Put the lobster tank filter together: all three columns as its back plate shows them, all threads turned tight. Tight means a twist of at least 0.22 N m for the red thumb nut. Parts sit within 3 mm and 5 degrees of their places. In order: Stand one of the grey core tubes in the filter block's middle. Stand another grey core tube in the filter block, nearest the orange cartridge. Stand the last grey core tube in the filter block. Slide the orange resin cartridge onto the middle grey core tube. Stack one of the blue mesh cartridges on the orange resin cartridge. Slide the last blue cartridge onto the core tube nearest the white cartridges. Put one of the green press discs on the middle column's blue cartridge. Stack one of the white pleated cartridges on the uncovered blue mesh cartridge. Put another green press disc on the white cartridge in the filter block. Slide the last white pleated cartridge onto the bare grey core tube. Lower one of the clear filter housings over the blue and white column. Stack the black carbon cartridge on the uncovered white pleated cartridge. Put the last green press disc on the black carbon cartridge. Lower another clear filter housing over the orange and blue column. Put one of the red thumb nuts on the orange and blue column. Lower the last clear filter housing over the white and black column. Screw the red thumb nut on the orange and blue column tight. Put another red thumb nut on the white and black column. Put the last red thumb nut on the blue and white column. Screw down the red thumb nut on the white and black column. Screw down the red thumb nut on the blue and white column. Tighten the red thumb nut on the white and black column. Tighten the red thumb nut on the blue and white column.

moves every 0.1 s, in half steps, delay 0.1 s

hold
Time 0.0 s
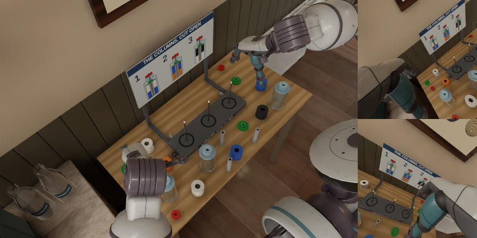C556 R543689427500600500443500582119t521486652i530630654m506630655e655672456 L454697337500600500557500418119t521514652i530370654m506370654e461714225

hold
Li501500500m501500500
Li503500500m502500500
Li503500500m503500500
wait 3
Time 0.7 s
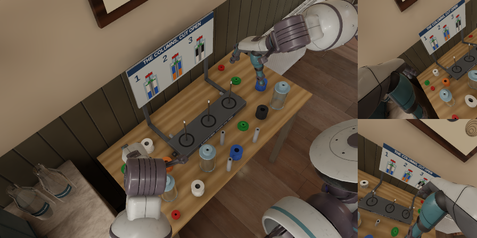C556 R543689427500600500443500582119t521486652i530629654m506630655e655672456 L454697337500600500557500418119t521514652i533371654m509370654e461714225

hold
hold
hold
Ri501500500m501500500 Li501500500
Ri503500500m502500500
Rm503500500
Ri503501500
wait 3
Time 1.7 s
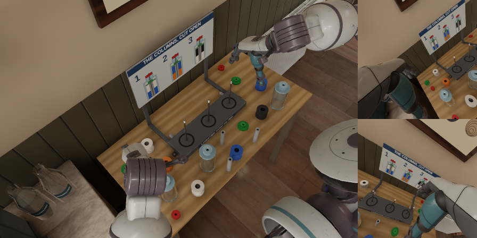C556 R543689427500600500443500582119t521486652i534630654m509630655e655672456 L454697337500600500557500418119t521514652i534371654m509370654e461714225

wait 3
R500502500e502496500 L500502500e500500500
Re502494502 Le500500500
hold
Re504490500 Le500500500
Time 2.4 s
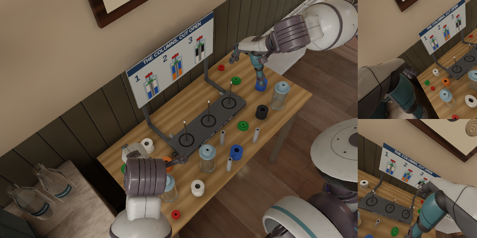C556 R543689427500600500443500582119t521486652i534630654m509630655e655671456 L454698336500600500557501418119t521514652i534371654m509370654e461714225

Re506486500 Le500500498
R500500500e506484502 Le500498498
Re504486502 Le500500500
Re506484502 Le500500500
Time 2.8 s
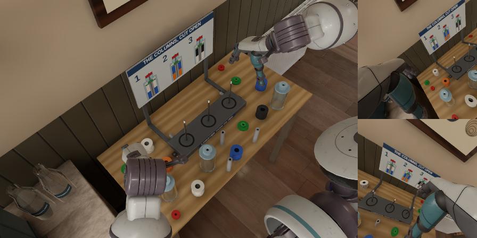C556 R543689427500600500443500582119t521486652i534630654m509630655e656667456 L454697336500600500557501418119t521514652i534371654m509370654e461713224

Re506482502 Le500500500
Re506480502 Le502500500
R500502500e506480502 Le502500500
Re506478502 L500502500e502500500
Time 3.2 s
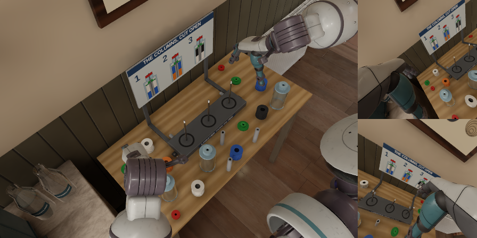C556 R543689427501600500443500582119t521486652i534630654m509630655e658663457 L454698336500600500557500418119t521514652i534371654m509370654e461713224

Re508476501 Le504502500
Re508476501 Le504502502
R500502500e508474499 Le504502502
Re506476500 Le506502502
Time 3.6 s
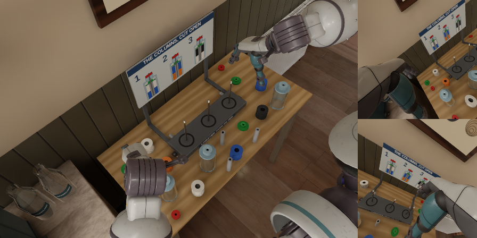C556 R543689428501600500443500582119t521486652i534630654m509630655e659658457 L454698337500600500557500418119t521514652i534371654m509370654e462714225

Re506476500 Le508502501
Re506474500 Le508500501
Re506474498 L500502500e510500499
R500502500e506474498 Le510500499
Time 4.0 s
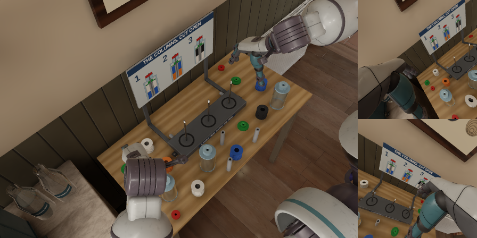C556 R543689428501600500443500582119t521486652i534630654m509630655e660652457 L454698337500600500557500418119t521514652i534371654m509370654e464714225

Re506476498 Le512500499
Re508474495 Le514498499
Re508470495 L502500502e514496499
Re508472493 Le516496499
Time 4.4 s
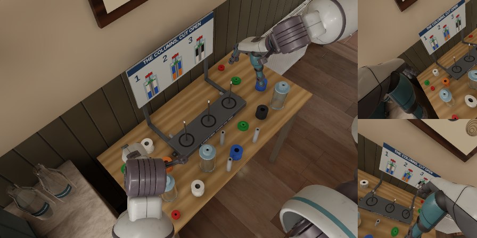C556 R543689427501600500443500582119t521486652i534630654m509630655e662646456 L454698337500600500557500418119t521514652i534371654m509370654e467714224

R502500500e507470491 Le518496497
Re509468489 Le520494495
Re509466489 L500500498e522492494
R500498500e509464485 L500498498e521490492
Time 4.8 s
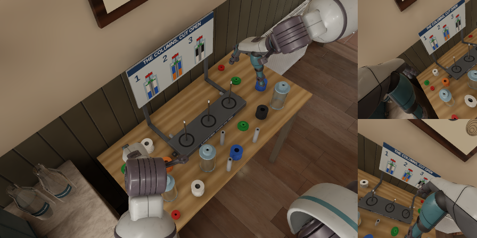C556 R543689427501600500443500582119t521486652i534630654m509630655e664639454 L454698337500600500557500418119t521514652i534371654m509370654e471713224

Re509466485 L502498500e520488493
Re507474487 Le518490495
R500498500e505480488 Le514492495
Re505482490 Le512494495
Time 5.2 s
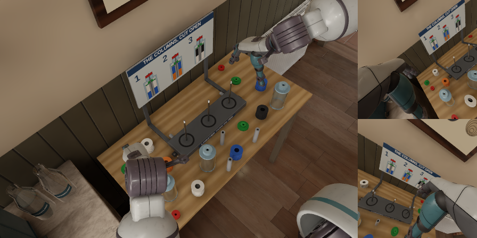C556 R543689427501600500443500582119t521486652i534630654m509630655e665633451 L455698336500600500557500418119t521514652i534371654m509370654e475710222

Re505484490 L500498500e510494497
L500494500e506494498
R500496498 Le504496498
L500498500
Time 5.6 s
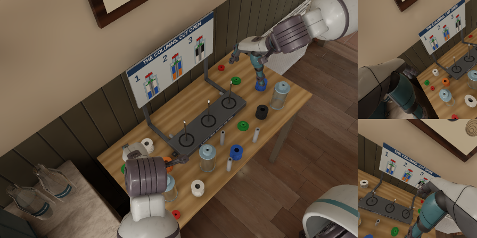C556 R543690427501600500443500582119t521486652i534630654m509630655e665630449 L455698336500600500557500418119t521514652i534371654m509370654e477709222

R500492500
hold
hold
hold
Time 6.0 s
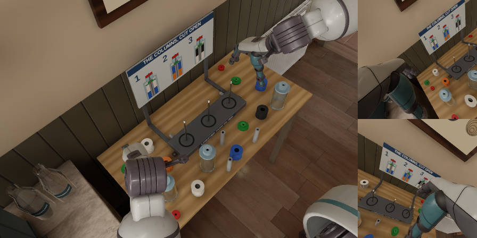C556 R543689427501600500443500582119t521486652i534630654m509630655e666630449 L454698337500600500557500418119t521514652i534371654m509370654e477709222

R500496500
R498494500498500502500
R494492498494500504500
R492490499492500507500
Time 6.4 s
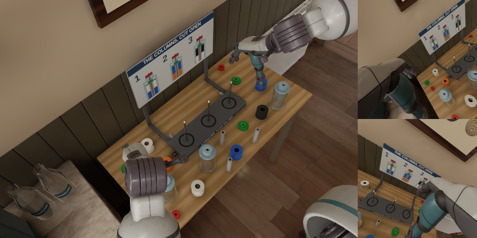C556 R543688427499600498443501582119t521486652i534630654m509630655e666630449 L454698336500600500557500418119t521514652i534371654m509370654e477709222

R490486499491500509500e510516501
R488482497487500511500e512522503
R488480495483500511500e514524505
R485484491479500514500e512530505
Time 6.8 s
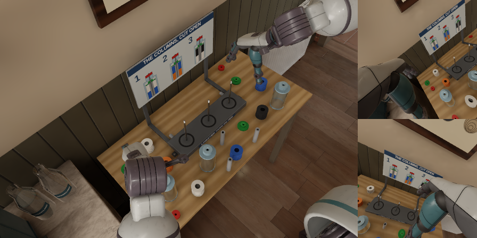C556 R540685426492599488443505582119t521486652i534630654m509630655e669635450 L454698336500600500557500418119t521514652i534371654m509370654e477709222

R481482487475502516500e514532505
R482490477469504516500e514536505
R481504465461506515500
R479508453453508514500
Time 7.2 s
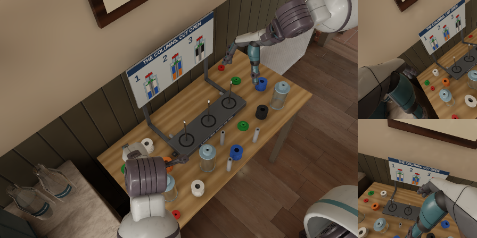C556 R535683420480592466444518581119t521486652i534630654m509630655e671642451 L454698337500600500557500418119t521514652i534371654m509370654e477709222

R478512443445512512500
R477516436437514511500e500548504
R475514430430518507500e498550504
R475508430426520505500e498556502
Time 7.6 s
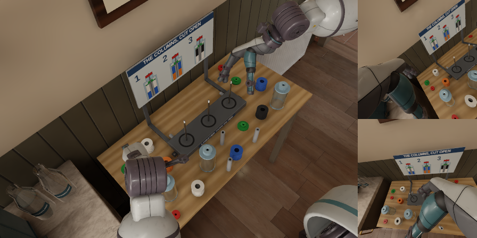C556 R529685404469566432450550571119t521486652i534630654m509630655e670653452 L454698337500600500557500418119t521514652i534371654m509370654e477709222

R475500434422524502500e498560500
R474492444416526498500e500564500
R473488454412528497500e502568498
R472484468409530493500e504570496
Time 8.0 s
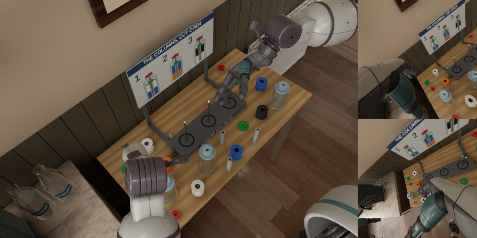C556 R523682391454517413462585537119t521486652i534630654m509630655e670666452 L454698336500600500557500418119t521514652i534371654m509370654e477709222

R471478482407532489500e504570494
R470476498403532485500e505572490
R469474512399534483500e507572487
R470466528399534485500e511566485
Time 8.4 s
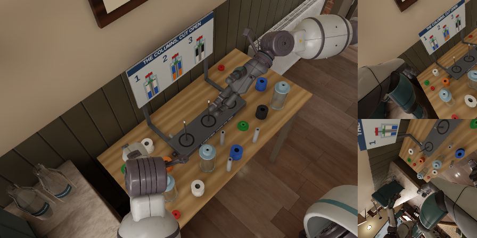C556 R515673391432466435474594478119t521486652i534630654m509630655e671681450 L454697337500600500557500418119t521514652i534371654m509370654e477709222

R473466544399534485500e513564485
R478456560401536487500e515554485
R485462569403536487500e517548487
R492474577403534487500e517546485
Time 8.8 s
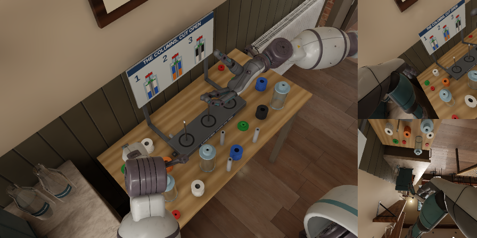C556 R509664405417445491470559425119t521486652i534630654m509630655e674692447 L454697337500600500557500418119t521514652i534371654m509370654e477709222

R498494582405534485500
R502516584406534481500
R508542580406532479500
R515560571408530479500e517546481
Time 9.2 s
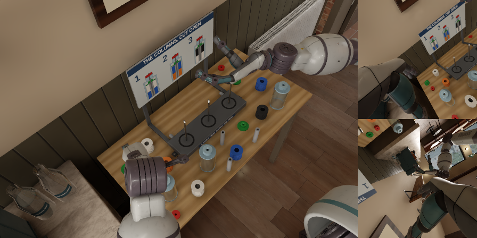C556 R509668426415471544453503412119t521486652i534630654m509630655e678699444 L454697337500600500557500418119t521514652i534371654m509370654e477709222

R523576561410530477500e517546481
R527588544412528472500e517540481
R534596528416526472500e517534483
R541600513422526470500e517530483
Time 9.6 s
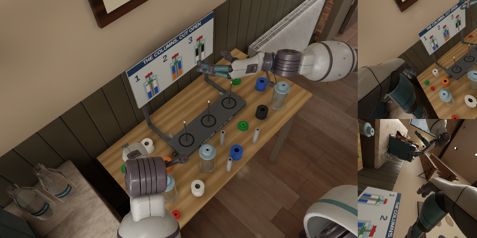C556 R515688437426525563433462436119t521486652i534630654m509630655e682707441 L454697337500600500557500418119t521514652i534371654m509370654e477709222

R546602501426524469500e517528483
R549590490434522469500e517522485
R553582482440520468500e515518487
R556570474448518470500e515514489
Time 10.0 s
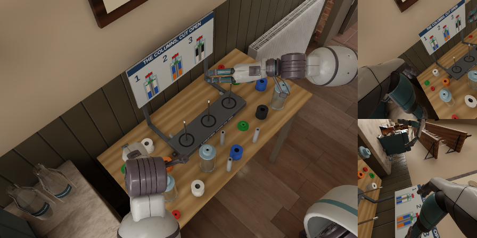C556 R527711435447570548415456471119t521486652i534630654m509630655e686713437 L454697337500600500557500418119t521514652i534371654m509370654e477709222

R558556472456516469500e516510493
R560546471460514471500e514506493
R558538470464514473500e512504495
R556532470470512472500e510504495
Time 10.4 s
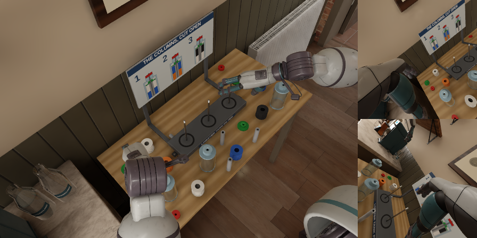C556 R541723428469591527405470493119t521486652i534630654m509630655e690715435 L454697337500600500557500418119t521514652i534371654m509370654e477709222

R554526468474508474500e508504495
R550520470476506478500e508502497
R546518473480506479500e508502497
R540512475483506481500e504500498
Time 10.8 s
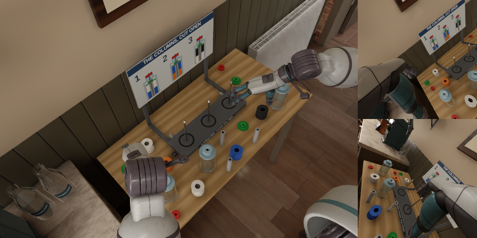C556 R553729420487598511401486503119t521486652i534630654m509630655e692716434 L454698337500600500557500418119t521514652i534371654m509370654e477709222

R536508477485504483500e504498498
R531510482489502485500e504502498
R525506486491502489500e502502500
R517504491493502492500
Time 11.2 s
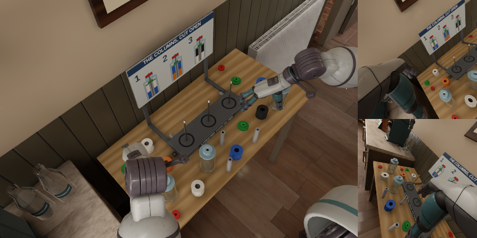C556 R561731416497600502400497506119t521486652i534630654m509630655e694716433 L454697336500600500557500418119t521514652i534371654m509370654e477709222

R512504493496500494500
hold
hold
hold
L513494507t500497501i500506501m500503500
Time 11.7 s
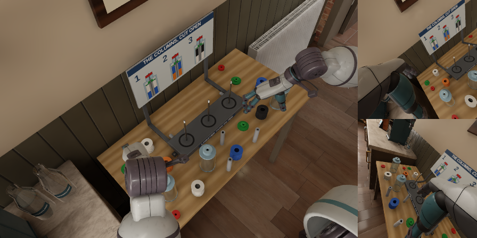C556 R563731415500600500400500506119t521486652i534630654m509630655e694716433 L454697337500600500557500418119t521514652i534371654m509370654e477709222

L529488516500504500500t500494501i500510501m500507500
L557492532500514500500t500491501i500511500m500510500
L577500544500522500500t500489501i500510500m500511500
L590510552502530500500t500489500i500510500m500511500
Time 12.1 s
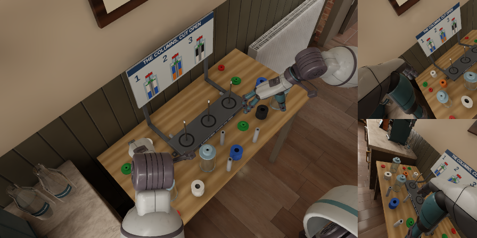C556 R562731415500600500400500506119t521486652i534630654m509630655e694716433 L463696342500600500551500414105t522506653i534382655m509378654e473704224

L590516553502536500500t500489500i500511500m500511500
L590520552500540498500t500490500i500511500m500511500e487514547
L590520552502540498500t500490500i500511500m500511500e490526559
R500500500 L590524553502538498500t500489500i500511500m500511500e493536567
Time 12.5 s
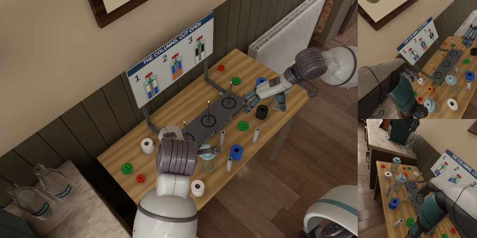C556 R562731415500600500400500506119t521486652i534630654m509630655e694715433 L483699353499600500527500404078t522492653i534396655m509393654e470706234

L592528553502538498500t500490500i500511500m500511500e495542573
L590524553502540498500t500491500i500511500m500511500e500542578
L588528552500540498500t500491500i500511500m500511500e504546582
L588530552502538498500t500491500i500505500m500511500e508546586
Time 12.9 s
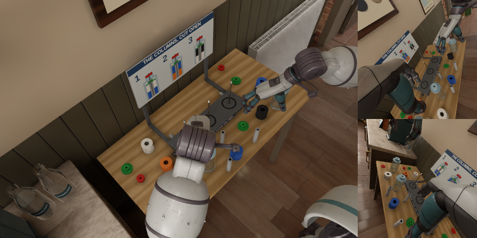C556 R563731415500600500400500506119t521486652i534630654m509630655e694715433 L502705364499600500498500400052t522480654i534410655m509407655e469715252

L588532552502536498500t500490500i500505500m500505500e512546583
L586534550502534498500t500496500i500501500m500501500e518544581
L580534546500528500500t500498499i500504499m500502499e519542573
L559534532500516498500t500499500i500501500m500502500
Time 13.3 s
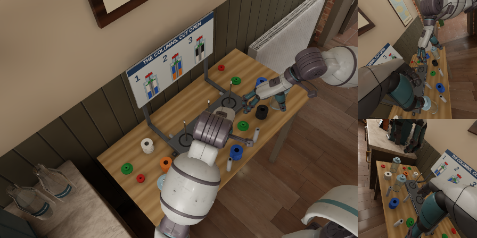C556 R562731415500600500400500506119t521486652i534630654m509630655e694715433 L521713376500600500472500404037t522471654i534416655m509413655e472724270

L535524517502506498500t500499500m501500500
L515514507502502500500t500495499i500501500m500501500
Lt500499500i500499500m500501500
Lt500498500i500501500
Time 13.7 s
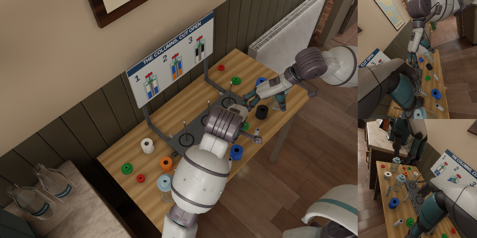C556 R563731415500600500400500506119t521486652i534630654m509630655e694715433 L528718379500600500467500406032t522469653i534417654m509415654e474727273

Lt500494499i499503499m500503499
Rt500501501i500498501m500498500 Lt500499500i500499500m500501500
R500504500t500505501i500495501m500495500 L500506500i500499500
R500510500t500508501i500491501m500492500 L500516500m500499501
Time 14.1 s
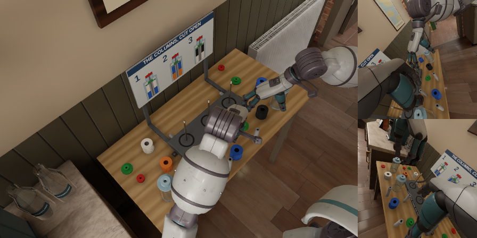C556 R563731415500600500400500506119t521487652i534629654m509629654e694716433 L528718380500600501467501406028t522466653i533418654m509417654e474727272

R500520500t500510501i500491500m500490500 L500530500
R498528500t500510500i500493499m500489500 L500544498
R498540500t500510500i500493499m500489500 L500558500
R498548500t500511500i500492500m500489500 L498566500
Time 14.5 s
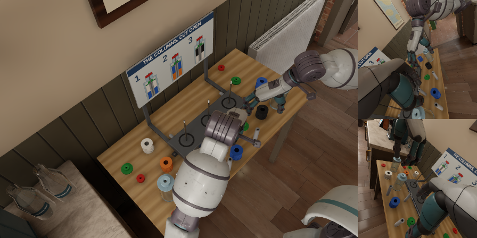C556 R562736415500600500400500506097t522499653i534617655m509617654e695718431 L528725379500600501467501406031t521468653i534417654m509416655e477730267

R500554500t500511500i500490500m500489500 L498570500
R500554500500500500500t500511500i500489500m500489500 L500572500
R500558500t500511500i500489500m500489500 L500572500
R498556502500502500500t500510500i500489500m500489500 L498572500
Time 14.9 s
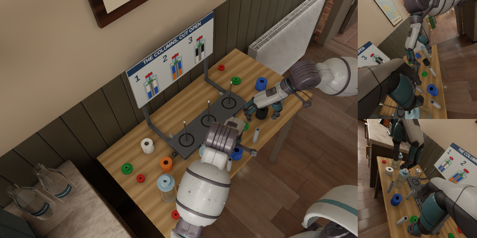C556 R562748415500600500400500506070t522513653i534604655m509603655e698722428 L528741380500600500467500406031t521468653i534417654m509416655e481735259

R498554502t500509500i500490500m500489500 L498572502e526524470
R500552500t500509500i500489500m500489500 L498570502
R500544500500500500500t500509500i500489500m500494500 L500562500
R500534502t500509500i500494500m500495500 L500552500
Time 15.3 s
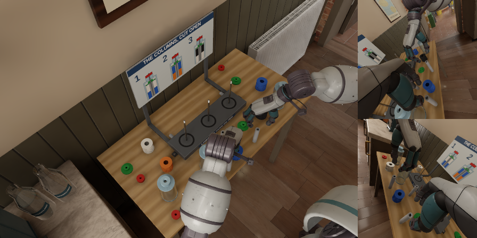C556 R562760415500600500400500507045t522524653i534590655m509589655e699726424 L527757380500600500466500406031t521468653i534417654m509416655e486739253

R500522502t500503500i500495500m500496500 L500536500
R500514500t500503500 L500522500
Ri500497500m500499500 L500510500
Rt500507499i500496499m500497499
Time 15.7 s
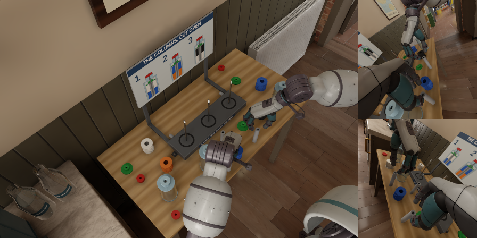C556 R562764415500600500400500507034t522530653i534584655m509584655e700727423 L527764380500600500466500406031t521468653i534417654m509416655e488740251

Rt500502500i500500499m500499500
Ri500501500
R500504500 L500502500
R500514500m500501500 L498514500
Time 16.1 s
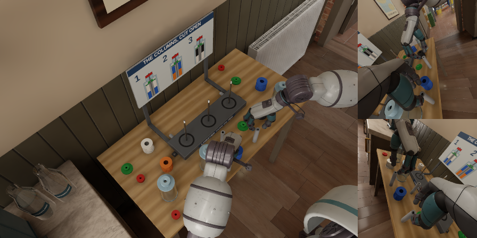C556 R562764415500600500400500507030t522533653i534583654m509583654e700727423 L527764380500600501467500406031t521468653i534417654m509416655e488740251

R502526500 L498526500
R502536502 L500538500
R500540502 L500544500
R500538500 L500542500
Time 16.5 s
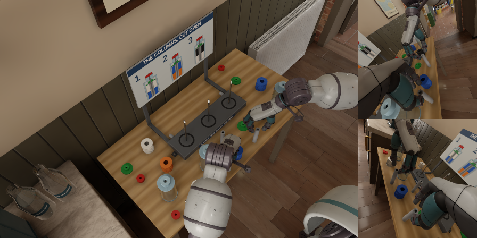C556 R562771416500600500400500507031t521533653i534583655m509584654e701730421 L527770380500600500467500406031t521468653i534417654m509416655e490742249

R500532500t500502500i500498500m500498500 L500532500t500499500i500501500m500502500
R498520500t500505500i500495500m500495500 L500518502t500495500i500504500m500506500
R500510500t500505500i500495500 L500510500
Rt500505500i500495500m500495500 Lt500496500i500504500m500506499
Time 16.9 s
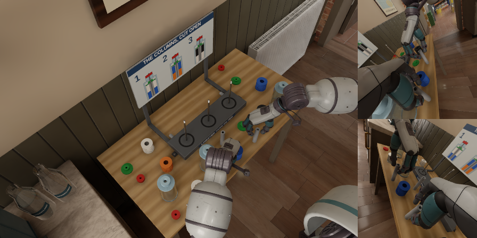C556 R562777416500600500400500507024t522536653i534580655m509581654e701731420 L527776380500600500466500406025t522465653i534419654m509420655e491743248

Rt500504500i500494500m500495500 L500502500t500497500i500504500m500506499
Rt500504500i500494500m500495500 Lt500497500i500504500m500505500
Rt500504500i500494500m500495500 Lt500496500i500504500m500504500
Rt500505500i500494500m500495500 Lt500496500i500504500m500504500
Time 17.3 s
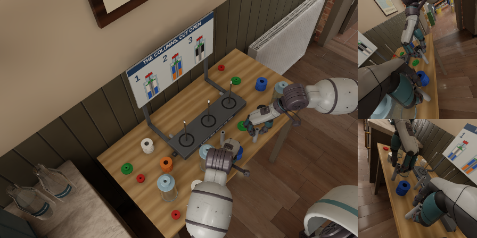C556 R562777416500600500400500507013t522540653i534574655m509575655e701731420 L527777380500600500466500406015t522461653i534424654m509427654e491743248

Rt499500500i500499500m500495500 Lt500496500i500504500m500505500
Rt500506498i499497499m500499499 Lt499501500i500504500m500499500
Rt501511497i499495498m500497498 Lt499499500i500501500m500501500
R500498500t502512497 L500498500t500493498i499501499m500503498
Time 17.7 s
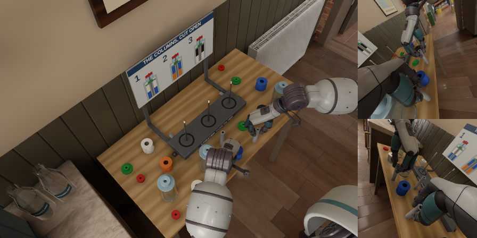C556 R562777416500600500400500507010t521541653i534571655m509573655e701731420 L527777380500600500466500406012t521460654i534428655m509428655e491743248

R498486500t502510497m500496498 L500482500t501488497i499503499m500505498
R492472503t502510497i498494498m500495498 L500460500
R477452512500502500500 L500430500i500504499m499505498
R459436519500504500500t502511497 L498404500500498498500i499505498
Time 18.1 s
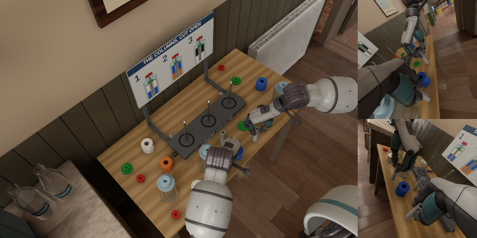C556 R561773416500600500400500507009t521543653i534571655m509573654e699730422 L527771380500600501467500406009t522458653i533427655m509429654e489741250

R446428524500506500500i499493498 L490394507500496498500t501490497m499506498e473480538
R440428529500508498500 L479396516500494500500t501489496i499505498e474482550
R436430533500510498500 L466402527498490500500t501487496i499506498m500506497
R432428533500510500500 L451408538498486500500m500507497
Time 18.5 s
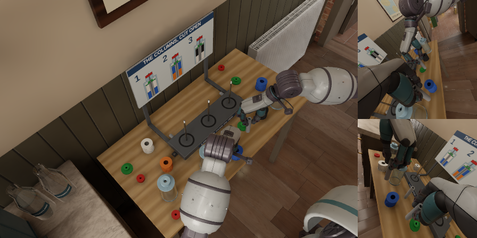C556 R549757422501600500401501512008t521543653i534571655m509573654e683729428 L524748382500600501470501405009t522457653i533428654m508430655e482736260

R432430531500510500500 L439420547500486500500t501489497i499505498m500506497
R432432531500510500500 L432430551502486500500t501491498i499504499m500505498
R432432533502510500500 L424440556502486500500
R430432533502510500500t503512497m499494498 L422448558500486500500
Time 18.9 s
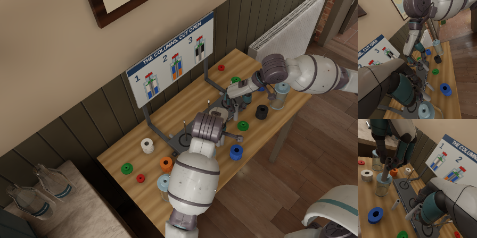C556 R534742429501600499402501520008t521543653i534571655m509573654e664724433 L510731392500600501481501402009t522458653i533427654m509430654e477730273

R430434533500510502500t503513496i498493497m499494497 L420456560500486500500i499505498
R430438533500510502500t503514496i498492497 L416464562500486502500t500489496i499506498
R430442533502510500500m500494497 L416474562502486502500t500487496m499506497
R434448531502508500500 L420482560502488502500i499506498m499507497
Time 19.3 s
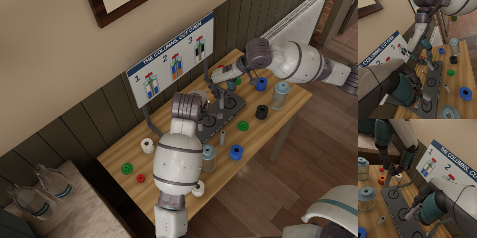C556 R519728436501600498404501527008t521543653i534571655m508572654e646717437 L492721406500600501491501400009t522457653i533428654m509430654e473725285

R449468522 L439498545t501487496
R471486514 L464508527502498502500
R488498507 L487508513502498502500
Lt501489497i499505498m500505497
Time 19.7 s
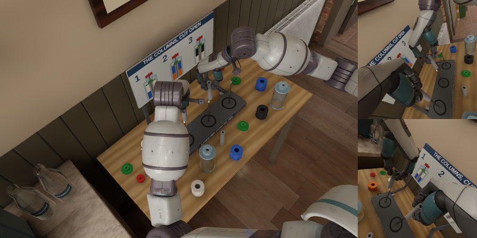C556 R509722441501600499405502530008t521543653i534571655m509572654e637714437 L481722414501600501496501400008t522457653i533427654m508430654e473723290

Lt500491498m500505498
L500502498i499504499m500504498
hold
hold
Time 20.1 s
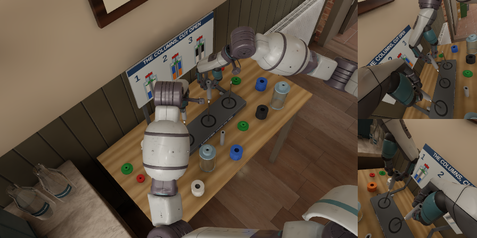C556 R509722441501600499405501530008t521543653i534571655m509572654e638714437 L481721414500600501496501400009t522458653i533427654m509430654e473723290

hold
L500500500
hold
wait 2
R502506500498500504500 L498508500502500498500
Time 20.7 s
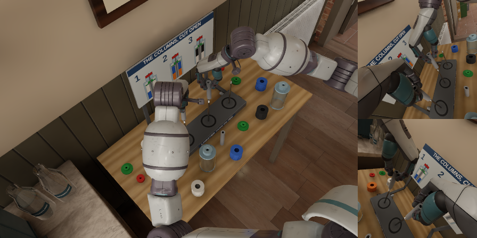C556 R509722441501600499405501530008t521543653i534571655m509572654e638714437 L481721414500600502496501400009t522457653i533427655m509429654e473723290

R506512502497500508500e524512498 L498516498
R506518502497500508500 L500522498502500498500
R502520500 L502520500
R500528498 L502528500
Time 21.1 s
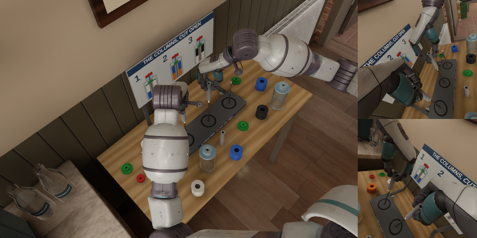C556 R510725441496600497405497530008t521543653i534571655m509572654e642717436 L481725414501600503496503400009t522457653i533427655m509429654e474725287

R498536500 L500538500
R500556500 L498558500
R500578500 L500578500
R500590500 L500590500
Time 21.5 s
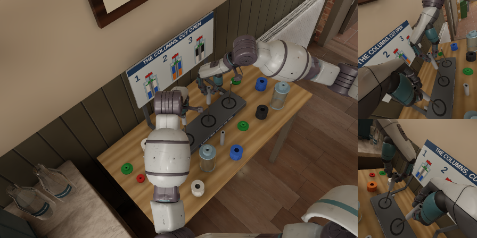C556 R510735441496600497405497530008t521543653i534571655m509572654e644722433 L480736414501600503496503400009t522457653i533427655m509429654e477730283

R500592500 L500590500
R500594500 L500592500
R500592500 L500592500
R500578500 L500578500i500505498m500505498
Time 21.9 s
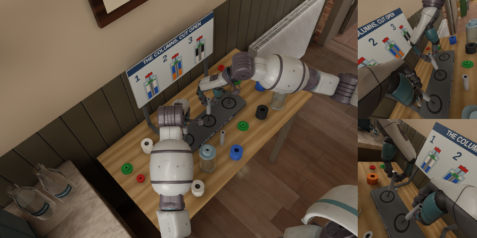C556 R510756441496600497405497530008t521543653i534571655m509572654e647731428 L480756414501600502496503400009t522457653i533427655m509429654e482737279

R500560500e509516487 L500558500t500489497i499506498m500506498
R500542500t504514496i498491497m500495498 L500538500t500491497i499505498m500505498
R502526500 L500526498i499504499
R502514498
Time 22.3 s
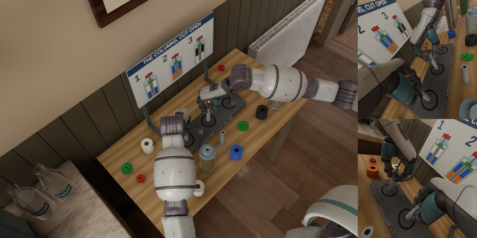C556 R510768441496600497405497530008t522543653i534571655m509572654e649734426 L480767414501600503496503400009t522458653i533428654m509429655e484740277

L500504500
R500502500
Lt500490497i499505498
Rt502511497i498493498m500496499 Lt500492498i499504499
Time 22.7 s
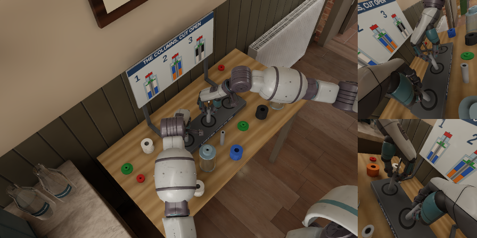C556 R510768441496600497405497530008t522543653i534571655m509572654e649734426 L480768414501600503496503400009t522458653i533428654m509430654e484740277

R500500500t501504499i499498499m500499499 L500500500t500497500i500501500m500501500
R500498500t500499500i500501500m500501500 L500498500t500501500i500499500m500499500
hold
R498496500t500499500 L498496500t500501500i500499500m500499500
R500488500t500499500i500501500m500501500 L500482500t500501500i500499500m500499500
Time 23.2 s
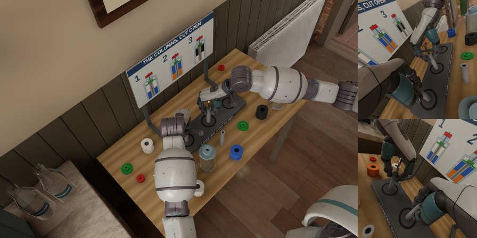C556 R510768441496600497405497530011t521541653i534573655m509573654e649734426 L480768414501600503496503400012t522459653i534426654m509428654e484740277

R500476500t501497500i500503500m500503500 L500464500t500503500i500496500m500497500
R500450500t501493500i500509500m500508500 L500432500t500506500i500492500m500490500e487484515
R502424498t500491500i500511499m500511500 L500408498t500509500i500490500m500487500
R504408496m500508500 L496400496500500498500t500511500i500490500m500487500
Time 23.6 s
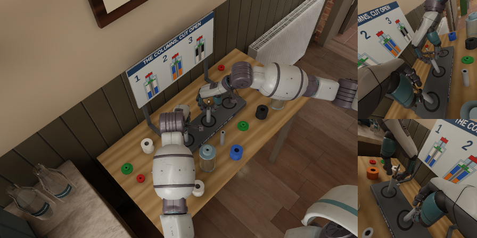C556 R510758441496600498405497530025t522535653i534581655m509581654e648731428 L480754414501600503496503400026t522465653i534419655m509419654e481736279

R503404492500498498500t499501500i500499500m500499500 L491408491t500511500i500490500m500489500
R510410477500494498500t499500500i499500500m500499500 L476434474497500492500t500511500i500489500m500490500
R517420461502492498500t500499500 L461462455497500486500t500512500i500489500m500490500
R526448446502494496500t500498500i500502500m500502500e507482514 L445498436499498480500t500512500i500489500m500489500
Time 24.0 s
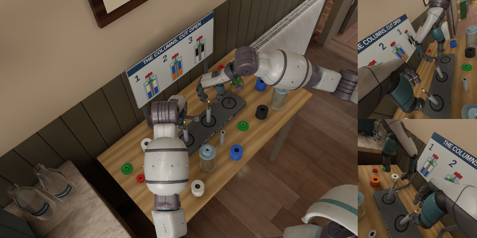C556 R512738436497600498404497527029t521533653i533583654m509583654e646724433 L476739408506600502496502400053t522479653i534405655m509405655e476730278

R531478434500494496500e516496505 L436528424498498476500t500508500
R535518429500492498500 L436556426496498474500
R535548431500492498500 L443570436496498474500t500501500
R530574442500492496500 L452586449498498476500
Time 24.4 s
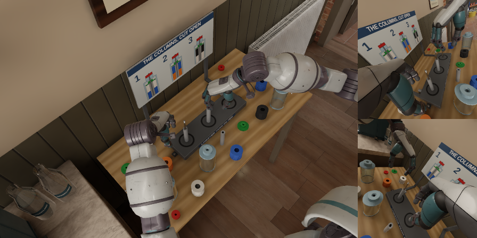C556 R520740421498600499402498521031t521532653i534584655m509584654e652727431 L464749393525597501498502400068t521487653i534398655m509398654e477730263

R523584456500492496500 L459592459498498478500
R514590471500492498500 L470598468496500478500
R509586481500494498500 L478596478497500480500
R505568492 L489576489499498488500
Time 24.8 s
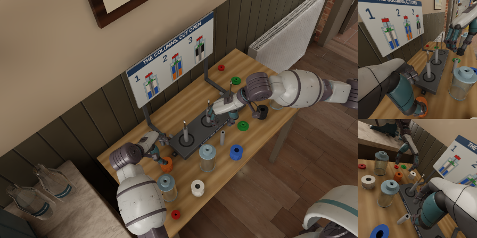C556 R523759414500600500401500516031t521532653i534584655m509584654e658735426 L457769385541591500499501400068t521487653i534398655m509398654e482736260

R502544498500498500500 L496550496
R500518498 L498522500
R502506498
hold
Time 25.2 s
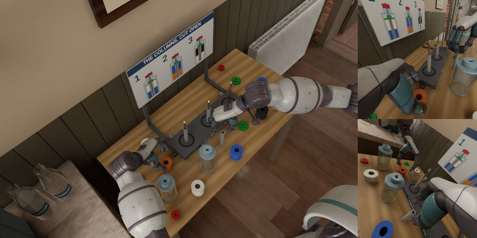C556 R524764413500600500401500515031t521532653i534584655m509584654e659737424 L457776385542591501500501400068t521487653i534398655m509398654e483738260

hold
R498512500 L502516498
R498526502 L502530498
R500538500 L502544498
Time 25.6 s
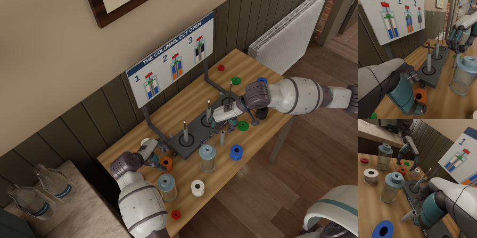C556 R524767413500600499401500515031t521532653i534584655m509584654e660738424 L457779384542591500500501400068t521487653i534398655m509398654e484739260

R500542500 L500546500
R500540500 L500544500
R500532500t500503500i500498500m500498500e506504496 L500536500t500498500i500502500m500502500
R500518500t500506500i500495500m500495500 L500522500t500495500i500505500m500505500
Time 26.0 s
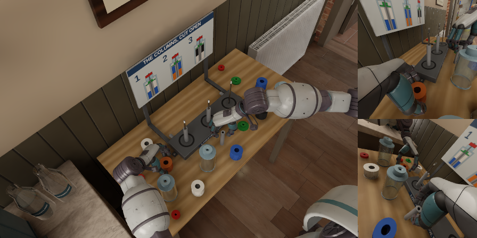C556 R524775414500600500401501515030t521533653i534583655m509584654e661740422 L457789384542591501500501400068t521486653i534398655m509398654e487741261

R500510502i500495500 L500510500t500495500m500505500
Rt500505500i500494500m500495500 Lt500495500i500505500m500505500
Rt500505500i500494500m500495500 Lt500496500i500505500m500505500
Rt500505500i500494500m500495500 Lt500496500i500505500m500505500
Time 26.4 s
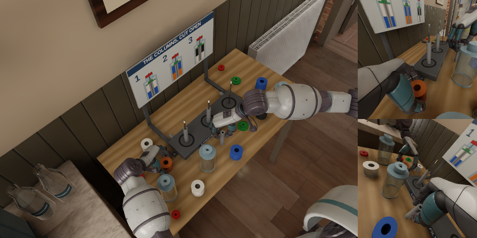C556 R523777414500600500401500515017t521539653i534576655m509577655e661740421 L457790384542591501500501400056t522481653i534405655m509405655e487742261

Rt500505500i500494500m500495500 L500502500t500496500i500505500m500505500
Rt500500499i500499500m500495500 Lt500496500i500505500m500505500
Rm500498500 Lt500498500i500501500m500501500
Rt501507498i499496499m500498499 Lt500492499i499502500m500502499
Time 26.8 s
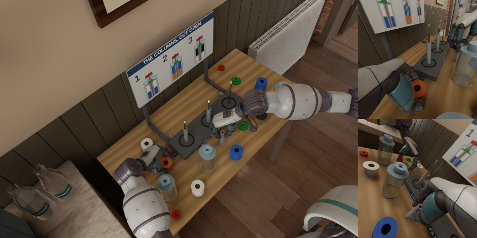C556 R524777414500600500401500515013t521540653i534574655m509572655e661740421 L457790384542591501500501400051t522479654i534409655m509408655e487742261

Rt501513497i499493498m500498498 Lt500486498i499504499m500505498
R500498500t501509499i499495499m500499499 L500498500t501485498i499506499
R500490500t500509498i499495498m500497498 L500482500t501485497i500508498m500508498
R500480502t500509498i498494498 L500462500
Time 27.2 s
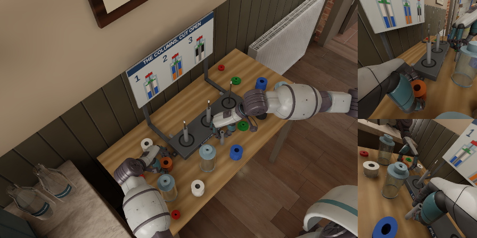C556 R524776414500600500401500515010t522543653i534573655m509573654e661740422 L457789384542591501500501400049t522477653i534409655m509408654e487741261

R503466512t500510497m500496498 L500430502500498500500i499508499
R506454524500502500500 L502406502500496500500t501485498
R509444537500504500500 L506392506500488500500
R514442547500506500500 L513392511500480498500
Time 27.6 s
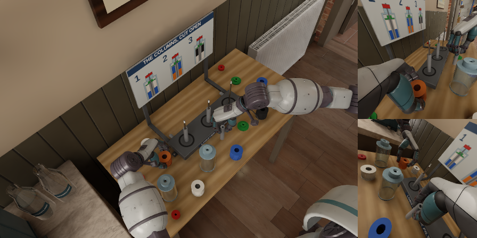C556 R525767418500600500401500517009t522543653i534573655m509573654e662736425 L457770385542591503504501400049t521477653i534409655m510409654e483736258

R514440553500508500500 L521394518500476498500
R514440553500508500500 L528398526500474500500
R514442553500506500500 L535404538500472500500
R514442555500506500500 L544412547500472498500
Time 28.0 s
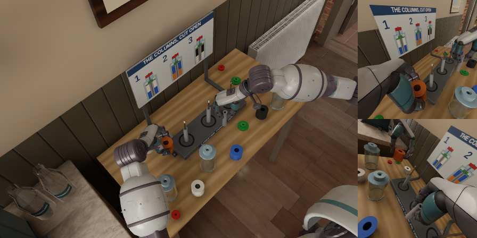C556 R528753430500600500402500522009t522543653i534573655m509573654e663729430 L463747391540591511524501403049t521478653i533409655m509409654e479732257

R512444557500508500500 L554422556500472498500e499506542
R512444557500508502500 L563436564500472500500
R514446557500506502500 L567450569500472500500
R516444557502506500500 L570458575502472500500
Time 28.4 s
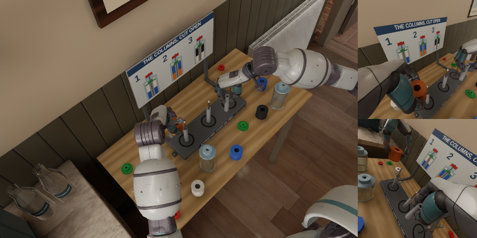C556 R531741443499600500404499527009t522543653i534573655m509573654e665723434 L476733405538591519544500410049t521477653i533409655m509409654e479734268

R514446557500508500500 L574472579502472500500
R514446559500508500500 L576484579500472502500
R516450559500506500500e507464520 L578496580500472502500
R515448561502506502500 L576506581500472500500
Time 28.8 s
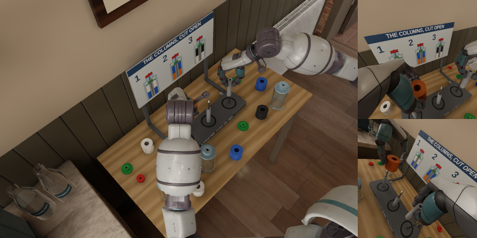C556 R534729455499600500405499532009t522543653i534573655m509573654e665716438 L492729423532591527563501422049t521478653i533409655m509409654e485739288

R514456557500506502500 L574516577500476500500
R512466547 L569524571500482502500
R508480533 L550526552500490502500
R505492520502502500500 L528524530
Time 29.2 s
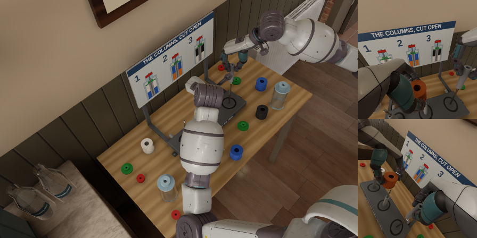C556 R537722466498600500406498535009t522543653i534573655m509573654e666711441 L506733439528591531573501431049t521477653i533409655m509409654e495744305

L511516511
R498500500 L502506500502500500500
hold
hold
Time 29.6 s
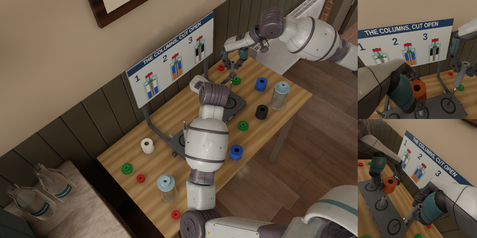C556 R536722467498600500406498535009t522543653i534573655m509573654e666710441 L507735440528591532573501432049t521477653i533409655m509409654e496745305

hold
Rt499509497i499493498
hold
L500498500
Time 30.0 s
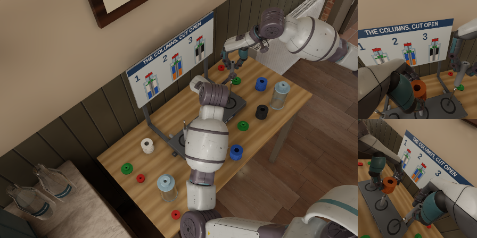C556 R537722467498600500406498535009t521543653i534572655m509573654e666711441 L507735440528591532573501432049t521477653i533409655m509409654e496745305

hold
hold
hold
R502506500496498502500 L502516500
R504514498494498502500 L502534500
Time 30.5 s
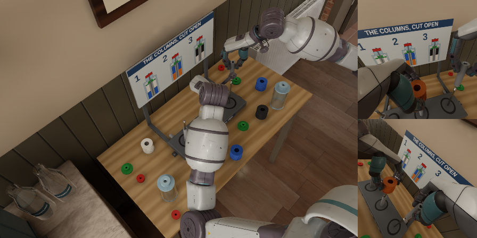C556 R537722467498600500406498535009t521543653i534572655m509573654e667711441 L507735440528591532573501432049t521477653i533409655m509409654e497745305

R504520498496500502500 L500558500
R502520500 L498570500
R500528500 L500568498
R500538500 L500552498
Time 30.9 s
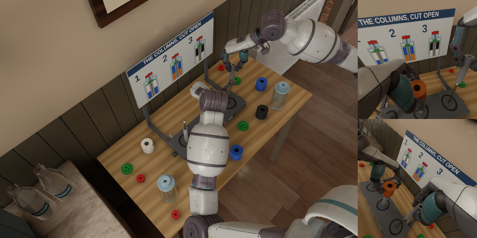C556 R537726467496600498406497535009t521543653i534572655m509573654e668714439 L508749440528591531573501431049t521477653i533409655m509409654e500750300

R500556500 L500538500
R500578500 L500536500
R500592500 L500546500e505510484
R500592500 L500560500e508512479
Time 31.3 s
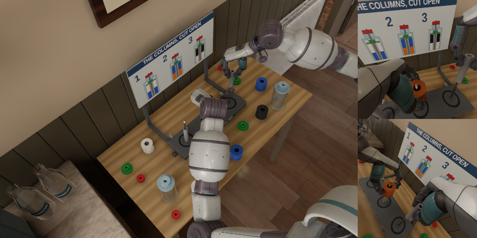C556 R537741467497600498406498535009t521543653i534572655m509573654e670720436 L508758440528591531573501431049t521477653i533409655m509409654e502753297

R500592500t500510497 L500576500e516518477
R500590500 L500584500
R502578500m499496499 L500576498
R500558500t500511497 L500556500
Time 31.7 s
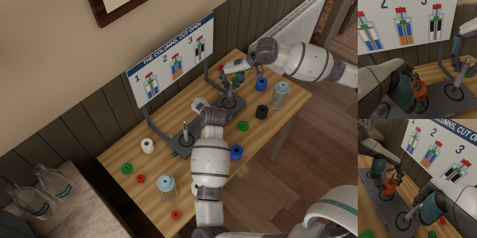C556 R537761467497600498406498535009t521543653i534572655m509573654e672727431 L508775440528591531573501431049t521477653i533409655m509409654e506757292

R500538500t500512496i499493497m499495498 L500534500
R500526498 L502526498
Rt500509498i499495498m500497499
R500504500 L500504500
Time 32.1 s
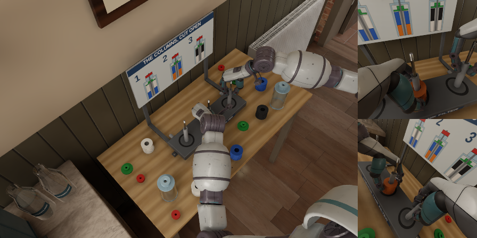C556 R537768467496600498406497535008t521544653i534571654m508573654e672729429 L508782440528591532573501431048t522477653i533409655m509409654e508758291

hold
Rt500510497m500496498
Rt500508498i499496499m500497499 Lt501489499i500506499m499506499
R500500500t500503500i500499500m500499500 L500500502t500496500i500502500m500502500
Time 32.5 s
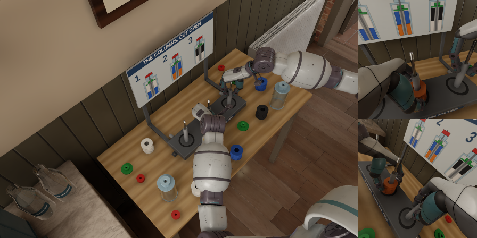C556 R537768467496600498406497535008t521544653i534572655m508573654e672729429 L508782440528591532573502432049t522478653i534409655m509409654e508758291

R500498500t500499500i500500499m500501500 Lt499500500i500499500m500499500
Ri500500499 L500498502t499500500
R500498502t500499500i500501500m500501500 L500496500t500501500i500499500m500499500
R500488502t500499500m500501500 L500482500i500499500m500499500
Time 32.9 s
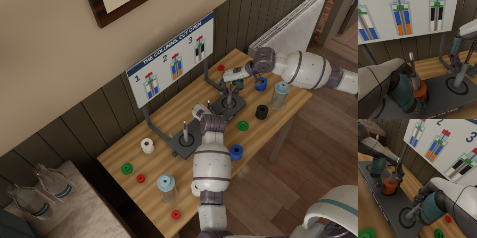C556 R537768467497600498406497535012t521542653i535573654m508574654e672729429 L508782440528591531573501432052t522479654i534407655m509407654e508758291

R500474500t500497500i500503500m500503500 L500464500t500503500i500497500m500497500
R500448498t500494500i499507500m500507500e499476516 L500432500t500506500i500493500m500493500e479482516
R500426498t501491500i499510500m500510500 L502410500t500507500i500491500m500492500e472476522
R502408502t501489500i499511500m500511500 L502396498500504500500t500504500e468470526
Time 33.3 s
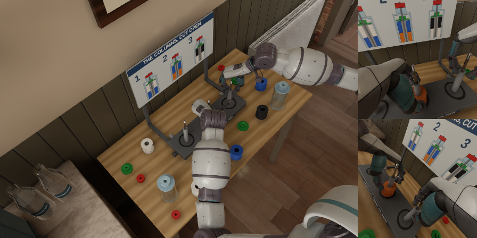C556 R537757467496600498406497535024t521536654i534580655m508581654e672725432 L508768440528591532573502432064t522485654i534401655m509401654e504755294

R506406506t501489500i500511500m501511500 L504396494498508500500i500497500
R519410515500502498500t500489500i500511500m501511500 L507392487498512500500
R532426522500504498500t500489500i500511500m500511500 L514396479500516498500
R549458533500504498500t500488500i500511500m500511500 L523410464500516498500
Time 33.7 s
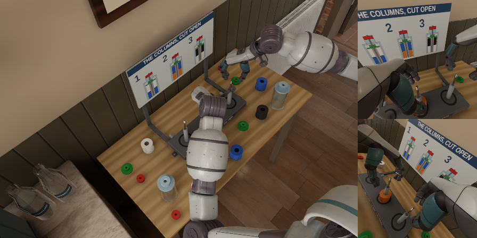C556 R541738469497600499407498536052t521523654i534594655m509595654e673717437 L510745437530591530567502426068t522486654i534398655m509398654e497748298

R563490541i500508500m500507500 L534430449498516500500
R570522545500504498500 L545468434498516500500e481492463
R572542547 L553502426500516498500e489506439
R568556545500504498500 L552536422500516498500
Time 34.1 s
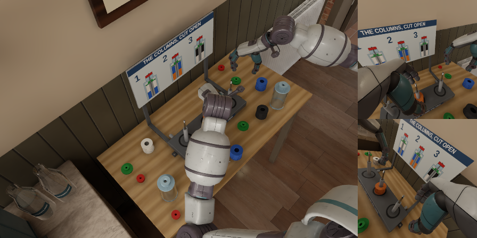C556 R556741479498600499408499539067t521514654i534602655m509602654e685716436 L519736423533591526558502419068t522486654i534398655m509398654e493747291

R563564543500504498500 L549556426498516498500
R559568542502504498500 L543570433498516498500
R559574540502504498500 L540580439500516498500
R555578536500504498500 L538588443500518498500
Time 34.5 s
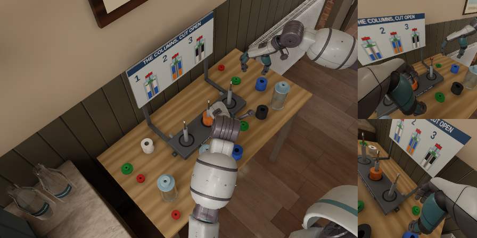C556 R569756488499600499409500541067t521514654i534602655m509602654e695718432 L529751408536591521548501413068t522486654i534398655m509398654e496751272

R553576536500504500500 L534590449500516498500
R549576533502504500500e527506484 L529592458500514498500
R542574529 L524592466498510500500
R530556520 L512570479498506500500
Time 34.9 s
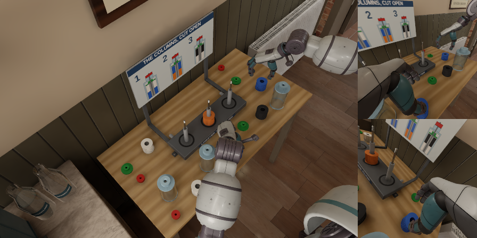C556 R580772496500600500410500543067t521514654i534602655m509602654e701720428 L536770399538591517539501408068t522486654i534398655m509398654e500753256

R517540511 L507548489
R506518506 L502522496
L500508498
hold
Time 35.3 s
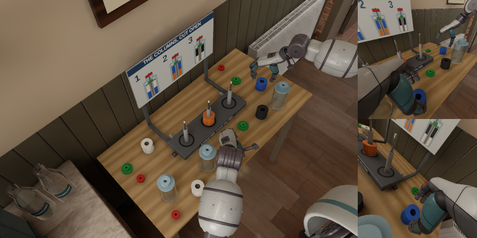C556 R582778497500600500410500544067t521514654i534602655m509602654e702721427 L537777397539591516538500407068t522486654i534398655m509398654e502753253

hold
R500514498 L500516500
R500526498 L500530500
R500538498 L500542500
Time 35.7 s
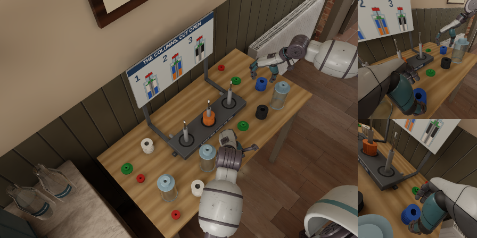C556 R582781497500600500410500544067t521514654i534602655m509602654e701722426 L537780397539591516538500407068t522486654i534398655m509398654e502754253

R498538502 L498546502502500500500
R500538500 L500544500
R500530500t500504500i500498500m500498500 L500534500t500498500i500502500m500502500
R498518500t500507500i500495500m500495500 L500520500t500494500i500505500m500505500
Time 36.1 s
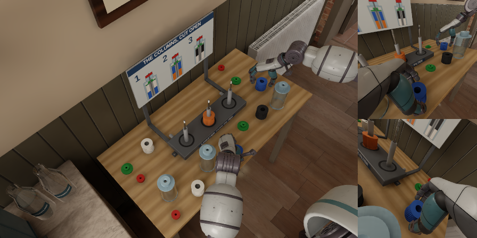C556 R582788497500600500410500544066t521515654i534602655m509602654e700725425 L537789397539591516538501407067t522486654i534398655m509398654e505756251

R500510500 L500510500
Rt500505500i500495500m500495500 L500504500i500505500m500505500
Rt500504500i500495500m500495500 L500502500t500496500i500505500m500505500
R500500500i500495500m500495500 Li500505500m500505500
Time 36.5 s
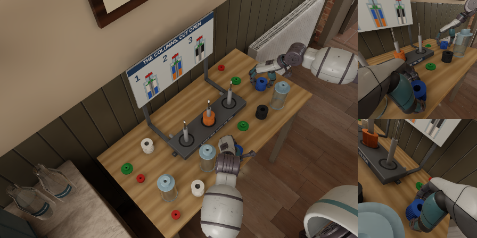C556 R582790497500600500410500544053t521522654i534595655m509595654e700725425 L537791397539591517538501407055t522480654i534405655m509405654e506756251

Rt500504500i500495500m500495500 Lt500496500i500506500m500505500
Rt500499500i500495500m500501500 Lt499500500i500506500m499500500
Rt500503499i500499500m500499500 Li500506500
Rt501509498i500498499m500497499 Lt500496499i500501499m500502499
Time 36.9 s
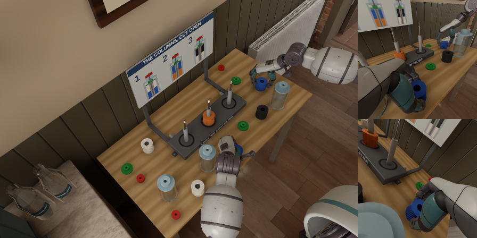C556 R582790497500600500410500544051t521521654i534592655m509594655e700725425 L537791397539591517538501407051t521480654i534410655m509407655e506756251

Rt501516497i499496499m500493498 Lt501489498i499503499m500505499
R500498500i499494499 L500498500t501484498i499505499m500507499
R500482500i499492499m500493498 L500490500t501485498i499507499m500507499
R500462500 L500480500i499508499m500508498
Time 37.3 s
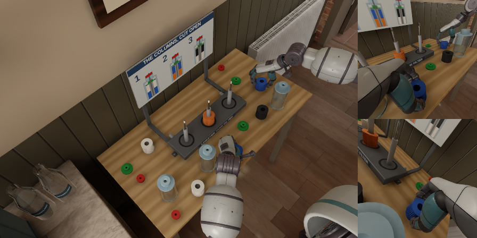C556 R582788497500600500410500544048t522524653i534592654m509593654e700725425 L537790397539591517538501407048t522477653i534410655m509408655e505756251

R496432496 L500460500
R489410491 L500442500t501486498
R483398487498498498500 L494428502500504500500
R477400482498496498500 L486424505500506500500e458472525
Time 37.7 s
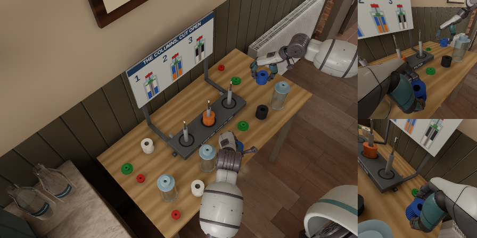C556 R580770495500600500410500543047t521524653i534592654m509593654e701720428 L536778397539591516537501407048t522477653i534410655m509408654e502754253

R466402474500496500500e488470525 L475424510500510500500
R455406467500496500500e480474524 L465428513498514500500
R445414460498494500500e466482523 L457432515498514498500
R438422454498494500500 L449436518500514498500
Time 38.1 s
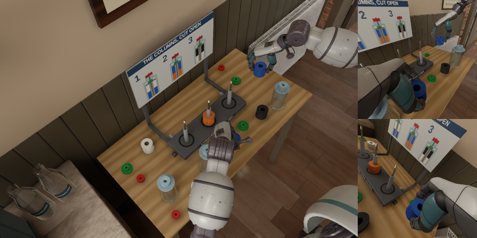C556 R571750488500600500408500540047t521524653i534592654m509593654e697714433 L529762400540591512529500404048t522477653i534410655m509408654e491745259

R432434449500496500500 L445442518500516500500
R426442445500496500500 L441444518500514500500
R423452441500496500500 L439448521500514500500
R419460440500496500500 L438454523502514500500
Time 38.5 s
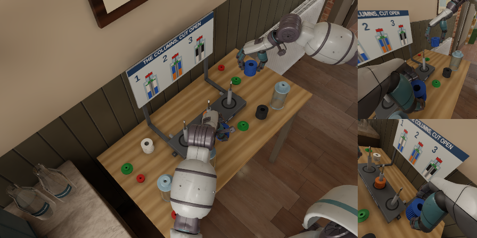C556 R555737476500600500407500537047t521524653i534592654m509593654e684714437 L517750404541591508518500402048t522477653i534410655m509408654e482736266

R417468436498494500500 L434456523502514500500
R415474436500494500500 L431458521500514500500
R415482434500496500500 L432462523500514500500
R413488434500496502500e422504504 L430466523500514500500
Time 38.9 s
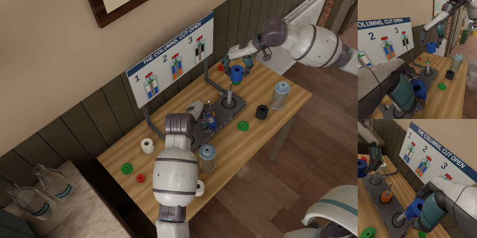C556 R537731462500600499406501534047t521524653i534592654m509593654e667715439 L502741408542591504507501400048t522477653i534410655m509408654e476729273

R413496434500496502500 L430470523500514500500
R415502436500496500500 L430472523500512500500
R417510436500496500500 L434480523500508500500
R423514441 L439488521500506500500
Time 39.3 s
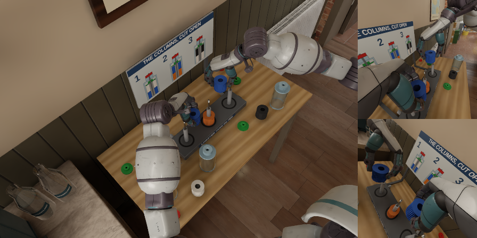C556 R518732448500600499405501531047t521524653i534592654m509593654e649717437 L487735413543590500498501400048t522477653i534410655m509408654e473724281

R443518456500498502500 L459500513
R466516474 L477504508
R489512487 L492504503
R500504496
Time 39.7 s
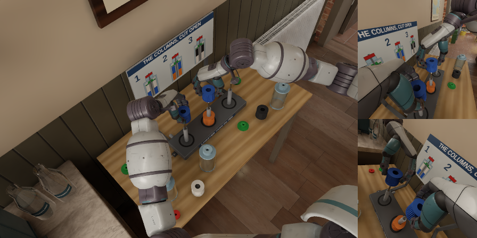C556 R509735441500600499405500530047t521524653i534592654m509593654e642719435 L480735415543590499496501400048t522477653i534410655m509408654e472723284

L502500500
hold
hold
hold
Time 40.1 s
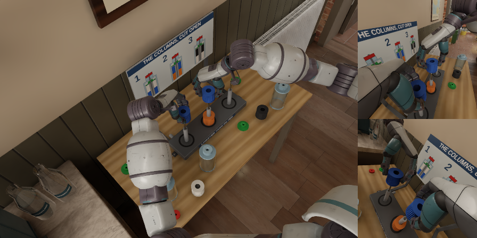C556 R509735441500600499405500530047t521524653i534592654m509593654e642719435 L480735415543590499496501400048t522477653i534410655m509408654e472723284

R502512500498500502500 L500514498500500502500
R504528502 L500530498502502504500
R504552502498500502500 L502558498
R500566500 L500572500
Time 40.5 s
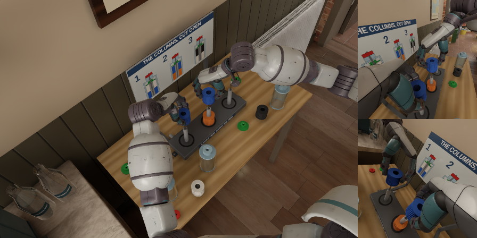C556 R510741441498600498405499530047t521524653i534592654m509593654e644722433 L480742415541591500495502400048t522477653i534410655m509408654e474726283

R500568498e515524487 L500568500
R500554500 L500552500
R500538502 L500538500
R500536498 L502536498
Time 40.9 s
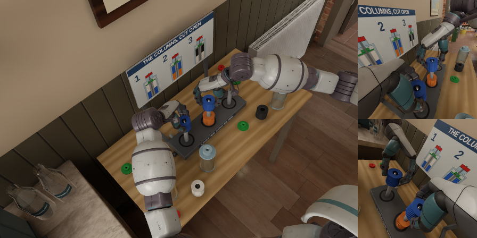C556 R509754441498600498405499530047t521524653i534592654m509593654e646727431 L480755415541591500495502400048t522477653i534410655m509408654e477730281

R500538498 L500544500
R500546500 L498560500500498500500
R500550500 L500580500
R500546500 L500584500
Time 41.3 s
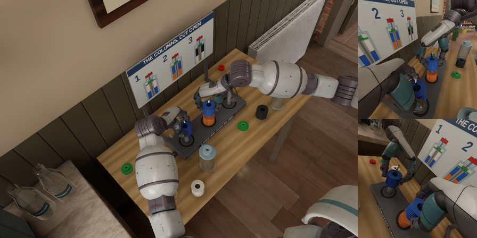C556 R509763441498600498405499530047t521524653i534592654m509593654e647731428 L480768415541591500496501400048t522477653i534410655m509408654e480734280

R500534500 L500574500
R500522500 L500556500
R500508500 L500536500
L500524498
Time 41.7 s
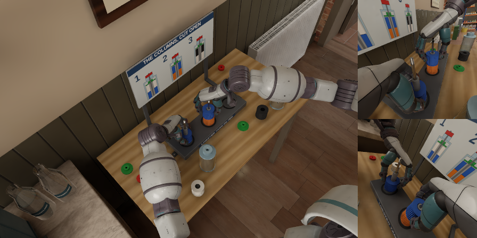C556 R509768441498600498405499530047t521524653i534592654m509592654e648733427 L480781415541591500496501400048t522477653i534410655m509408654e483738280

L500510500
hold
L500504500
hold
Rt501510499i499495499m500495499 Lt501489499i499506499m500506499
R500500500t500503500i500498500m500498500 L500502500t500496500i500502500m500502500
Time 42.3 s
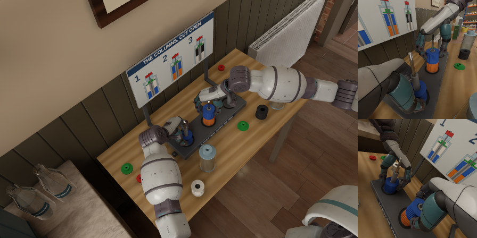C556 R509768441498600498405499530047t521524653i534592654m509592654e648733427 L480782415541591500496502400048t522477653i534410655m509408654e484739280

R500498502t500499500i500501500m500501500 L500500500t499500500i500499500m500499500
L500498500t499500500
R500496502i500501500m500501500 Lt500501500i500499500m500499500
R500482500t500499500i500501500m500501500 L500496502t500501500i500499500m500499500
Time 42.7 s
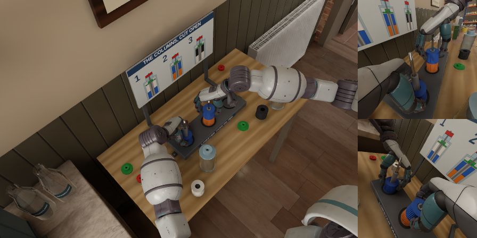C556 R510768441498600498405499530051t521522653i534593655m509594654e648733427 L480782414541591500496501400051t522479654i534409655m509407654e484739280

R498464498t500497500i500503500m500503500 L500490502t500503500i500497500m500497500
R498434500t500493500i500508500m500508500 L500474500t499506500i500491500m500493500
R502408500t500493500m500507500e490460525 L500460498t499508500i500490500m500492500
R512396497500498500500m500504500e498454530 L500446500t499505500
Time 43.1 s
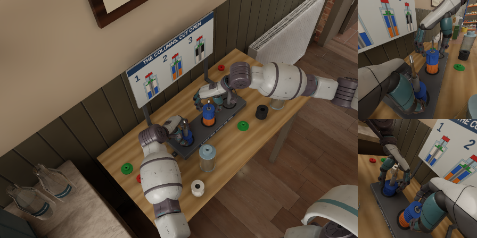C556 R509757441498600498405498530061t521518653i534599655m509599654e647728430 L480778415541591500496502400061t522483654i534403655m509402655e482737280

R528402496500494498500t500504500i500497500m500498500 L498440500t500502500
R552428494500492498500t500509500i500493500m500493500 L490452499
R574452495500492500500t500512500i500490500m500490500 L478466498500500502500
R590492491500490498500t500511500i500489500m500489500 L460484495499496508500
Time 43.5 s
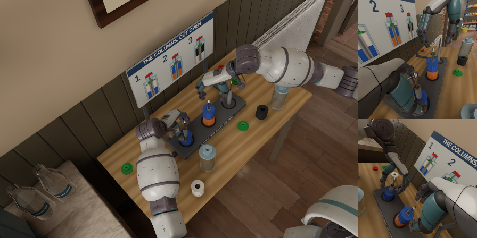C556 R518739440498600499403498526055t521521653i534596655m509597654e654721435 L478766415541591500496502400069t522487654i534398655m509398654e479733280

R598524491498488498500t500510500i500489500m500489500 L439494492499492516500
R592554491498488498500t501500500i500499500m500497500 L425502491500490522500
R579574490500490498500t501502500i499498500m500498500 L421510490500490524500
R566588491500490498500t500499500i500498500m500499500 L419518492500488524500
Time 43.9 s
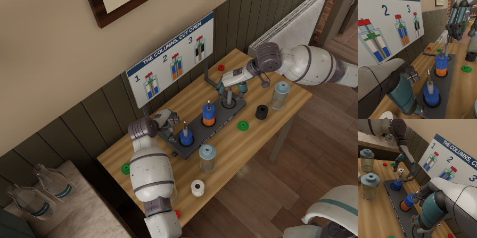C556 R537745438499600499402499518037t522530653i534587655m509587654e675724433 L464766413529596501502501400069t522487654i534398655m509398654e476730278

R554594494500490498500t500503500i500495500m500495500 L419522492500488524500
R544600497498490498500t500504500i500496500 L421524492498488526500
R534604497500488498500t500505499m500499499 L425528491496488526500
R524604498500490500500t499500500m500499500 L433530493498490522500
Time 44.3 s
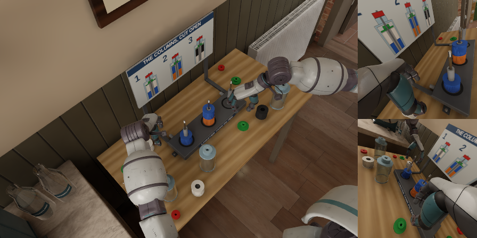C556 R549766437500600499401500510030t522532653i534583655m509583654e687729427 L446771411511599502511501401069t522487654i534398655m509398654e475727277

R516598499500494500500t500499500i500499500m500500501e519518481 L443532494497492516500
R508576499500496500500t500504499i500497499m500497500 L462528495499496510500
R502548500t500500501i500499500m500499500 L480522497
R500524500t500502500i500499500m500499500 L492512501500500504500
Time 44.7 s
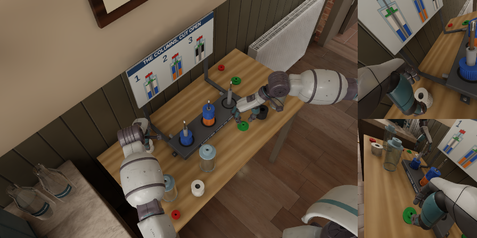C556 R551785437500600499400500506026t522535653i534580654m509581654e690732423 L435777409501600500515500401069t522487654i534398655m509398654e475728277

Rt500499500i500501500m500501500
Ri500501500
hold
R500502498 L500504498
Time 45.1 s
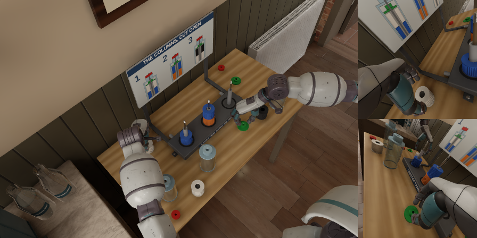C556 R551786437500600500400500506027t522534653i534581654m509582654e690733423 L434778409500600501515501401069t522487654i534398655m509398654e475728277

R500512498 L500512498
R500524500 L502524498
R502528500 L502538500
R500526500i500499500m500499500 L500542500
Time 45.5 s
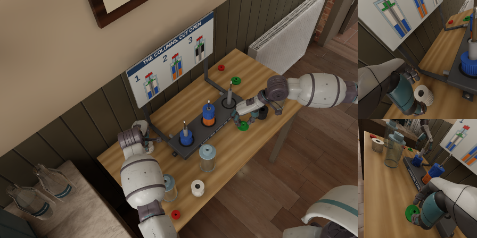C556 R552790437500600499400500506027t522534653i534581654m509582654e690734422 L434782409500600500515500401069t522487654i534398655m509398654e476730277

R500518500t500503500i500496500m500496500 L500538500
R500510500 L500530500t500498500i500501500m500502500e502502502
Ri500496500m500496500 L500518500t500495500i500505500m500505500
Rt500503500i500496500m500496500 L500508500m500505500
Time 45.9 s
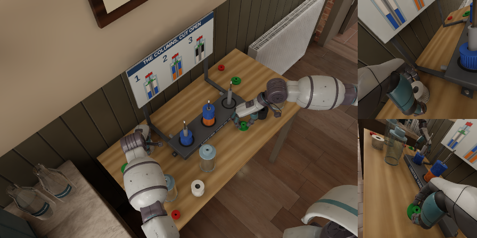C556 R551793437500600500400500506021t522536653i534578654m509578654e689735421 L434789409500600500515500401067t522486654i534398655m509399655e477731278

Ri500496500m500496500 L500504500t500496500i500505500m500505500
Rt500498500i500495500m500495500 Lt500496500i500506500m500505500
Ri500495500m500501500 Lt500496500i500506500m500505500
Rt500503500i500500499m500500499 Lt500496500i500506500m500505500
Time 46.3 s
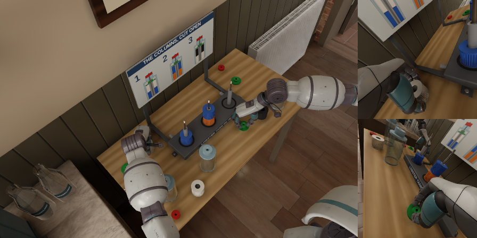C556 R551793437500600500400500506018t522535653i534573655m509574654e689735421 L434790409500600500515501401055t522481654i534405655m509406655e477731278

R500502500t501509498i500501499m500499499 Lt500496500i500506500m500505500
R500498500t501513497i499500499m500496498 Lt499500500i500502500m500501500
R500492500t501510498i499498500 Lt500496499i499502499m500501499
R500486500t500507498i499496499 Lt500491499i499503499m500502499
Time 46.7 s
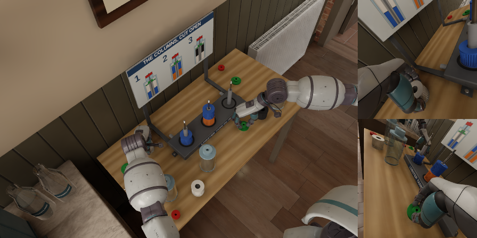C556 R552793437500600499400500506016t522539652i534575654m509576654e690735421 L434790409500600500515500401051t521480654i534409655m509409655e477731278

R500490500 Lt501489498i499504499m500504499
hold
Lt501490499i500506499m500505499
hold
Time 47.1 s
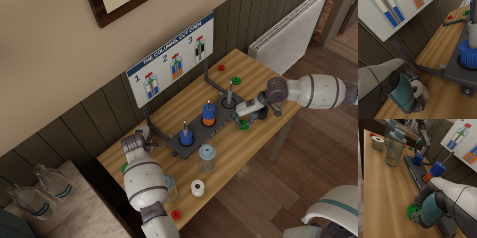C556 R552791437500600500400500506016t522538652i533574654m509575654e690734422 L434790409500600501515501401049t522478653i534409655m509409654e477731278

R500498500 L500498500
R500486500 L500486500
R500470500 L500468500
R498446500500502500500 L504442500500502500500
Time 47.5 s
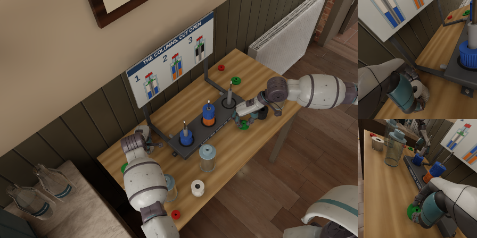C556 R551789437500600500400500506016t522538652i533574654m509575654e690733422 L434788409500600501515501401049t522478653i534409655m509409654e476730277

R494426500500504498500 L510420499500504500500
R488410501500506498500 L516408501500506498500
R480408501498510498500 L524406502500508498500
R472410502498512500500 L532408504500508500500
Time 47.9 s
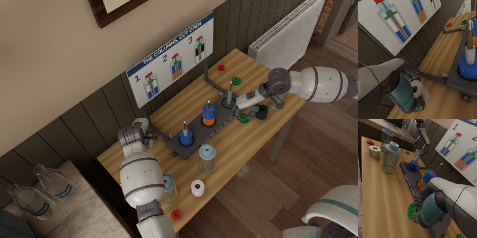C556 R550772437500600500400500509016t522538652i533574654m509575654e687729427 L437770409500600501512501401049t522478653i534409655m509409654e473724276

R464412505498510500500 L542410505500508500500
R454416505498510498500 L553414506500508498500
R444420506500510498500 L559420506500508498500
R436428507500510500500 L567430507500510500500
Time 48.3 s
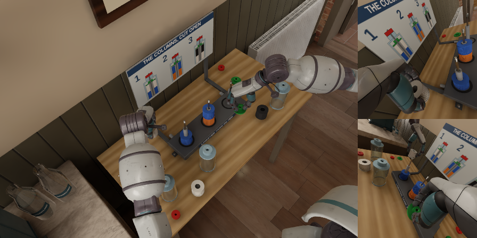C556 R541753438501600498402501518016t522538652i533574654m509575654e674725432 L447750411500600501506501400049t522478653i534409655m509409654e470720276

R430436507500512500500 L575436509500510500500
R422444508500512500500 L583444510500508498500
R417454510500510500500e407476515 L589456509500508498500
R415468510500508500500 L589470509500508500500
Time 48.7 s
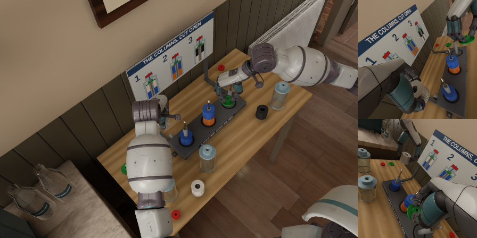C556 R525740439501600497403502526016t522538652i533574654m509575654e655721435 L464737413499600502499502400049t522478653i534409655m509409654e469719279

R420482508500506500500 L585482510500506500500
R442500504500504500500 L563498507
R468510502 L536508505
R488508501 L516508501
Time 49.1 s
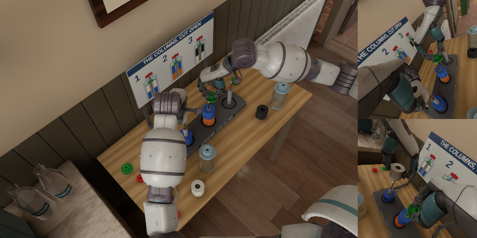C556 R510737441502600496405503530016t522538652i533574654m509575654e642719435 L480735414499600502496502400049t522478653i534409655m509409654e471721282

R498502502
R500500502502500502500 L500498500
L500500500500500498500
hold
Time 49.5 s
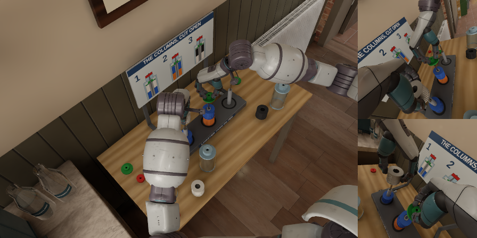C556 R509738441501600497405502530016t522538652i533574654m509575654e642720435 L481735414499600502496502400049t522478653i534409655m509409654e471721282

R500502500 L498502500
R500508500500500502500 L498512502
R500516500 L500528502498500502500
R500524500 L500552502
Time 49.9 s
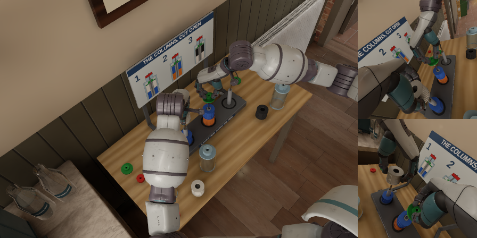C556 R509739441500600497405501530016t522538652i533574654m509575654e642721434 L481737415500600501496501400049t522478653i534409655m509409654e471722282

R500528500 L500570500
R500540500 L502568500
R500548500 L500552500
R500556500 L500538500
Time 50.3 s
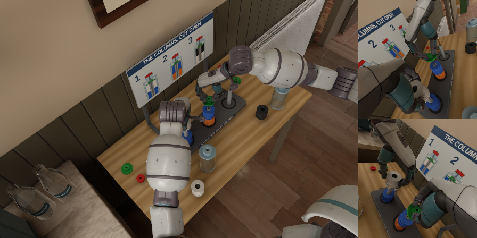C556 R509747441500600497405501530016t522538652i533574654m509575654e644724432 L481751415499600501496501400049t522478653i534409655m509409654e474727279

R502560500 L500534498
R502546500 L500538500
R500528500 L500546500
L500548500e507510489
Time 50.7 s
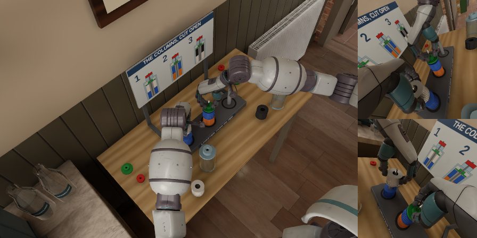C556 R509757441500600497405501530016t522538652i533574654m509575654e645728430 L481759415499600501496501400049t522478653i534409655m509409654e476730278

R500504498 L500548498
L500534500t502490499i499506499
R500504500500500500500 L500522500
hold
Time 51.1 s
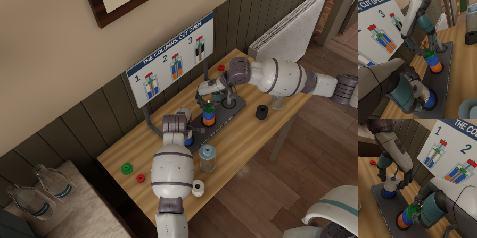C556 R509758441500600497405501530016t521538652i533574654m509575653e645728429 L481768415499600501496501400049t522478653i534409655m509409654e478731277

L500504500
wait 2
Rt501509498m499495498 L498502500t500492499i499504499m500503499
R500504500 L498500500t500497500i500501500m500501500
R500502500t500503500i500499500m500499500 Lt500501500i500499500m500499500
R500500500t500499500i500501500m501501500 L498498500
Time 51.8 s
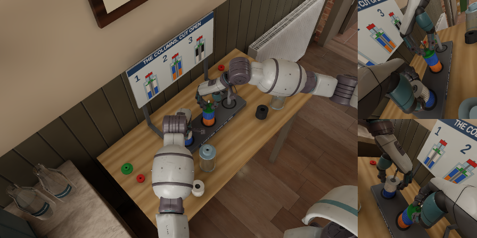C556 R509758441499600497405500530016t521538653i533574654m509575653e645729429 L481768415499600501496501400050t522479654i534408655m509409654e478731277

L500490500t500501500i500499500m500499500
R500498500t500499500i500501500m500501500 L500478502t500501500i500499500m500499500
R500486496t500499500i500502500m500502500 L498450500t500503500i500497500m500497500
R497470486498502500500t500497500i500504500m500504500 L492428497t500506500i500493500m500493500
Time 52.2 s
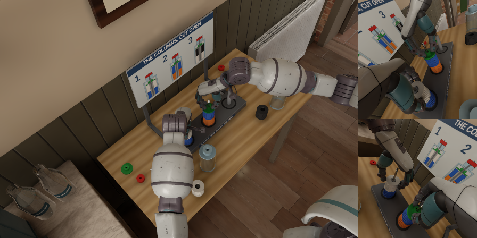C556 R509757441500600497405501530020t521536653i534575654m509577654e645728430 L481763415499600501496501400054t522481654i534407655m509407654e476730277

R493456456496510502500t500493500i500510500m500509500 L473430488500498500500i500492500m500492500
R487456427494516502500t500490500i500513500m500511500 L454450477500496500500t499503500
R481468405490524503500t500488501i500513501m500512501e471518482 L432476469500494498500
R478478397488528505500t500488501i500512501m500512501 L413496462500492498500t499496500i499502500m500502500
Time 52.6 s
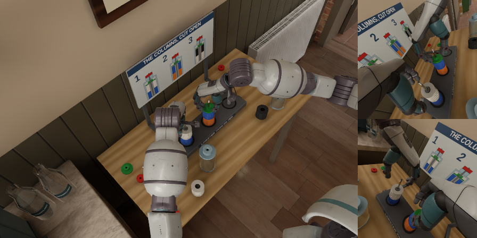C556 R507748427497600492409500541042t521526653i534589654m509588654e641730428 L471751410499600501499501400066t522486654i534399655m509399654e472724274

R480492395488530507500t500488500i500512500m500512500 L409518459500490500500t500492500i499507500m500506500
R482500395488532507500t500490500i500510500m500510500 L411528462500490500500t500489500i500510500m500509500
R482506395488532507500t500494500 L415534462500490500500t500489500i500511500m500511500
R482514395489530509500t500498500 L415540462500490500500t500490500i500511500m500511500
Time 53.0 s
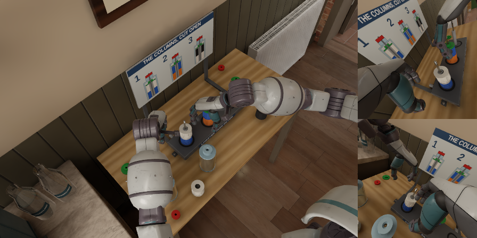C556 R502747403488598485421500561067t521514653i534601655m509601654e633740417 L452756402500600501506501400046t522475654i534409655m509408654e471721265

R482522395489530509500 L417546462500490500500t500498500i500501500m500503500
R484528395491532509500e469552428 L419548464500490500500t500497499i500503499m500502499
R484534397491532511500e474552424 L419550466500492500500t500500499i500502500m500502500
R485540401491530513500e480554417 L419550466500492502500t500496500i500505500m500505500
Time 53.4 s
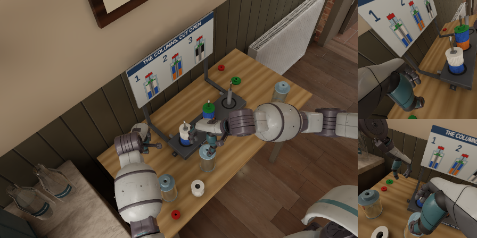C556 R498753380476595481438500578068t521514653i534602655m509602654e627752401 L434767394500600501513501401036t522470653i534414654m509414654e471721261

R485554407493530513500e485554411 L425556465498490502500i500504500
R486564413495530510500e493552410 L425558465500490500500t500496500
R489574427495526510500e506544419 L430556469500492500500i500502500m500502500
R492580444497520508500e517536435 L438556473500494502500t500492498i499504499m500504499
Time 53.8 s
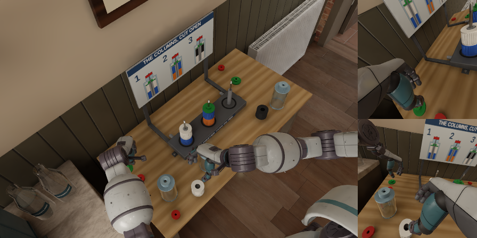C556 R495766362464592482457500590068t521514653i534602655m509602654e626763382 L417779386501600501520500402028t522467653i534418654m509418654e472722260

R496568468498512504500e519524458 L457544483500496502500t499500500i500499500m499500500
R499548486e515514481 L475532490t500496500i500502500m500502500
R502524498 L490516497t500503501i501498501m500498501
hold
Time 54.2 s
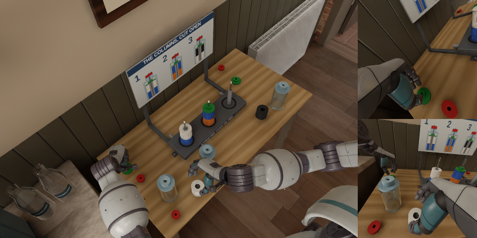C556 R494777357461591484462500592068t521514653i534602655m509602654e629766377 L410786383501600501521500402023t522463653i534420654m509420654e473724261

R500500500500500502500
hold
hold
R498512502 L500512502
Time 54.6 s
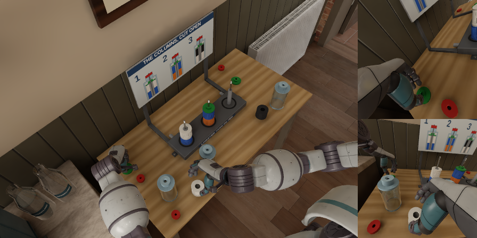C556 R494777357461590484462500592068t521514653i534602655m509602654e629767377 L411786383500600501521501402027t521466653i534418655m509418655e473724261

R498528502 L500524502
R500542500 L502532500
R500546500e514506497 L500526498t500498500i500503500m500502500
R500542500e512504499 L500518498t500495500i500506500m500505500
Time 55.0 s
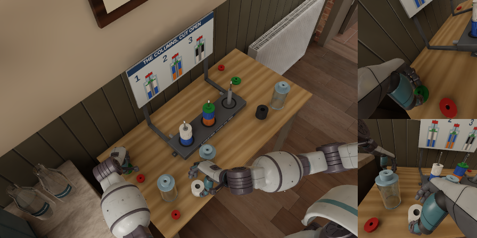C556 R494785357461590484462500592068t521514653i534602655m509602654e632768375 L411792383500600500521500402026t522465653i534419655m509419655e474726262

R502536500t500503500i500499500m500499500e510502499 L500510500m500506500
R500522500t500506500i500495500m500495500e508502497 Lt500495500i500506500m500506500
R500510502 Lt500501500i500506500m500502500
R500504500t500504500i500495500m500495500 Lt500499499i499502499
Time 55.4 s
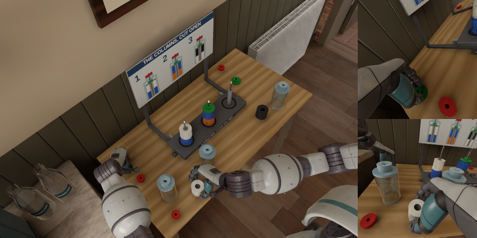C556 R494790357461590484462500592060t521518653i534598655m509598654e633768375 L411793383500600501521501402017t522462654i534425655m509424655e474726263

Rt500504500i500495500m500495500 Lt500495499i499502499m500503499
Ri500495500m500495500 Lt501490498i499502499m500504498
Rt500504500i500494500m500495500 Lt501491498
Rt500499500i500494500m499500500 L500498500i499504499
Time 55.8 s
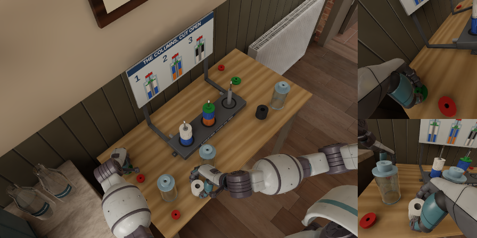C556 R494790357461590484462500592051t521521653i534593655m509593654e633768375 L411793383500600500521500402016t522461653i534425655m509424655e474726263

Rt500501500i500499500m499500500 L500494500t501491498m500505498
Rt500505499i500499499m500499499 L500488500
Rt501510499i500498499m500496499 L500486500
Rt501510499i499496499m500496499 L500490500
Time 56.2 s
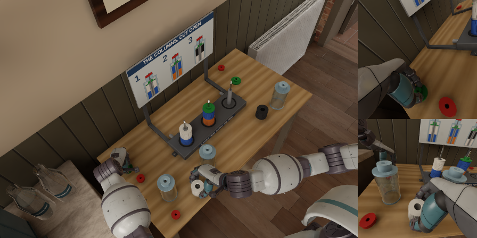C556 R494790357461590484462500592050t521522653i534592655m509593654e633768375 L411791383500600501521500402016t522461653i534425655m509424655e474725262

Ri499495499
Rt501509499i499494499m500495499
hold
R500496500
R500482500 L500492500
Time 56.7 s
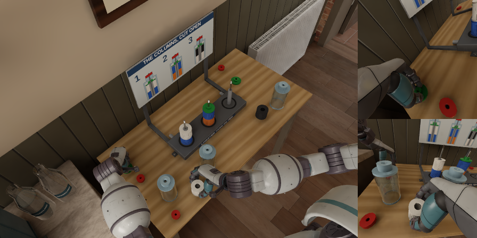C556 R494790357461590484462500592049t521522653i533591654m509592654e633768375 L411791383500600501521501402016t522461653i534425655m509424655e474725262

R500462500 L500482500
R500432500e477488512 L504464502
R500408502e467484518 L510450503500502500500
R503394510500496498500e466480523 L519438509500504500500
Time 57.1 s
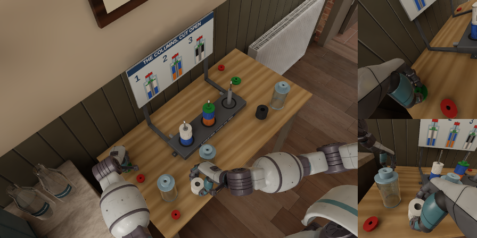C556 R494779357460590484462500592049t521522653i533591654m509592654e629766377 L411785383500600501521501402016t522461653i534425655m509424655e472723260

R507394520500492498500e470476530 L527436512
R515398539500488500500e484472549 L535434515500504500500
R522410559500484500500e501468564 L544440519498508500500t500491497
R527424572498480498500e517468573 L550448522498508498500
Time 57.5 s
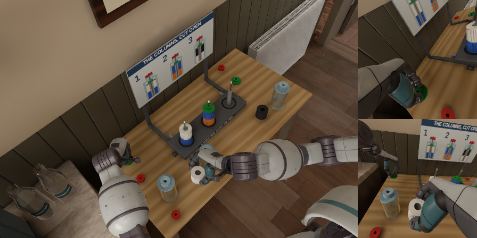C556 R496757363462590481455500590049t521522653i533591654m509592654e626761387 L418771386499600501518501402016t522461653i534425655m509424655e470719259

R530432584498478498500e530464576 L550444524500506498500
R535444592500476500500e544464575 L552450524500506500500
R535450596500476500500e552464574 L554454524500508500500
R537460598498478500500e557462570 L558458524500508498500
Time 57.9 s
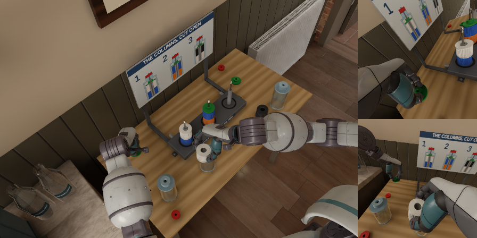C556 R503743382466591475441500581049t521522653i533591654m509592654e634753403 L429760391499600500513500401016t522461653i534425655m509424655e469717260

R537464600498478500500 L560460526498506498500
R540470603500478500500 L560460526498506500500
R540476603500478500500 L560462528500508500500
R540482603500478500500 L562466527500508498500
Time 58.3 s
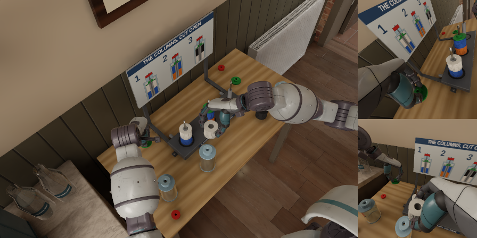C556 R512735403471591469428500569049t521522653i533591654m509592654e647744417 L442751397499600499508500400016t522461653i534425655m509424655e468717264

R538484603498478500500 L564466527500506498500
R538488603498478500500 L562470527500506500500
R540490605500480502500 L564472527498508500500
R540494605500480502500 L566472529498508500500
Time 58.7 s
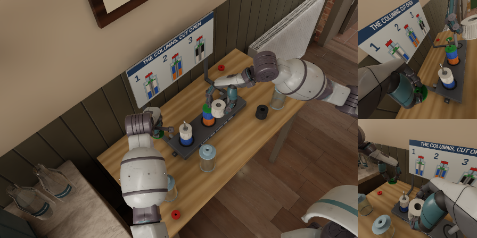C556 R520732426477591465417501556049t521522653i533591654m509592654e658736425 L456744403499600499502500400016t522461653i534425655m509424655e468717270

R540496603500478500500 L566474529500506500500e500500532
R540500603500478500500 L566478529500506498500
R538504603500480500500 L564480527500506498500
R538508602500484500500 L560486526500504500500
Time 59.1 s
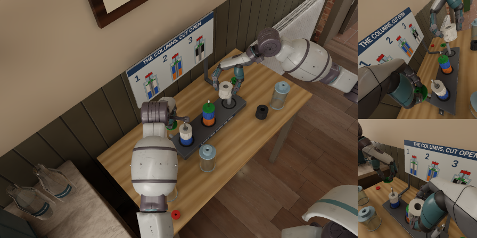C556 R529731449482591461409500542049t521522653i533591654m509592654e663728431 L471739409499600499497499400016t522461653i534425655m509424655e469718277

R535512594500490500500 L552490524
R527514570500494500500 L535500515
R517516541 L521506508
R507510516 L508504501
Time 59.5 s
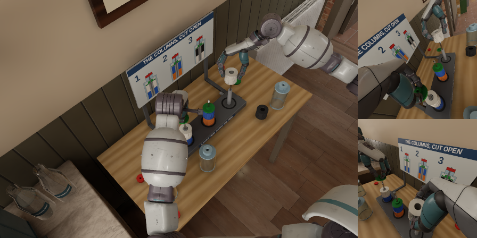C556 R536734467485590460406500535049t521522653i533591654m509592654e664725433 L481737414499600499496499400016t522461653i534425655m509424655e470720282

hold
hold
hold
R500514500504500500500 L498508502502502498500
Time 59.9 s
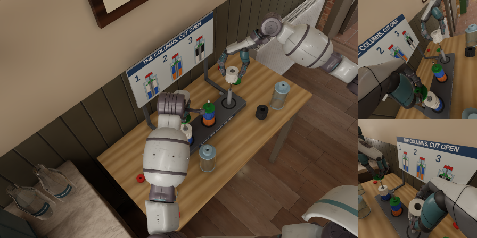C556 R537735468485591460406500535049t521522653i533591654m509592654e664725433 L481738414499600499496499400016t522461653i534425655m509424655e470720282

R500530498506500500500 L498514502
R500554498 L498520500502500498500
R500570500 L500520500
R500568500 L500524500
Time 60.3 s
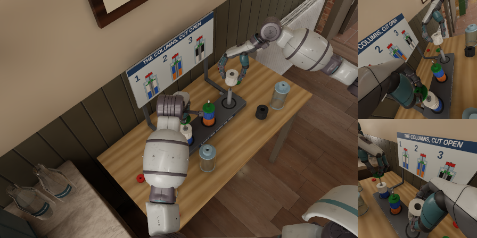C556 R537744468486592462406500535049t521522653i533591654m509592654e665729430 L481741414500600500495500400016t522461653i534425655m509424655e471722281

R500554500 L500528500
R500540500 L500542500
R500536498 L500556500
R500544500 L500556500
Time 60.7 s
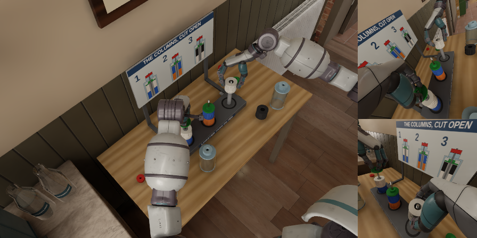C556 R537755468486592462406500535049t521522653i533591654m509592654e666733427 L481749414500600500496500400016t522461653i534425655m509424655e473725279

R500558502e503512490 L500546500
R500578500 L500532500
R500586500 L500522500
R500576498 L500510500
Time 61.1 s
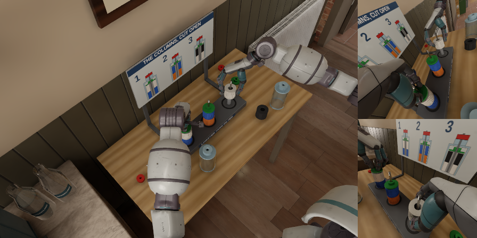C556 R537769468486592462406500535049t521522653i533591654m509592654e666737424 L481758414500600500495500400016t522461653i534425655m509424655e475727278

R500558500
R500538502
R500524502
R500510500
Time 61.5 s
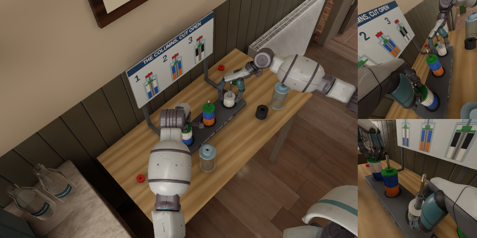C556 R537781468486592462406500535049t521522653i533591654m509592654e665739422 L481758414500600501496501400016t522461653i534426655m509424655e475727278

hold
R500504500t499510499i500495500
hold
Rt499507499i500496500m500497500 Lt500494499i500503499m499503499
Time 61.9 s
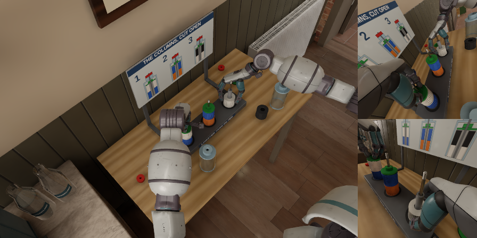C556 R537781468485592463406499535049t522522653i534591655m509592654e665740421 L481758414500600501496501400016t522461653i534426655m509424655e475727278

R500502500t500502500i500499500m500499500 L500502500t500498500i500501500m500501500
R500500500t501500500i499500500m500500499 L500500500t500501500i500499500m500499500
Rt501499500i499501500m500501500
R500498502t500499500m500501500 Lt500501500i500499500m500499500
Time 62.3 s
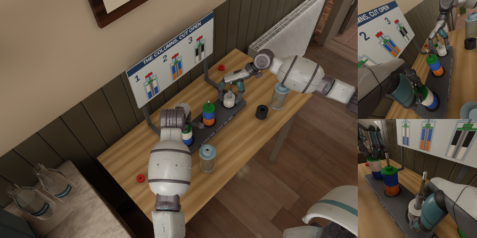C556 R537781468486592463406500535051t522521653i534592655m509593654e665740421 L481758414500600500495500400018t521462653i534425655m509424655e475727278

R500486500t500499500i500501499m500501500 L500496500t500501500i500498500m500499500
R500468500t500497500i500503499m500503500 L500488500t500503500i500496500m500496500
R500438500t500493500i500508500m500507500 L500466500t500507500i500490500m500491500
R500414500i500508501m500508501 L500446500t500510500i500488500m500489500
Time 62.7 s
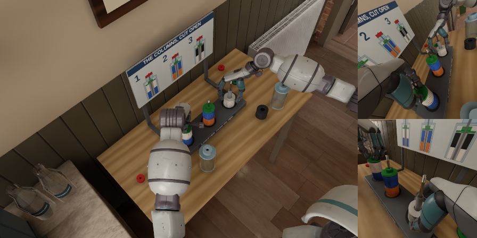C556 R537776468486592463406500535056t522519653i533594654m509595654e666738423 L481756414500600500495500400023t521464653i534422655m509421655e474726278

R500400498502498498500 L500434498t500512500i500488500m500489500
R504398496504498498500 L498430494t500511500i500490500m500491500
R508396495510496495500m500501500 L492438477t500506500i500494500
R516398493512496495500 L485454457t500502500
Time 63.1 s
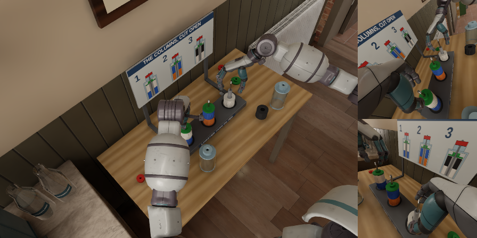C556 R537754467487593465406500534068t522514653i533601655m509602655e667730429 L480742413500600501495501400050t521477653i534407655m509407655e471721279

R527404484512496495500 L479472435
R545422479514494495500t500501500 L474488420500502500500
R558456474514494495500e559476510 L471500412
R570496471512496495500 L471508412
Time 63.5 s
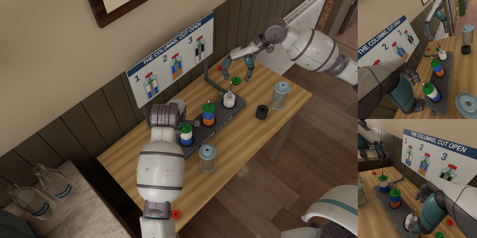C556 R545736464491597476405499531068t522513653i533601655m509602655e675723433 L476736398500600501495501400052t521478653i534406655m509406655e468716261

R574536468510496495500 L474516416498502498500
R572560471512494495500 L472518418
R566576473514494495500 L472524418
R558584474514496495500 L472526416500502500500e503440404
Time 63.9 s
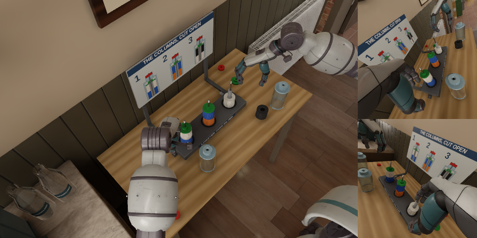C556 R561745458495599485404500528068t522514653i533601655m509602655e694725427 L470740380500600501494501400052t521478653i534406655m509406655e468707240

R552590474514496495500 L472530418e505430407
R547592479514494495500 L472532420
R539592483512494495500 L474534426
R531594486510496497500 L479540435498502498500
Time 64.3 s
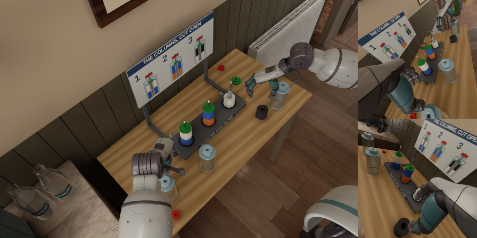C556 R572764454499600496403500524068t522514653i533601655m509602655e706728419 L464746362500600501493501400052t521478653i534406655m509406655e470691221

R518570493 L485530457
R508544497502500498500 L490522477
R502522500 L495514490
hold
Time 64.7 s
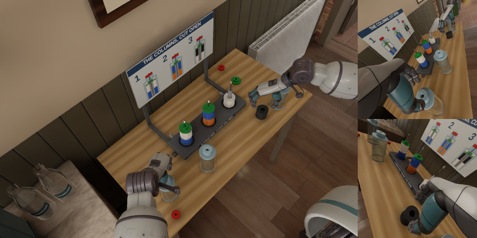C556 R576777452500600499403500523068t522514653i533601655m509602655e709731416 L461752353500600501492501400052t521478653i534406655m509406655e470683216

hold
R500500500
R500502500 L500502500
R500512500 L500514500
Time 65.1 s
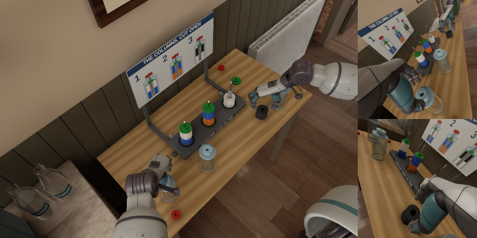C556 R575778452500600499403501523068t522514653i533601655m509602655e709731416 L461752353500600501492501400052t521478653i534406655m509406655e470684216

R500524500 L500526500
R500536500 L500532500
R498538500 L500530500t500498501i500503500m500502500
R498536500 L500520500t500494501i500506500m500506500
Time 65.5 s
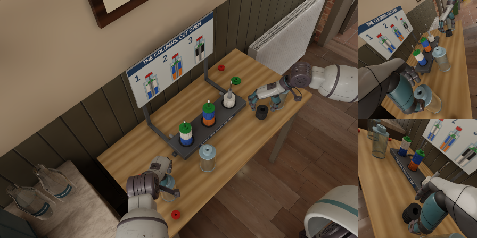C556 R576784452501600499403501523068t522514653i533601655m509602655e709733414 L461758353500600500492500400052t521478653i534406655m509406655e471687217

R500530500t500502500i500499500m500498500 L500510500t500494500i500506500
R500518500t500505500i500495500m500495500 Lt500494500i500506500m500506500
R502510500m500495500 Lt500494500i500506500m500506500
Rt499504500i500495500m500495500 L500500500i500506500m500506500
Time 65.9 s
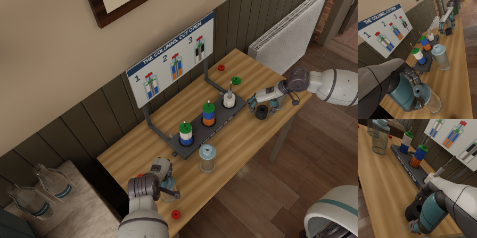C556 R575789452500600499403501523062t522517653i533599655m509599655e708734413 L461760353500600500492501400038t521472654i534413655m509413655e471688217

Rt499504500i500494500m500494500 Lt500500499i500506500m500506500
Rt500504500i500494500m500494500 Lt500498499i500502499m500501499
Rt500504500i500493500m500494500 Lt501492498i499503499m500502499
Rt500499500i500498500m500494500 Lt501485497i499504498m500504498
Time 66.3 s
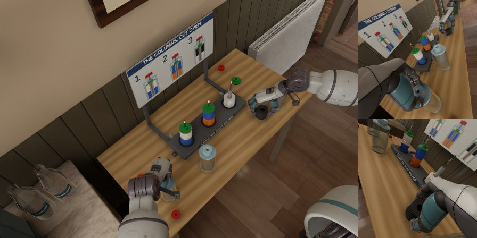C556 R576789452501600499403501523051t521521653i533592655m509593655e708734413 L461760353500600500492500400034t521471653i534418655m509417655e471688217

Rt500503499i500497499m500499499 Lt501483497i499507499m500506498
Rt501510499i500495499m500498499 Lm500507498
Rt501516498i500493499m500496498 Li499507498
R500498500t501515498i499493499m500494498 L500498500
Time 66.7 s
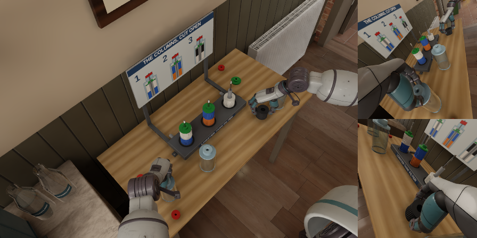C556 R576789452501600499403501523049t521521653i534590655m509591654e708734413 L461760353500600500492501400031t521468653i534417655m509417655e471688217

R498488500t501516498i499491498m500492498 L500486502i499507498
R498474500 L502468504
R498454500 L505442516
R498436500500502500500 L510422531
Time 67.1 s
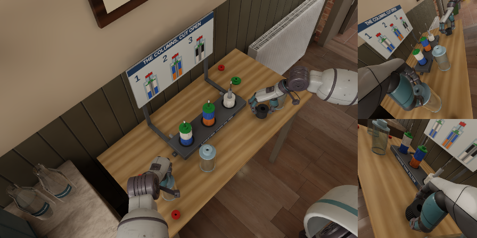C556 R575785452501600499403501523048t521522653i534590655m509590654e708733414 L461755354500600500492500400031t521468653i534417655m509417655e471686217

R492420503500504500500 L516414547500498500500
R486416505500504500500 L520416557
R480418507500504500500 L521420563
R473418512500504500500 L521424567
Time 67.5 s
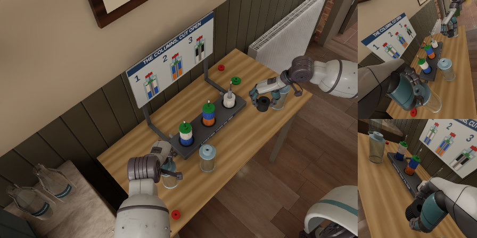C556 R573768453500600500403500526048t521522653i534589655m509590654e706729419 L465737364500600501493501400031t521468653i534417655m509417655e468695228

R467420514500504500500 L521428569500498500500
R461422515498504500500 L523428570
R455426517498506500500 L526432574
R449432520500506500500 L526434576
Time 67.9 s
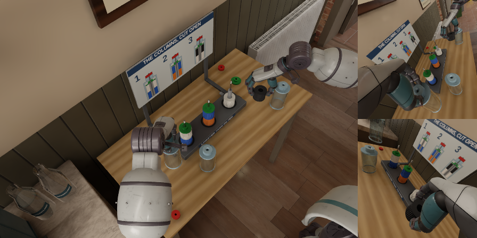C556 R566751456500600499404501529048t521522653i534589655m509590654e695726426 L470721380501600500494501400031t521468653i534417655m509417655e464703250

R443440522 L524436576502498502500
R436444523500504500500 L526438578
R432452525500506500500 L528444582
R428462527 L528452584502498500500
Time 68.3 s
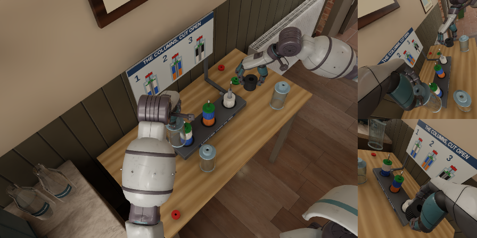C556 R552738461501600499405501532048t521522653i534589655m509590654e678723432 L475707397500600501495501400031t521468653i534417655m509417655e463705274

R430474527502504500500 L526470578
R436486525 L523488566
R455500515 L515508541
R475508508 L507520518
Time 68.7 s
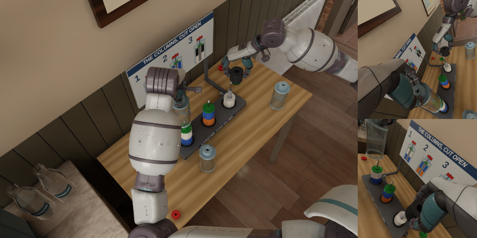C556 R538733466501600499406502535048t521522653i534589655m509590654e663721435 L480703413501600501496501400031t521468653i534417655m509417655e464705290

R492506503 L504516504
Rt502516498
hold
R500502500
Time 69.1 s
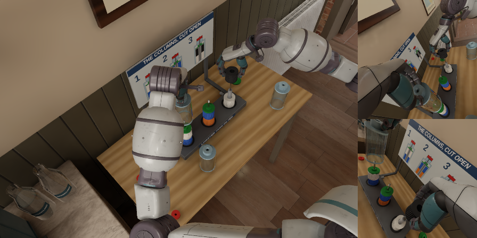C556 R536734467501600499406501535048t521522653i534589655m509590654e662722435 L481705414500600502496502400031t521468653i534417655m509417655e465706290

hold
hold
L498498498
hold
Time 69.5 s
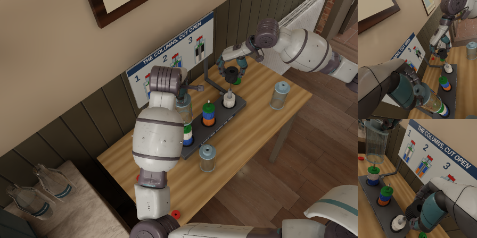C556 R536735467501600499406501535048t521522653i534590655m509590654e662722435 L481705414500600502496502400031t521468653i534417655m509417655e465706290

hold
hold
hold
R502512500498500500500 L500516500
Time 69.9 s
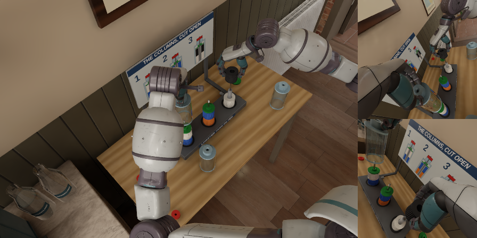C556 R536734467501600499406501535048t521521653i534590655m509590654e662722435 L481705414500600502496502400031t521468653i534417655m509417655e465706290

R502528498 L502536498502500502500
R502554498 L502562498
R502570500 L500578500
R500568500 L500588500
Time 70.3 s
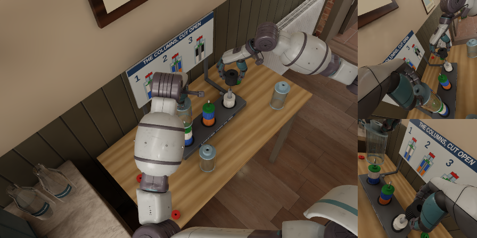C556 R536743467501600498406501535048t521522653i534590655m509590654e664726432 L481715414499600503496502400031t521468653i534417655m509417655e467712285

R500552500 L502588500
R500536500500500500500 L500584500
R500534500 L500578500
R500540500 L500562500
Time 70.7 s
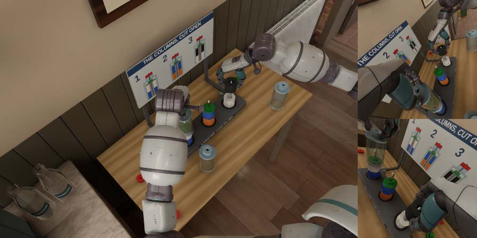C556 R536754467501600498406502535048t521522653i534590655m509590654e665730429 L481735414500600502496502400031t521468653i534417655m509417655e470719280

R500546500 L502550500
R500548500 L502548500
R502546500 L500552500
R502534500 L500540498
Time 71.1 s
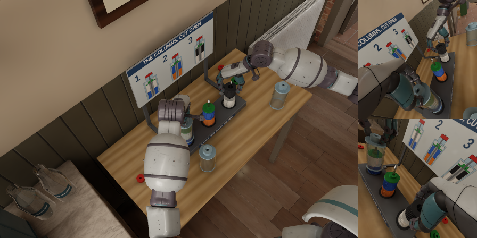C556 R536764467501600498406502535048t521522653i534590655m509590654e666733427 L481747414499600502496502400031t521468653i534417655m509417655e472723278

R500520500 L500524498
R500510498 L500510500
hold
hold
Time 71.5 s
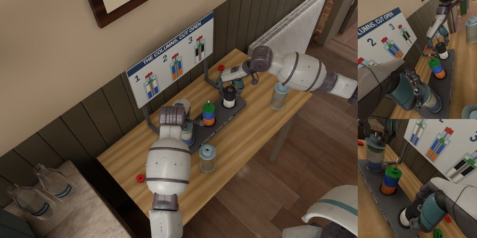C556 R536768467501600498406501535048t521522653i534590655m509590654e666734426 L481751414499600503496503400031t521468653i534417655m509417655e473724277

hold
R500500502t502512498i499494499m500495499 Lt501490498i499506499m499506498
R500498502t501504500i500498500m500498500 L500498500t500497499i500502499m500502499
Rt500499500i500501500m500501500 Lt500501500i500499500m500499500
R500494500 L498498500
R500482500i500501500m500501500 L498494500i500499500m500499500
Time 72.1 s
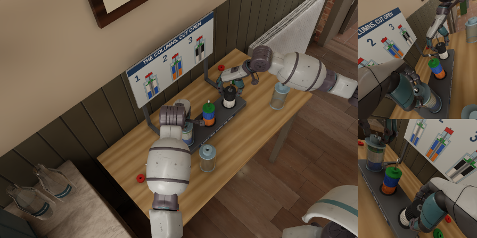C556 R536767467501600498406502535051t522520654i534591655m509591655e666734426 L481751414499600502496502400034t521470653i534416655m509415655e473725277

R500462500t500499500i500501500m500501500 L500488500t500501500i500499500m500499500
R502436506500502500500t500497500i500503500m500503500e498472522 L502472498t500503500i500497500m500497500
R505420516t500494500i500508500m500508500 L506456494500502500500t500507500i500493500m500493500
R513436535500504500500t500494500i500509500m500509500 L513442485500506500500t500508500i499491500m500491500
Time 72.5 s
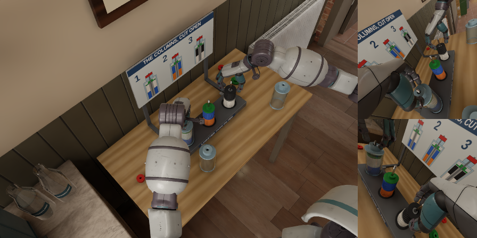C556 R537755469501600499407501536058t522517654i534595655m509595655e666729430 L481745414499600503495503400041t521473653i534412655m509412655e472723278

R518472557500508500500t500497500 L522440474498508498500m500494500
R526514574500510500500 L531456462498508498500
R530542586500510500500t500504500i499497500m500497500 L540476451498508500500e487482461
R530560586500510500500t500508500i499493500m500493500 L548504440498510500500
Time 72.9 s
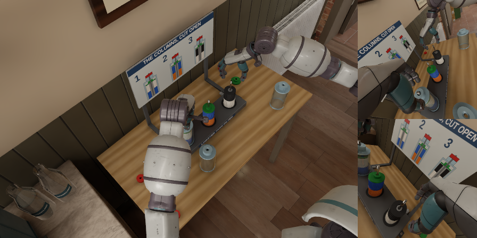C556 R542756484501600498409502542066t522514654i534601655m510601655e667727432 L488736406499600502489502401052t521478653i533405655m509406655e469718273

R528566580502510502500t500511500i500490500m500490500 L550520438498510498500
R526574574504510502500t500512500i500490500m500490500 L548536438498510498500
R525580570504510500500t500510500i500489500m500489500 L546546442498510498500
R523584566502510500500t500510500i500494500m500495500 L540552451498508498500
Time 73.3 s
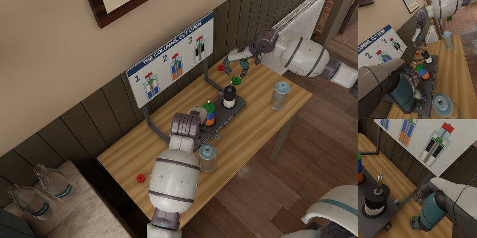C556 R548771501500600499413501548040t522528654i534588655m509588655e666729430 L499743392499600501482501402053t521478653i533405655m509406655e470718260

R518582559502508500500t500503500i500494500m500495500 L533552459500506498500
R513566541502506500500t500504500m500496500 L522542474500504498500
R508542521t500502499i500497499m499497499 L511528487
R503520510t500501500i500499500m500499500 L504512496
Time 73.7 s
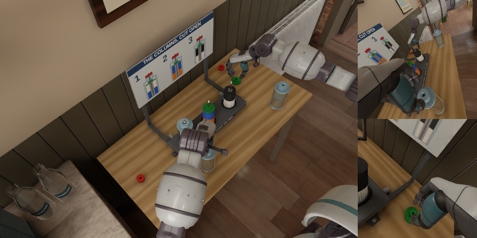C556 R551785510500600499415501552029t522533654i534582655m509583654e663731429 L504752386500600501479501402053t521478653i533405655m509406655e472720253

R500508502t499501500m500499500 L500504498
hold
hold
R498514498 L500514500
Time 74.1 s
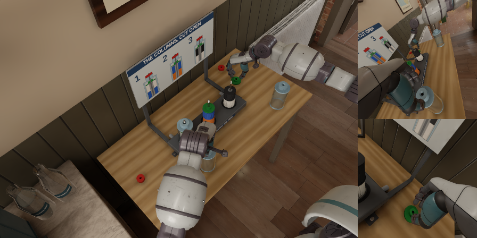C556 R551786511500600499415501552027t521534654i534582655m509582654e663731429 L504752386500600501479501402053t521478653i533405655m509406655e472720252

R498526498 L502528500
R500532498 L500536500
R500526502t500503500i500497500m500498500 L498530500t500496500i500502500m500503500
R500518502t500506500i500494500m500495500 L500520500t500493500i500505500m500506500
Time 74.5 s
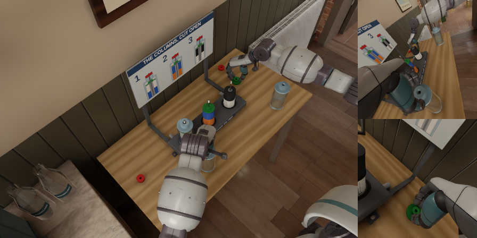C556 R551792511500600499415501552026t521535654i534581655m509581654e661733428 L504759386500600501479501402052t521478653i533406655m509406655e473722251

R500510498i500494500m500495500 L502510500t500493500i500505500
Rt500501500i500494500m500495500 Lt500495500i500505500m500506500
Ri500494500m500498500 L500502500t500496500i500505500m500506500
Rt501504499i500498499 Lt500496500i500505500m500506500
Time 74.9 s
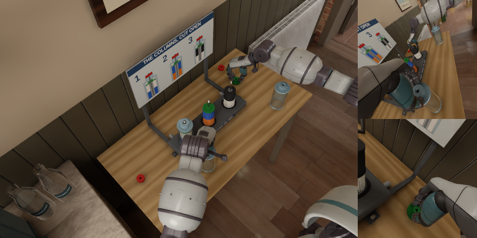C556 R551792510500600499415500552018t521537654i534574655m509576655e661733427 L504760386500600501479501402037t521471653i533412655m509414655e474722251

Rt501509498i500499499m500499499 Lt500496500i500505500m500506500
R502504502500500500500t501512497i499498498m500497498 Lt500501500i500505500m500501499
Rt501512497i499496499m499496498 Li500506500
R500500500 Lt500496499i500501500m500503499
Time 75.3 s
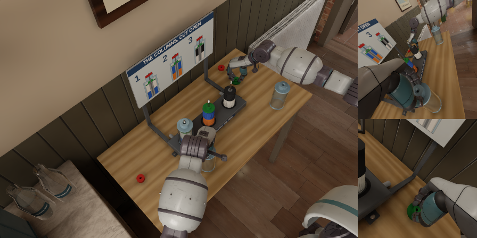C556 R551793511500600500415500552016t521540653i534575655m509577654e661733427 L504760386500600501479501402034t521471654i533418655m509416655e474722251

R500496500t501509498 Lt501490498i500501499m500505499
R500490500
R500486500 Li500502499
R500490500 Lm499505499
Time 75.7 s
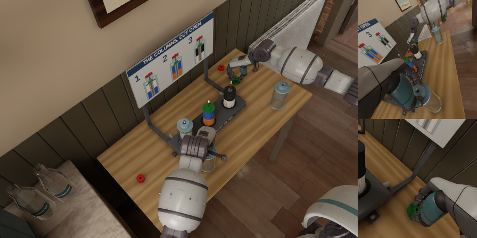C556 R551791510500600500415500552015t521540653i534575655m508576654e662733428 L504760386500600501479501402032t522469653i534417655m509417655e474722251

hold
Li499503499
hold
R500498500 L500498500t500491498m500505498
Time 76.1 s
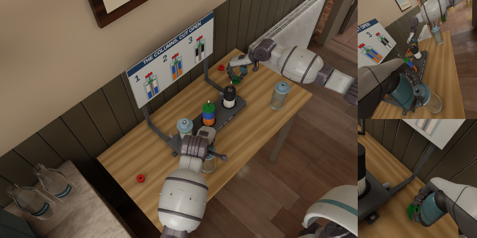C556 R551790510500600499415500552015t521540653i534575655m508576654e662732428 L504760386500600501479501402032t522469653i533417654m509417655e474722251

R500486500 L500484500
R500468500 L500464500
R500442498500498500500e513478515 L500434504t500491498i500504499m500506498
R497422492500496500500 L501412510500498500500
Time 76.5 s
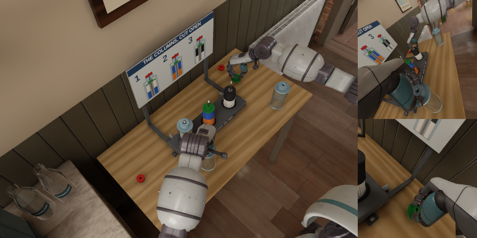C556 R551784510500600500414500552015t521540653i534575655m508576654e663730429 L504753386500600501479501402032t522469653i533417654m509417655e472720252

R495410486498494500500i499494498 L502398522500494500500t500490498
R494410478496492500500 L504400532500494500500
R492410471496492500500 L503404544500494500500
R487410463498492500500 L504408554500494500500
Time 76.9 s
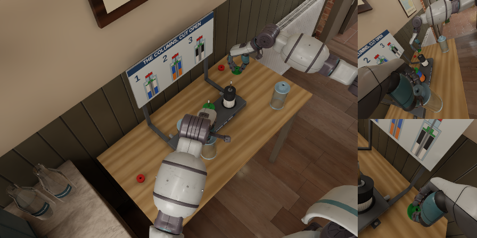C556 R549763505500600499412500547015t521540653i534575655m508576654e666725433 L504731393500600502483502401032t522469653i534417654m509417655e468716265

R484416453498492500500 L505416566500492500500
R482420445496492500500 L507424574500492502500
R479428435496492500500 L508432582500494502500
R477438430496492500500 L506438588502494500500
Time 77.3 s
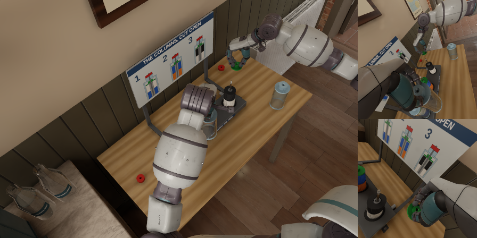C556 R545746493499600498409501542015t521540653i534575655m508576654e667721435 L506714409500600501488501401032t522469653i534417654m509417655e467713289

R474448422496492500500e496492504 L507450592502494500500
R472456418498492500500e494494502 L507458596502494502500
R472470416498492500500 L509470598502494502500
R474486420496494500500 L509484594502494502500
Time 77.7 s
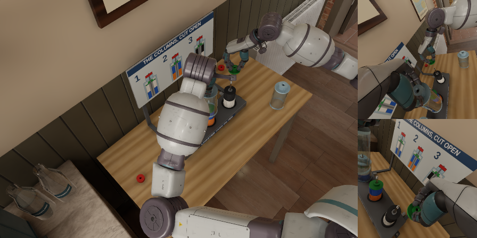C556 R540736476499600497407501537015t521540653i534575655m508576654e665721435 L507704430500600502493502400032t522469653i534417654m509417655e471709311

R480502441 L505500570
R488508467498498500500 L501508542
R495508484 L499508516
L500504502
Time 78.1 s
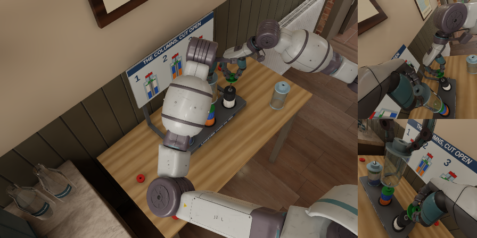C556 R537738467500600495406501535015t521540653i534575655m508576654e664723434 L508705441500600502494502400032t522469653i534417654m509417655e475708320

hold
L500500498502500500500
L500500500
Rt500509497m501497499
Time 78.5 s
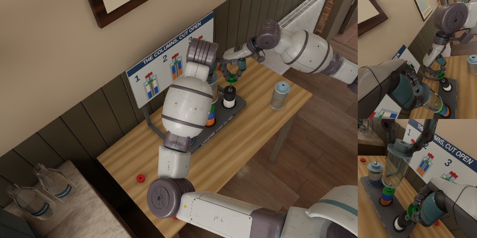C556 R537738467500600495406501535015t521540653i534575655m508576654e664723434 L508705440500600503494503400032t522469653i534417654m509417655e475708319

hold
R500504500502500500500 L500508500
R500512500504500500500 L502524500498500502500
R500520500 L502550500t499490498m500507497
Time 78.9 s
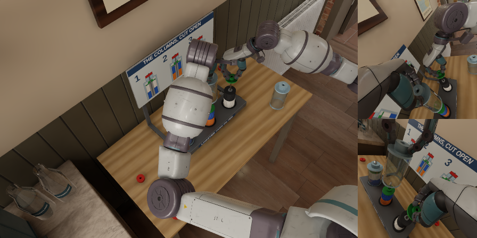C556 R537739467500600496406501535015t520540653i534575655m509576654e664723434 L508708440499600502494502400032t522469653i534417654m509417655e475709319

R500524500502500500500 L500572500
R500532500 L498586500
R500546500 L500588500
R500556498 L500586500
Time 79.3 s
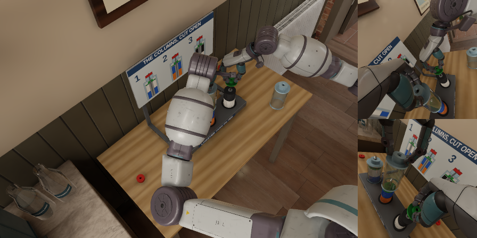C556 R537746467500600497406501535015t520540653i534575655m509576654e666726432 L508726441499600502494502400031t521469653i534417654m509418654e477718314

R500558498 L502584500
R500548500 L502572500
R500534500 L500554500
R500518500 L500546500
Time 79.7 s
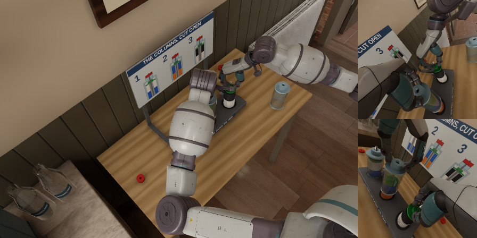C556 R537757467500600497406501535015t520540653i534575655m509576654e667730429 L508742441499600502494502400031t521469653i534417654m509418654e480725309

L500552500
L500552498
L500534500e501510490
Rt502509498 L500516500e498502496
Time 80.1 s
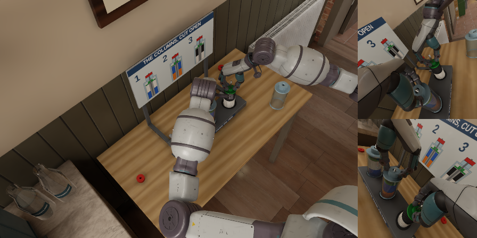C556 R537757467500600497406501535015t520540653i534574655m509576654e667731429 L508752440499600502494502400031t521469653i534418654m509418654e481728307

hold
hold
R500500500t501505499i499497499m500498499 L500502500t500495499i500501500m500503499
R500498500t499500500i500499500m500500501 L500500500t501500500i500501500m500501500
Ri500501500m500501500 Lt500501500i500499500m500499500
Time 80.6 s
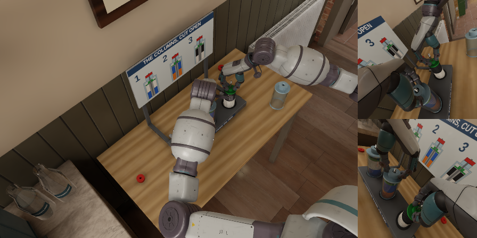C556 R537757467500600497406501535016t520539653i534575655m509576654e667731429 L508752441498600502494502400032t521470653i534417654m509417654e481728307

Rt500499500i500501500m500501500 L500498500t500501500
R500498500i500501500m500501500 L500484500t500501500i500498500m500499500
R500496500t500499500i500502500m500502500 L496466498t500501500m500499500
R500486500t500495500i500506500m500506500 L485438489500498500500t500505500i500495500m500495500
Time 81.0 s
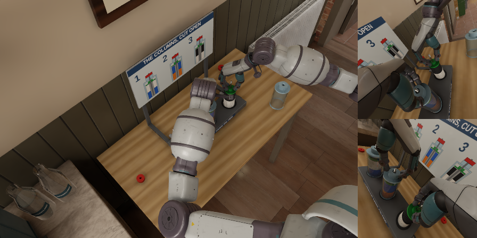C556 R537757467500600497406501535020t520537653i534576655m509578654e667731429 L508748440499600502494502400036t521471653i534415654m509416655e480727307

R500476500t501492500i500511500m500510500 L472424476t500501500i500498500m500497500
R500458500t501489500i500512500m500511500 L453430459500498500500t500503500i500495500m500495500
R502442500t501489500i500511500m500510500 L436452443498496500500t500503500i500495500m500495500
R512432499t501492500i500508500m500507500 L423478434498496498500
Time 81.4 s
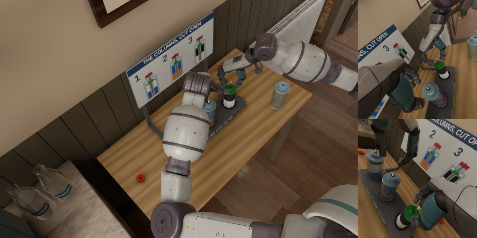C556 R537748467500600497406501535043t521527653i534589655m509590654e666728431 L498734432498600502496502400045t521475653i534410654m509410655e474720301

R526432500 L421498432500496498500
R544440501500498500500 L421518430500496498500
R558450502t500499500 L423524432498496500500
R568466501500498498500e561476506 L425532433498496500500e484484417
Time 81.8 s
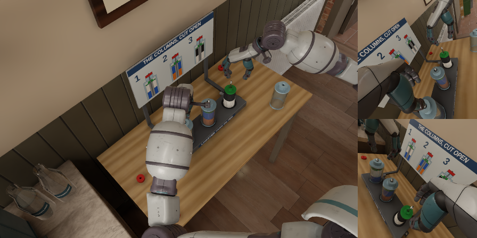C556 R546735467499600498406500534051t521522653i534594655m509594654e673723434 L480736416499600502499502400049t521476653i534408654m509407655e469718283

R572478503500498498500 L425538435498496500500
R574488503 L425542435500494500500
R576498500500498500500 L427548437500494498500
R578504502 L427550437
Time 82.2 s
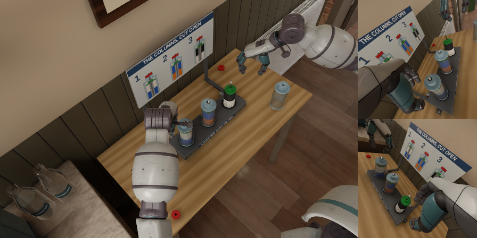C556 R562732467500600499406500533052t521522653i534594655m509594654e689719433 L464745402500600502503502400049t521476653i534408654m509407655e468715265

R578510502500498498500 L429552439498496500500
R576516502 L431558441498494500500
R574522503500498500500 L431560441
R570528503 L433562441500496500500
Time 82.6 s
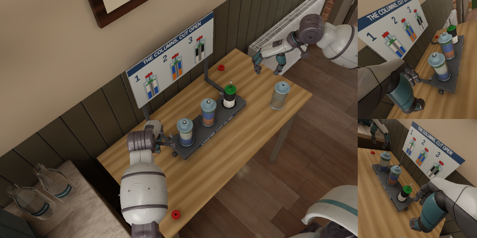C556 R579735468500600500405500531052t521522653i534594655m509594654e706716428 L449757389500600501506501400049t521477653i534408654m509407655e468713251

R568532501 L436564443500494500500
R566540501500498498500 L436568445
R560546502 L440572448498496500500
R546552503 L446576454
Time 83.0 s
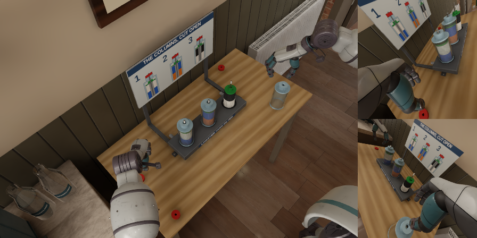C556 R593743468500600500405500530052t521522653i534594655m509594654e721713421 L435772376500600501509501400049t521477653i534408654m509407655e470712243

R532548504500498500500 L453574461500498500500
R518538501 L468562474
R508524499 L485542487500498502500e504506498
R502512500 L496522496
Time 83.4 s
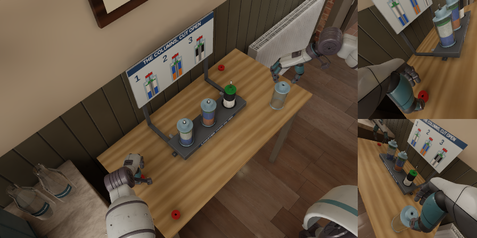C556 R598751468500600500404500529052t521522653i534594655m509594654e726713418 L428785370501600501510501401049t521477653i534408654m509407655e472715241

hold
L502500500
hold
hold
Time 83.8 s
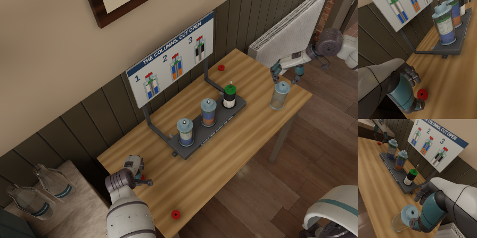C556 R598752468500600500404500529052t521522653i534594655m509594654e726713418 L428786370500600501511501401049t521477653i534408654m509407655e472715241

hold
L500514500
L500526500
L500532500
L498528500t501497500i500501500m500502500
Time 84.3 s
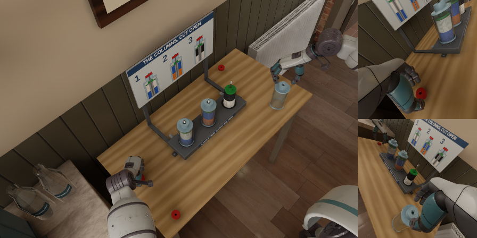C556 R598752468500600500404500529052t521522653i534594655m509594654e726713418 L428790370500600501511501401049t521477653i534408654m509407655e473717242

L500520500t501494500i500504500m500505500
L502510500m500505500
L500502500t500495500i500504500m500505500
Lt500496500i500504500m500505500
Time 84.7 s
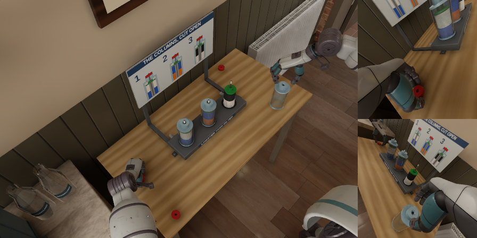C556 R598752468500600500404500529052t521522653i534594655m509594654e726713418 L428794370500600501511501401039t522471653i534411654m509412655e473718242

Li500504500m500505500
Lt500497500i500504500m500505500
Lt500501500i500504500m500501500
Li500504501
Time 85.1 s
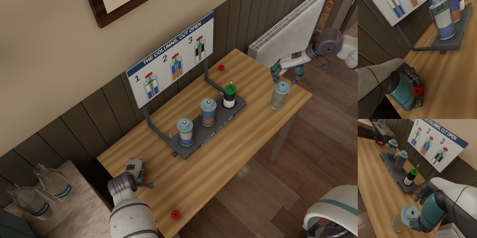C556 R598752468500600500404500529052t521522653i534594655m509594654e726713418 L428794370500600501511501401032t522469653i534416654m509417655e473718242

Li500504501
Li500505500
R500502500 L500498500t500498500i499502500m500501500
R500514500 L500484500t500493499i499503499m500503499
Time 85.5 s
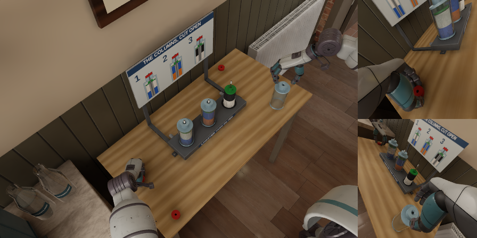C556 R598752468500600500404500529052t521522653i534594655m509594654e726713418 L428793370500600501511501401032t521471653i534420655m509417655e473718242

R500526500 L502464502t501491499m500504499
R500532500 L507434508500496500500t501493499m500503499
R500530502t500502500i500497500m500498500 L515412515500492500500t501492499i500504499m500503499
R500520500t500505500i500494500m500495500 L528404524500486500500t500491498i499505498m500504498
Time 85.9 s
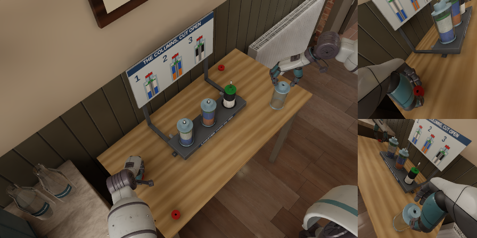C556 R598757468500600500404500529052t521522653i534594655m509594654e726715417 L429783371500600501513501401030t522469653i534420655m509418654e471713240

R500510500t500505500 L538408531500482498500t500490497i499506498m500505498
R500504500t500505500i500494500m500495500 L547414541500478498500t501488497i499506498
Rt500504500i500494500m500495500 L554418548500476500500t501487497i499506498m499506498
Rt500504500i500494500m500495500 L560428554500476500500t501486497i499507498
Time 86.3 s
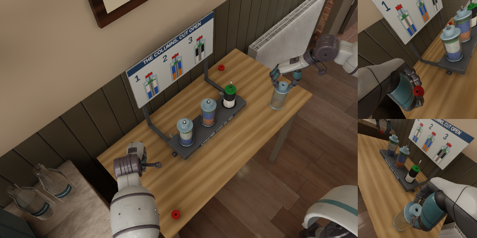C556 R598760468500600500404500530039t522528653i534587655m509588654e726716416 L438763379500600501527501404029t521468653i534420654m509418654e469711243

Rt500504500i500494500m500495500 L564434557500478500500
R500500500t500499500i500494500m500495500 L569440559500478500500
Rt500502499i499498499m500499499 L571444561498476500500
Rt500509498i499497499m499498499 L573450563498476500500
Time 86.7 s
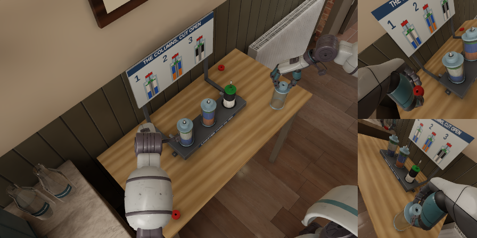C556 R598760468500600500404500529034t521528654i534581655m509583655e726716416 L452749391500600501544501410028t521468653i534420654m508418654e469716257

Rt501516497i499496498m499497498 L575454567500478500500e505526594
Rt501516497i499493498m499495498 L575460567500478500500e509524600
Ri499492498m500494498 L577464566500476500500e516524607
L579468568500476500500
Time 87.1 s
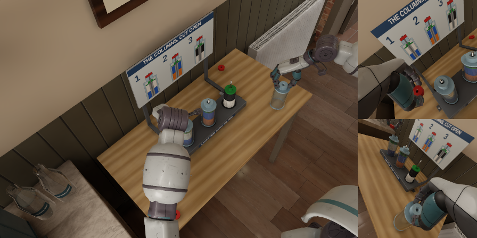C556 R598760468500600500404500529031t521531653i534582655m509584654e726716416 L468739406500600501560501420028t521468653i534420654m508418654e471722278

L579472570498478502500
L579478570498478502500
L581482570500476500500
L581490570500476500500
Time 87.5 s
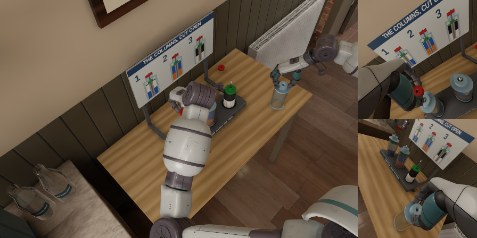C556 R598760468500600500404500529031t521531653i534582655m509583654e726716416 L486734421500600501573501432028t521468653i534420654m508418654e479727304

L581496570500480502500e548504607
L579510568498484502500e549502593
L569522561500488500500e550508575
L547530541500494500500
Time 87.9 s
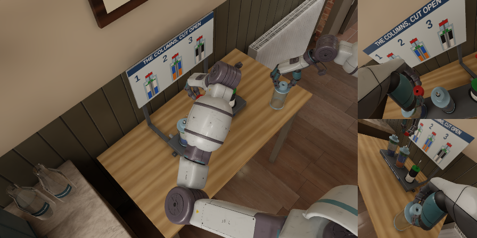C556 R598760468500600500404500529031t521531653i534582655m509583654e726716416 L503734437499600501582501443028t521468653i534420654m508418654e490728324

L523530518
L506518506
Lt500491498i500504499m500504499
L498500498
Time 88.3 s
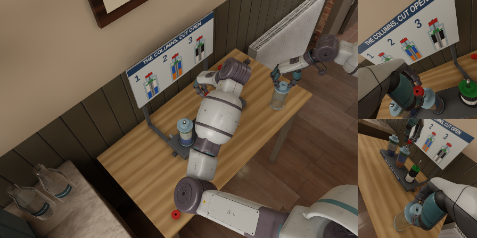C556 R598760468500600500404500529031t521531653i534582655m509583654e726716416 L508739441499600500583501445028t521468653i534420654m508418654e493730326

hold
hold
hold
R500484500 L502502502496500500500
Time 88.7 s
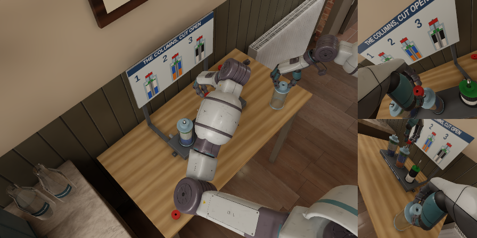C556 R598760468500600500404500529031t521531653i534582655m509583654e726716416 L508739441499600500583501445028t521468653i534420654m508418654e492730326

R498466500 L502504504492500501500
R494440500 L502510504494500500500
R490420501 L502516502
R480406499500502500500t503514497 L502520498502500500500
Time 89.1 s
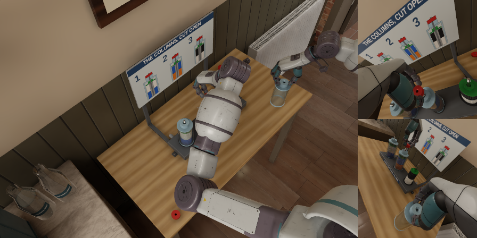C556 R597750468500600500404500529031t521531653i534582655m509583654e725712419 L508741441499600496583499445028t521468653i534420654m508418654e493730328

R470404498 L500518498506500500500
R458408497498502498500 L500518498506500498500
R448412498 L500516498504508498500t501490498i499505499
R438420501500502500500 L500512500502546500500t501491498e467494456
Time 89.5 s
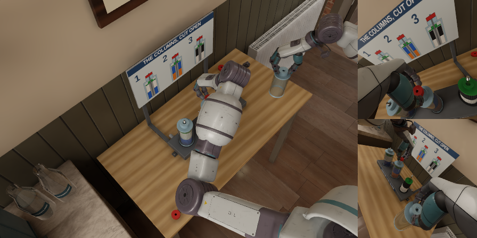C556 R590730468500600499405501531031t522531653i534582655m509583654e714711427 L508745441500600500583500444028t521468653i534420654m508418654e493732324

R430426501500504500500 L500504500502584500500e441478432
R424434498 L500500496502602498500t501490498m501505498
R419442496 L500500496502604498500t501487497i499505499m500506498
R422452500502502500500 L500500498502598496500t501487497m500507498
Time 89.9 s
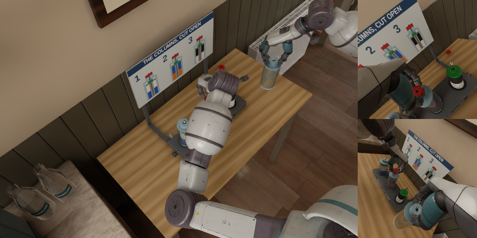C556 R574715467501600499405501532031t522531653i534582655m509583654e694710436 L508746441499600500535500406028t521467653i534421655m509417654e481726311

R426460499 L500500500500592496500
R422466498 L500500500502570498500i499506498
R412468499500502502500 L500498500502534498500
R406476499
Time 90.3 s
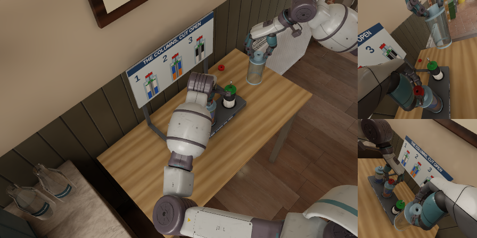C556 R557706467501600499406501533031t522531653i534582655m509583654e674708441 L508746440499600501478501402028t522467653i534421654m508418654e477721309

R406484497502502500500 L500498500500502496500t500489498i499505499m500505498
R424496498 Lt500491498i499504499
R450506498 Lm500504499
R476508500
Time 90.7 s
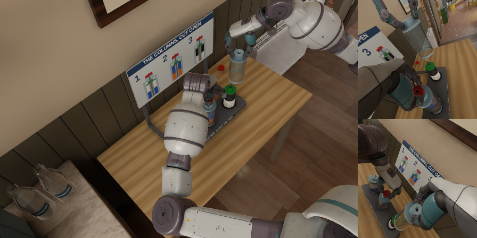C556 R538704467501600499406501535031t522531653i534582655m509583654e658707443 L508745440501600501476501403028t522468653i534421655m508418654e477721309

R494504500 Lt499491498
hold
Lm501505498
Lt500489498i499505499
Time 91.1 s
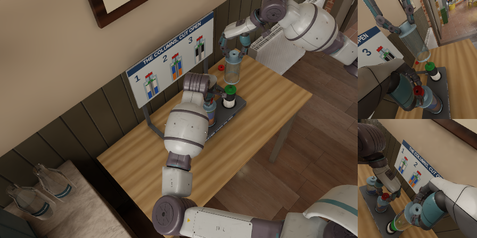C556 R536705467500600500406501535031t522531653i534582655m509583654e657707443 L508745440501600501476501403028t521468653i534421655m508418654e477721309

R502510498 Lt500487497i499506498m500507498
R502526498500500502500
R502550498 Lt500488497m500506498
R502570500 Lt500490498i499504499m500505498
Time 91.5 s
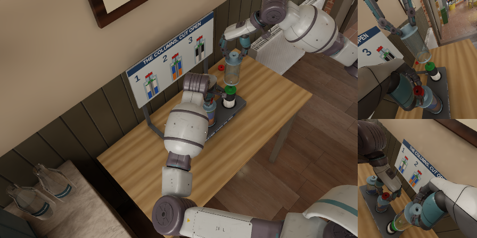C556 R536709467500600500406500535031t522531653i534582655m509583654e659710441 L508745440501600501476501403028t521468653i534421654m509418654e477721309

R502586500t501514497
R500588500 Lt500491498
R500586500
R500582500
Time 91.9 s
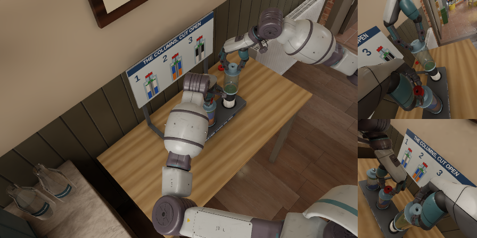C556 R536728467500600500406500535031t521531653i534582655m509583654e664719437 L508745440501600501476501403028t521468653i534421654m509418654e477721309

R502572498
R502556498 Li499504499
R500548500e511514489 Lm500504499
R500552500e509514489 L500500500m500505499
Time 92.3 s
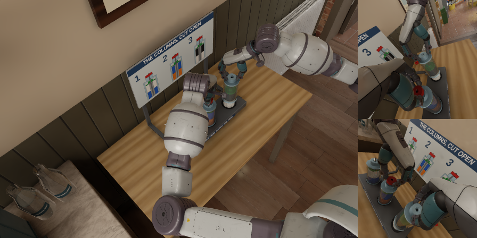C556 R537742467500600500406500535031t521531653i534582655m509583654e666724433 L508745440501600501476501403028t521468653i534421654m509418654e477721309

R500546500 Lt500489497m500506498
R500534498 Lt500487497i499506499
R500518500 Lt500491498i499504499m500504498
hold
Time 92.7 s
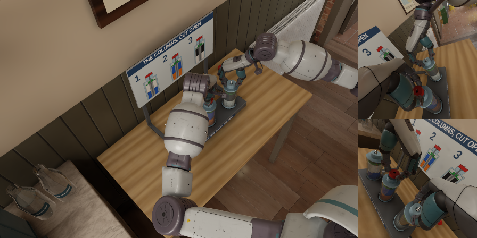C556 R536751467500600500406500535031t521531653i534582655m509583654e667727432 L508745440501600501476501403028t521468653i534421655m509418654e477721309

Lm500505499
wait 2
Rt501507499i499496499m500497499 Lm500505498
R500498500t501500500i500499500m500499500 L500500502t500493499i499503499m500503499
Rt500499500i500501500m500501500 L501502510t500498500i500501500m500501500
R500498500 L499506520500500502500t500500499i500499500m500499500
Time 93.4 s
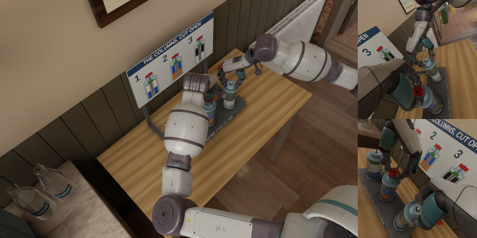C556 R536751467500600500406500535033t521530653i534582655m509584654e667727432 L508746441501600501476501403029t521469653i534421654m509418654e477721309

R500488500t500499500i500501500m500501500 L484506531t500499499
R500476504498502500500i500501500m500501500 L473506542t499496499i500498500m500498500
R505458516498506500500t500495500i500505500m500504500 L484506551t499493499i500498500m500498500
R512454529500510500500t500493500i500510500m500508500 L510504553t501493499i500496500m500496500
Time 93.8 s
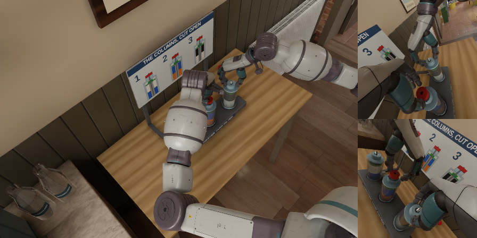C556 R537747467500600499407500536036t521529653i534584655m509586654e667725433 L504746447500600500476500403039t520477653i534420655m509417654e479720316

R520476549500516500500m500507500 L535500540t503496500i500492500m500494500
R525506564500524500500t500501500i500501500m500499500 L551498518t505497500i500492500
R522532577500530500500t501500500i500501500m500501500 L553500490t508499501i500495500
R512546583502532500500 L544502465t510504501
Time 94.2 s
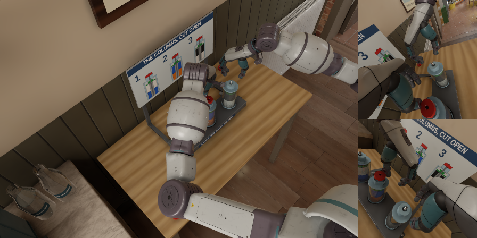C556 R541745479500600499413500549047t521524653i534591655m509591655e667724434 L511746454500600500476500403037t516468652i534412655m509411654e482720321

R502556584502534500500t500499500m500502500 L512504449t508508502e483508459
R494560583502536500500t500499500 L484502449t504510501
R490560583504536498500 L461502465t500510501
R486560583504534500500 L449502486t496509501
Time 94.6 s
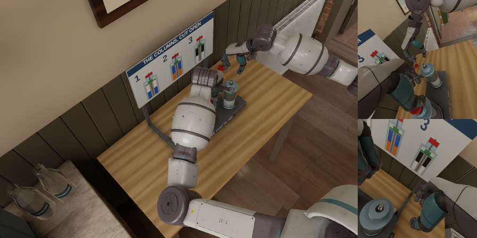C556 R541757497500600498429501570049t522524653i534593655m509593655e660726432 L513746445500600501476501403041t529472653i534411655m509411654e479721313

R484562585502534500500 L451502514t493506501
R482566586502536500500e434496497 L465502537t492501500
R478566584504536500500e426490497 L490502549t493496499
R478564584504534500500 L516502549t495492499
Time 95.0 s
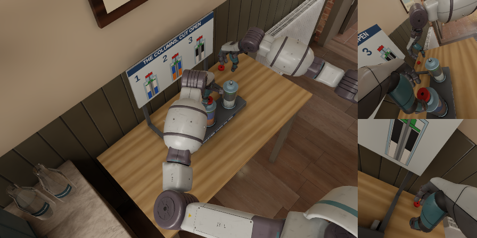C556 R538770515500600498449502586049t522523653i534593655m509593655e645725432 L504746448500600501477501403054t522485654i534411655m509411654e479719316

R478562578504528500500 L538500531t499489499
R479556570504522500500 L553500510t504488500
R486544549504514500500 L553500482t510490500
R492530527 L541502459t513497501
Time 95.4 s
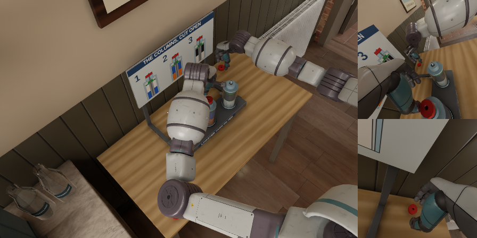C556 R533784532500600497467502594049t522523653i534593655m509593655e626719431 L511746454500600501475501403039t511470651i534411655m509411654e482720321

R497514510 L512504447t513506502
R498500500504500500500 L480504449t508511503
R496496500 L456502469500498498500t503512502
L445504494t498512502
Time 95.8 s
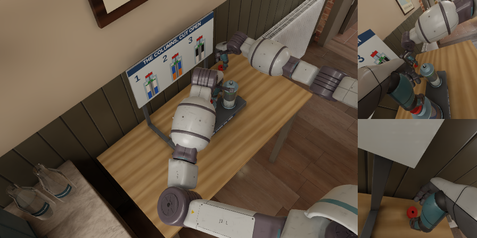C556 R533786534500600499468501595049t522523653i534593655m509593655e624718430 L513746444500600501476501403037t530468653i534411655m509411654e479721312

L451504522t493510501
L467504543
L498502552t491496499
L525502546t493490499
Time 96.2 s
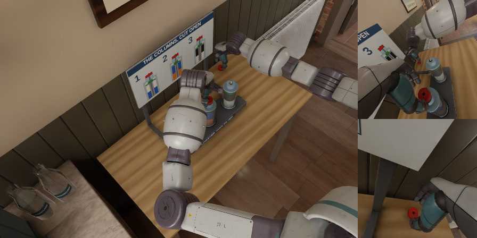C556 R532786534500600500468500595049t522523653i534593655m509593655e624718430 L504746449501600500477500403057t524488654i534411655m509411654e480720317

L546500527t498486499
L556498502t505485499
L548498474t510489500e497508486
L537498455t515494501
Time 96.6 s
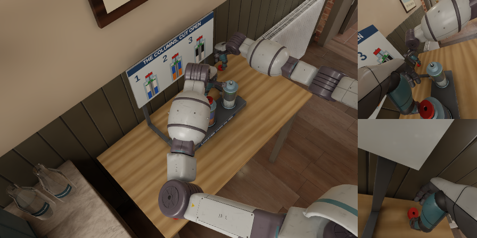C556 R532787534500600499468501595049t522523653i534593655m509593655e624718430 L511747453500600501475501403038t506469650i534411655m509411654e481720320

L506500447t514506503
L472504452t510512503
L448504476t505514503
L442506502t499514502
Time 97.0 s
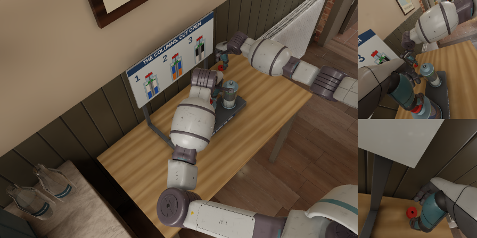C556 R533786534499600500468500595049t522523653i534593655m509593655e624719430 L512746444500600501476501403035t531466652i534411655m509411654e478721312

L454506529t495511502
L474506550t493503501
L506502554t492496500
R502502502 L533502544t492487499
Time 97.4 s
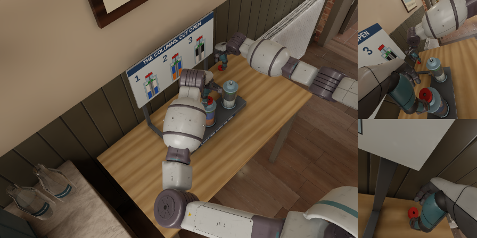C556 R532786534500600500468500595049t522523653i534593655m509593655e624719430 L504746449501600500477500403060t526491654i534411655m509411654e480719318

L554500522t497481499
L564500497t506480499
L554500466t513488500
L530500442t513498501
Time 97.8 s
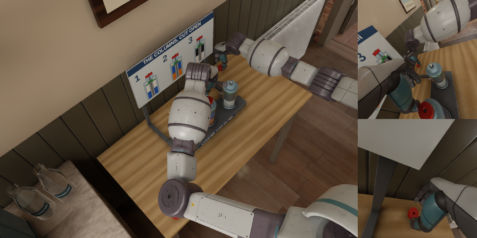C556 R532787535500600499468501595049t522523653i534593655m509593655e624719430 L514746453500600500475501403036t514467651i534411655m509411654e482721320

L487502439t509503501
L454502453t503506501
L439502486t499507501e480484473
L437504519t494508501
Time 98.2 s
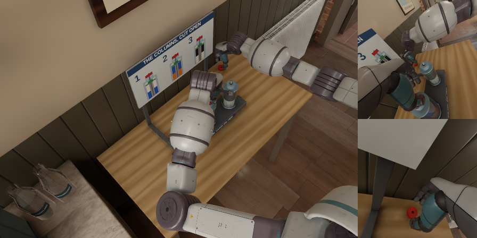C556 R532786534500600500468500595049t522523653i534593655m509593655e624719430 L511746442500600501476501403037t530468652i534411655m509411654e478721311

L451504546t489508501
L471506562t482502501
L503508564t480492500
L532510552t478478499
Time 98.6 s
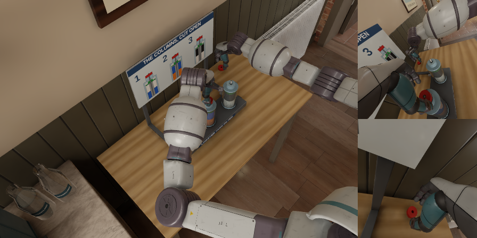C556 R533785533499600500468500595049t522523653i534593655m509593655e624718430 L506745450501600499478500403068t538499653i534411655m509411654e480718319

L550512524t478465499
L554512498t481454498
L538516467t492454495
L514514451t503452495
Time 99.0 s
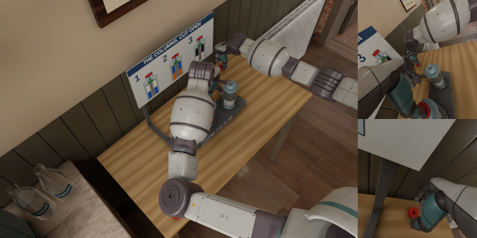C556 R532786533500600500468500595049t522523653i534593655m509593655e624719430 L514745450500600498477498403066t506497651i534411655m509411654e481720319

L483514455t511455494
L458514471t514462494
L446514504t513472494
L447514536t511481496
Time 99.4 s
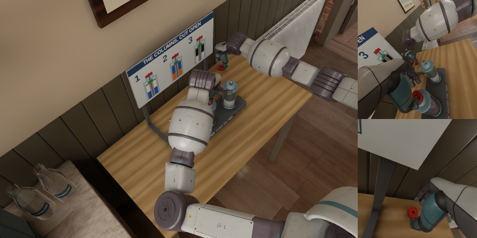C556 R533786533500600500468500595049t522523653i534593655m509593655e624719430 L509745441499600500477499403031t515462650i534411655m509411654e478720311

L463516563t506485496
L488518575t499484496
L521520569t492478495e522500549
L546520553t491469494
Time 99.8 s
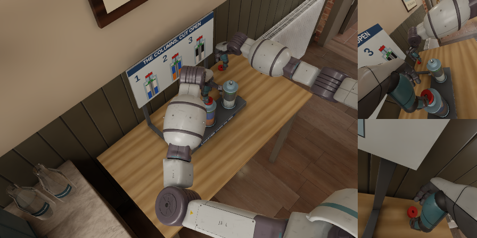C556 R533785533500600500468500595049t522523653i534593655m509593655e624719430 L505744449501600498477498403055t533486654i534411655m509411654e480718320

L558518522t491458493
L558516492t495448491
L538516467t504444490
L517514459t514447491
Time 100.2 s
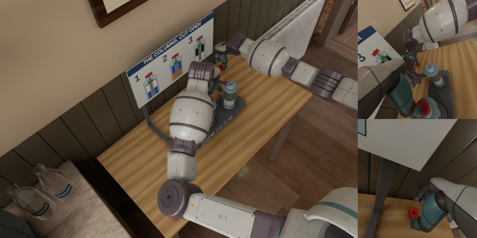C556 R532786533500600500468500595049t522523653i534593655m509593655e624719430 L513745448499600497477497403058t505489652i534411655m509411654e480720318

L510514473t518454491
Lt519464492
Lt522470493
Lt524472493
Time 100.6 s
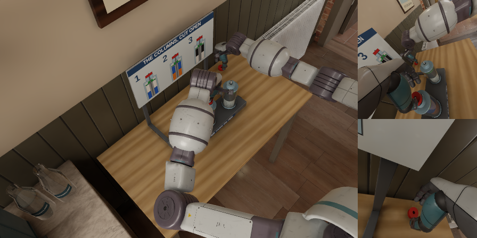C556 R532786533500600500468500595049t522523653i534593655m509593655e624719430 L513745442498600499477499403037t503468650i534411655m509411654e478720313

Lt526473494
Lt527474494
R502504506 Lt528475495
R505506508 Lt530476495
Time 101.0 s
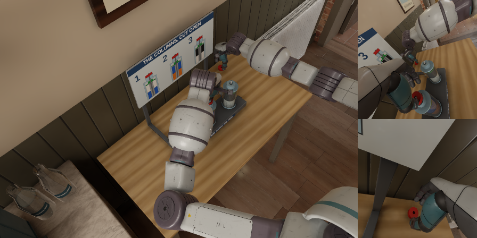C556 R532786534500600500468500595049t522523653i534593655m509593655e624719430 L512745442498600499477499403037t506468650i534411655m509411654e478720313

R505504508 Lt532476495
Lt531477494
Lt509496499
Lt489519506
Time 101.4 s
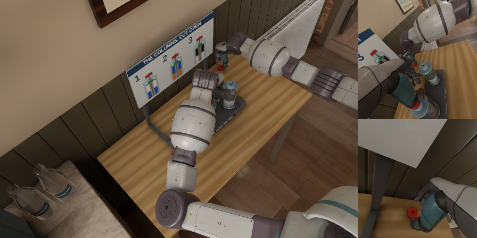C556 R534787535500600499468501595049t522523653i534593655m509593655e624719431 L516747444500600500476500403017t540448647i534411655m509411654e480722314

L492500495t483523506
L471502486t485518503
L453502483
L461502491
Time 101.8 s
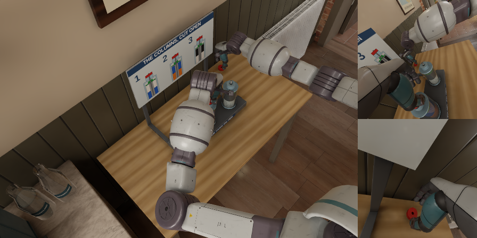C556 R532786534500600500468500595049t522523653i534593655m509593655e624718430 L512746442500600501477501403039t527470653i534411655m509411654e478721310

Lt492503500
hold
L500502500t497501500
hold
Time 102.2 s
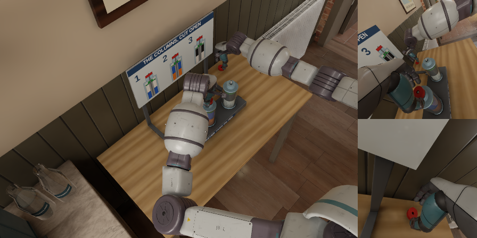C556 R532786535500600500468500595049t522523653i534593655m509593655e624718430 L508747442501600501477501403043t521474653i534411655m509411654e477721309

Lt499500501
R500502498 L502502500t501499500
R500502496 L502504500t502499500
R500502496 Lt502499500
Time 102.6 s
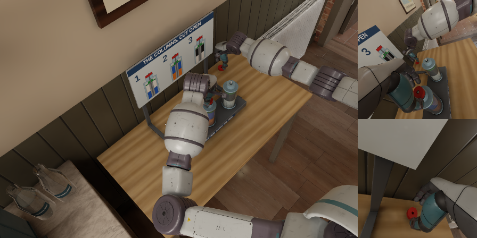C556 R532786534500600500468500595049t522523653i534593655m509593655e624719430 L508746441500600501477501403043t520474653i534411655m509411654e477721309

hold
Lt501499500
hold
R500504500
R500514500 L500504496
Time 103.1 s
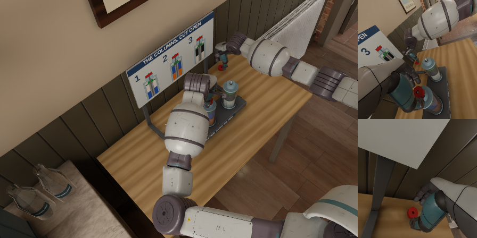C556 R532786534500600500468500595049t522523653i534593655m509593655e624719430 L508747441500600501477501403043t521474653i534411655m509411654e477721309

R500526500 L499504492500492500500
R500530500 L500504494500458500500e526542494
R498528500t500501500i499498500m500499500 L500502496498422500500
R500520500t500505500i499494500m500495500 L504502500498404500500
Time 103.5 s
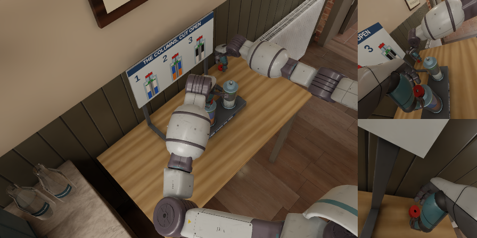C556 R532791534500600499468500595049t522523653i534593655m509593655e621719429 L508748440501600500498500400043t521474653i534411655m509411654e481728309

R502510500i500494500 L502496502500396502500t500499500i500501500m500501500
Rt500505500i500494500m500495500 L502500502500392502500t500495500i500504500m500504500
Rt500504500i500494500m500495500 L502500502498394504500i500505500m500505500
Rt500504500i500494500m500495500 L500500502498428504500t500495500i500505500m500505500
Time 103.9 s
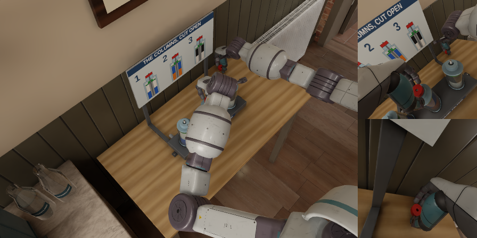C556 R532794534500600499468500595037t522529653i534586655m509587655e621719429 L508747440502600501569500427038t522471653i534413655m509413654e494736320

Rt500504500i500494500m500495500 L500500504498470504500t500496500i500505500m500505500
Rt500499500i500497500m500495500 Lt500496500i500505500m501500500
R498500498i500499500m500495500 L498500500t500501500i500502500m500499500
Rt500507499i500495499m500498499 Lt501493498i499503499m500504498
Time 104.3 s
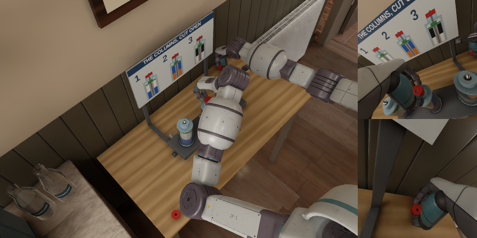C556 R532793534500600500468500595032t522529654i534581655m509582655e621719429 L508747441500600501583500445031t521468654i534418655m509416655e497736324

Rt501518496i499491497m500496497 Lt501484496i499507498m499509497
Rt501520495i499491497m500495497 Lt501480495i499508498m500509497
Ri499491498m500493498 L498500500500502500500t501483496i499507498m500506498
Ri498490498m499492498 L498500500500532500500i499507498m500506498
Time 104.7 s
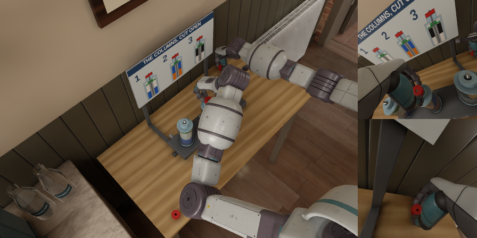C556 R532794534500600500468500595028t521533653i534580655m509582654e621719429 L508747441499600500583501445028t521467653i534419654m509418654e497736324

Rt503517496m499491497 L498500500500568500500t502481495i499508498m500508498
Rt503517496i498489497 L498500500502588498500t501479494i499509497
Rt503518496 L500500500502594498500t499477493i498511497m500509497e443468440
Rm500491497 L502500502502594498500t497477493m500508497
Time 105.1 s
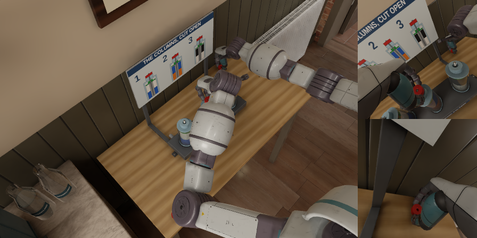C556 R532793534500600500468500595028t521533653i534580655m509582654e621719429 L508747440499600500546500411027t526466653i534419654m509420654e486731313

Rt503519495i498489496 L502500504502594498500t495478493
Rt503520495i498488496 L502500502502592496500
Rt503521495m499490497 L502500502502590496500
L504498502502576496500t494478493
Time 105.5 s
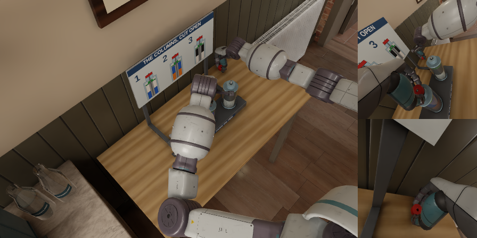C556 R532794534500600500468500595027t521532653i534579655m509581654e621719429 L508747440499600500480500402026t526466653i533419654m508420654e479723309

Rt503522494 L504498502500554498500
Rm500490496 L506498502500532498500t491478494
Rt504523494i498488496 L506498502t489478494
hold
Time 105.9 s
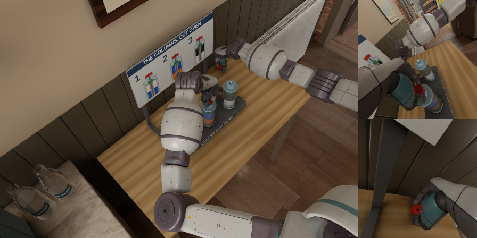C556 R532794534500600500468500595027t521532653i534579655m509581654e621719429 L508747440500600501449501414026t528466653i533421654m508420654e478721312

Rt504524493 Lt489478493i500507498
Ri498487496
hold
R500502502
Lt488478493
R498502502
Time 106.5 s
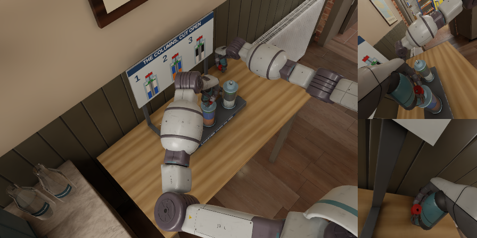C556 R532793534500600500468500595027t521532653i534579655m509581654e621719429 L508747440501600500449501414025t526466653i534422654m508419654e478721312

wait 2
Lt487478492
L498500504t493486496i499504499m500506498
L498500502t498497500i500501500m500501500
L496500500t500501500i500499500m500499500
hold
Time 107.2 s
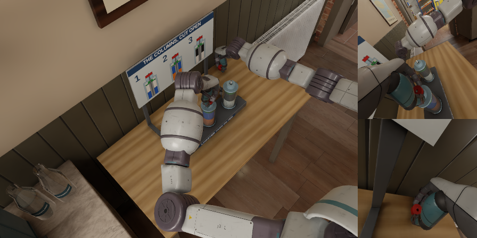C556 R532794534500600500468500595027t521532653i534579655m509581654e620719429 L508747440501600501449501414027t527467654i534421654m508419654e478721312

L498502500500492500500t499501500i500499500m500499500
L500500500500458500500i500499500
L500500498498426500500t499503500i500496500m500496500
L500500498500414500500t498506500i500491500m500493500
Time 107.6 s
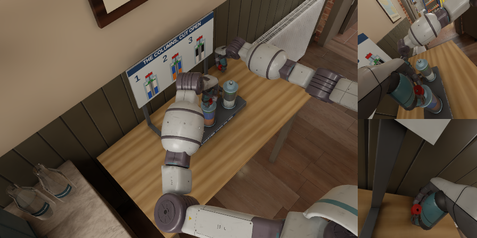C556 R532794534500600500468500595027t521532653i534579655m509581654e620719429 L508747440501600500468500405031t526469654i534419654m508416654e479723309

L502500500500410502500t497505500i499490500m501493500
L502500500500410502500t496502500m501496500
L502500502500410502500t497495499i500502500m501503500
L502500502500408502500t498493499i500504500m500505500
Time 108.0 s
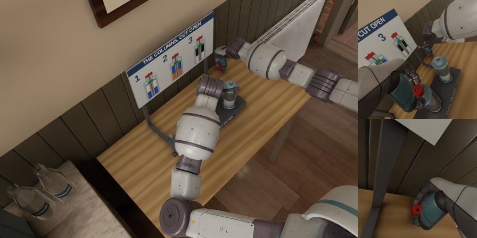C556 R532794534500600500468500595027t521532653i534579655m509581654e620719429 L508747440501600500533500406044t523473654i533409654m509409654e485730312

L504500502500418502500t499494500m500505500
L502500504498450504500i500504500m500505500
L498500504t500502500i500504500m500505500
Li500504500m500505500
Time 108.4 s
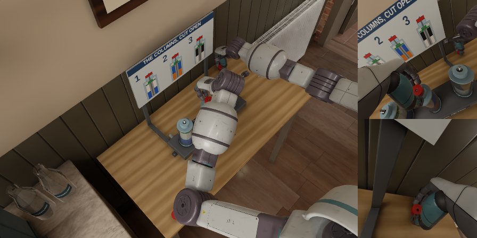C556 R532794534500600500468500595027t521532653i534579655m509581654e620719429 L508747441500600501573500432033t520468654i534415654m509416655e493734320

Li500504501m500499500
L500500500500500500500i500504500m500498500
Li500505500
Lt500495499i500503499m500503499
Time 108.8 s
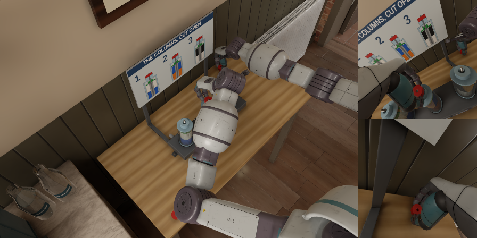C556 R532794534500600500468500595027t521532653i534579655m509581654e620719429 L508747441500600500573501432033t521471653i534419655m509416655e493734320

L500500500500508500500t501487497i499506498m499508497
L500500500500538500500t502480495i498509497m499510496
L500500500500568500500t502483497m500507498e454478453
L500500500500582500500
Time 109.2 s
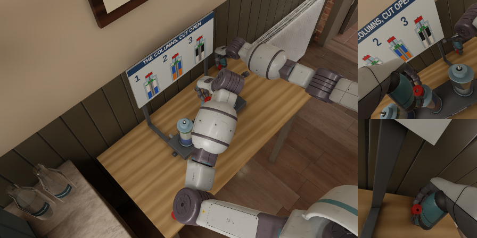C556 R532794534500600500468500595027t521532653i534579655m509581654e620719429 L508747441499600500559500419028t523468653i533419655m508420653e488732315

L502500500502586498500t497482496i499511497
L504500502502586496500t493481494i499513496m500505498
L508498503502580496500t490480494i499515496m501505498
L508498503502564498500t488481494
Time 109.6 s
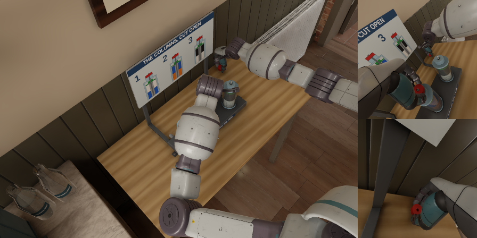C556 R532794534500600500468500595027t521532653i534579655m509581654e620719429 L507747440499600500501500400025t532465653i534418655m507423653e480725309

L506498502502544498500t486481494i498513496m501506498
L498498500500522498500i499510497
hold
Lt486481493i499508497
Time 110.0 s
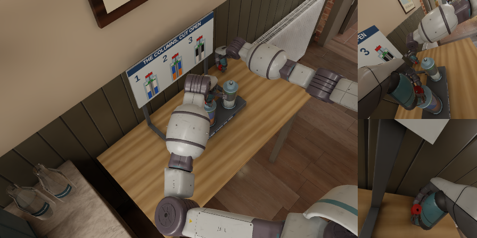C556 R532794534500600500468500595027t521532653i534579655m509581654e621719429 L509747441500600501475501403024t530466653i534422654m508421653e478723309

L498498502500502500500
R500498500t503522494i498488497 Lt493487496i499506498m501505498
R500488500t503520495i498489497m500491497 L496496500t497496500i500502500m500501500
R502476498t503519495i499490497m500492497 L496494500t500500501i500499500m500499500
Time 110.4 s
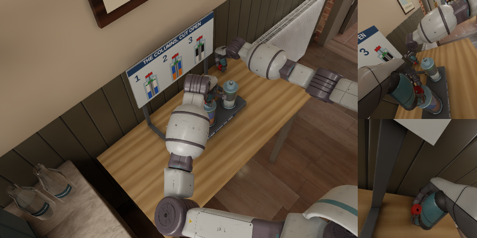C556 R532793534500600500468500595027t522532653i534579655m509581654e621719429 L509747441500600501475501403024t530466653i534422654m508421653e478723309

R503456492500494500500t503518496 Lt499501500
R507442483500486500500t502517496i499491497m499493497 L498494500i500499500m500499500
R508442475500478500500t502516496e559506514 L498484498t498500499i500499500m500499500
R510450467498472500500 L497474490t499502500i500497500m500497500
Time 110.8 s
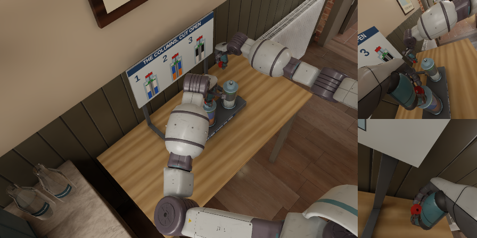C556 R533782532500600501462499592028t522532653i534579655m509581654e631721431 L508746441500600501474501403029t531468653i534420654m508419654e478722309

R511456465498470500500i498492498 L492458471t496507500i500491500m500492500
R511460465498470500500t502515497m500494498 L484452449t494509500i500488500m501490500
R511462461498470500500 L474458426t494506500m501492500
R509460459496468500500 L467476408498498500500t495503500
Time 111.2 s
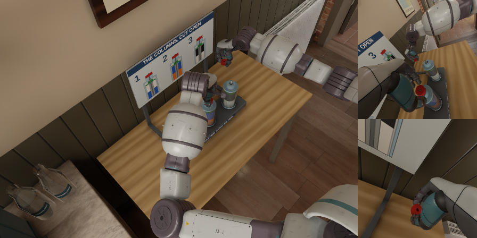C556 R535773525500600501442499582028t522532653i534580655m509581654e643722433 L506737433500600501474501403045t526475653i534410654m508410654e473719301

R511464457496468500500 L463492400498496500500i499499501
R511466459498470500500 L463502400
R511470457498470500500 L465512402498498498500t499500500e478480389
R509468457496470500500 L463518402498496498500
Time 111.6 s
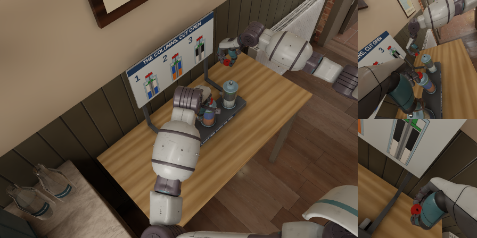C556 R538765516501600501425500566028t522532653i534580655m509581654e652723434 L498735411500600501476501403049t522477653i534408655m509408654e468716278

R509466457496468502500 L463522402m500499501
R509470455498468500500 L465530404498498498500
R509472453498470500500 L465530406500496500500
R507470455498470500500 L465532406500496500500
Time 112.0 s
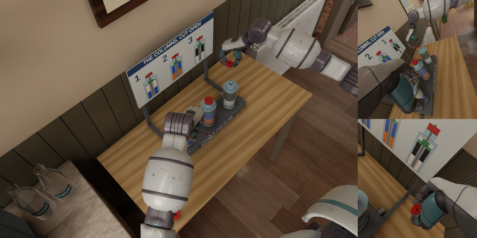C556 R540758506500600501412500547028t522532653i534580655m509581654e658722435 L491741390500600501479501402049t522477653i533408655m509407655e466709252

R507472453496468500500 L465536406
R505472454496470500500e517488509 L465538408498498498500
R505472454498470500500 L465542410498496498500
R503472454498468500500 L465546412
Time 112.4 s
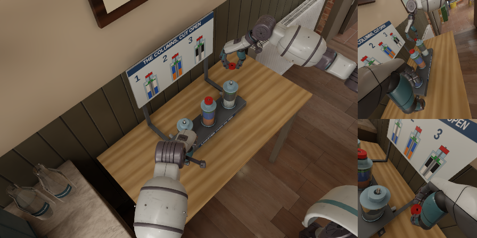C556 R541752496500600500404500526028t522532653i534580655m509581654e663720436 L483748370500600501481501402049t522477653i533408655m509407655e468695229

R501472454498468500500 L468548414500498500500
R499472454498470500500 L470550414500496500500
R497474454498470498500 L470556416
R494472452498470498500 L470560420498498500500
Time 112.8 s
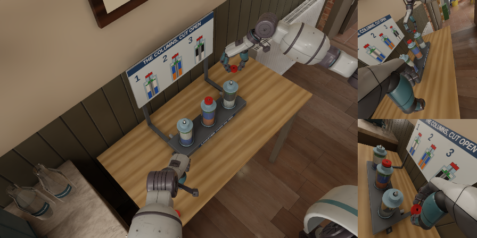C556 R542746485500600501400500503028t522532653i534580655m509581654e663718437 L476759351500600501483501401049t522477653i533408655m509407655e470675214

R490472451496470500500 L470566424498496498500
R488474449496470500500 L473572430
R482476445498474500500 L478580441500498500500
R478478447500482500500 L483578455
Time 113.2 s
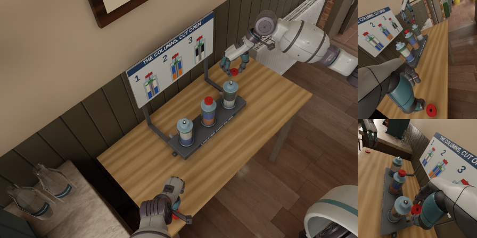C556 R540740474500600500402500481028t522532653i534580655m509581654e661717438 L470774335500600501485501401049t522477653i533408655m509407655e471665211

R481490461498490498500 L490562475
R488500477 L495540488
R495504492 L500518498
L502504502
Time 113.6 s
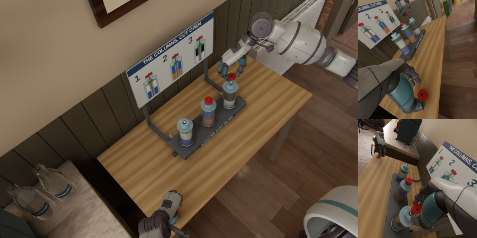C556 R536739467501600499403501475028t522532653i534580655m509581654e659718437 L468786329501600501485501401049t522477653i533408655m509407655e471669211

hold
R500500500
hold
hold
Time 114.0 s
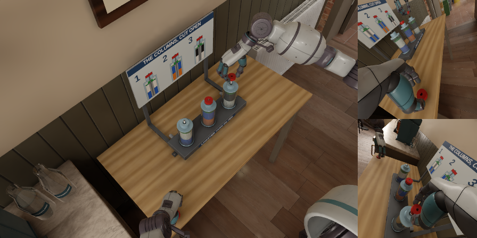C556 R536739467501600499403501475028t522532653i534580655m509581654e658718437 L469786330500600501485501401049t522477653i533408655m509407655e471669211

hold
R500498500 L498498500
hold
hold
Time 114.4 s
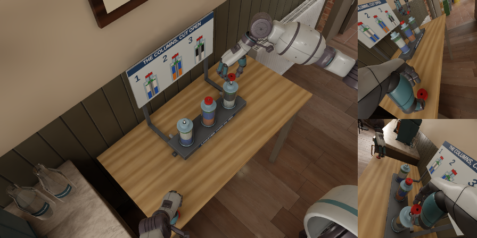C556 R536739467501600499403501475028t522532653i534580655m509581654e658718437 L468786330500600501485501401049t522477653i533408655m509407655e471669211

hold
R502508498 L500514500
R502516498 L502528500
R502522498 L502534500
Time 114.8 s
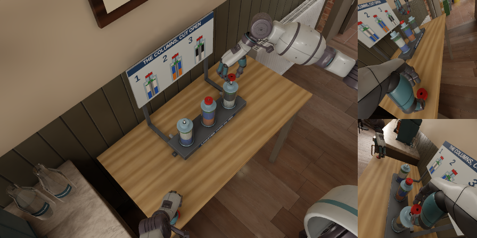C556 R536740467501600499403501475028t522532653i534580655m509581654e659718437 L469789329500600500485501401049t522477653i533408655m509407655e471672211

R500520500 L498530500t500499501i500503500m500502500
R500520500502500502500 L500520500t500495501i500506500m500506500
R500518498502506502500 L500510500t499495500i500506500
R500510498500540500500e504552468 Lt499494500i500506500m500506500
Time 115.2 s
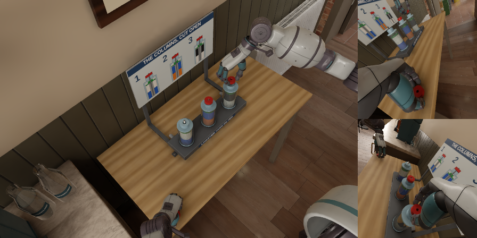C556 R536745467500600500403500477028t522532653i534579655m509581654e660721436 L468794330500600501485501401041t522473654i533413655m509412655e472676211

R500504498500578500500e500580448 Lt500494500i500506500m500506500
R500504496502596500500t501515496 Lt500495500i500506500m500506500
R498500496502598500500e497546464 Lt500495500i500506500m500506500
R498500498502602500500 Lt500498499i500502499m500501499
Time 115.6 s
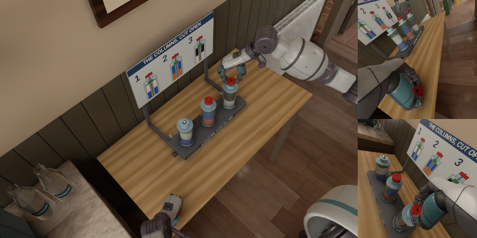C556 R536745467500600499408500540028t520532653i534579655m509582654e660734426 L468794330500600501485501401031t521469654i534419655m509418655e472676211

R498500498502606498500 Lt501492498i500503499m500502498
R498498498504580498500 Lt501487496i499505498m500505497
R498498496504536500500 Lt501484496i499507498m500507498
hold
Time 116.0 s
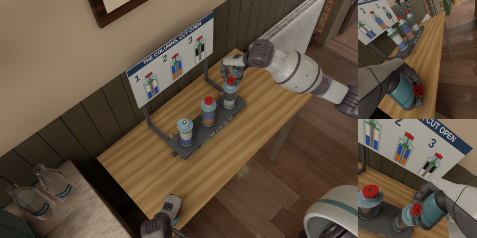C556 R536745467499600500443500582028t519533653i534579655m509582655e653740421 L468794330500600500485501401028t521467653i534419655m509418654e472676211

Rt505515497
R500498498500500498500 Li499507498
Lt502486497
L500502498
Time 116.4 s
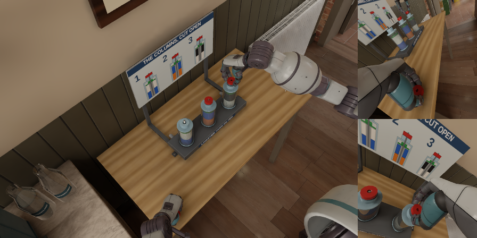C556 R536745467500600500443500582028t520533653i534579655m509582655e653740421 L468794330500600500485501401028t521467653i534420654m509418655e472676211

hold
hold
R498500500t504514497i499492498 L500498498
R495502508t502507499i499496499m500497499 L500484500
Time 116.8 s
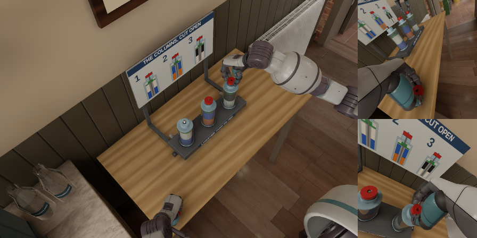C556 R536745467500600500443500582028t521532653i534579655m509582654e653740421 L468794329500600501485501401028t521467653i534420654m509418654e472676211

R487506515t500501500i500501500m500501500 L500468506500498500500
R469506512t500501499 L504446526500490500500
R453506510t501504499i500503500 L508432548500482500500
R451506522t502507499i500502500m500502500 L507432562500476500500
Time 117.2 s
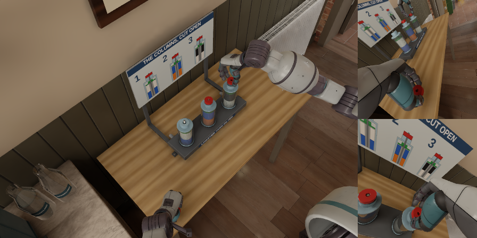C556 R531746468500600499443501582039t520522654i534580655m509582654e647739422 L470783334500600501493501400028t521467653i534420654m509418654e471671211

R465502539t501508499i500503500m500503500 L507442564500470500500
R490500549t498506499i500506500m500506500 L509446568500464500500
R516500551t497502499i500508500m500506500 L511446569500462500500e498556522
R539500537t495499499 L513448573500464500500
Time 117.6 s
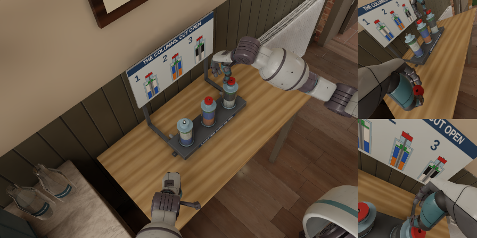C556 R527746476500600499443501582036t526531653i533586655m509588654e643735424 L471771349500600500518500402028t521467653i534420654m509418654e470680214

R553502516t493495500 L516450575500464500500
R551504488t492491501 L515454573500464500500
R539504463t494486502 L513454573500464502500
R510502449t498485502 L513456573500464502500
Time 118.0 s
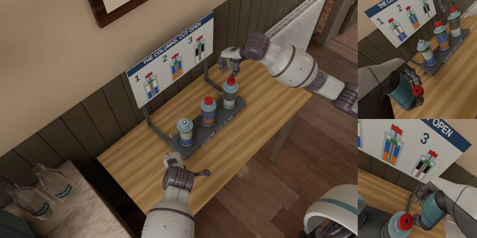C556 R537746476500600500443500582038t516531652i533589655m509590654e652738423 L474760365500600501544500410028t521467653i534420654m509418654e471701226

R488502449t502488502 L511458573500464502500
R484500467t505492501 L512460575500464502500
Rt506497501 L512464579498464500500
R498500500t504504500 L514464581498464500500
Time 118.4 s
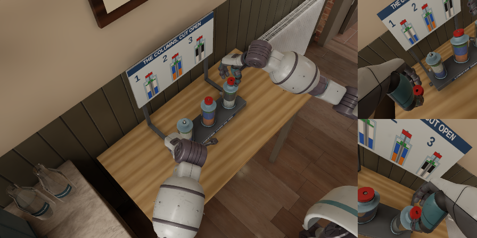C556 R535746469500600500443500582050t519519654i533589655m509590654e651739421 L476751381500600501567501426028t521467653i534420654m509418654e472720249

Rt502507500 L518464581498464502500
Rt501507500 L518466579498464502500
Rt501507499 L516468581498466500500
Rt500507499 L514470585498470500500e520514633
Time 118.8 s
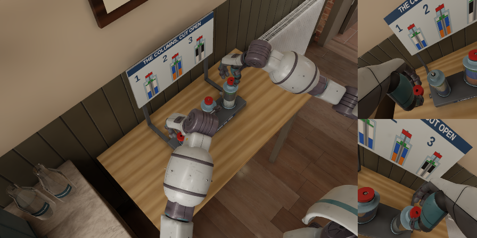C556 R535746469500600500443500582046t521523654i533589655m509590654e651739421 L479743399500600501585501447028t521467653i534420654m509418654e476729279

Rt500507499 L514474587498476502500e519502625
Rt500507499 L513486569498484502500
Rt500508499 L509498545
Rt500509499 L504502522
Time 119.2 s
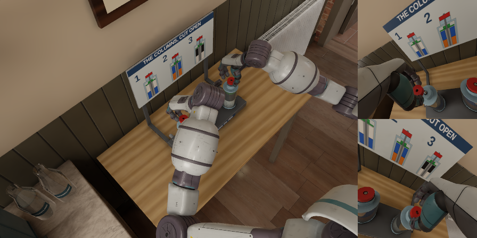C556 R535746469500600500443500582046t522523654i533589655m509590654e651740421 L481739414499600500591501459028t521467653i534420654m509418654e480730299

hold
Rt500510499
hold
Rt501510498
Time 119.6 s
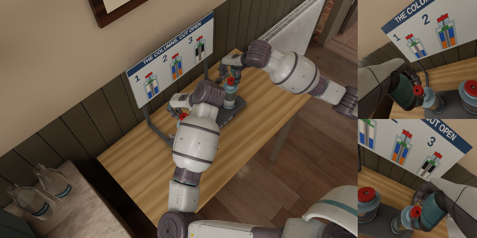C556 R535746469500600500443500582045t521524654i533589655m509590654e651740421 L481739414499600501591501459028t521467653i534420654m509418654e480730300

Rt501510498
Rt501511498 L498502502
hold
Rt501511498 L500502502
Rt501512498 L500502502
hold
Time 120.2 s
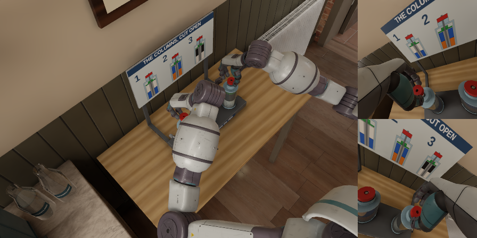C556 R535746468500600500443500582044t521525653i533589655m509590654e651740421 L481739415499600501591501458028t521467653i534420654m509418654e480730300

hold
Rt501512498 L498510502
Rt501513498 L498518502
L498524500
L498524500
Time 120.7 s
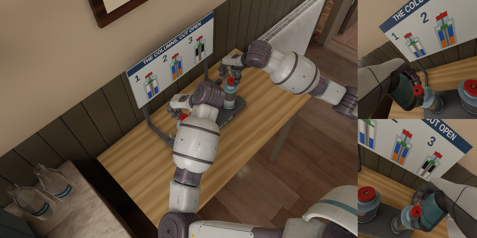C556 R535746468500600500443500582044t521525653i533589655m509590654e651740421 L481742415499600500591501458028t521467653i534420654m509418654e481731299

L498522502
R494498504t502513498 L498520502500506500500
R474498504t502514498 L500512502500544500500
R454500505 L500506500500586498500e456464419
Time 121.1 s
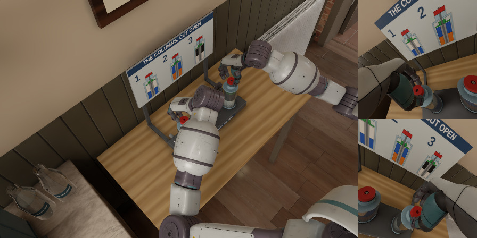C556 R534746468500600499443500582045t521523654i533589655m509590654e650740421 L481746415499600500584501446028t521467653i534420654m509418655e480731294

R451500520 L498504498500602498500
R465500539t499516497 L498504500502604498500
R489502547e491480515 L500504500502598498500e458442443
R511502545t498497500 L500502500502594496500e457430463
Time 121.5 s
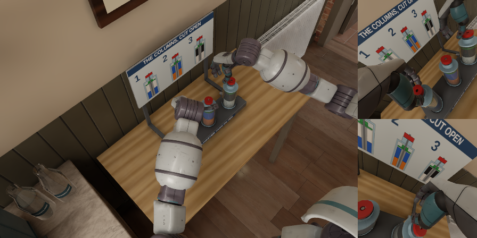C556 R526746474500600499443501582030t523539651i533589655m509590654e643736423 L481746414498600500524500403028t523467653i534420654m509419654e470719280

R529498534t498490502 L500502500502570496500e467440482
R539500517t499488502 L498502500502532496500
R544502495t499490502 L500502500502508498500
R542502473t498487502
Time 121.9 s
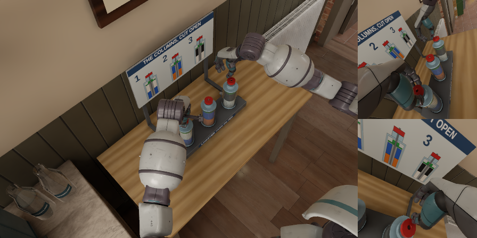C556 R534746479500600500443500582031t521538651i533589655m509590654e650736424 L481746414500600501493501400028t523467653i534420654m509419654e465711277

R523502454t499484502
R496502446t502483502
R481500455t506487502
R484500477t508494501
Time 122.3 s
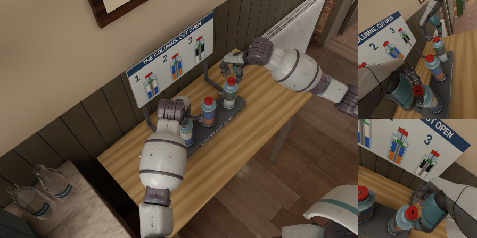C556 R536746470500600500443500582049t518520653i533589655m509590654e652739422 L481746414500600501493501400028t522467653i534420654m509418654e466712277

Rt506500501 L500502502
Rt501506500
Rt499508499
Rt498507499
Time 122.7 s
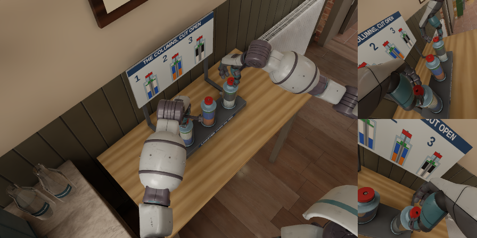C556 R535746469500600500443500582047t523522654i533589655m509590654e651739422 L481746414500600501493501400028t522467653i534420654m509418654e466712277

R494500500 L500502502t501489498i499505499m500505498
R476500500t498506499 L501504512t500497499i500502499m500502499
R458500501 L498504522t500501500i500499500m500499500
R455500517t501509499 L480504532
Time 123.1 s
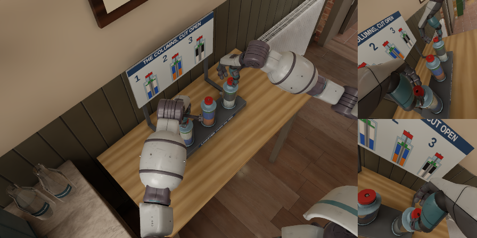C556 R531746468500600500443500582048t520521654i533589655m509590654e647739421 L481746416500600501493501400032t522473654i534421654m509419654e466712279

R465502541t501510499 L467506539i500497501m500497501
R490504553t500511499 L475506548t500493499i500498500m500498500
R516504553 L500506554t501494499i500496500m500496500
R541502537t496504499 L527500546500500500500t503497499i500493500m500494500
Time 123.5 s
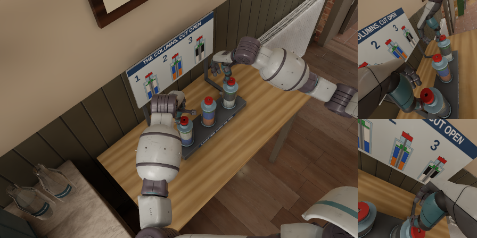C556 R527746477500600499443501582036t525533653i533589655m509590654e644736423 L475747424500600501493501400038t519475653i534417654m509416654e467713287

R553500514t495499500 L548498529t504498499
R551498484t494495500e548508500 L554498500t506499500i500496500e502504506
R537500461t496491501 L550500474t508503501
R510500449t499489502 L525500454t507507502
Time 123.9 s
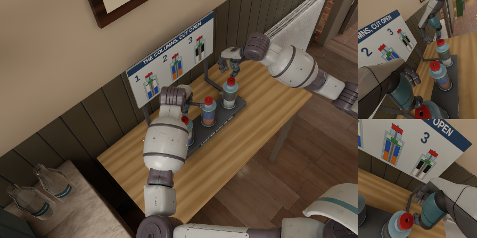C556 R537746476500600500443500582033t518536651i533589655m509590654e653737423 L486746427500600500492500400036t522467652i534411654m509411655e468713290

R482500449t502489502 L500502448t503508502
R457500463t506491502 L473502456t500508501
R445502486t509497501 L454504471t497507501
R451502516t509503500 L448504498t495506500
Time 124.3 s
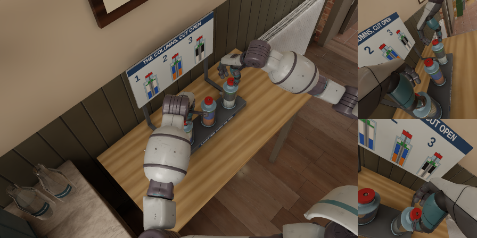C556 R531746468500600500443500582051t518518654i533589655m509590654e648739422 L483746418500600501493501400045t529476654i534411654m509411655e466712281

R465502539t506506500 L452504524t492502500
R490502551t503508499 L473502544t492498499
R516502553t500509499 L498500552t494494499
R541502539t496508499 L525498544t497492499
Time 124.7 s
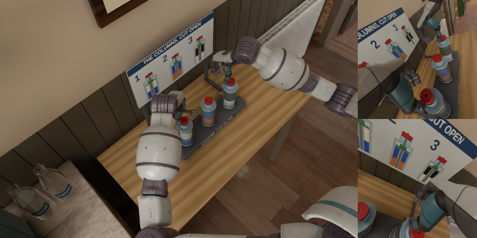C556 R527746477500600499443501582043t530526653i533589655m509590654e643736424 L476747424501600501493501400050t518482653i534411654m509411655e467712287

R558502520t492504500 L544498529t501491500
R559502486t491498501 L554498502t506492500
R547502458t493493501e550516492 L553500478t511496501
R516502439t496490501 L531502456t511503502
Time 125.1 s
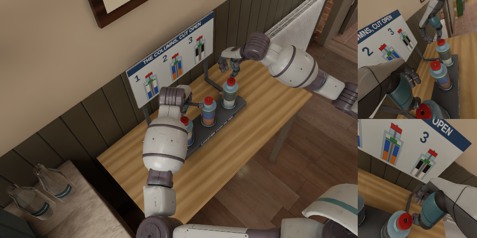C556 R538746476500600500443500582035t520534652i533589655m509590654e654738423 L485746427500600500492500400034t517465652i534411654m509411655e468714290

R481498437t499490501 L502502446t508507502
R451498456t501493501 L473502454t503509501
R435500487t503497501 L452502471t499509501e489482465
R441504522t503501500 L446504498t495508501
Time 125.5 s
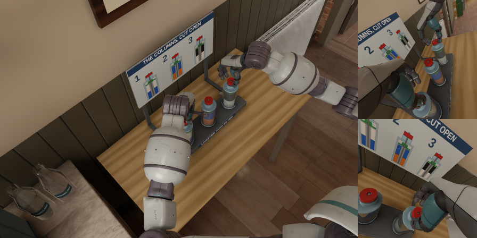C556 R530746467500600500443500582046t519523654i533589655m509590654e647739421 L483746417500600501493501400043t531474653i534411654m509411655e466713281

R459502547t503503500 L452502524t492504500
R490504561t501504499 L475504544t491497499
R521502561 L498500552t493493499
R549500540 L525498544t497490499
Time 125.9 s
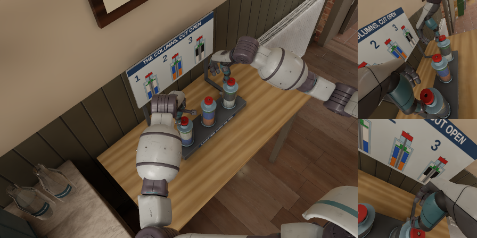C556 R526746478500600500443501582041t523528653i533589655m509590654e643735424 L476747424501600500493500400051t518482653i534411654m509411655e467712287

R565500513 L544498529t502490499
R561500479 L552498502t506491500
R545500453t499495501e548518492 L550500476t510496501
R511502437t500494501 L529502456t510503502
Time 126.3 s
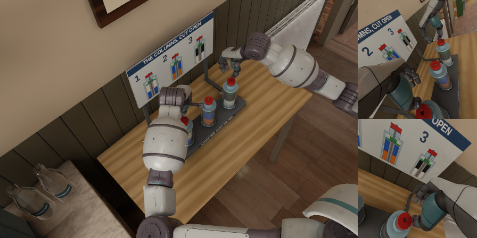C556 R538746476500600500443500582039t520530652i533589655m509590654e654738423 L485746427500600500492501400034t518465652i534411654m509411655e468714290

R479498437t501494501 L504502448t507507502
R451498458 L473502456t503509501
R437500487t502499501 L452504471t499510501
R441502520t501502500 L446504498t494509501
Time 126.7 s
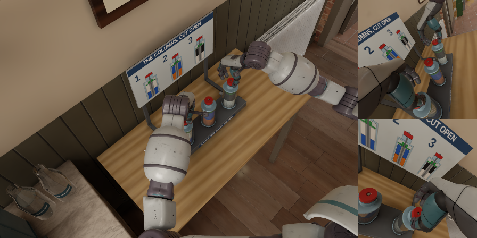C556 R530746467500600500443500582046t521523654i533589655m509590654e647739421 L483746418500600501493501400042t532474653i534411654m509411655e466713281

R457502547t501503500 L450504524t491505500
R488502561 L473502544t490498500e501494538
R520502559 L498502552t493493499
R549500538 L525498546t496490499
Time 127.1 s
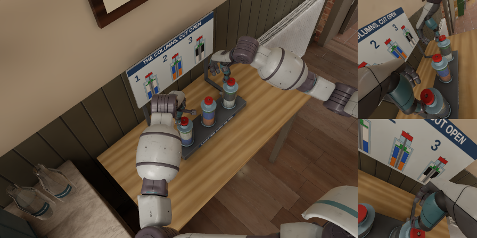C556 R526746478500600499443501582042t523527654i533589655m509590654e643735424 L476747425501600500493500400051t518483654i534411654m509411655e466712287

R565500513t498500500 L546498531t501489499
R561502479t498498500 L556498504t505491500
R545500453t498495500e549516490 L556500476t508496500
R511500435t499494500 L533500451t508501501
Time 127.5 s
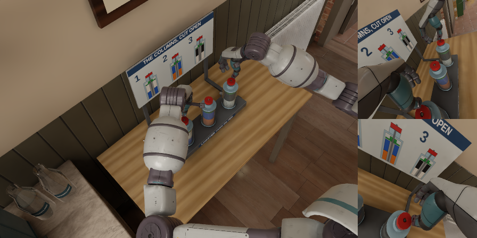C556 R538747476500600500443500582039t520530653i533589655m509590654e654738423 L486747427500600500492500400036t518467652i534411654m509411655e468714290

R485498437t500494500 L504500440t506505501
R479502459t501497500 L470502446t503505501
R489500487t502499500 L449504464t500506501
Rt501502500 L463502483t497505501
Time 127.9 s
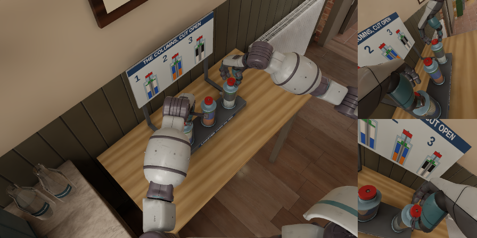C556 R536746467500600500443500582045t520524653i533589655m509590654e653740421 L482747416500600501493501400041t526473653i534411654m509411655e466712279

L486500497t496503500
Lt497501500
R500500500 Lt498499500
hold
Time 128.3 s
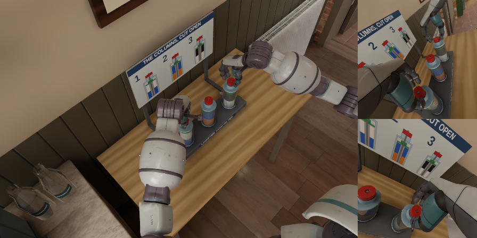C556 R536746468500600500443500582043t521526653i533589655m509590654e653740422 L481747416500600501493501400044t522475654i534411654m509411655e466712278

Lt499497499
L500500500
L500500500t500499500
hold
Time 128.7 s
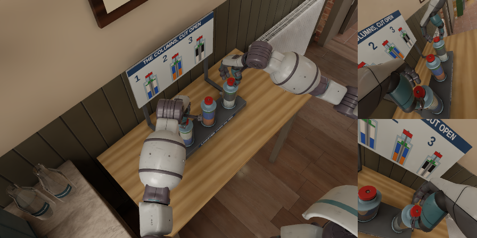C556 R536746468500600500443500582043t521526653i533589655m509590654e653740421 L480747416500600501493501400043t521474653i534411654m509411655e466712278

hold
hold
R504502496 L477500516
R505504492500492500500 L458500533
R504504496500454500500 L470500552t500498499
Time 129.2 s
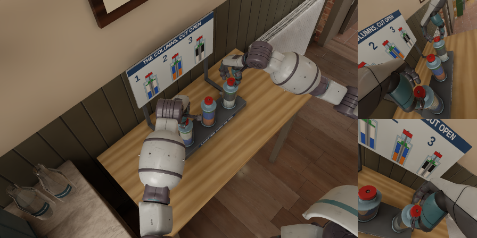C556 R536746467500600500442500582043t521526653i533589655m509590654e654740421 L477747418500600501493501400045t522476654i534411654m509411655e466712281

R502502502498416500500 L496502560t499496499
R502500506498400500500 L528500552t500496499
R502500506496400502500i500499500m500499500 L549500536
R502498502496402502500t500504500i500495500m500496500 L553500506e505504512
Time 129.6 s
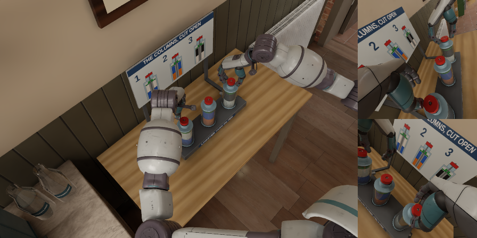C556 R537747467502600501406501534043t521526653i533589655m509590654e661732428 L478747429501600500492500400041t519472653i534411654m509411655e468713292

R500498498496404502500m500495500e485450535 L551500478t502501500
R496496498498428502500t500504500i500495500m500495500e485446535 L535498457t501502501
R494498500498466502500t500503500i500495500m500495500 L514504443
Rt500499500i500495500m500495500 L486502443t499504501
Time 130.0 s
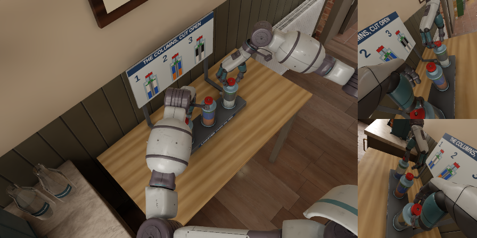C556 R536747467501600501403501476034t521530653i533584655m509584654e659723434 L488746424500600501493501400037t523469652i534411654m509411655e467713286

Rt500499500i500495500m500495500 L456502453t497506501
Rt500500501i500499500m501500500 L440500480
Rt501509498i499496498m500497498 L435500515t495503500
R498502502t502519496i499492497m500493497 L455502543t496500499
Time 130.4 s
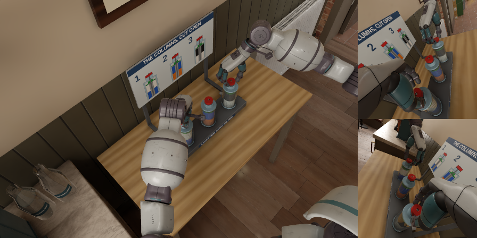C556 R536747467500600500403500475032t521528654i534580655m509581655e658723434 L479746416500600501493501400044t522476654i534411654m509411655e466711280

Rt502525493i499490497m499490496 L484502559t499499499
R498500502500520500500 L514500557t501498500
R498500502500558500500t501524494i499490497m499490497 L539498543
R498500502500584500500 L555500516t503497500
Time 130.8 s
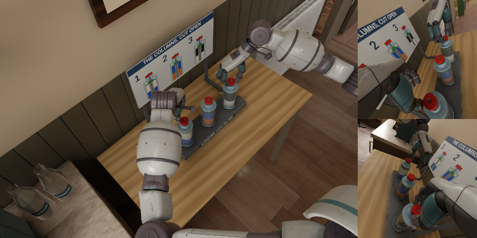C556 R536747467501600500401501486028t522531653i534578654m509579654e661725433 L477747428501600500493500400045t517476653i534411654m509411655e468713291

R500500502502592500500 L563502487t505498500
R500500502502594500500 L545502459t506502500
R498500500502594500500 L516502441t503503501e486494443
R498500500504592500500 L486500441e483484439
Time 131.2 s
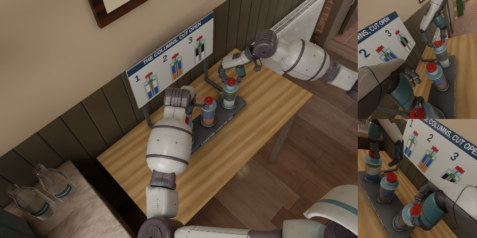C556 R536747467500600498415501553027t521531653i534578654m509579654e662731429 L488747424500600501493501400039t523470653i534411654m509411655e467714286

R500500500504592498500 L457502455t498504501
R500500502502580498500 L454500475t498502500
R500500502502558498500 L473502490t495501500
R500500500502534498500
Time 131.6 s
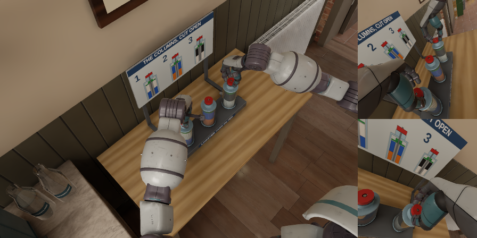C556 R536747467499600499462500592027t520531653i534578654m509580654e651737424 L480747415500600501493501400043t523474654i534411654m509411655e465711278

Lt499499499
R502500500500502498500
Rt504521495i498491498m500490496
R500500500t504523494i498490497m500489495
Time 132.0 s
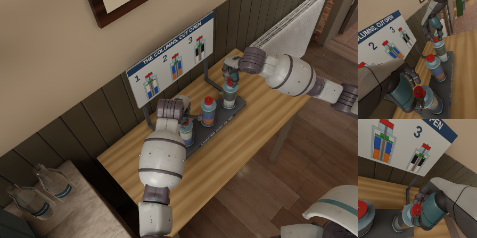C556 R536747467499600500472500596027t520531653i534578654m509580654e649737423 L481747415500600501493501400043t521474653i534411654m509411655e465711278

Lt500499500
Rt503517496i498493498m499492497 Lt500498500
R502500500t503516496 L502500502
hold
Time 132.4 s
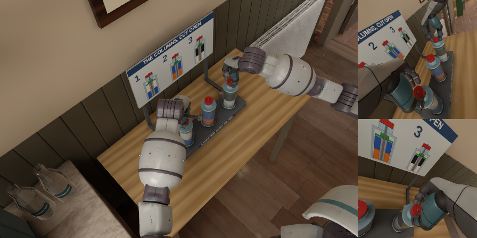C556 R536747467500600500471500596028t521531653i533578654m509580654e649737423 L481747416500600501493501400043t521474653i534411654m509411655e465711278

Rt503518496i499492498
Rt502517496 Lt501498500
Rt502516496i499493498
Rt501512498i499494499m500494498 Lt501497501
R502500498t500504499i500498499m500498499
R502500496t500499500i500501500m500501500
hold
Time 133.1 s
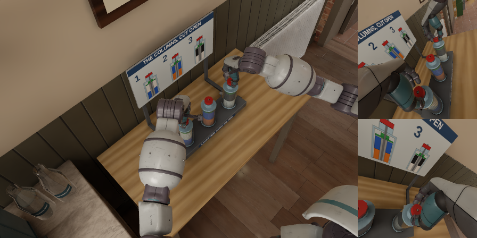C556 R536747467500600500471500596030t521530653i534580655m509582655e649737423 L481747416500600501493501400043t521474654i534411654m509411655e465711278

R502500498500494500500t500499500i499500500 Lt501497499
R502502498498458500500t500499500i499500500m500500499
R502502498498418500500t500497500i500502500m500502500 Lt501497499
R504500500498400500500t500494500i500508500m500507500
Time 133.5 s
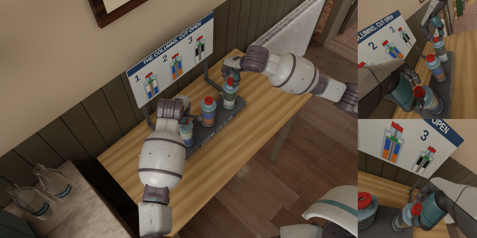C556 R536747467501600500443501582034t521529653i534583655m509583654e656735426 L481747416500600501493501400043t521474653i534411654m509411655e465711278

R504498500498398502500t500496500i500508499m500508500
R500498502498402502500t500499500i500507499m500507500 Lt501496499
R498498504496406502500t500503500i500499500m500499500 L500500500
R500498504496406502500t500507500m500496500
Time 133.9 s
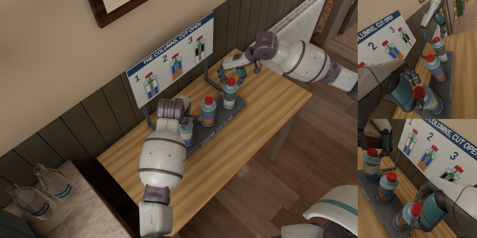C556 R537747467502600501403502523044t521526653i534591654m509591654e664727432 L481747415500600501493501400042t521473653i534411654m509411655e465711278

R500498502496406502500m500495500e480452532
R498498502496432502500t500505500i500495500m500495500
R496498502496470502500t500504500i500495500m500495500
R496502498498492500500t500499500i500495500m500495500
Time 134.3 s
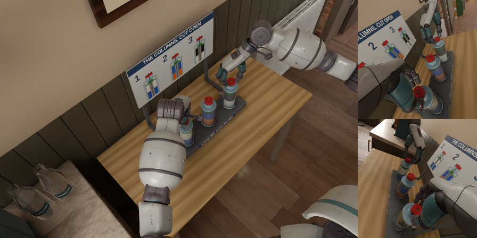C556 R536747467500600500403500475032t521531653i534584655m509584654e660720436 L481747416500600501493501400042t521474653i534411654m509411655e465711278

Ri500495500m500495500 Lt502496500
Ri500495500m501500500
Ri500495500m500501500
Ri500494500
Rt500508499i500498499m500496499
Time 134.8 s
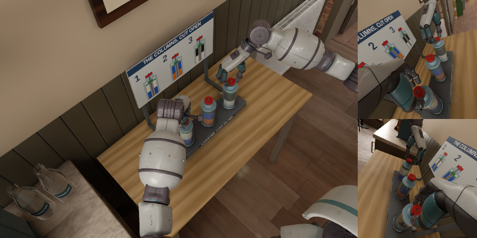C556 R536747467501600500403501475031t521529653i534578655m509583655e660720436 L481747415500600501493501400042t522473653i534411654m509411655e465711278

R500500502500524500500t501517496i499494497m500491497
R500500502500560500500t502525493i498490496m500488496
R502500502502580500500t503525493m499489496
R502498502502586500500m499488496
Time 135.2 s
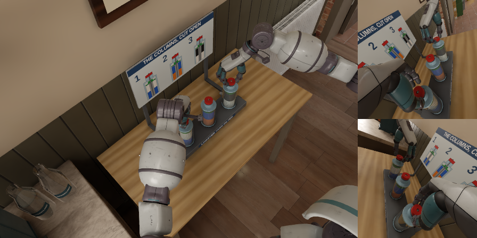C556 R536747467501600499401501511027t517532653i534577654m510582655e665723434 L481747415500600501493501400042t522473653i534411654m509411655e465711278

R500498504502590502500t508523494i498490497m499487495
R500498502502592500500
R502498502502594500500t508524494m499487495
R502498502502594500500
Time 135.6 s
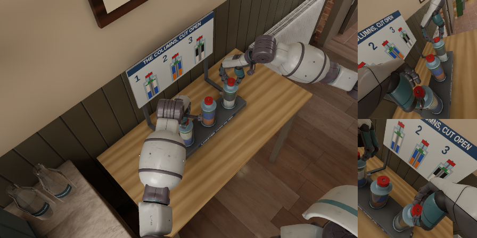C556 R536747467499600499429500571026t515533652i535576654m509581655e662730430 L481747415500600501493501400042t522473653i534411654m509411655e465711278

R502498504502584498500t512523494m499486495e443508492 Lt500497499
R502498504502562498500t515522494
R504498504502540498500
Rt518523494 Lt500497500
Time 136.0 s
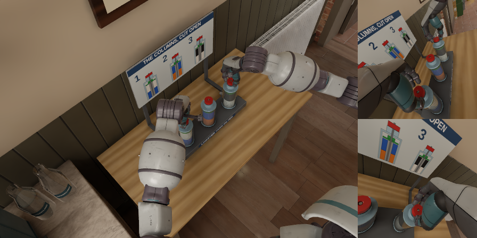C556 R536747467499600500468500595025t512534652i535575654m509582655e653732428 L481747415500600501493501400042t522473653i534411654m509411655e465711278

hold
Rt519523494i496491497m499485494
Lt500497500
Rt512513498i498495498m499491497 L502500500
R506496504500506498500t501501500i500499500m500499500 L502502494t499497499
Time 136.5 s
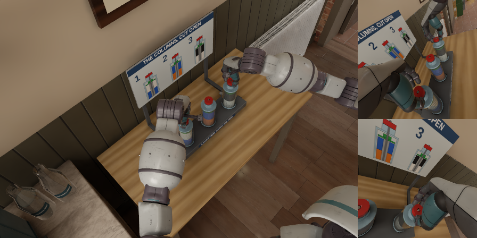C556 R535747467499600500469500595025t513534652i535576654m510582655e652732428 L481747415500600501493501400042t522473653i534411654m509411655e465711278

R506494504t500499500i500501500m500501500 L502502494500486500500e505514492
L502502496500452500500
R504492502t500500499i499500500m500501500 L504502498498426500500t500501500
R502484500500500500500t500500499i500500499 L504498502500416502500t500502501
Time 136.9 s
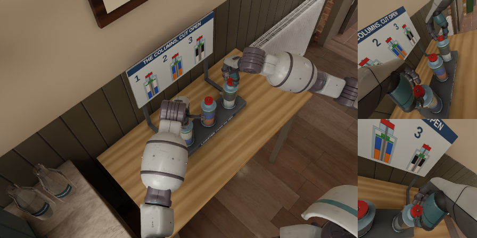C556 R536746467500600500472500596030t513531652i536579655m509583655e652732428 L481747414501600500516500401039t521471653i534411654m509411655e467715278

R502468498500494500500t500496500i500502499m500505500 L502498502500414502500
R508446497498482500500t504493501i500511499m500507499e512472521 L502502500498414502500
R520430501498472500500t506491501i498514500m500509499e528464528 L500500502498414502500t501497500i500502500m500503500
R538428505500468500500t506490501i498514501m500510500e548464527 L502498502498412502500t501494500i500504500m500505500
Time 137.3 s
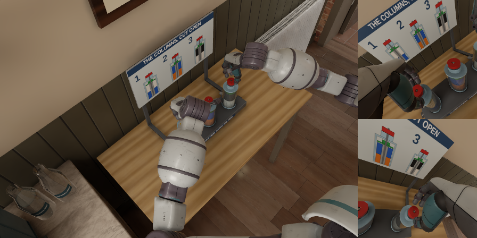C556 R537737467500600500463500593040t515527652i536585654m510589655e654727432 L481747414501600501572500430041t521473653i534411654m509411655e473724289

R559442508498466500500t504489501i498512501m500510500 L502500502498426504500i500504500m500505500
R573456509498462500500t503489500i499511500m500510500 L500498504496460504500t500495500i500504500m500505500
R583474510498462500500t502494500i500507500 L496500502t500495500i500504500m500500499
R587492510498464500500 Lt500500499i500504500
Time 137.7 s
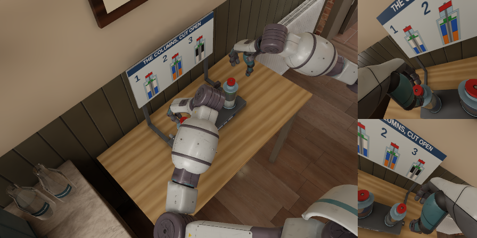C556 R551726468500600500440500580067t521514653i534601654m510602655e672721435 L481747415500600501594500466032t521468654i534416654m509415655e478727299

R587508508498464500500i500501500 Lt500500499i500504500
R583520510498466500500 Li500501500
R571528511498472500500 Lt500490498i499502499m500503499
R549530506498484500500 Lt501482496i499505498m500506498
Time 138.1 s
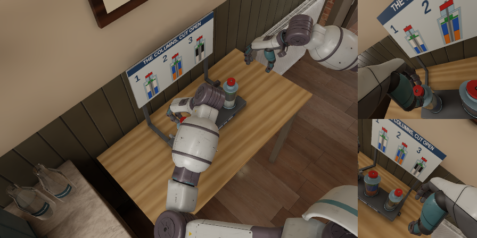C556 R569728471500600501422500562070t521513653i534603654m510604654e694719431 L481747415500600500594500466032t521469653i534419655m509415654e478727299

R524526502498494500500 L500500498500514500500t502481495i499506498m500507498
R508514499498498500500 L498500500502550500500t502480495i499508498m500507498
L496498500502580500500t502479495i499509498m499509498
L496498500500592500500t500477494i499509498
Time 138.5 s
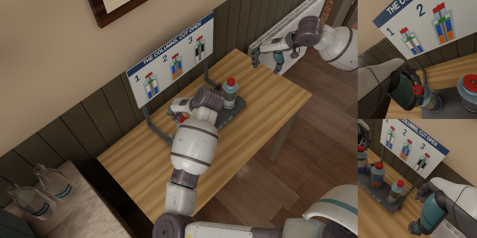C556 R574732471500600500419500558070t521513653i534603654m510604654e698719430 L481747415499600500583501444026t524465653i533420654m509417653e474724290

L496498500502594498500
L496500502502594498500t494478493
L496500502502592498500m501507497e471452458
L498500502502586498500t491479493e472446476
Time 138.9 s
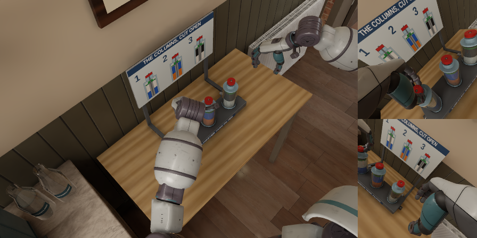C556 R574732471500600500419500558070t521513653i534603654m510604654e698719430 L481747415499600499528500404025t528464653i534420654m508419653e467715279

L496498504504580496500
L496498504504564496500
L496498504502546498500
L498498506502526498500t489478493m500506498
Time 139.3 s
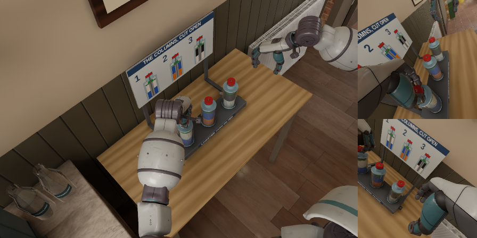C556 R574732471500600500419500558070t521513653i534603654m510604654e698719430 L481747414500600500477500403025t529464653i534420654m508419653e465710279

L498498506
Lt487478493
hold
Lt486479493
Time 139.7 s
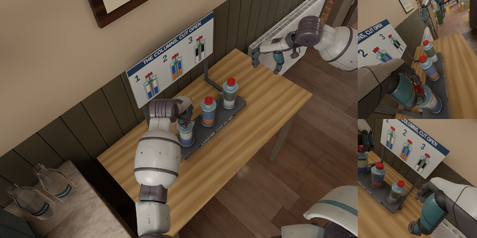C556 R574732471500600500419500558070t521513653i534603654m510604654e698719430 L481747414501600501471501404025t529465653i534420654m508419653e465710279

hold
R498504502 Lt485479492
R498504504
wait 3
L496496506t493489497i500504499m501503499
L496494506500504502500t501500500i500499500m500501500
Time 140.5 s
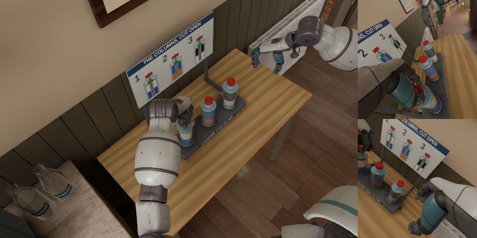C556 R574732471500600500419500558070t521513653i534603654m510604654e698719430 L481747414501600501471501404025t528465653i534421654m508419653e465710279

Lt500501500m500499500
L498494504500502500500
L500484502t497500500i500499500m500498500
L500470498i500498500m500498500
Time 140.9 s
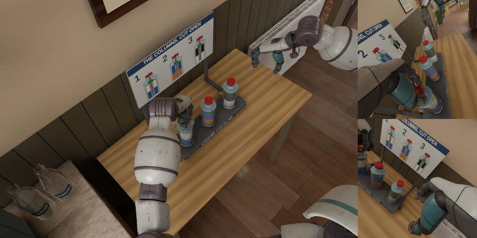C556 R574732471500600500419500558070t521513653i534603654m510604654e698719430 L481746415500600500470500405030t530468653i534419654m508418653e465709280

L501456492t497503499i500495500m500495500
R500500500 L501452480t496508499i500490500m500491500
L492452450t495511500i500488500m501488501
L486456421500498500500t495512500i500487500m501487501
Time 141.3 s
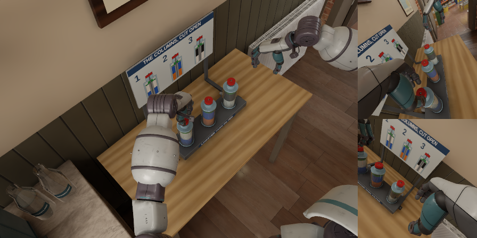C556 R574732472500600499419500558070t521513653i534603654m510604654e698719430 L481736410500600501470501405045t525475653i534409654m508409654e463705275

L481466403500496500500t497512501i500488501m501488501e485458403
L480476397t498509500i500491500m500491500e490454394
L481486399498498498500m500496500e498454394
L481496407498498498500
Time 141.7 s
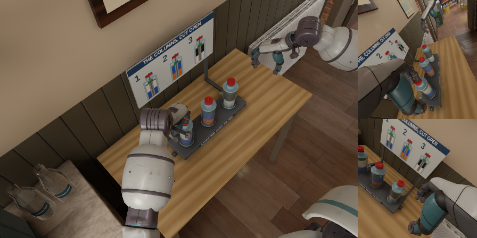C556 R573732471500600500419500558070t521513653i534603654m510604654e698719430 L477730388500600501472501404069t522486653i534397655m509397654e461695253

L487510433
L491516463
L495510484
hold
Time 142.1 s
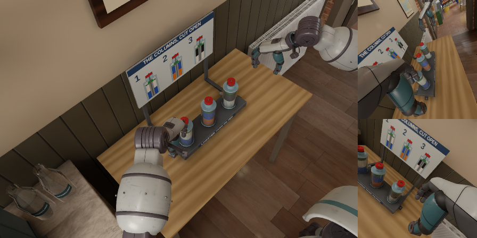C556 R574732471500600500419500558070t521513653i534603654m510604654e698719430 L475732378500600501472501404070t522487653i534397654m509397654e462690241

L500502502500498500500
hold
hold
hold
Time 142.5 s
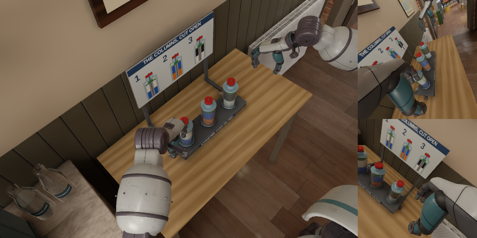C556 R574732471500600500419500558070t521513653i534603654m510604654e698719430 L475732378500600501473501404070t522487653i534397654m509397654e462690241

hold
hold
L498500500
hold
hold
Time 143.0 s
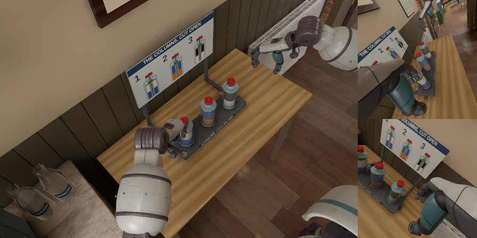C556 R573732471500600500419500558070t521513653i534603654m510604654e698719430 L474732378500600501473501404070t522487653i534397654m509397654e462690241

hold
hold
hold
hold
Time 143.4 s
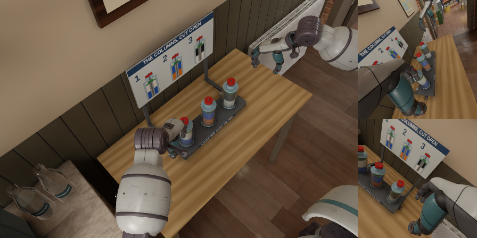C556 R573732471500600500419500558070t521513653i534603654m510604654e698719430 L474732378500600501473501404070t522487653i534397654m509397654e462690241

hold
hold
hold
hold
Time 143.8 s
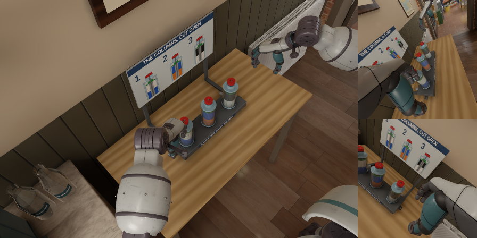C556 R573732471500600500419500558070t521513653i534603654m510604654e698719430 L474732378500600501473501404070t522487653i534397654m509397654e462690241

done
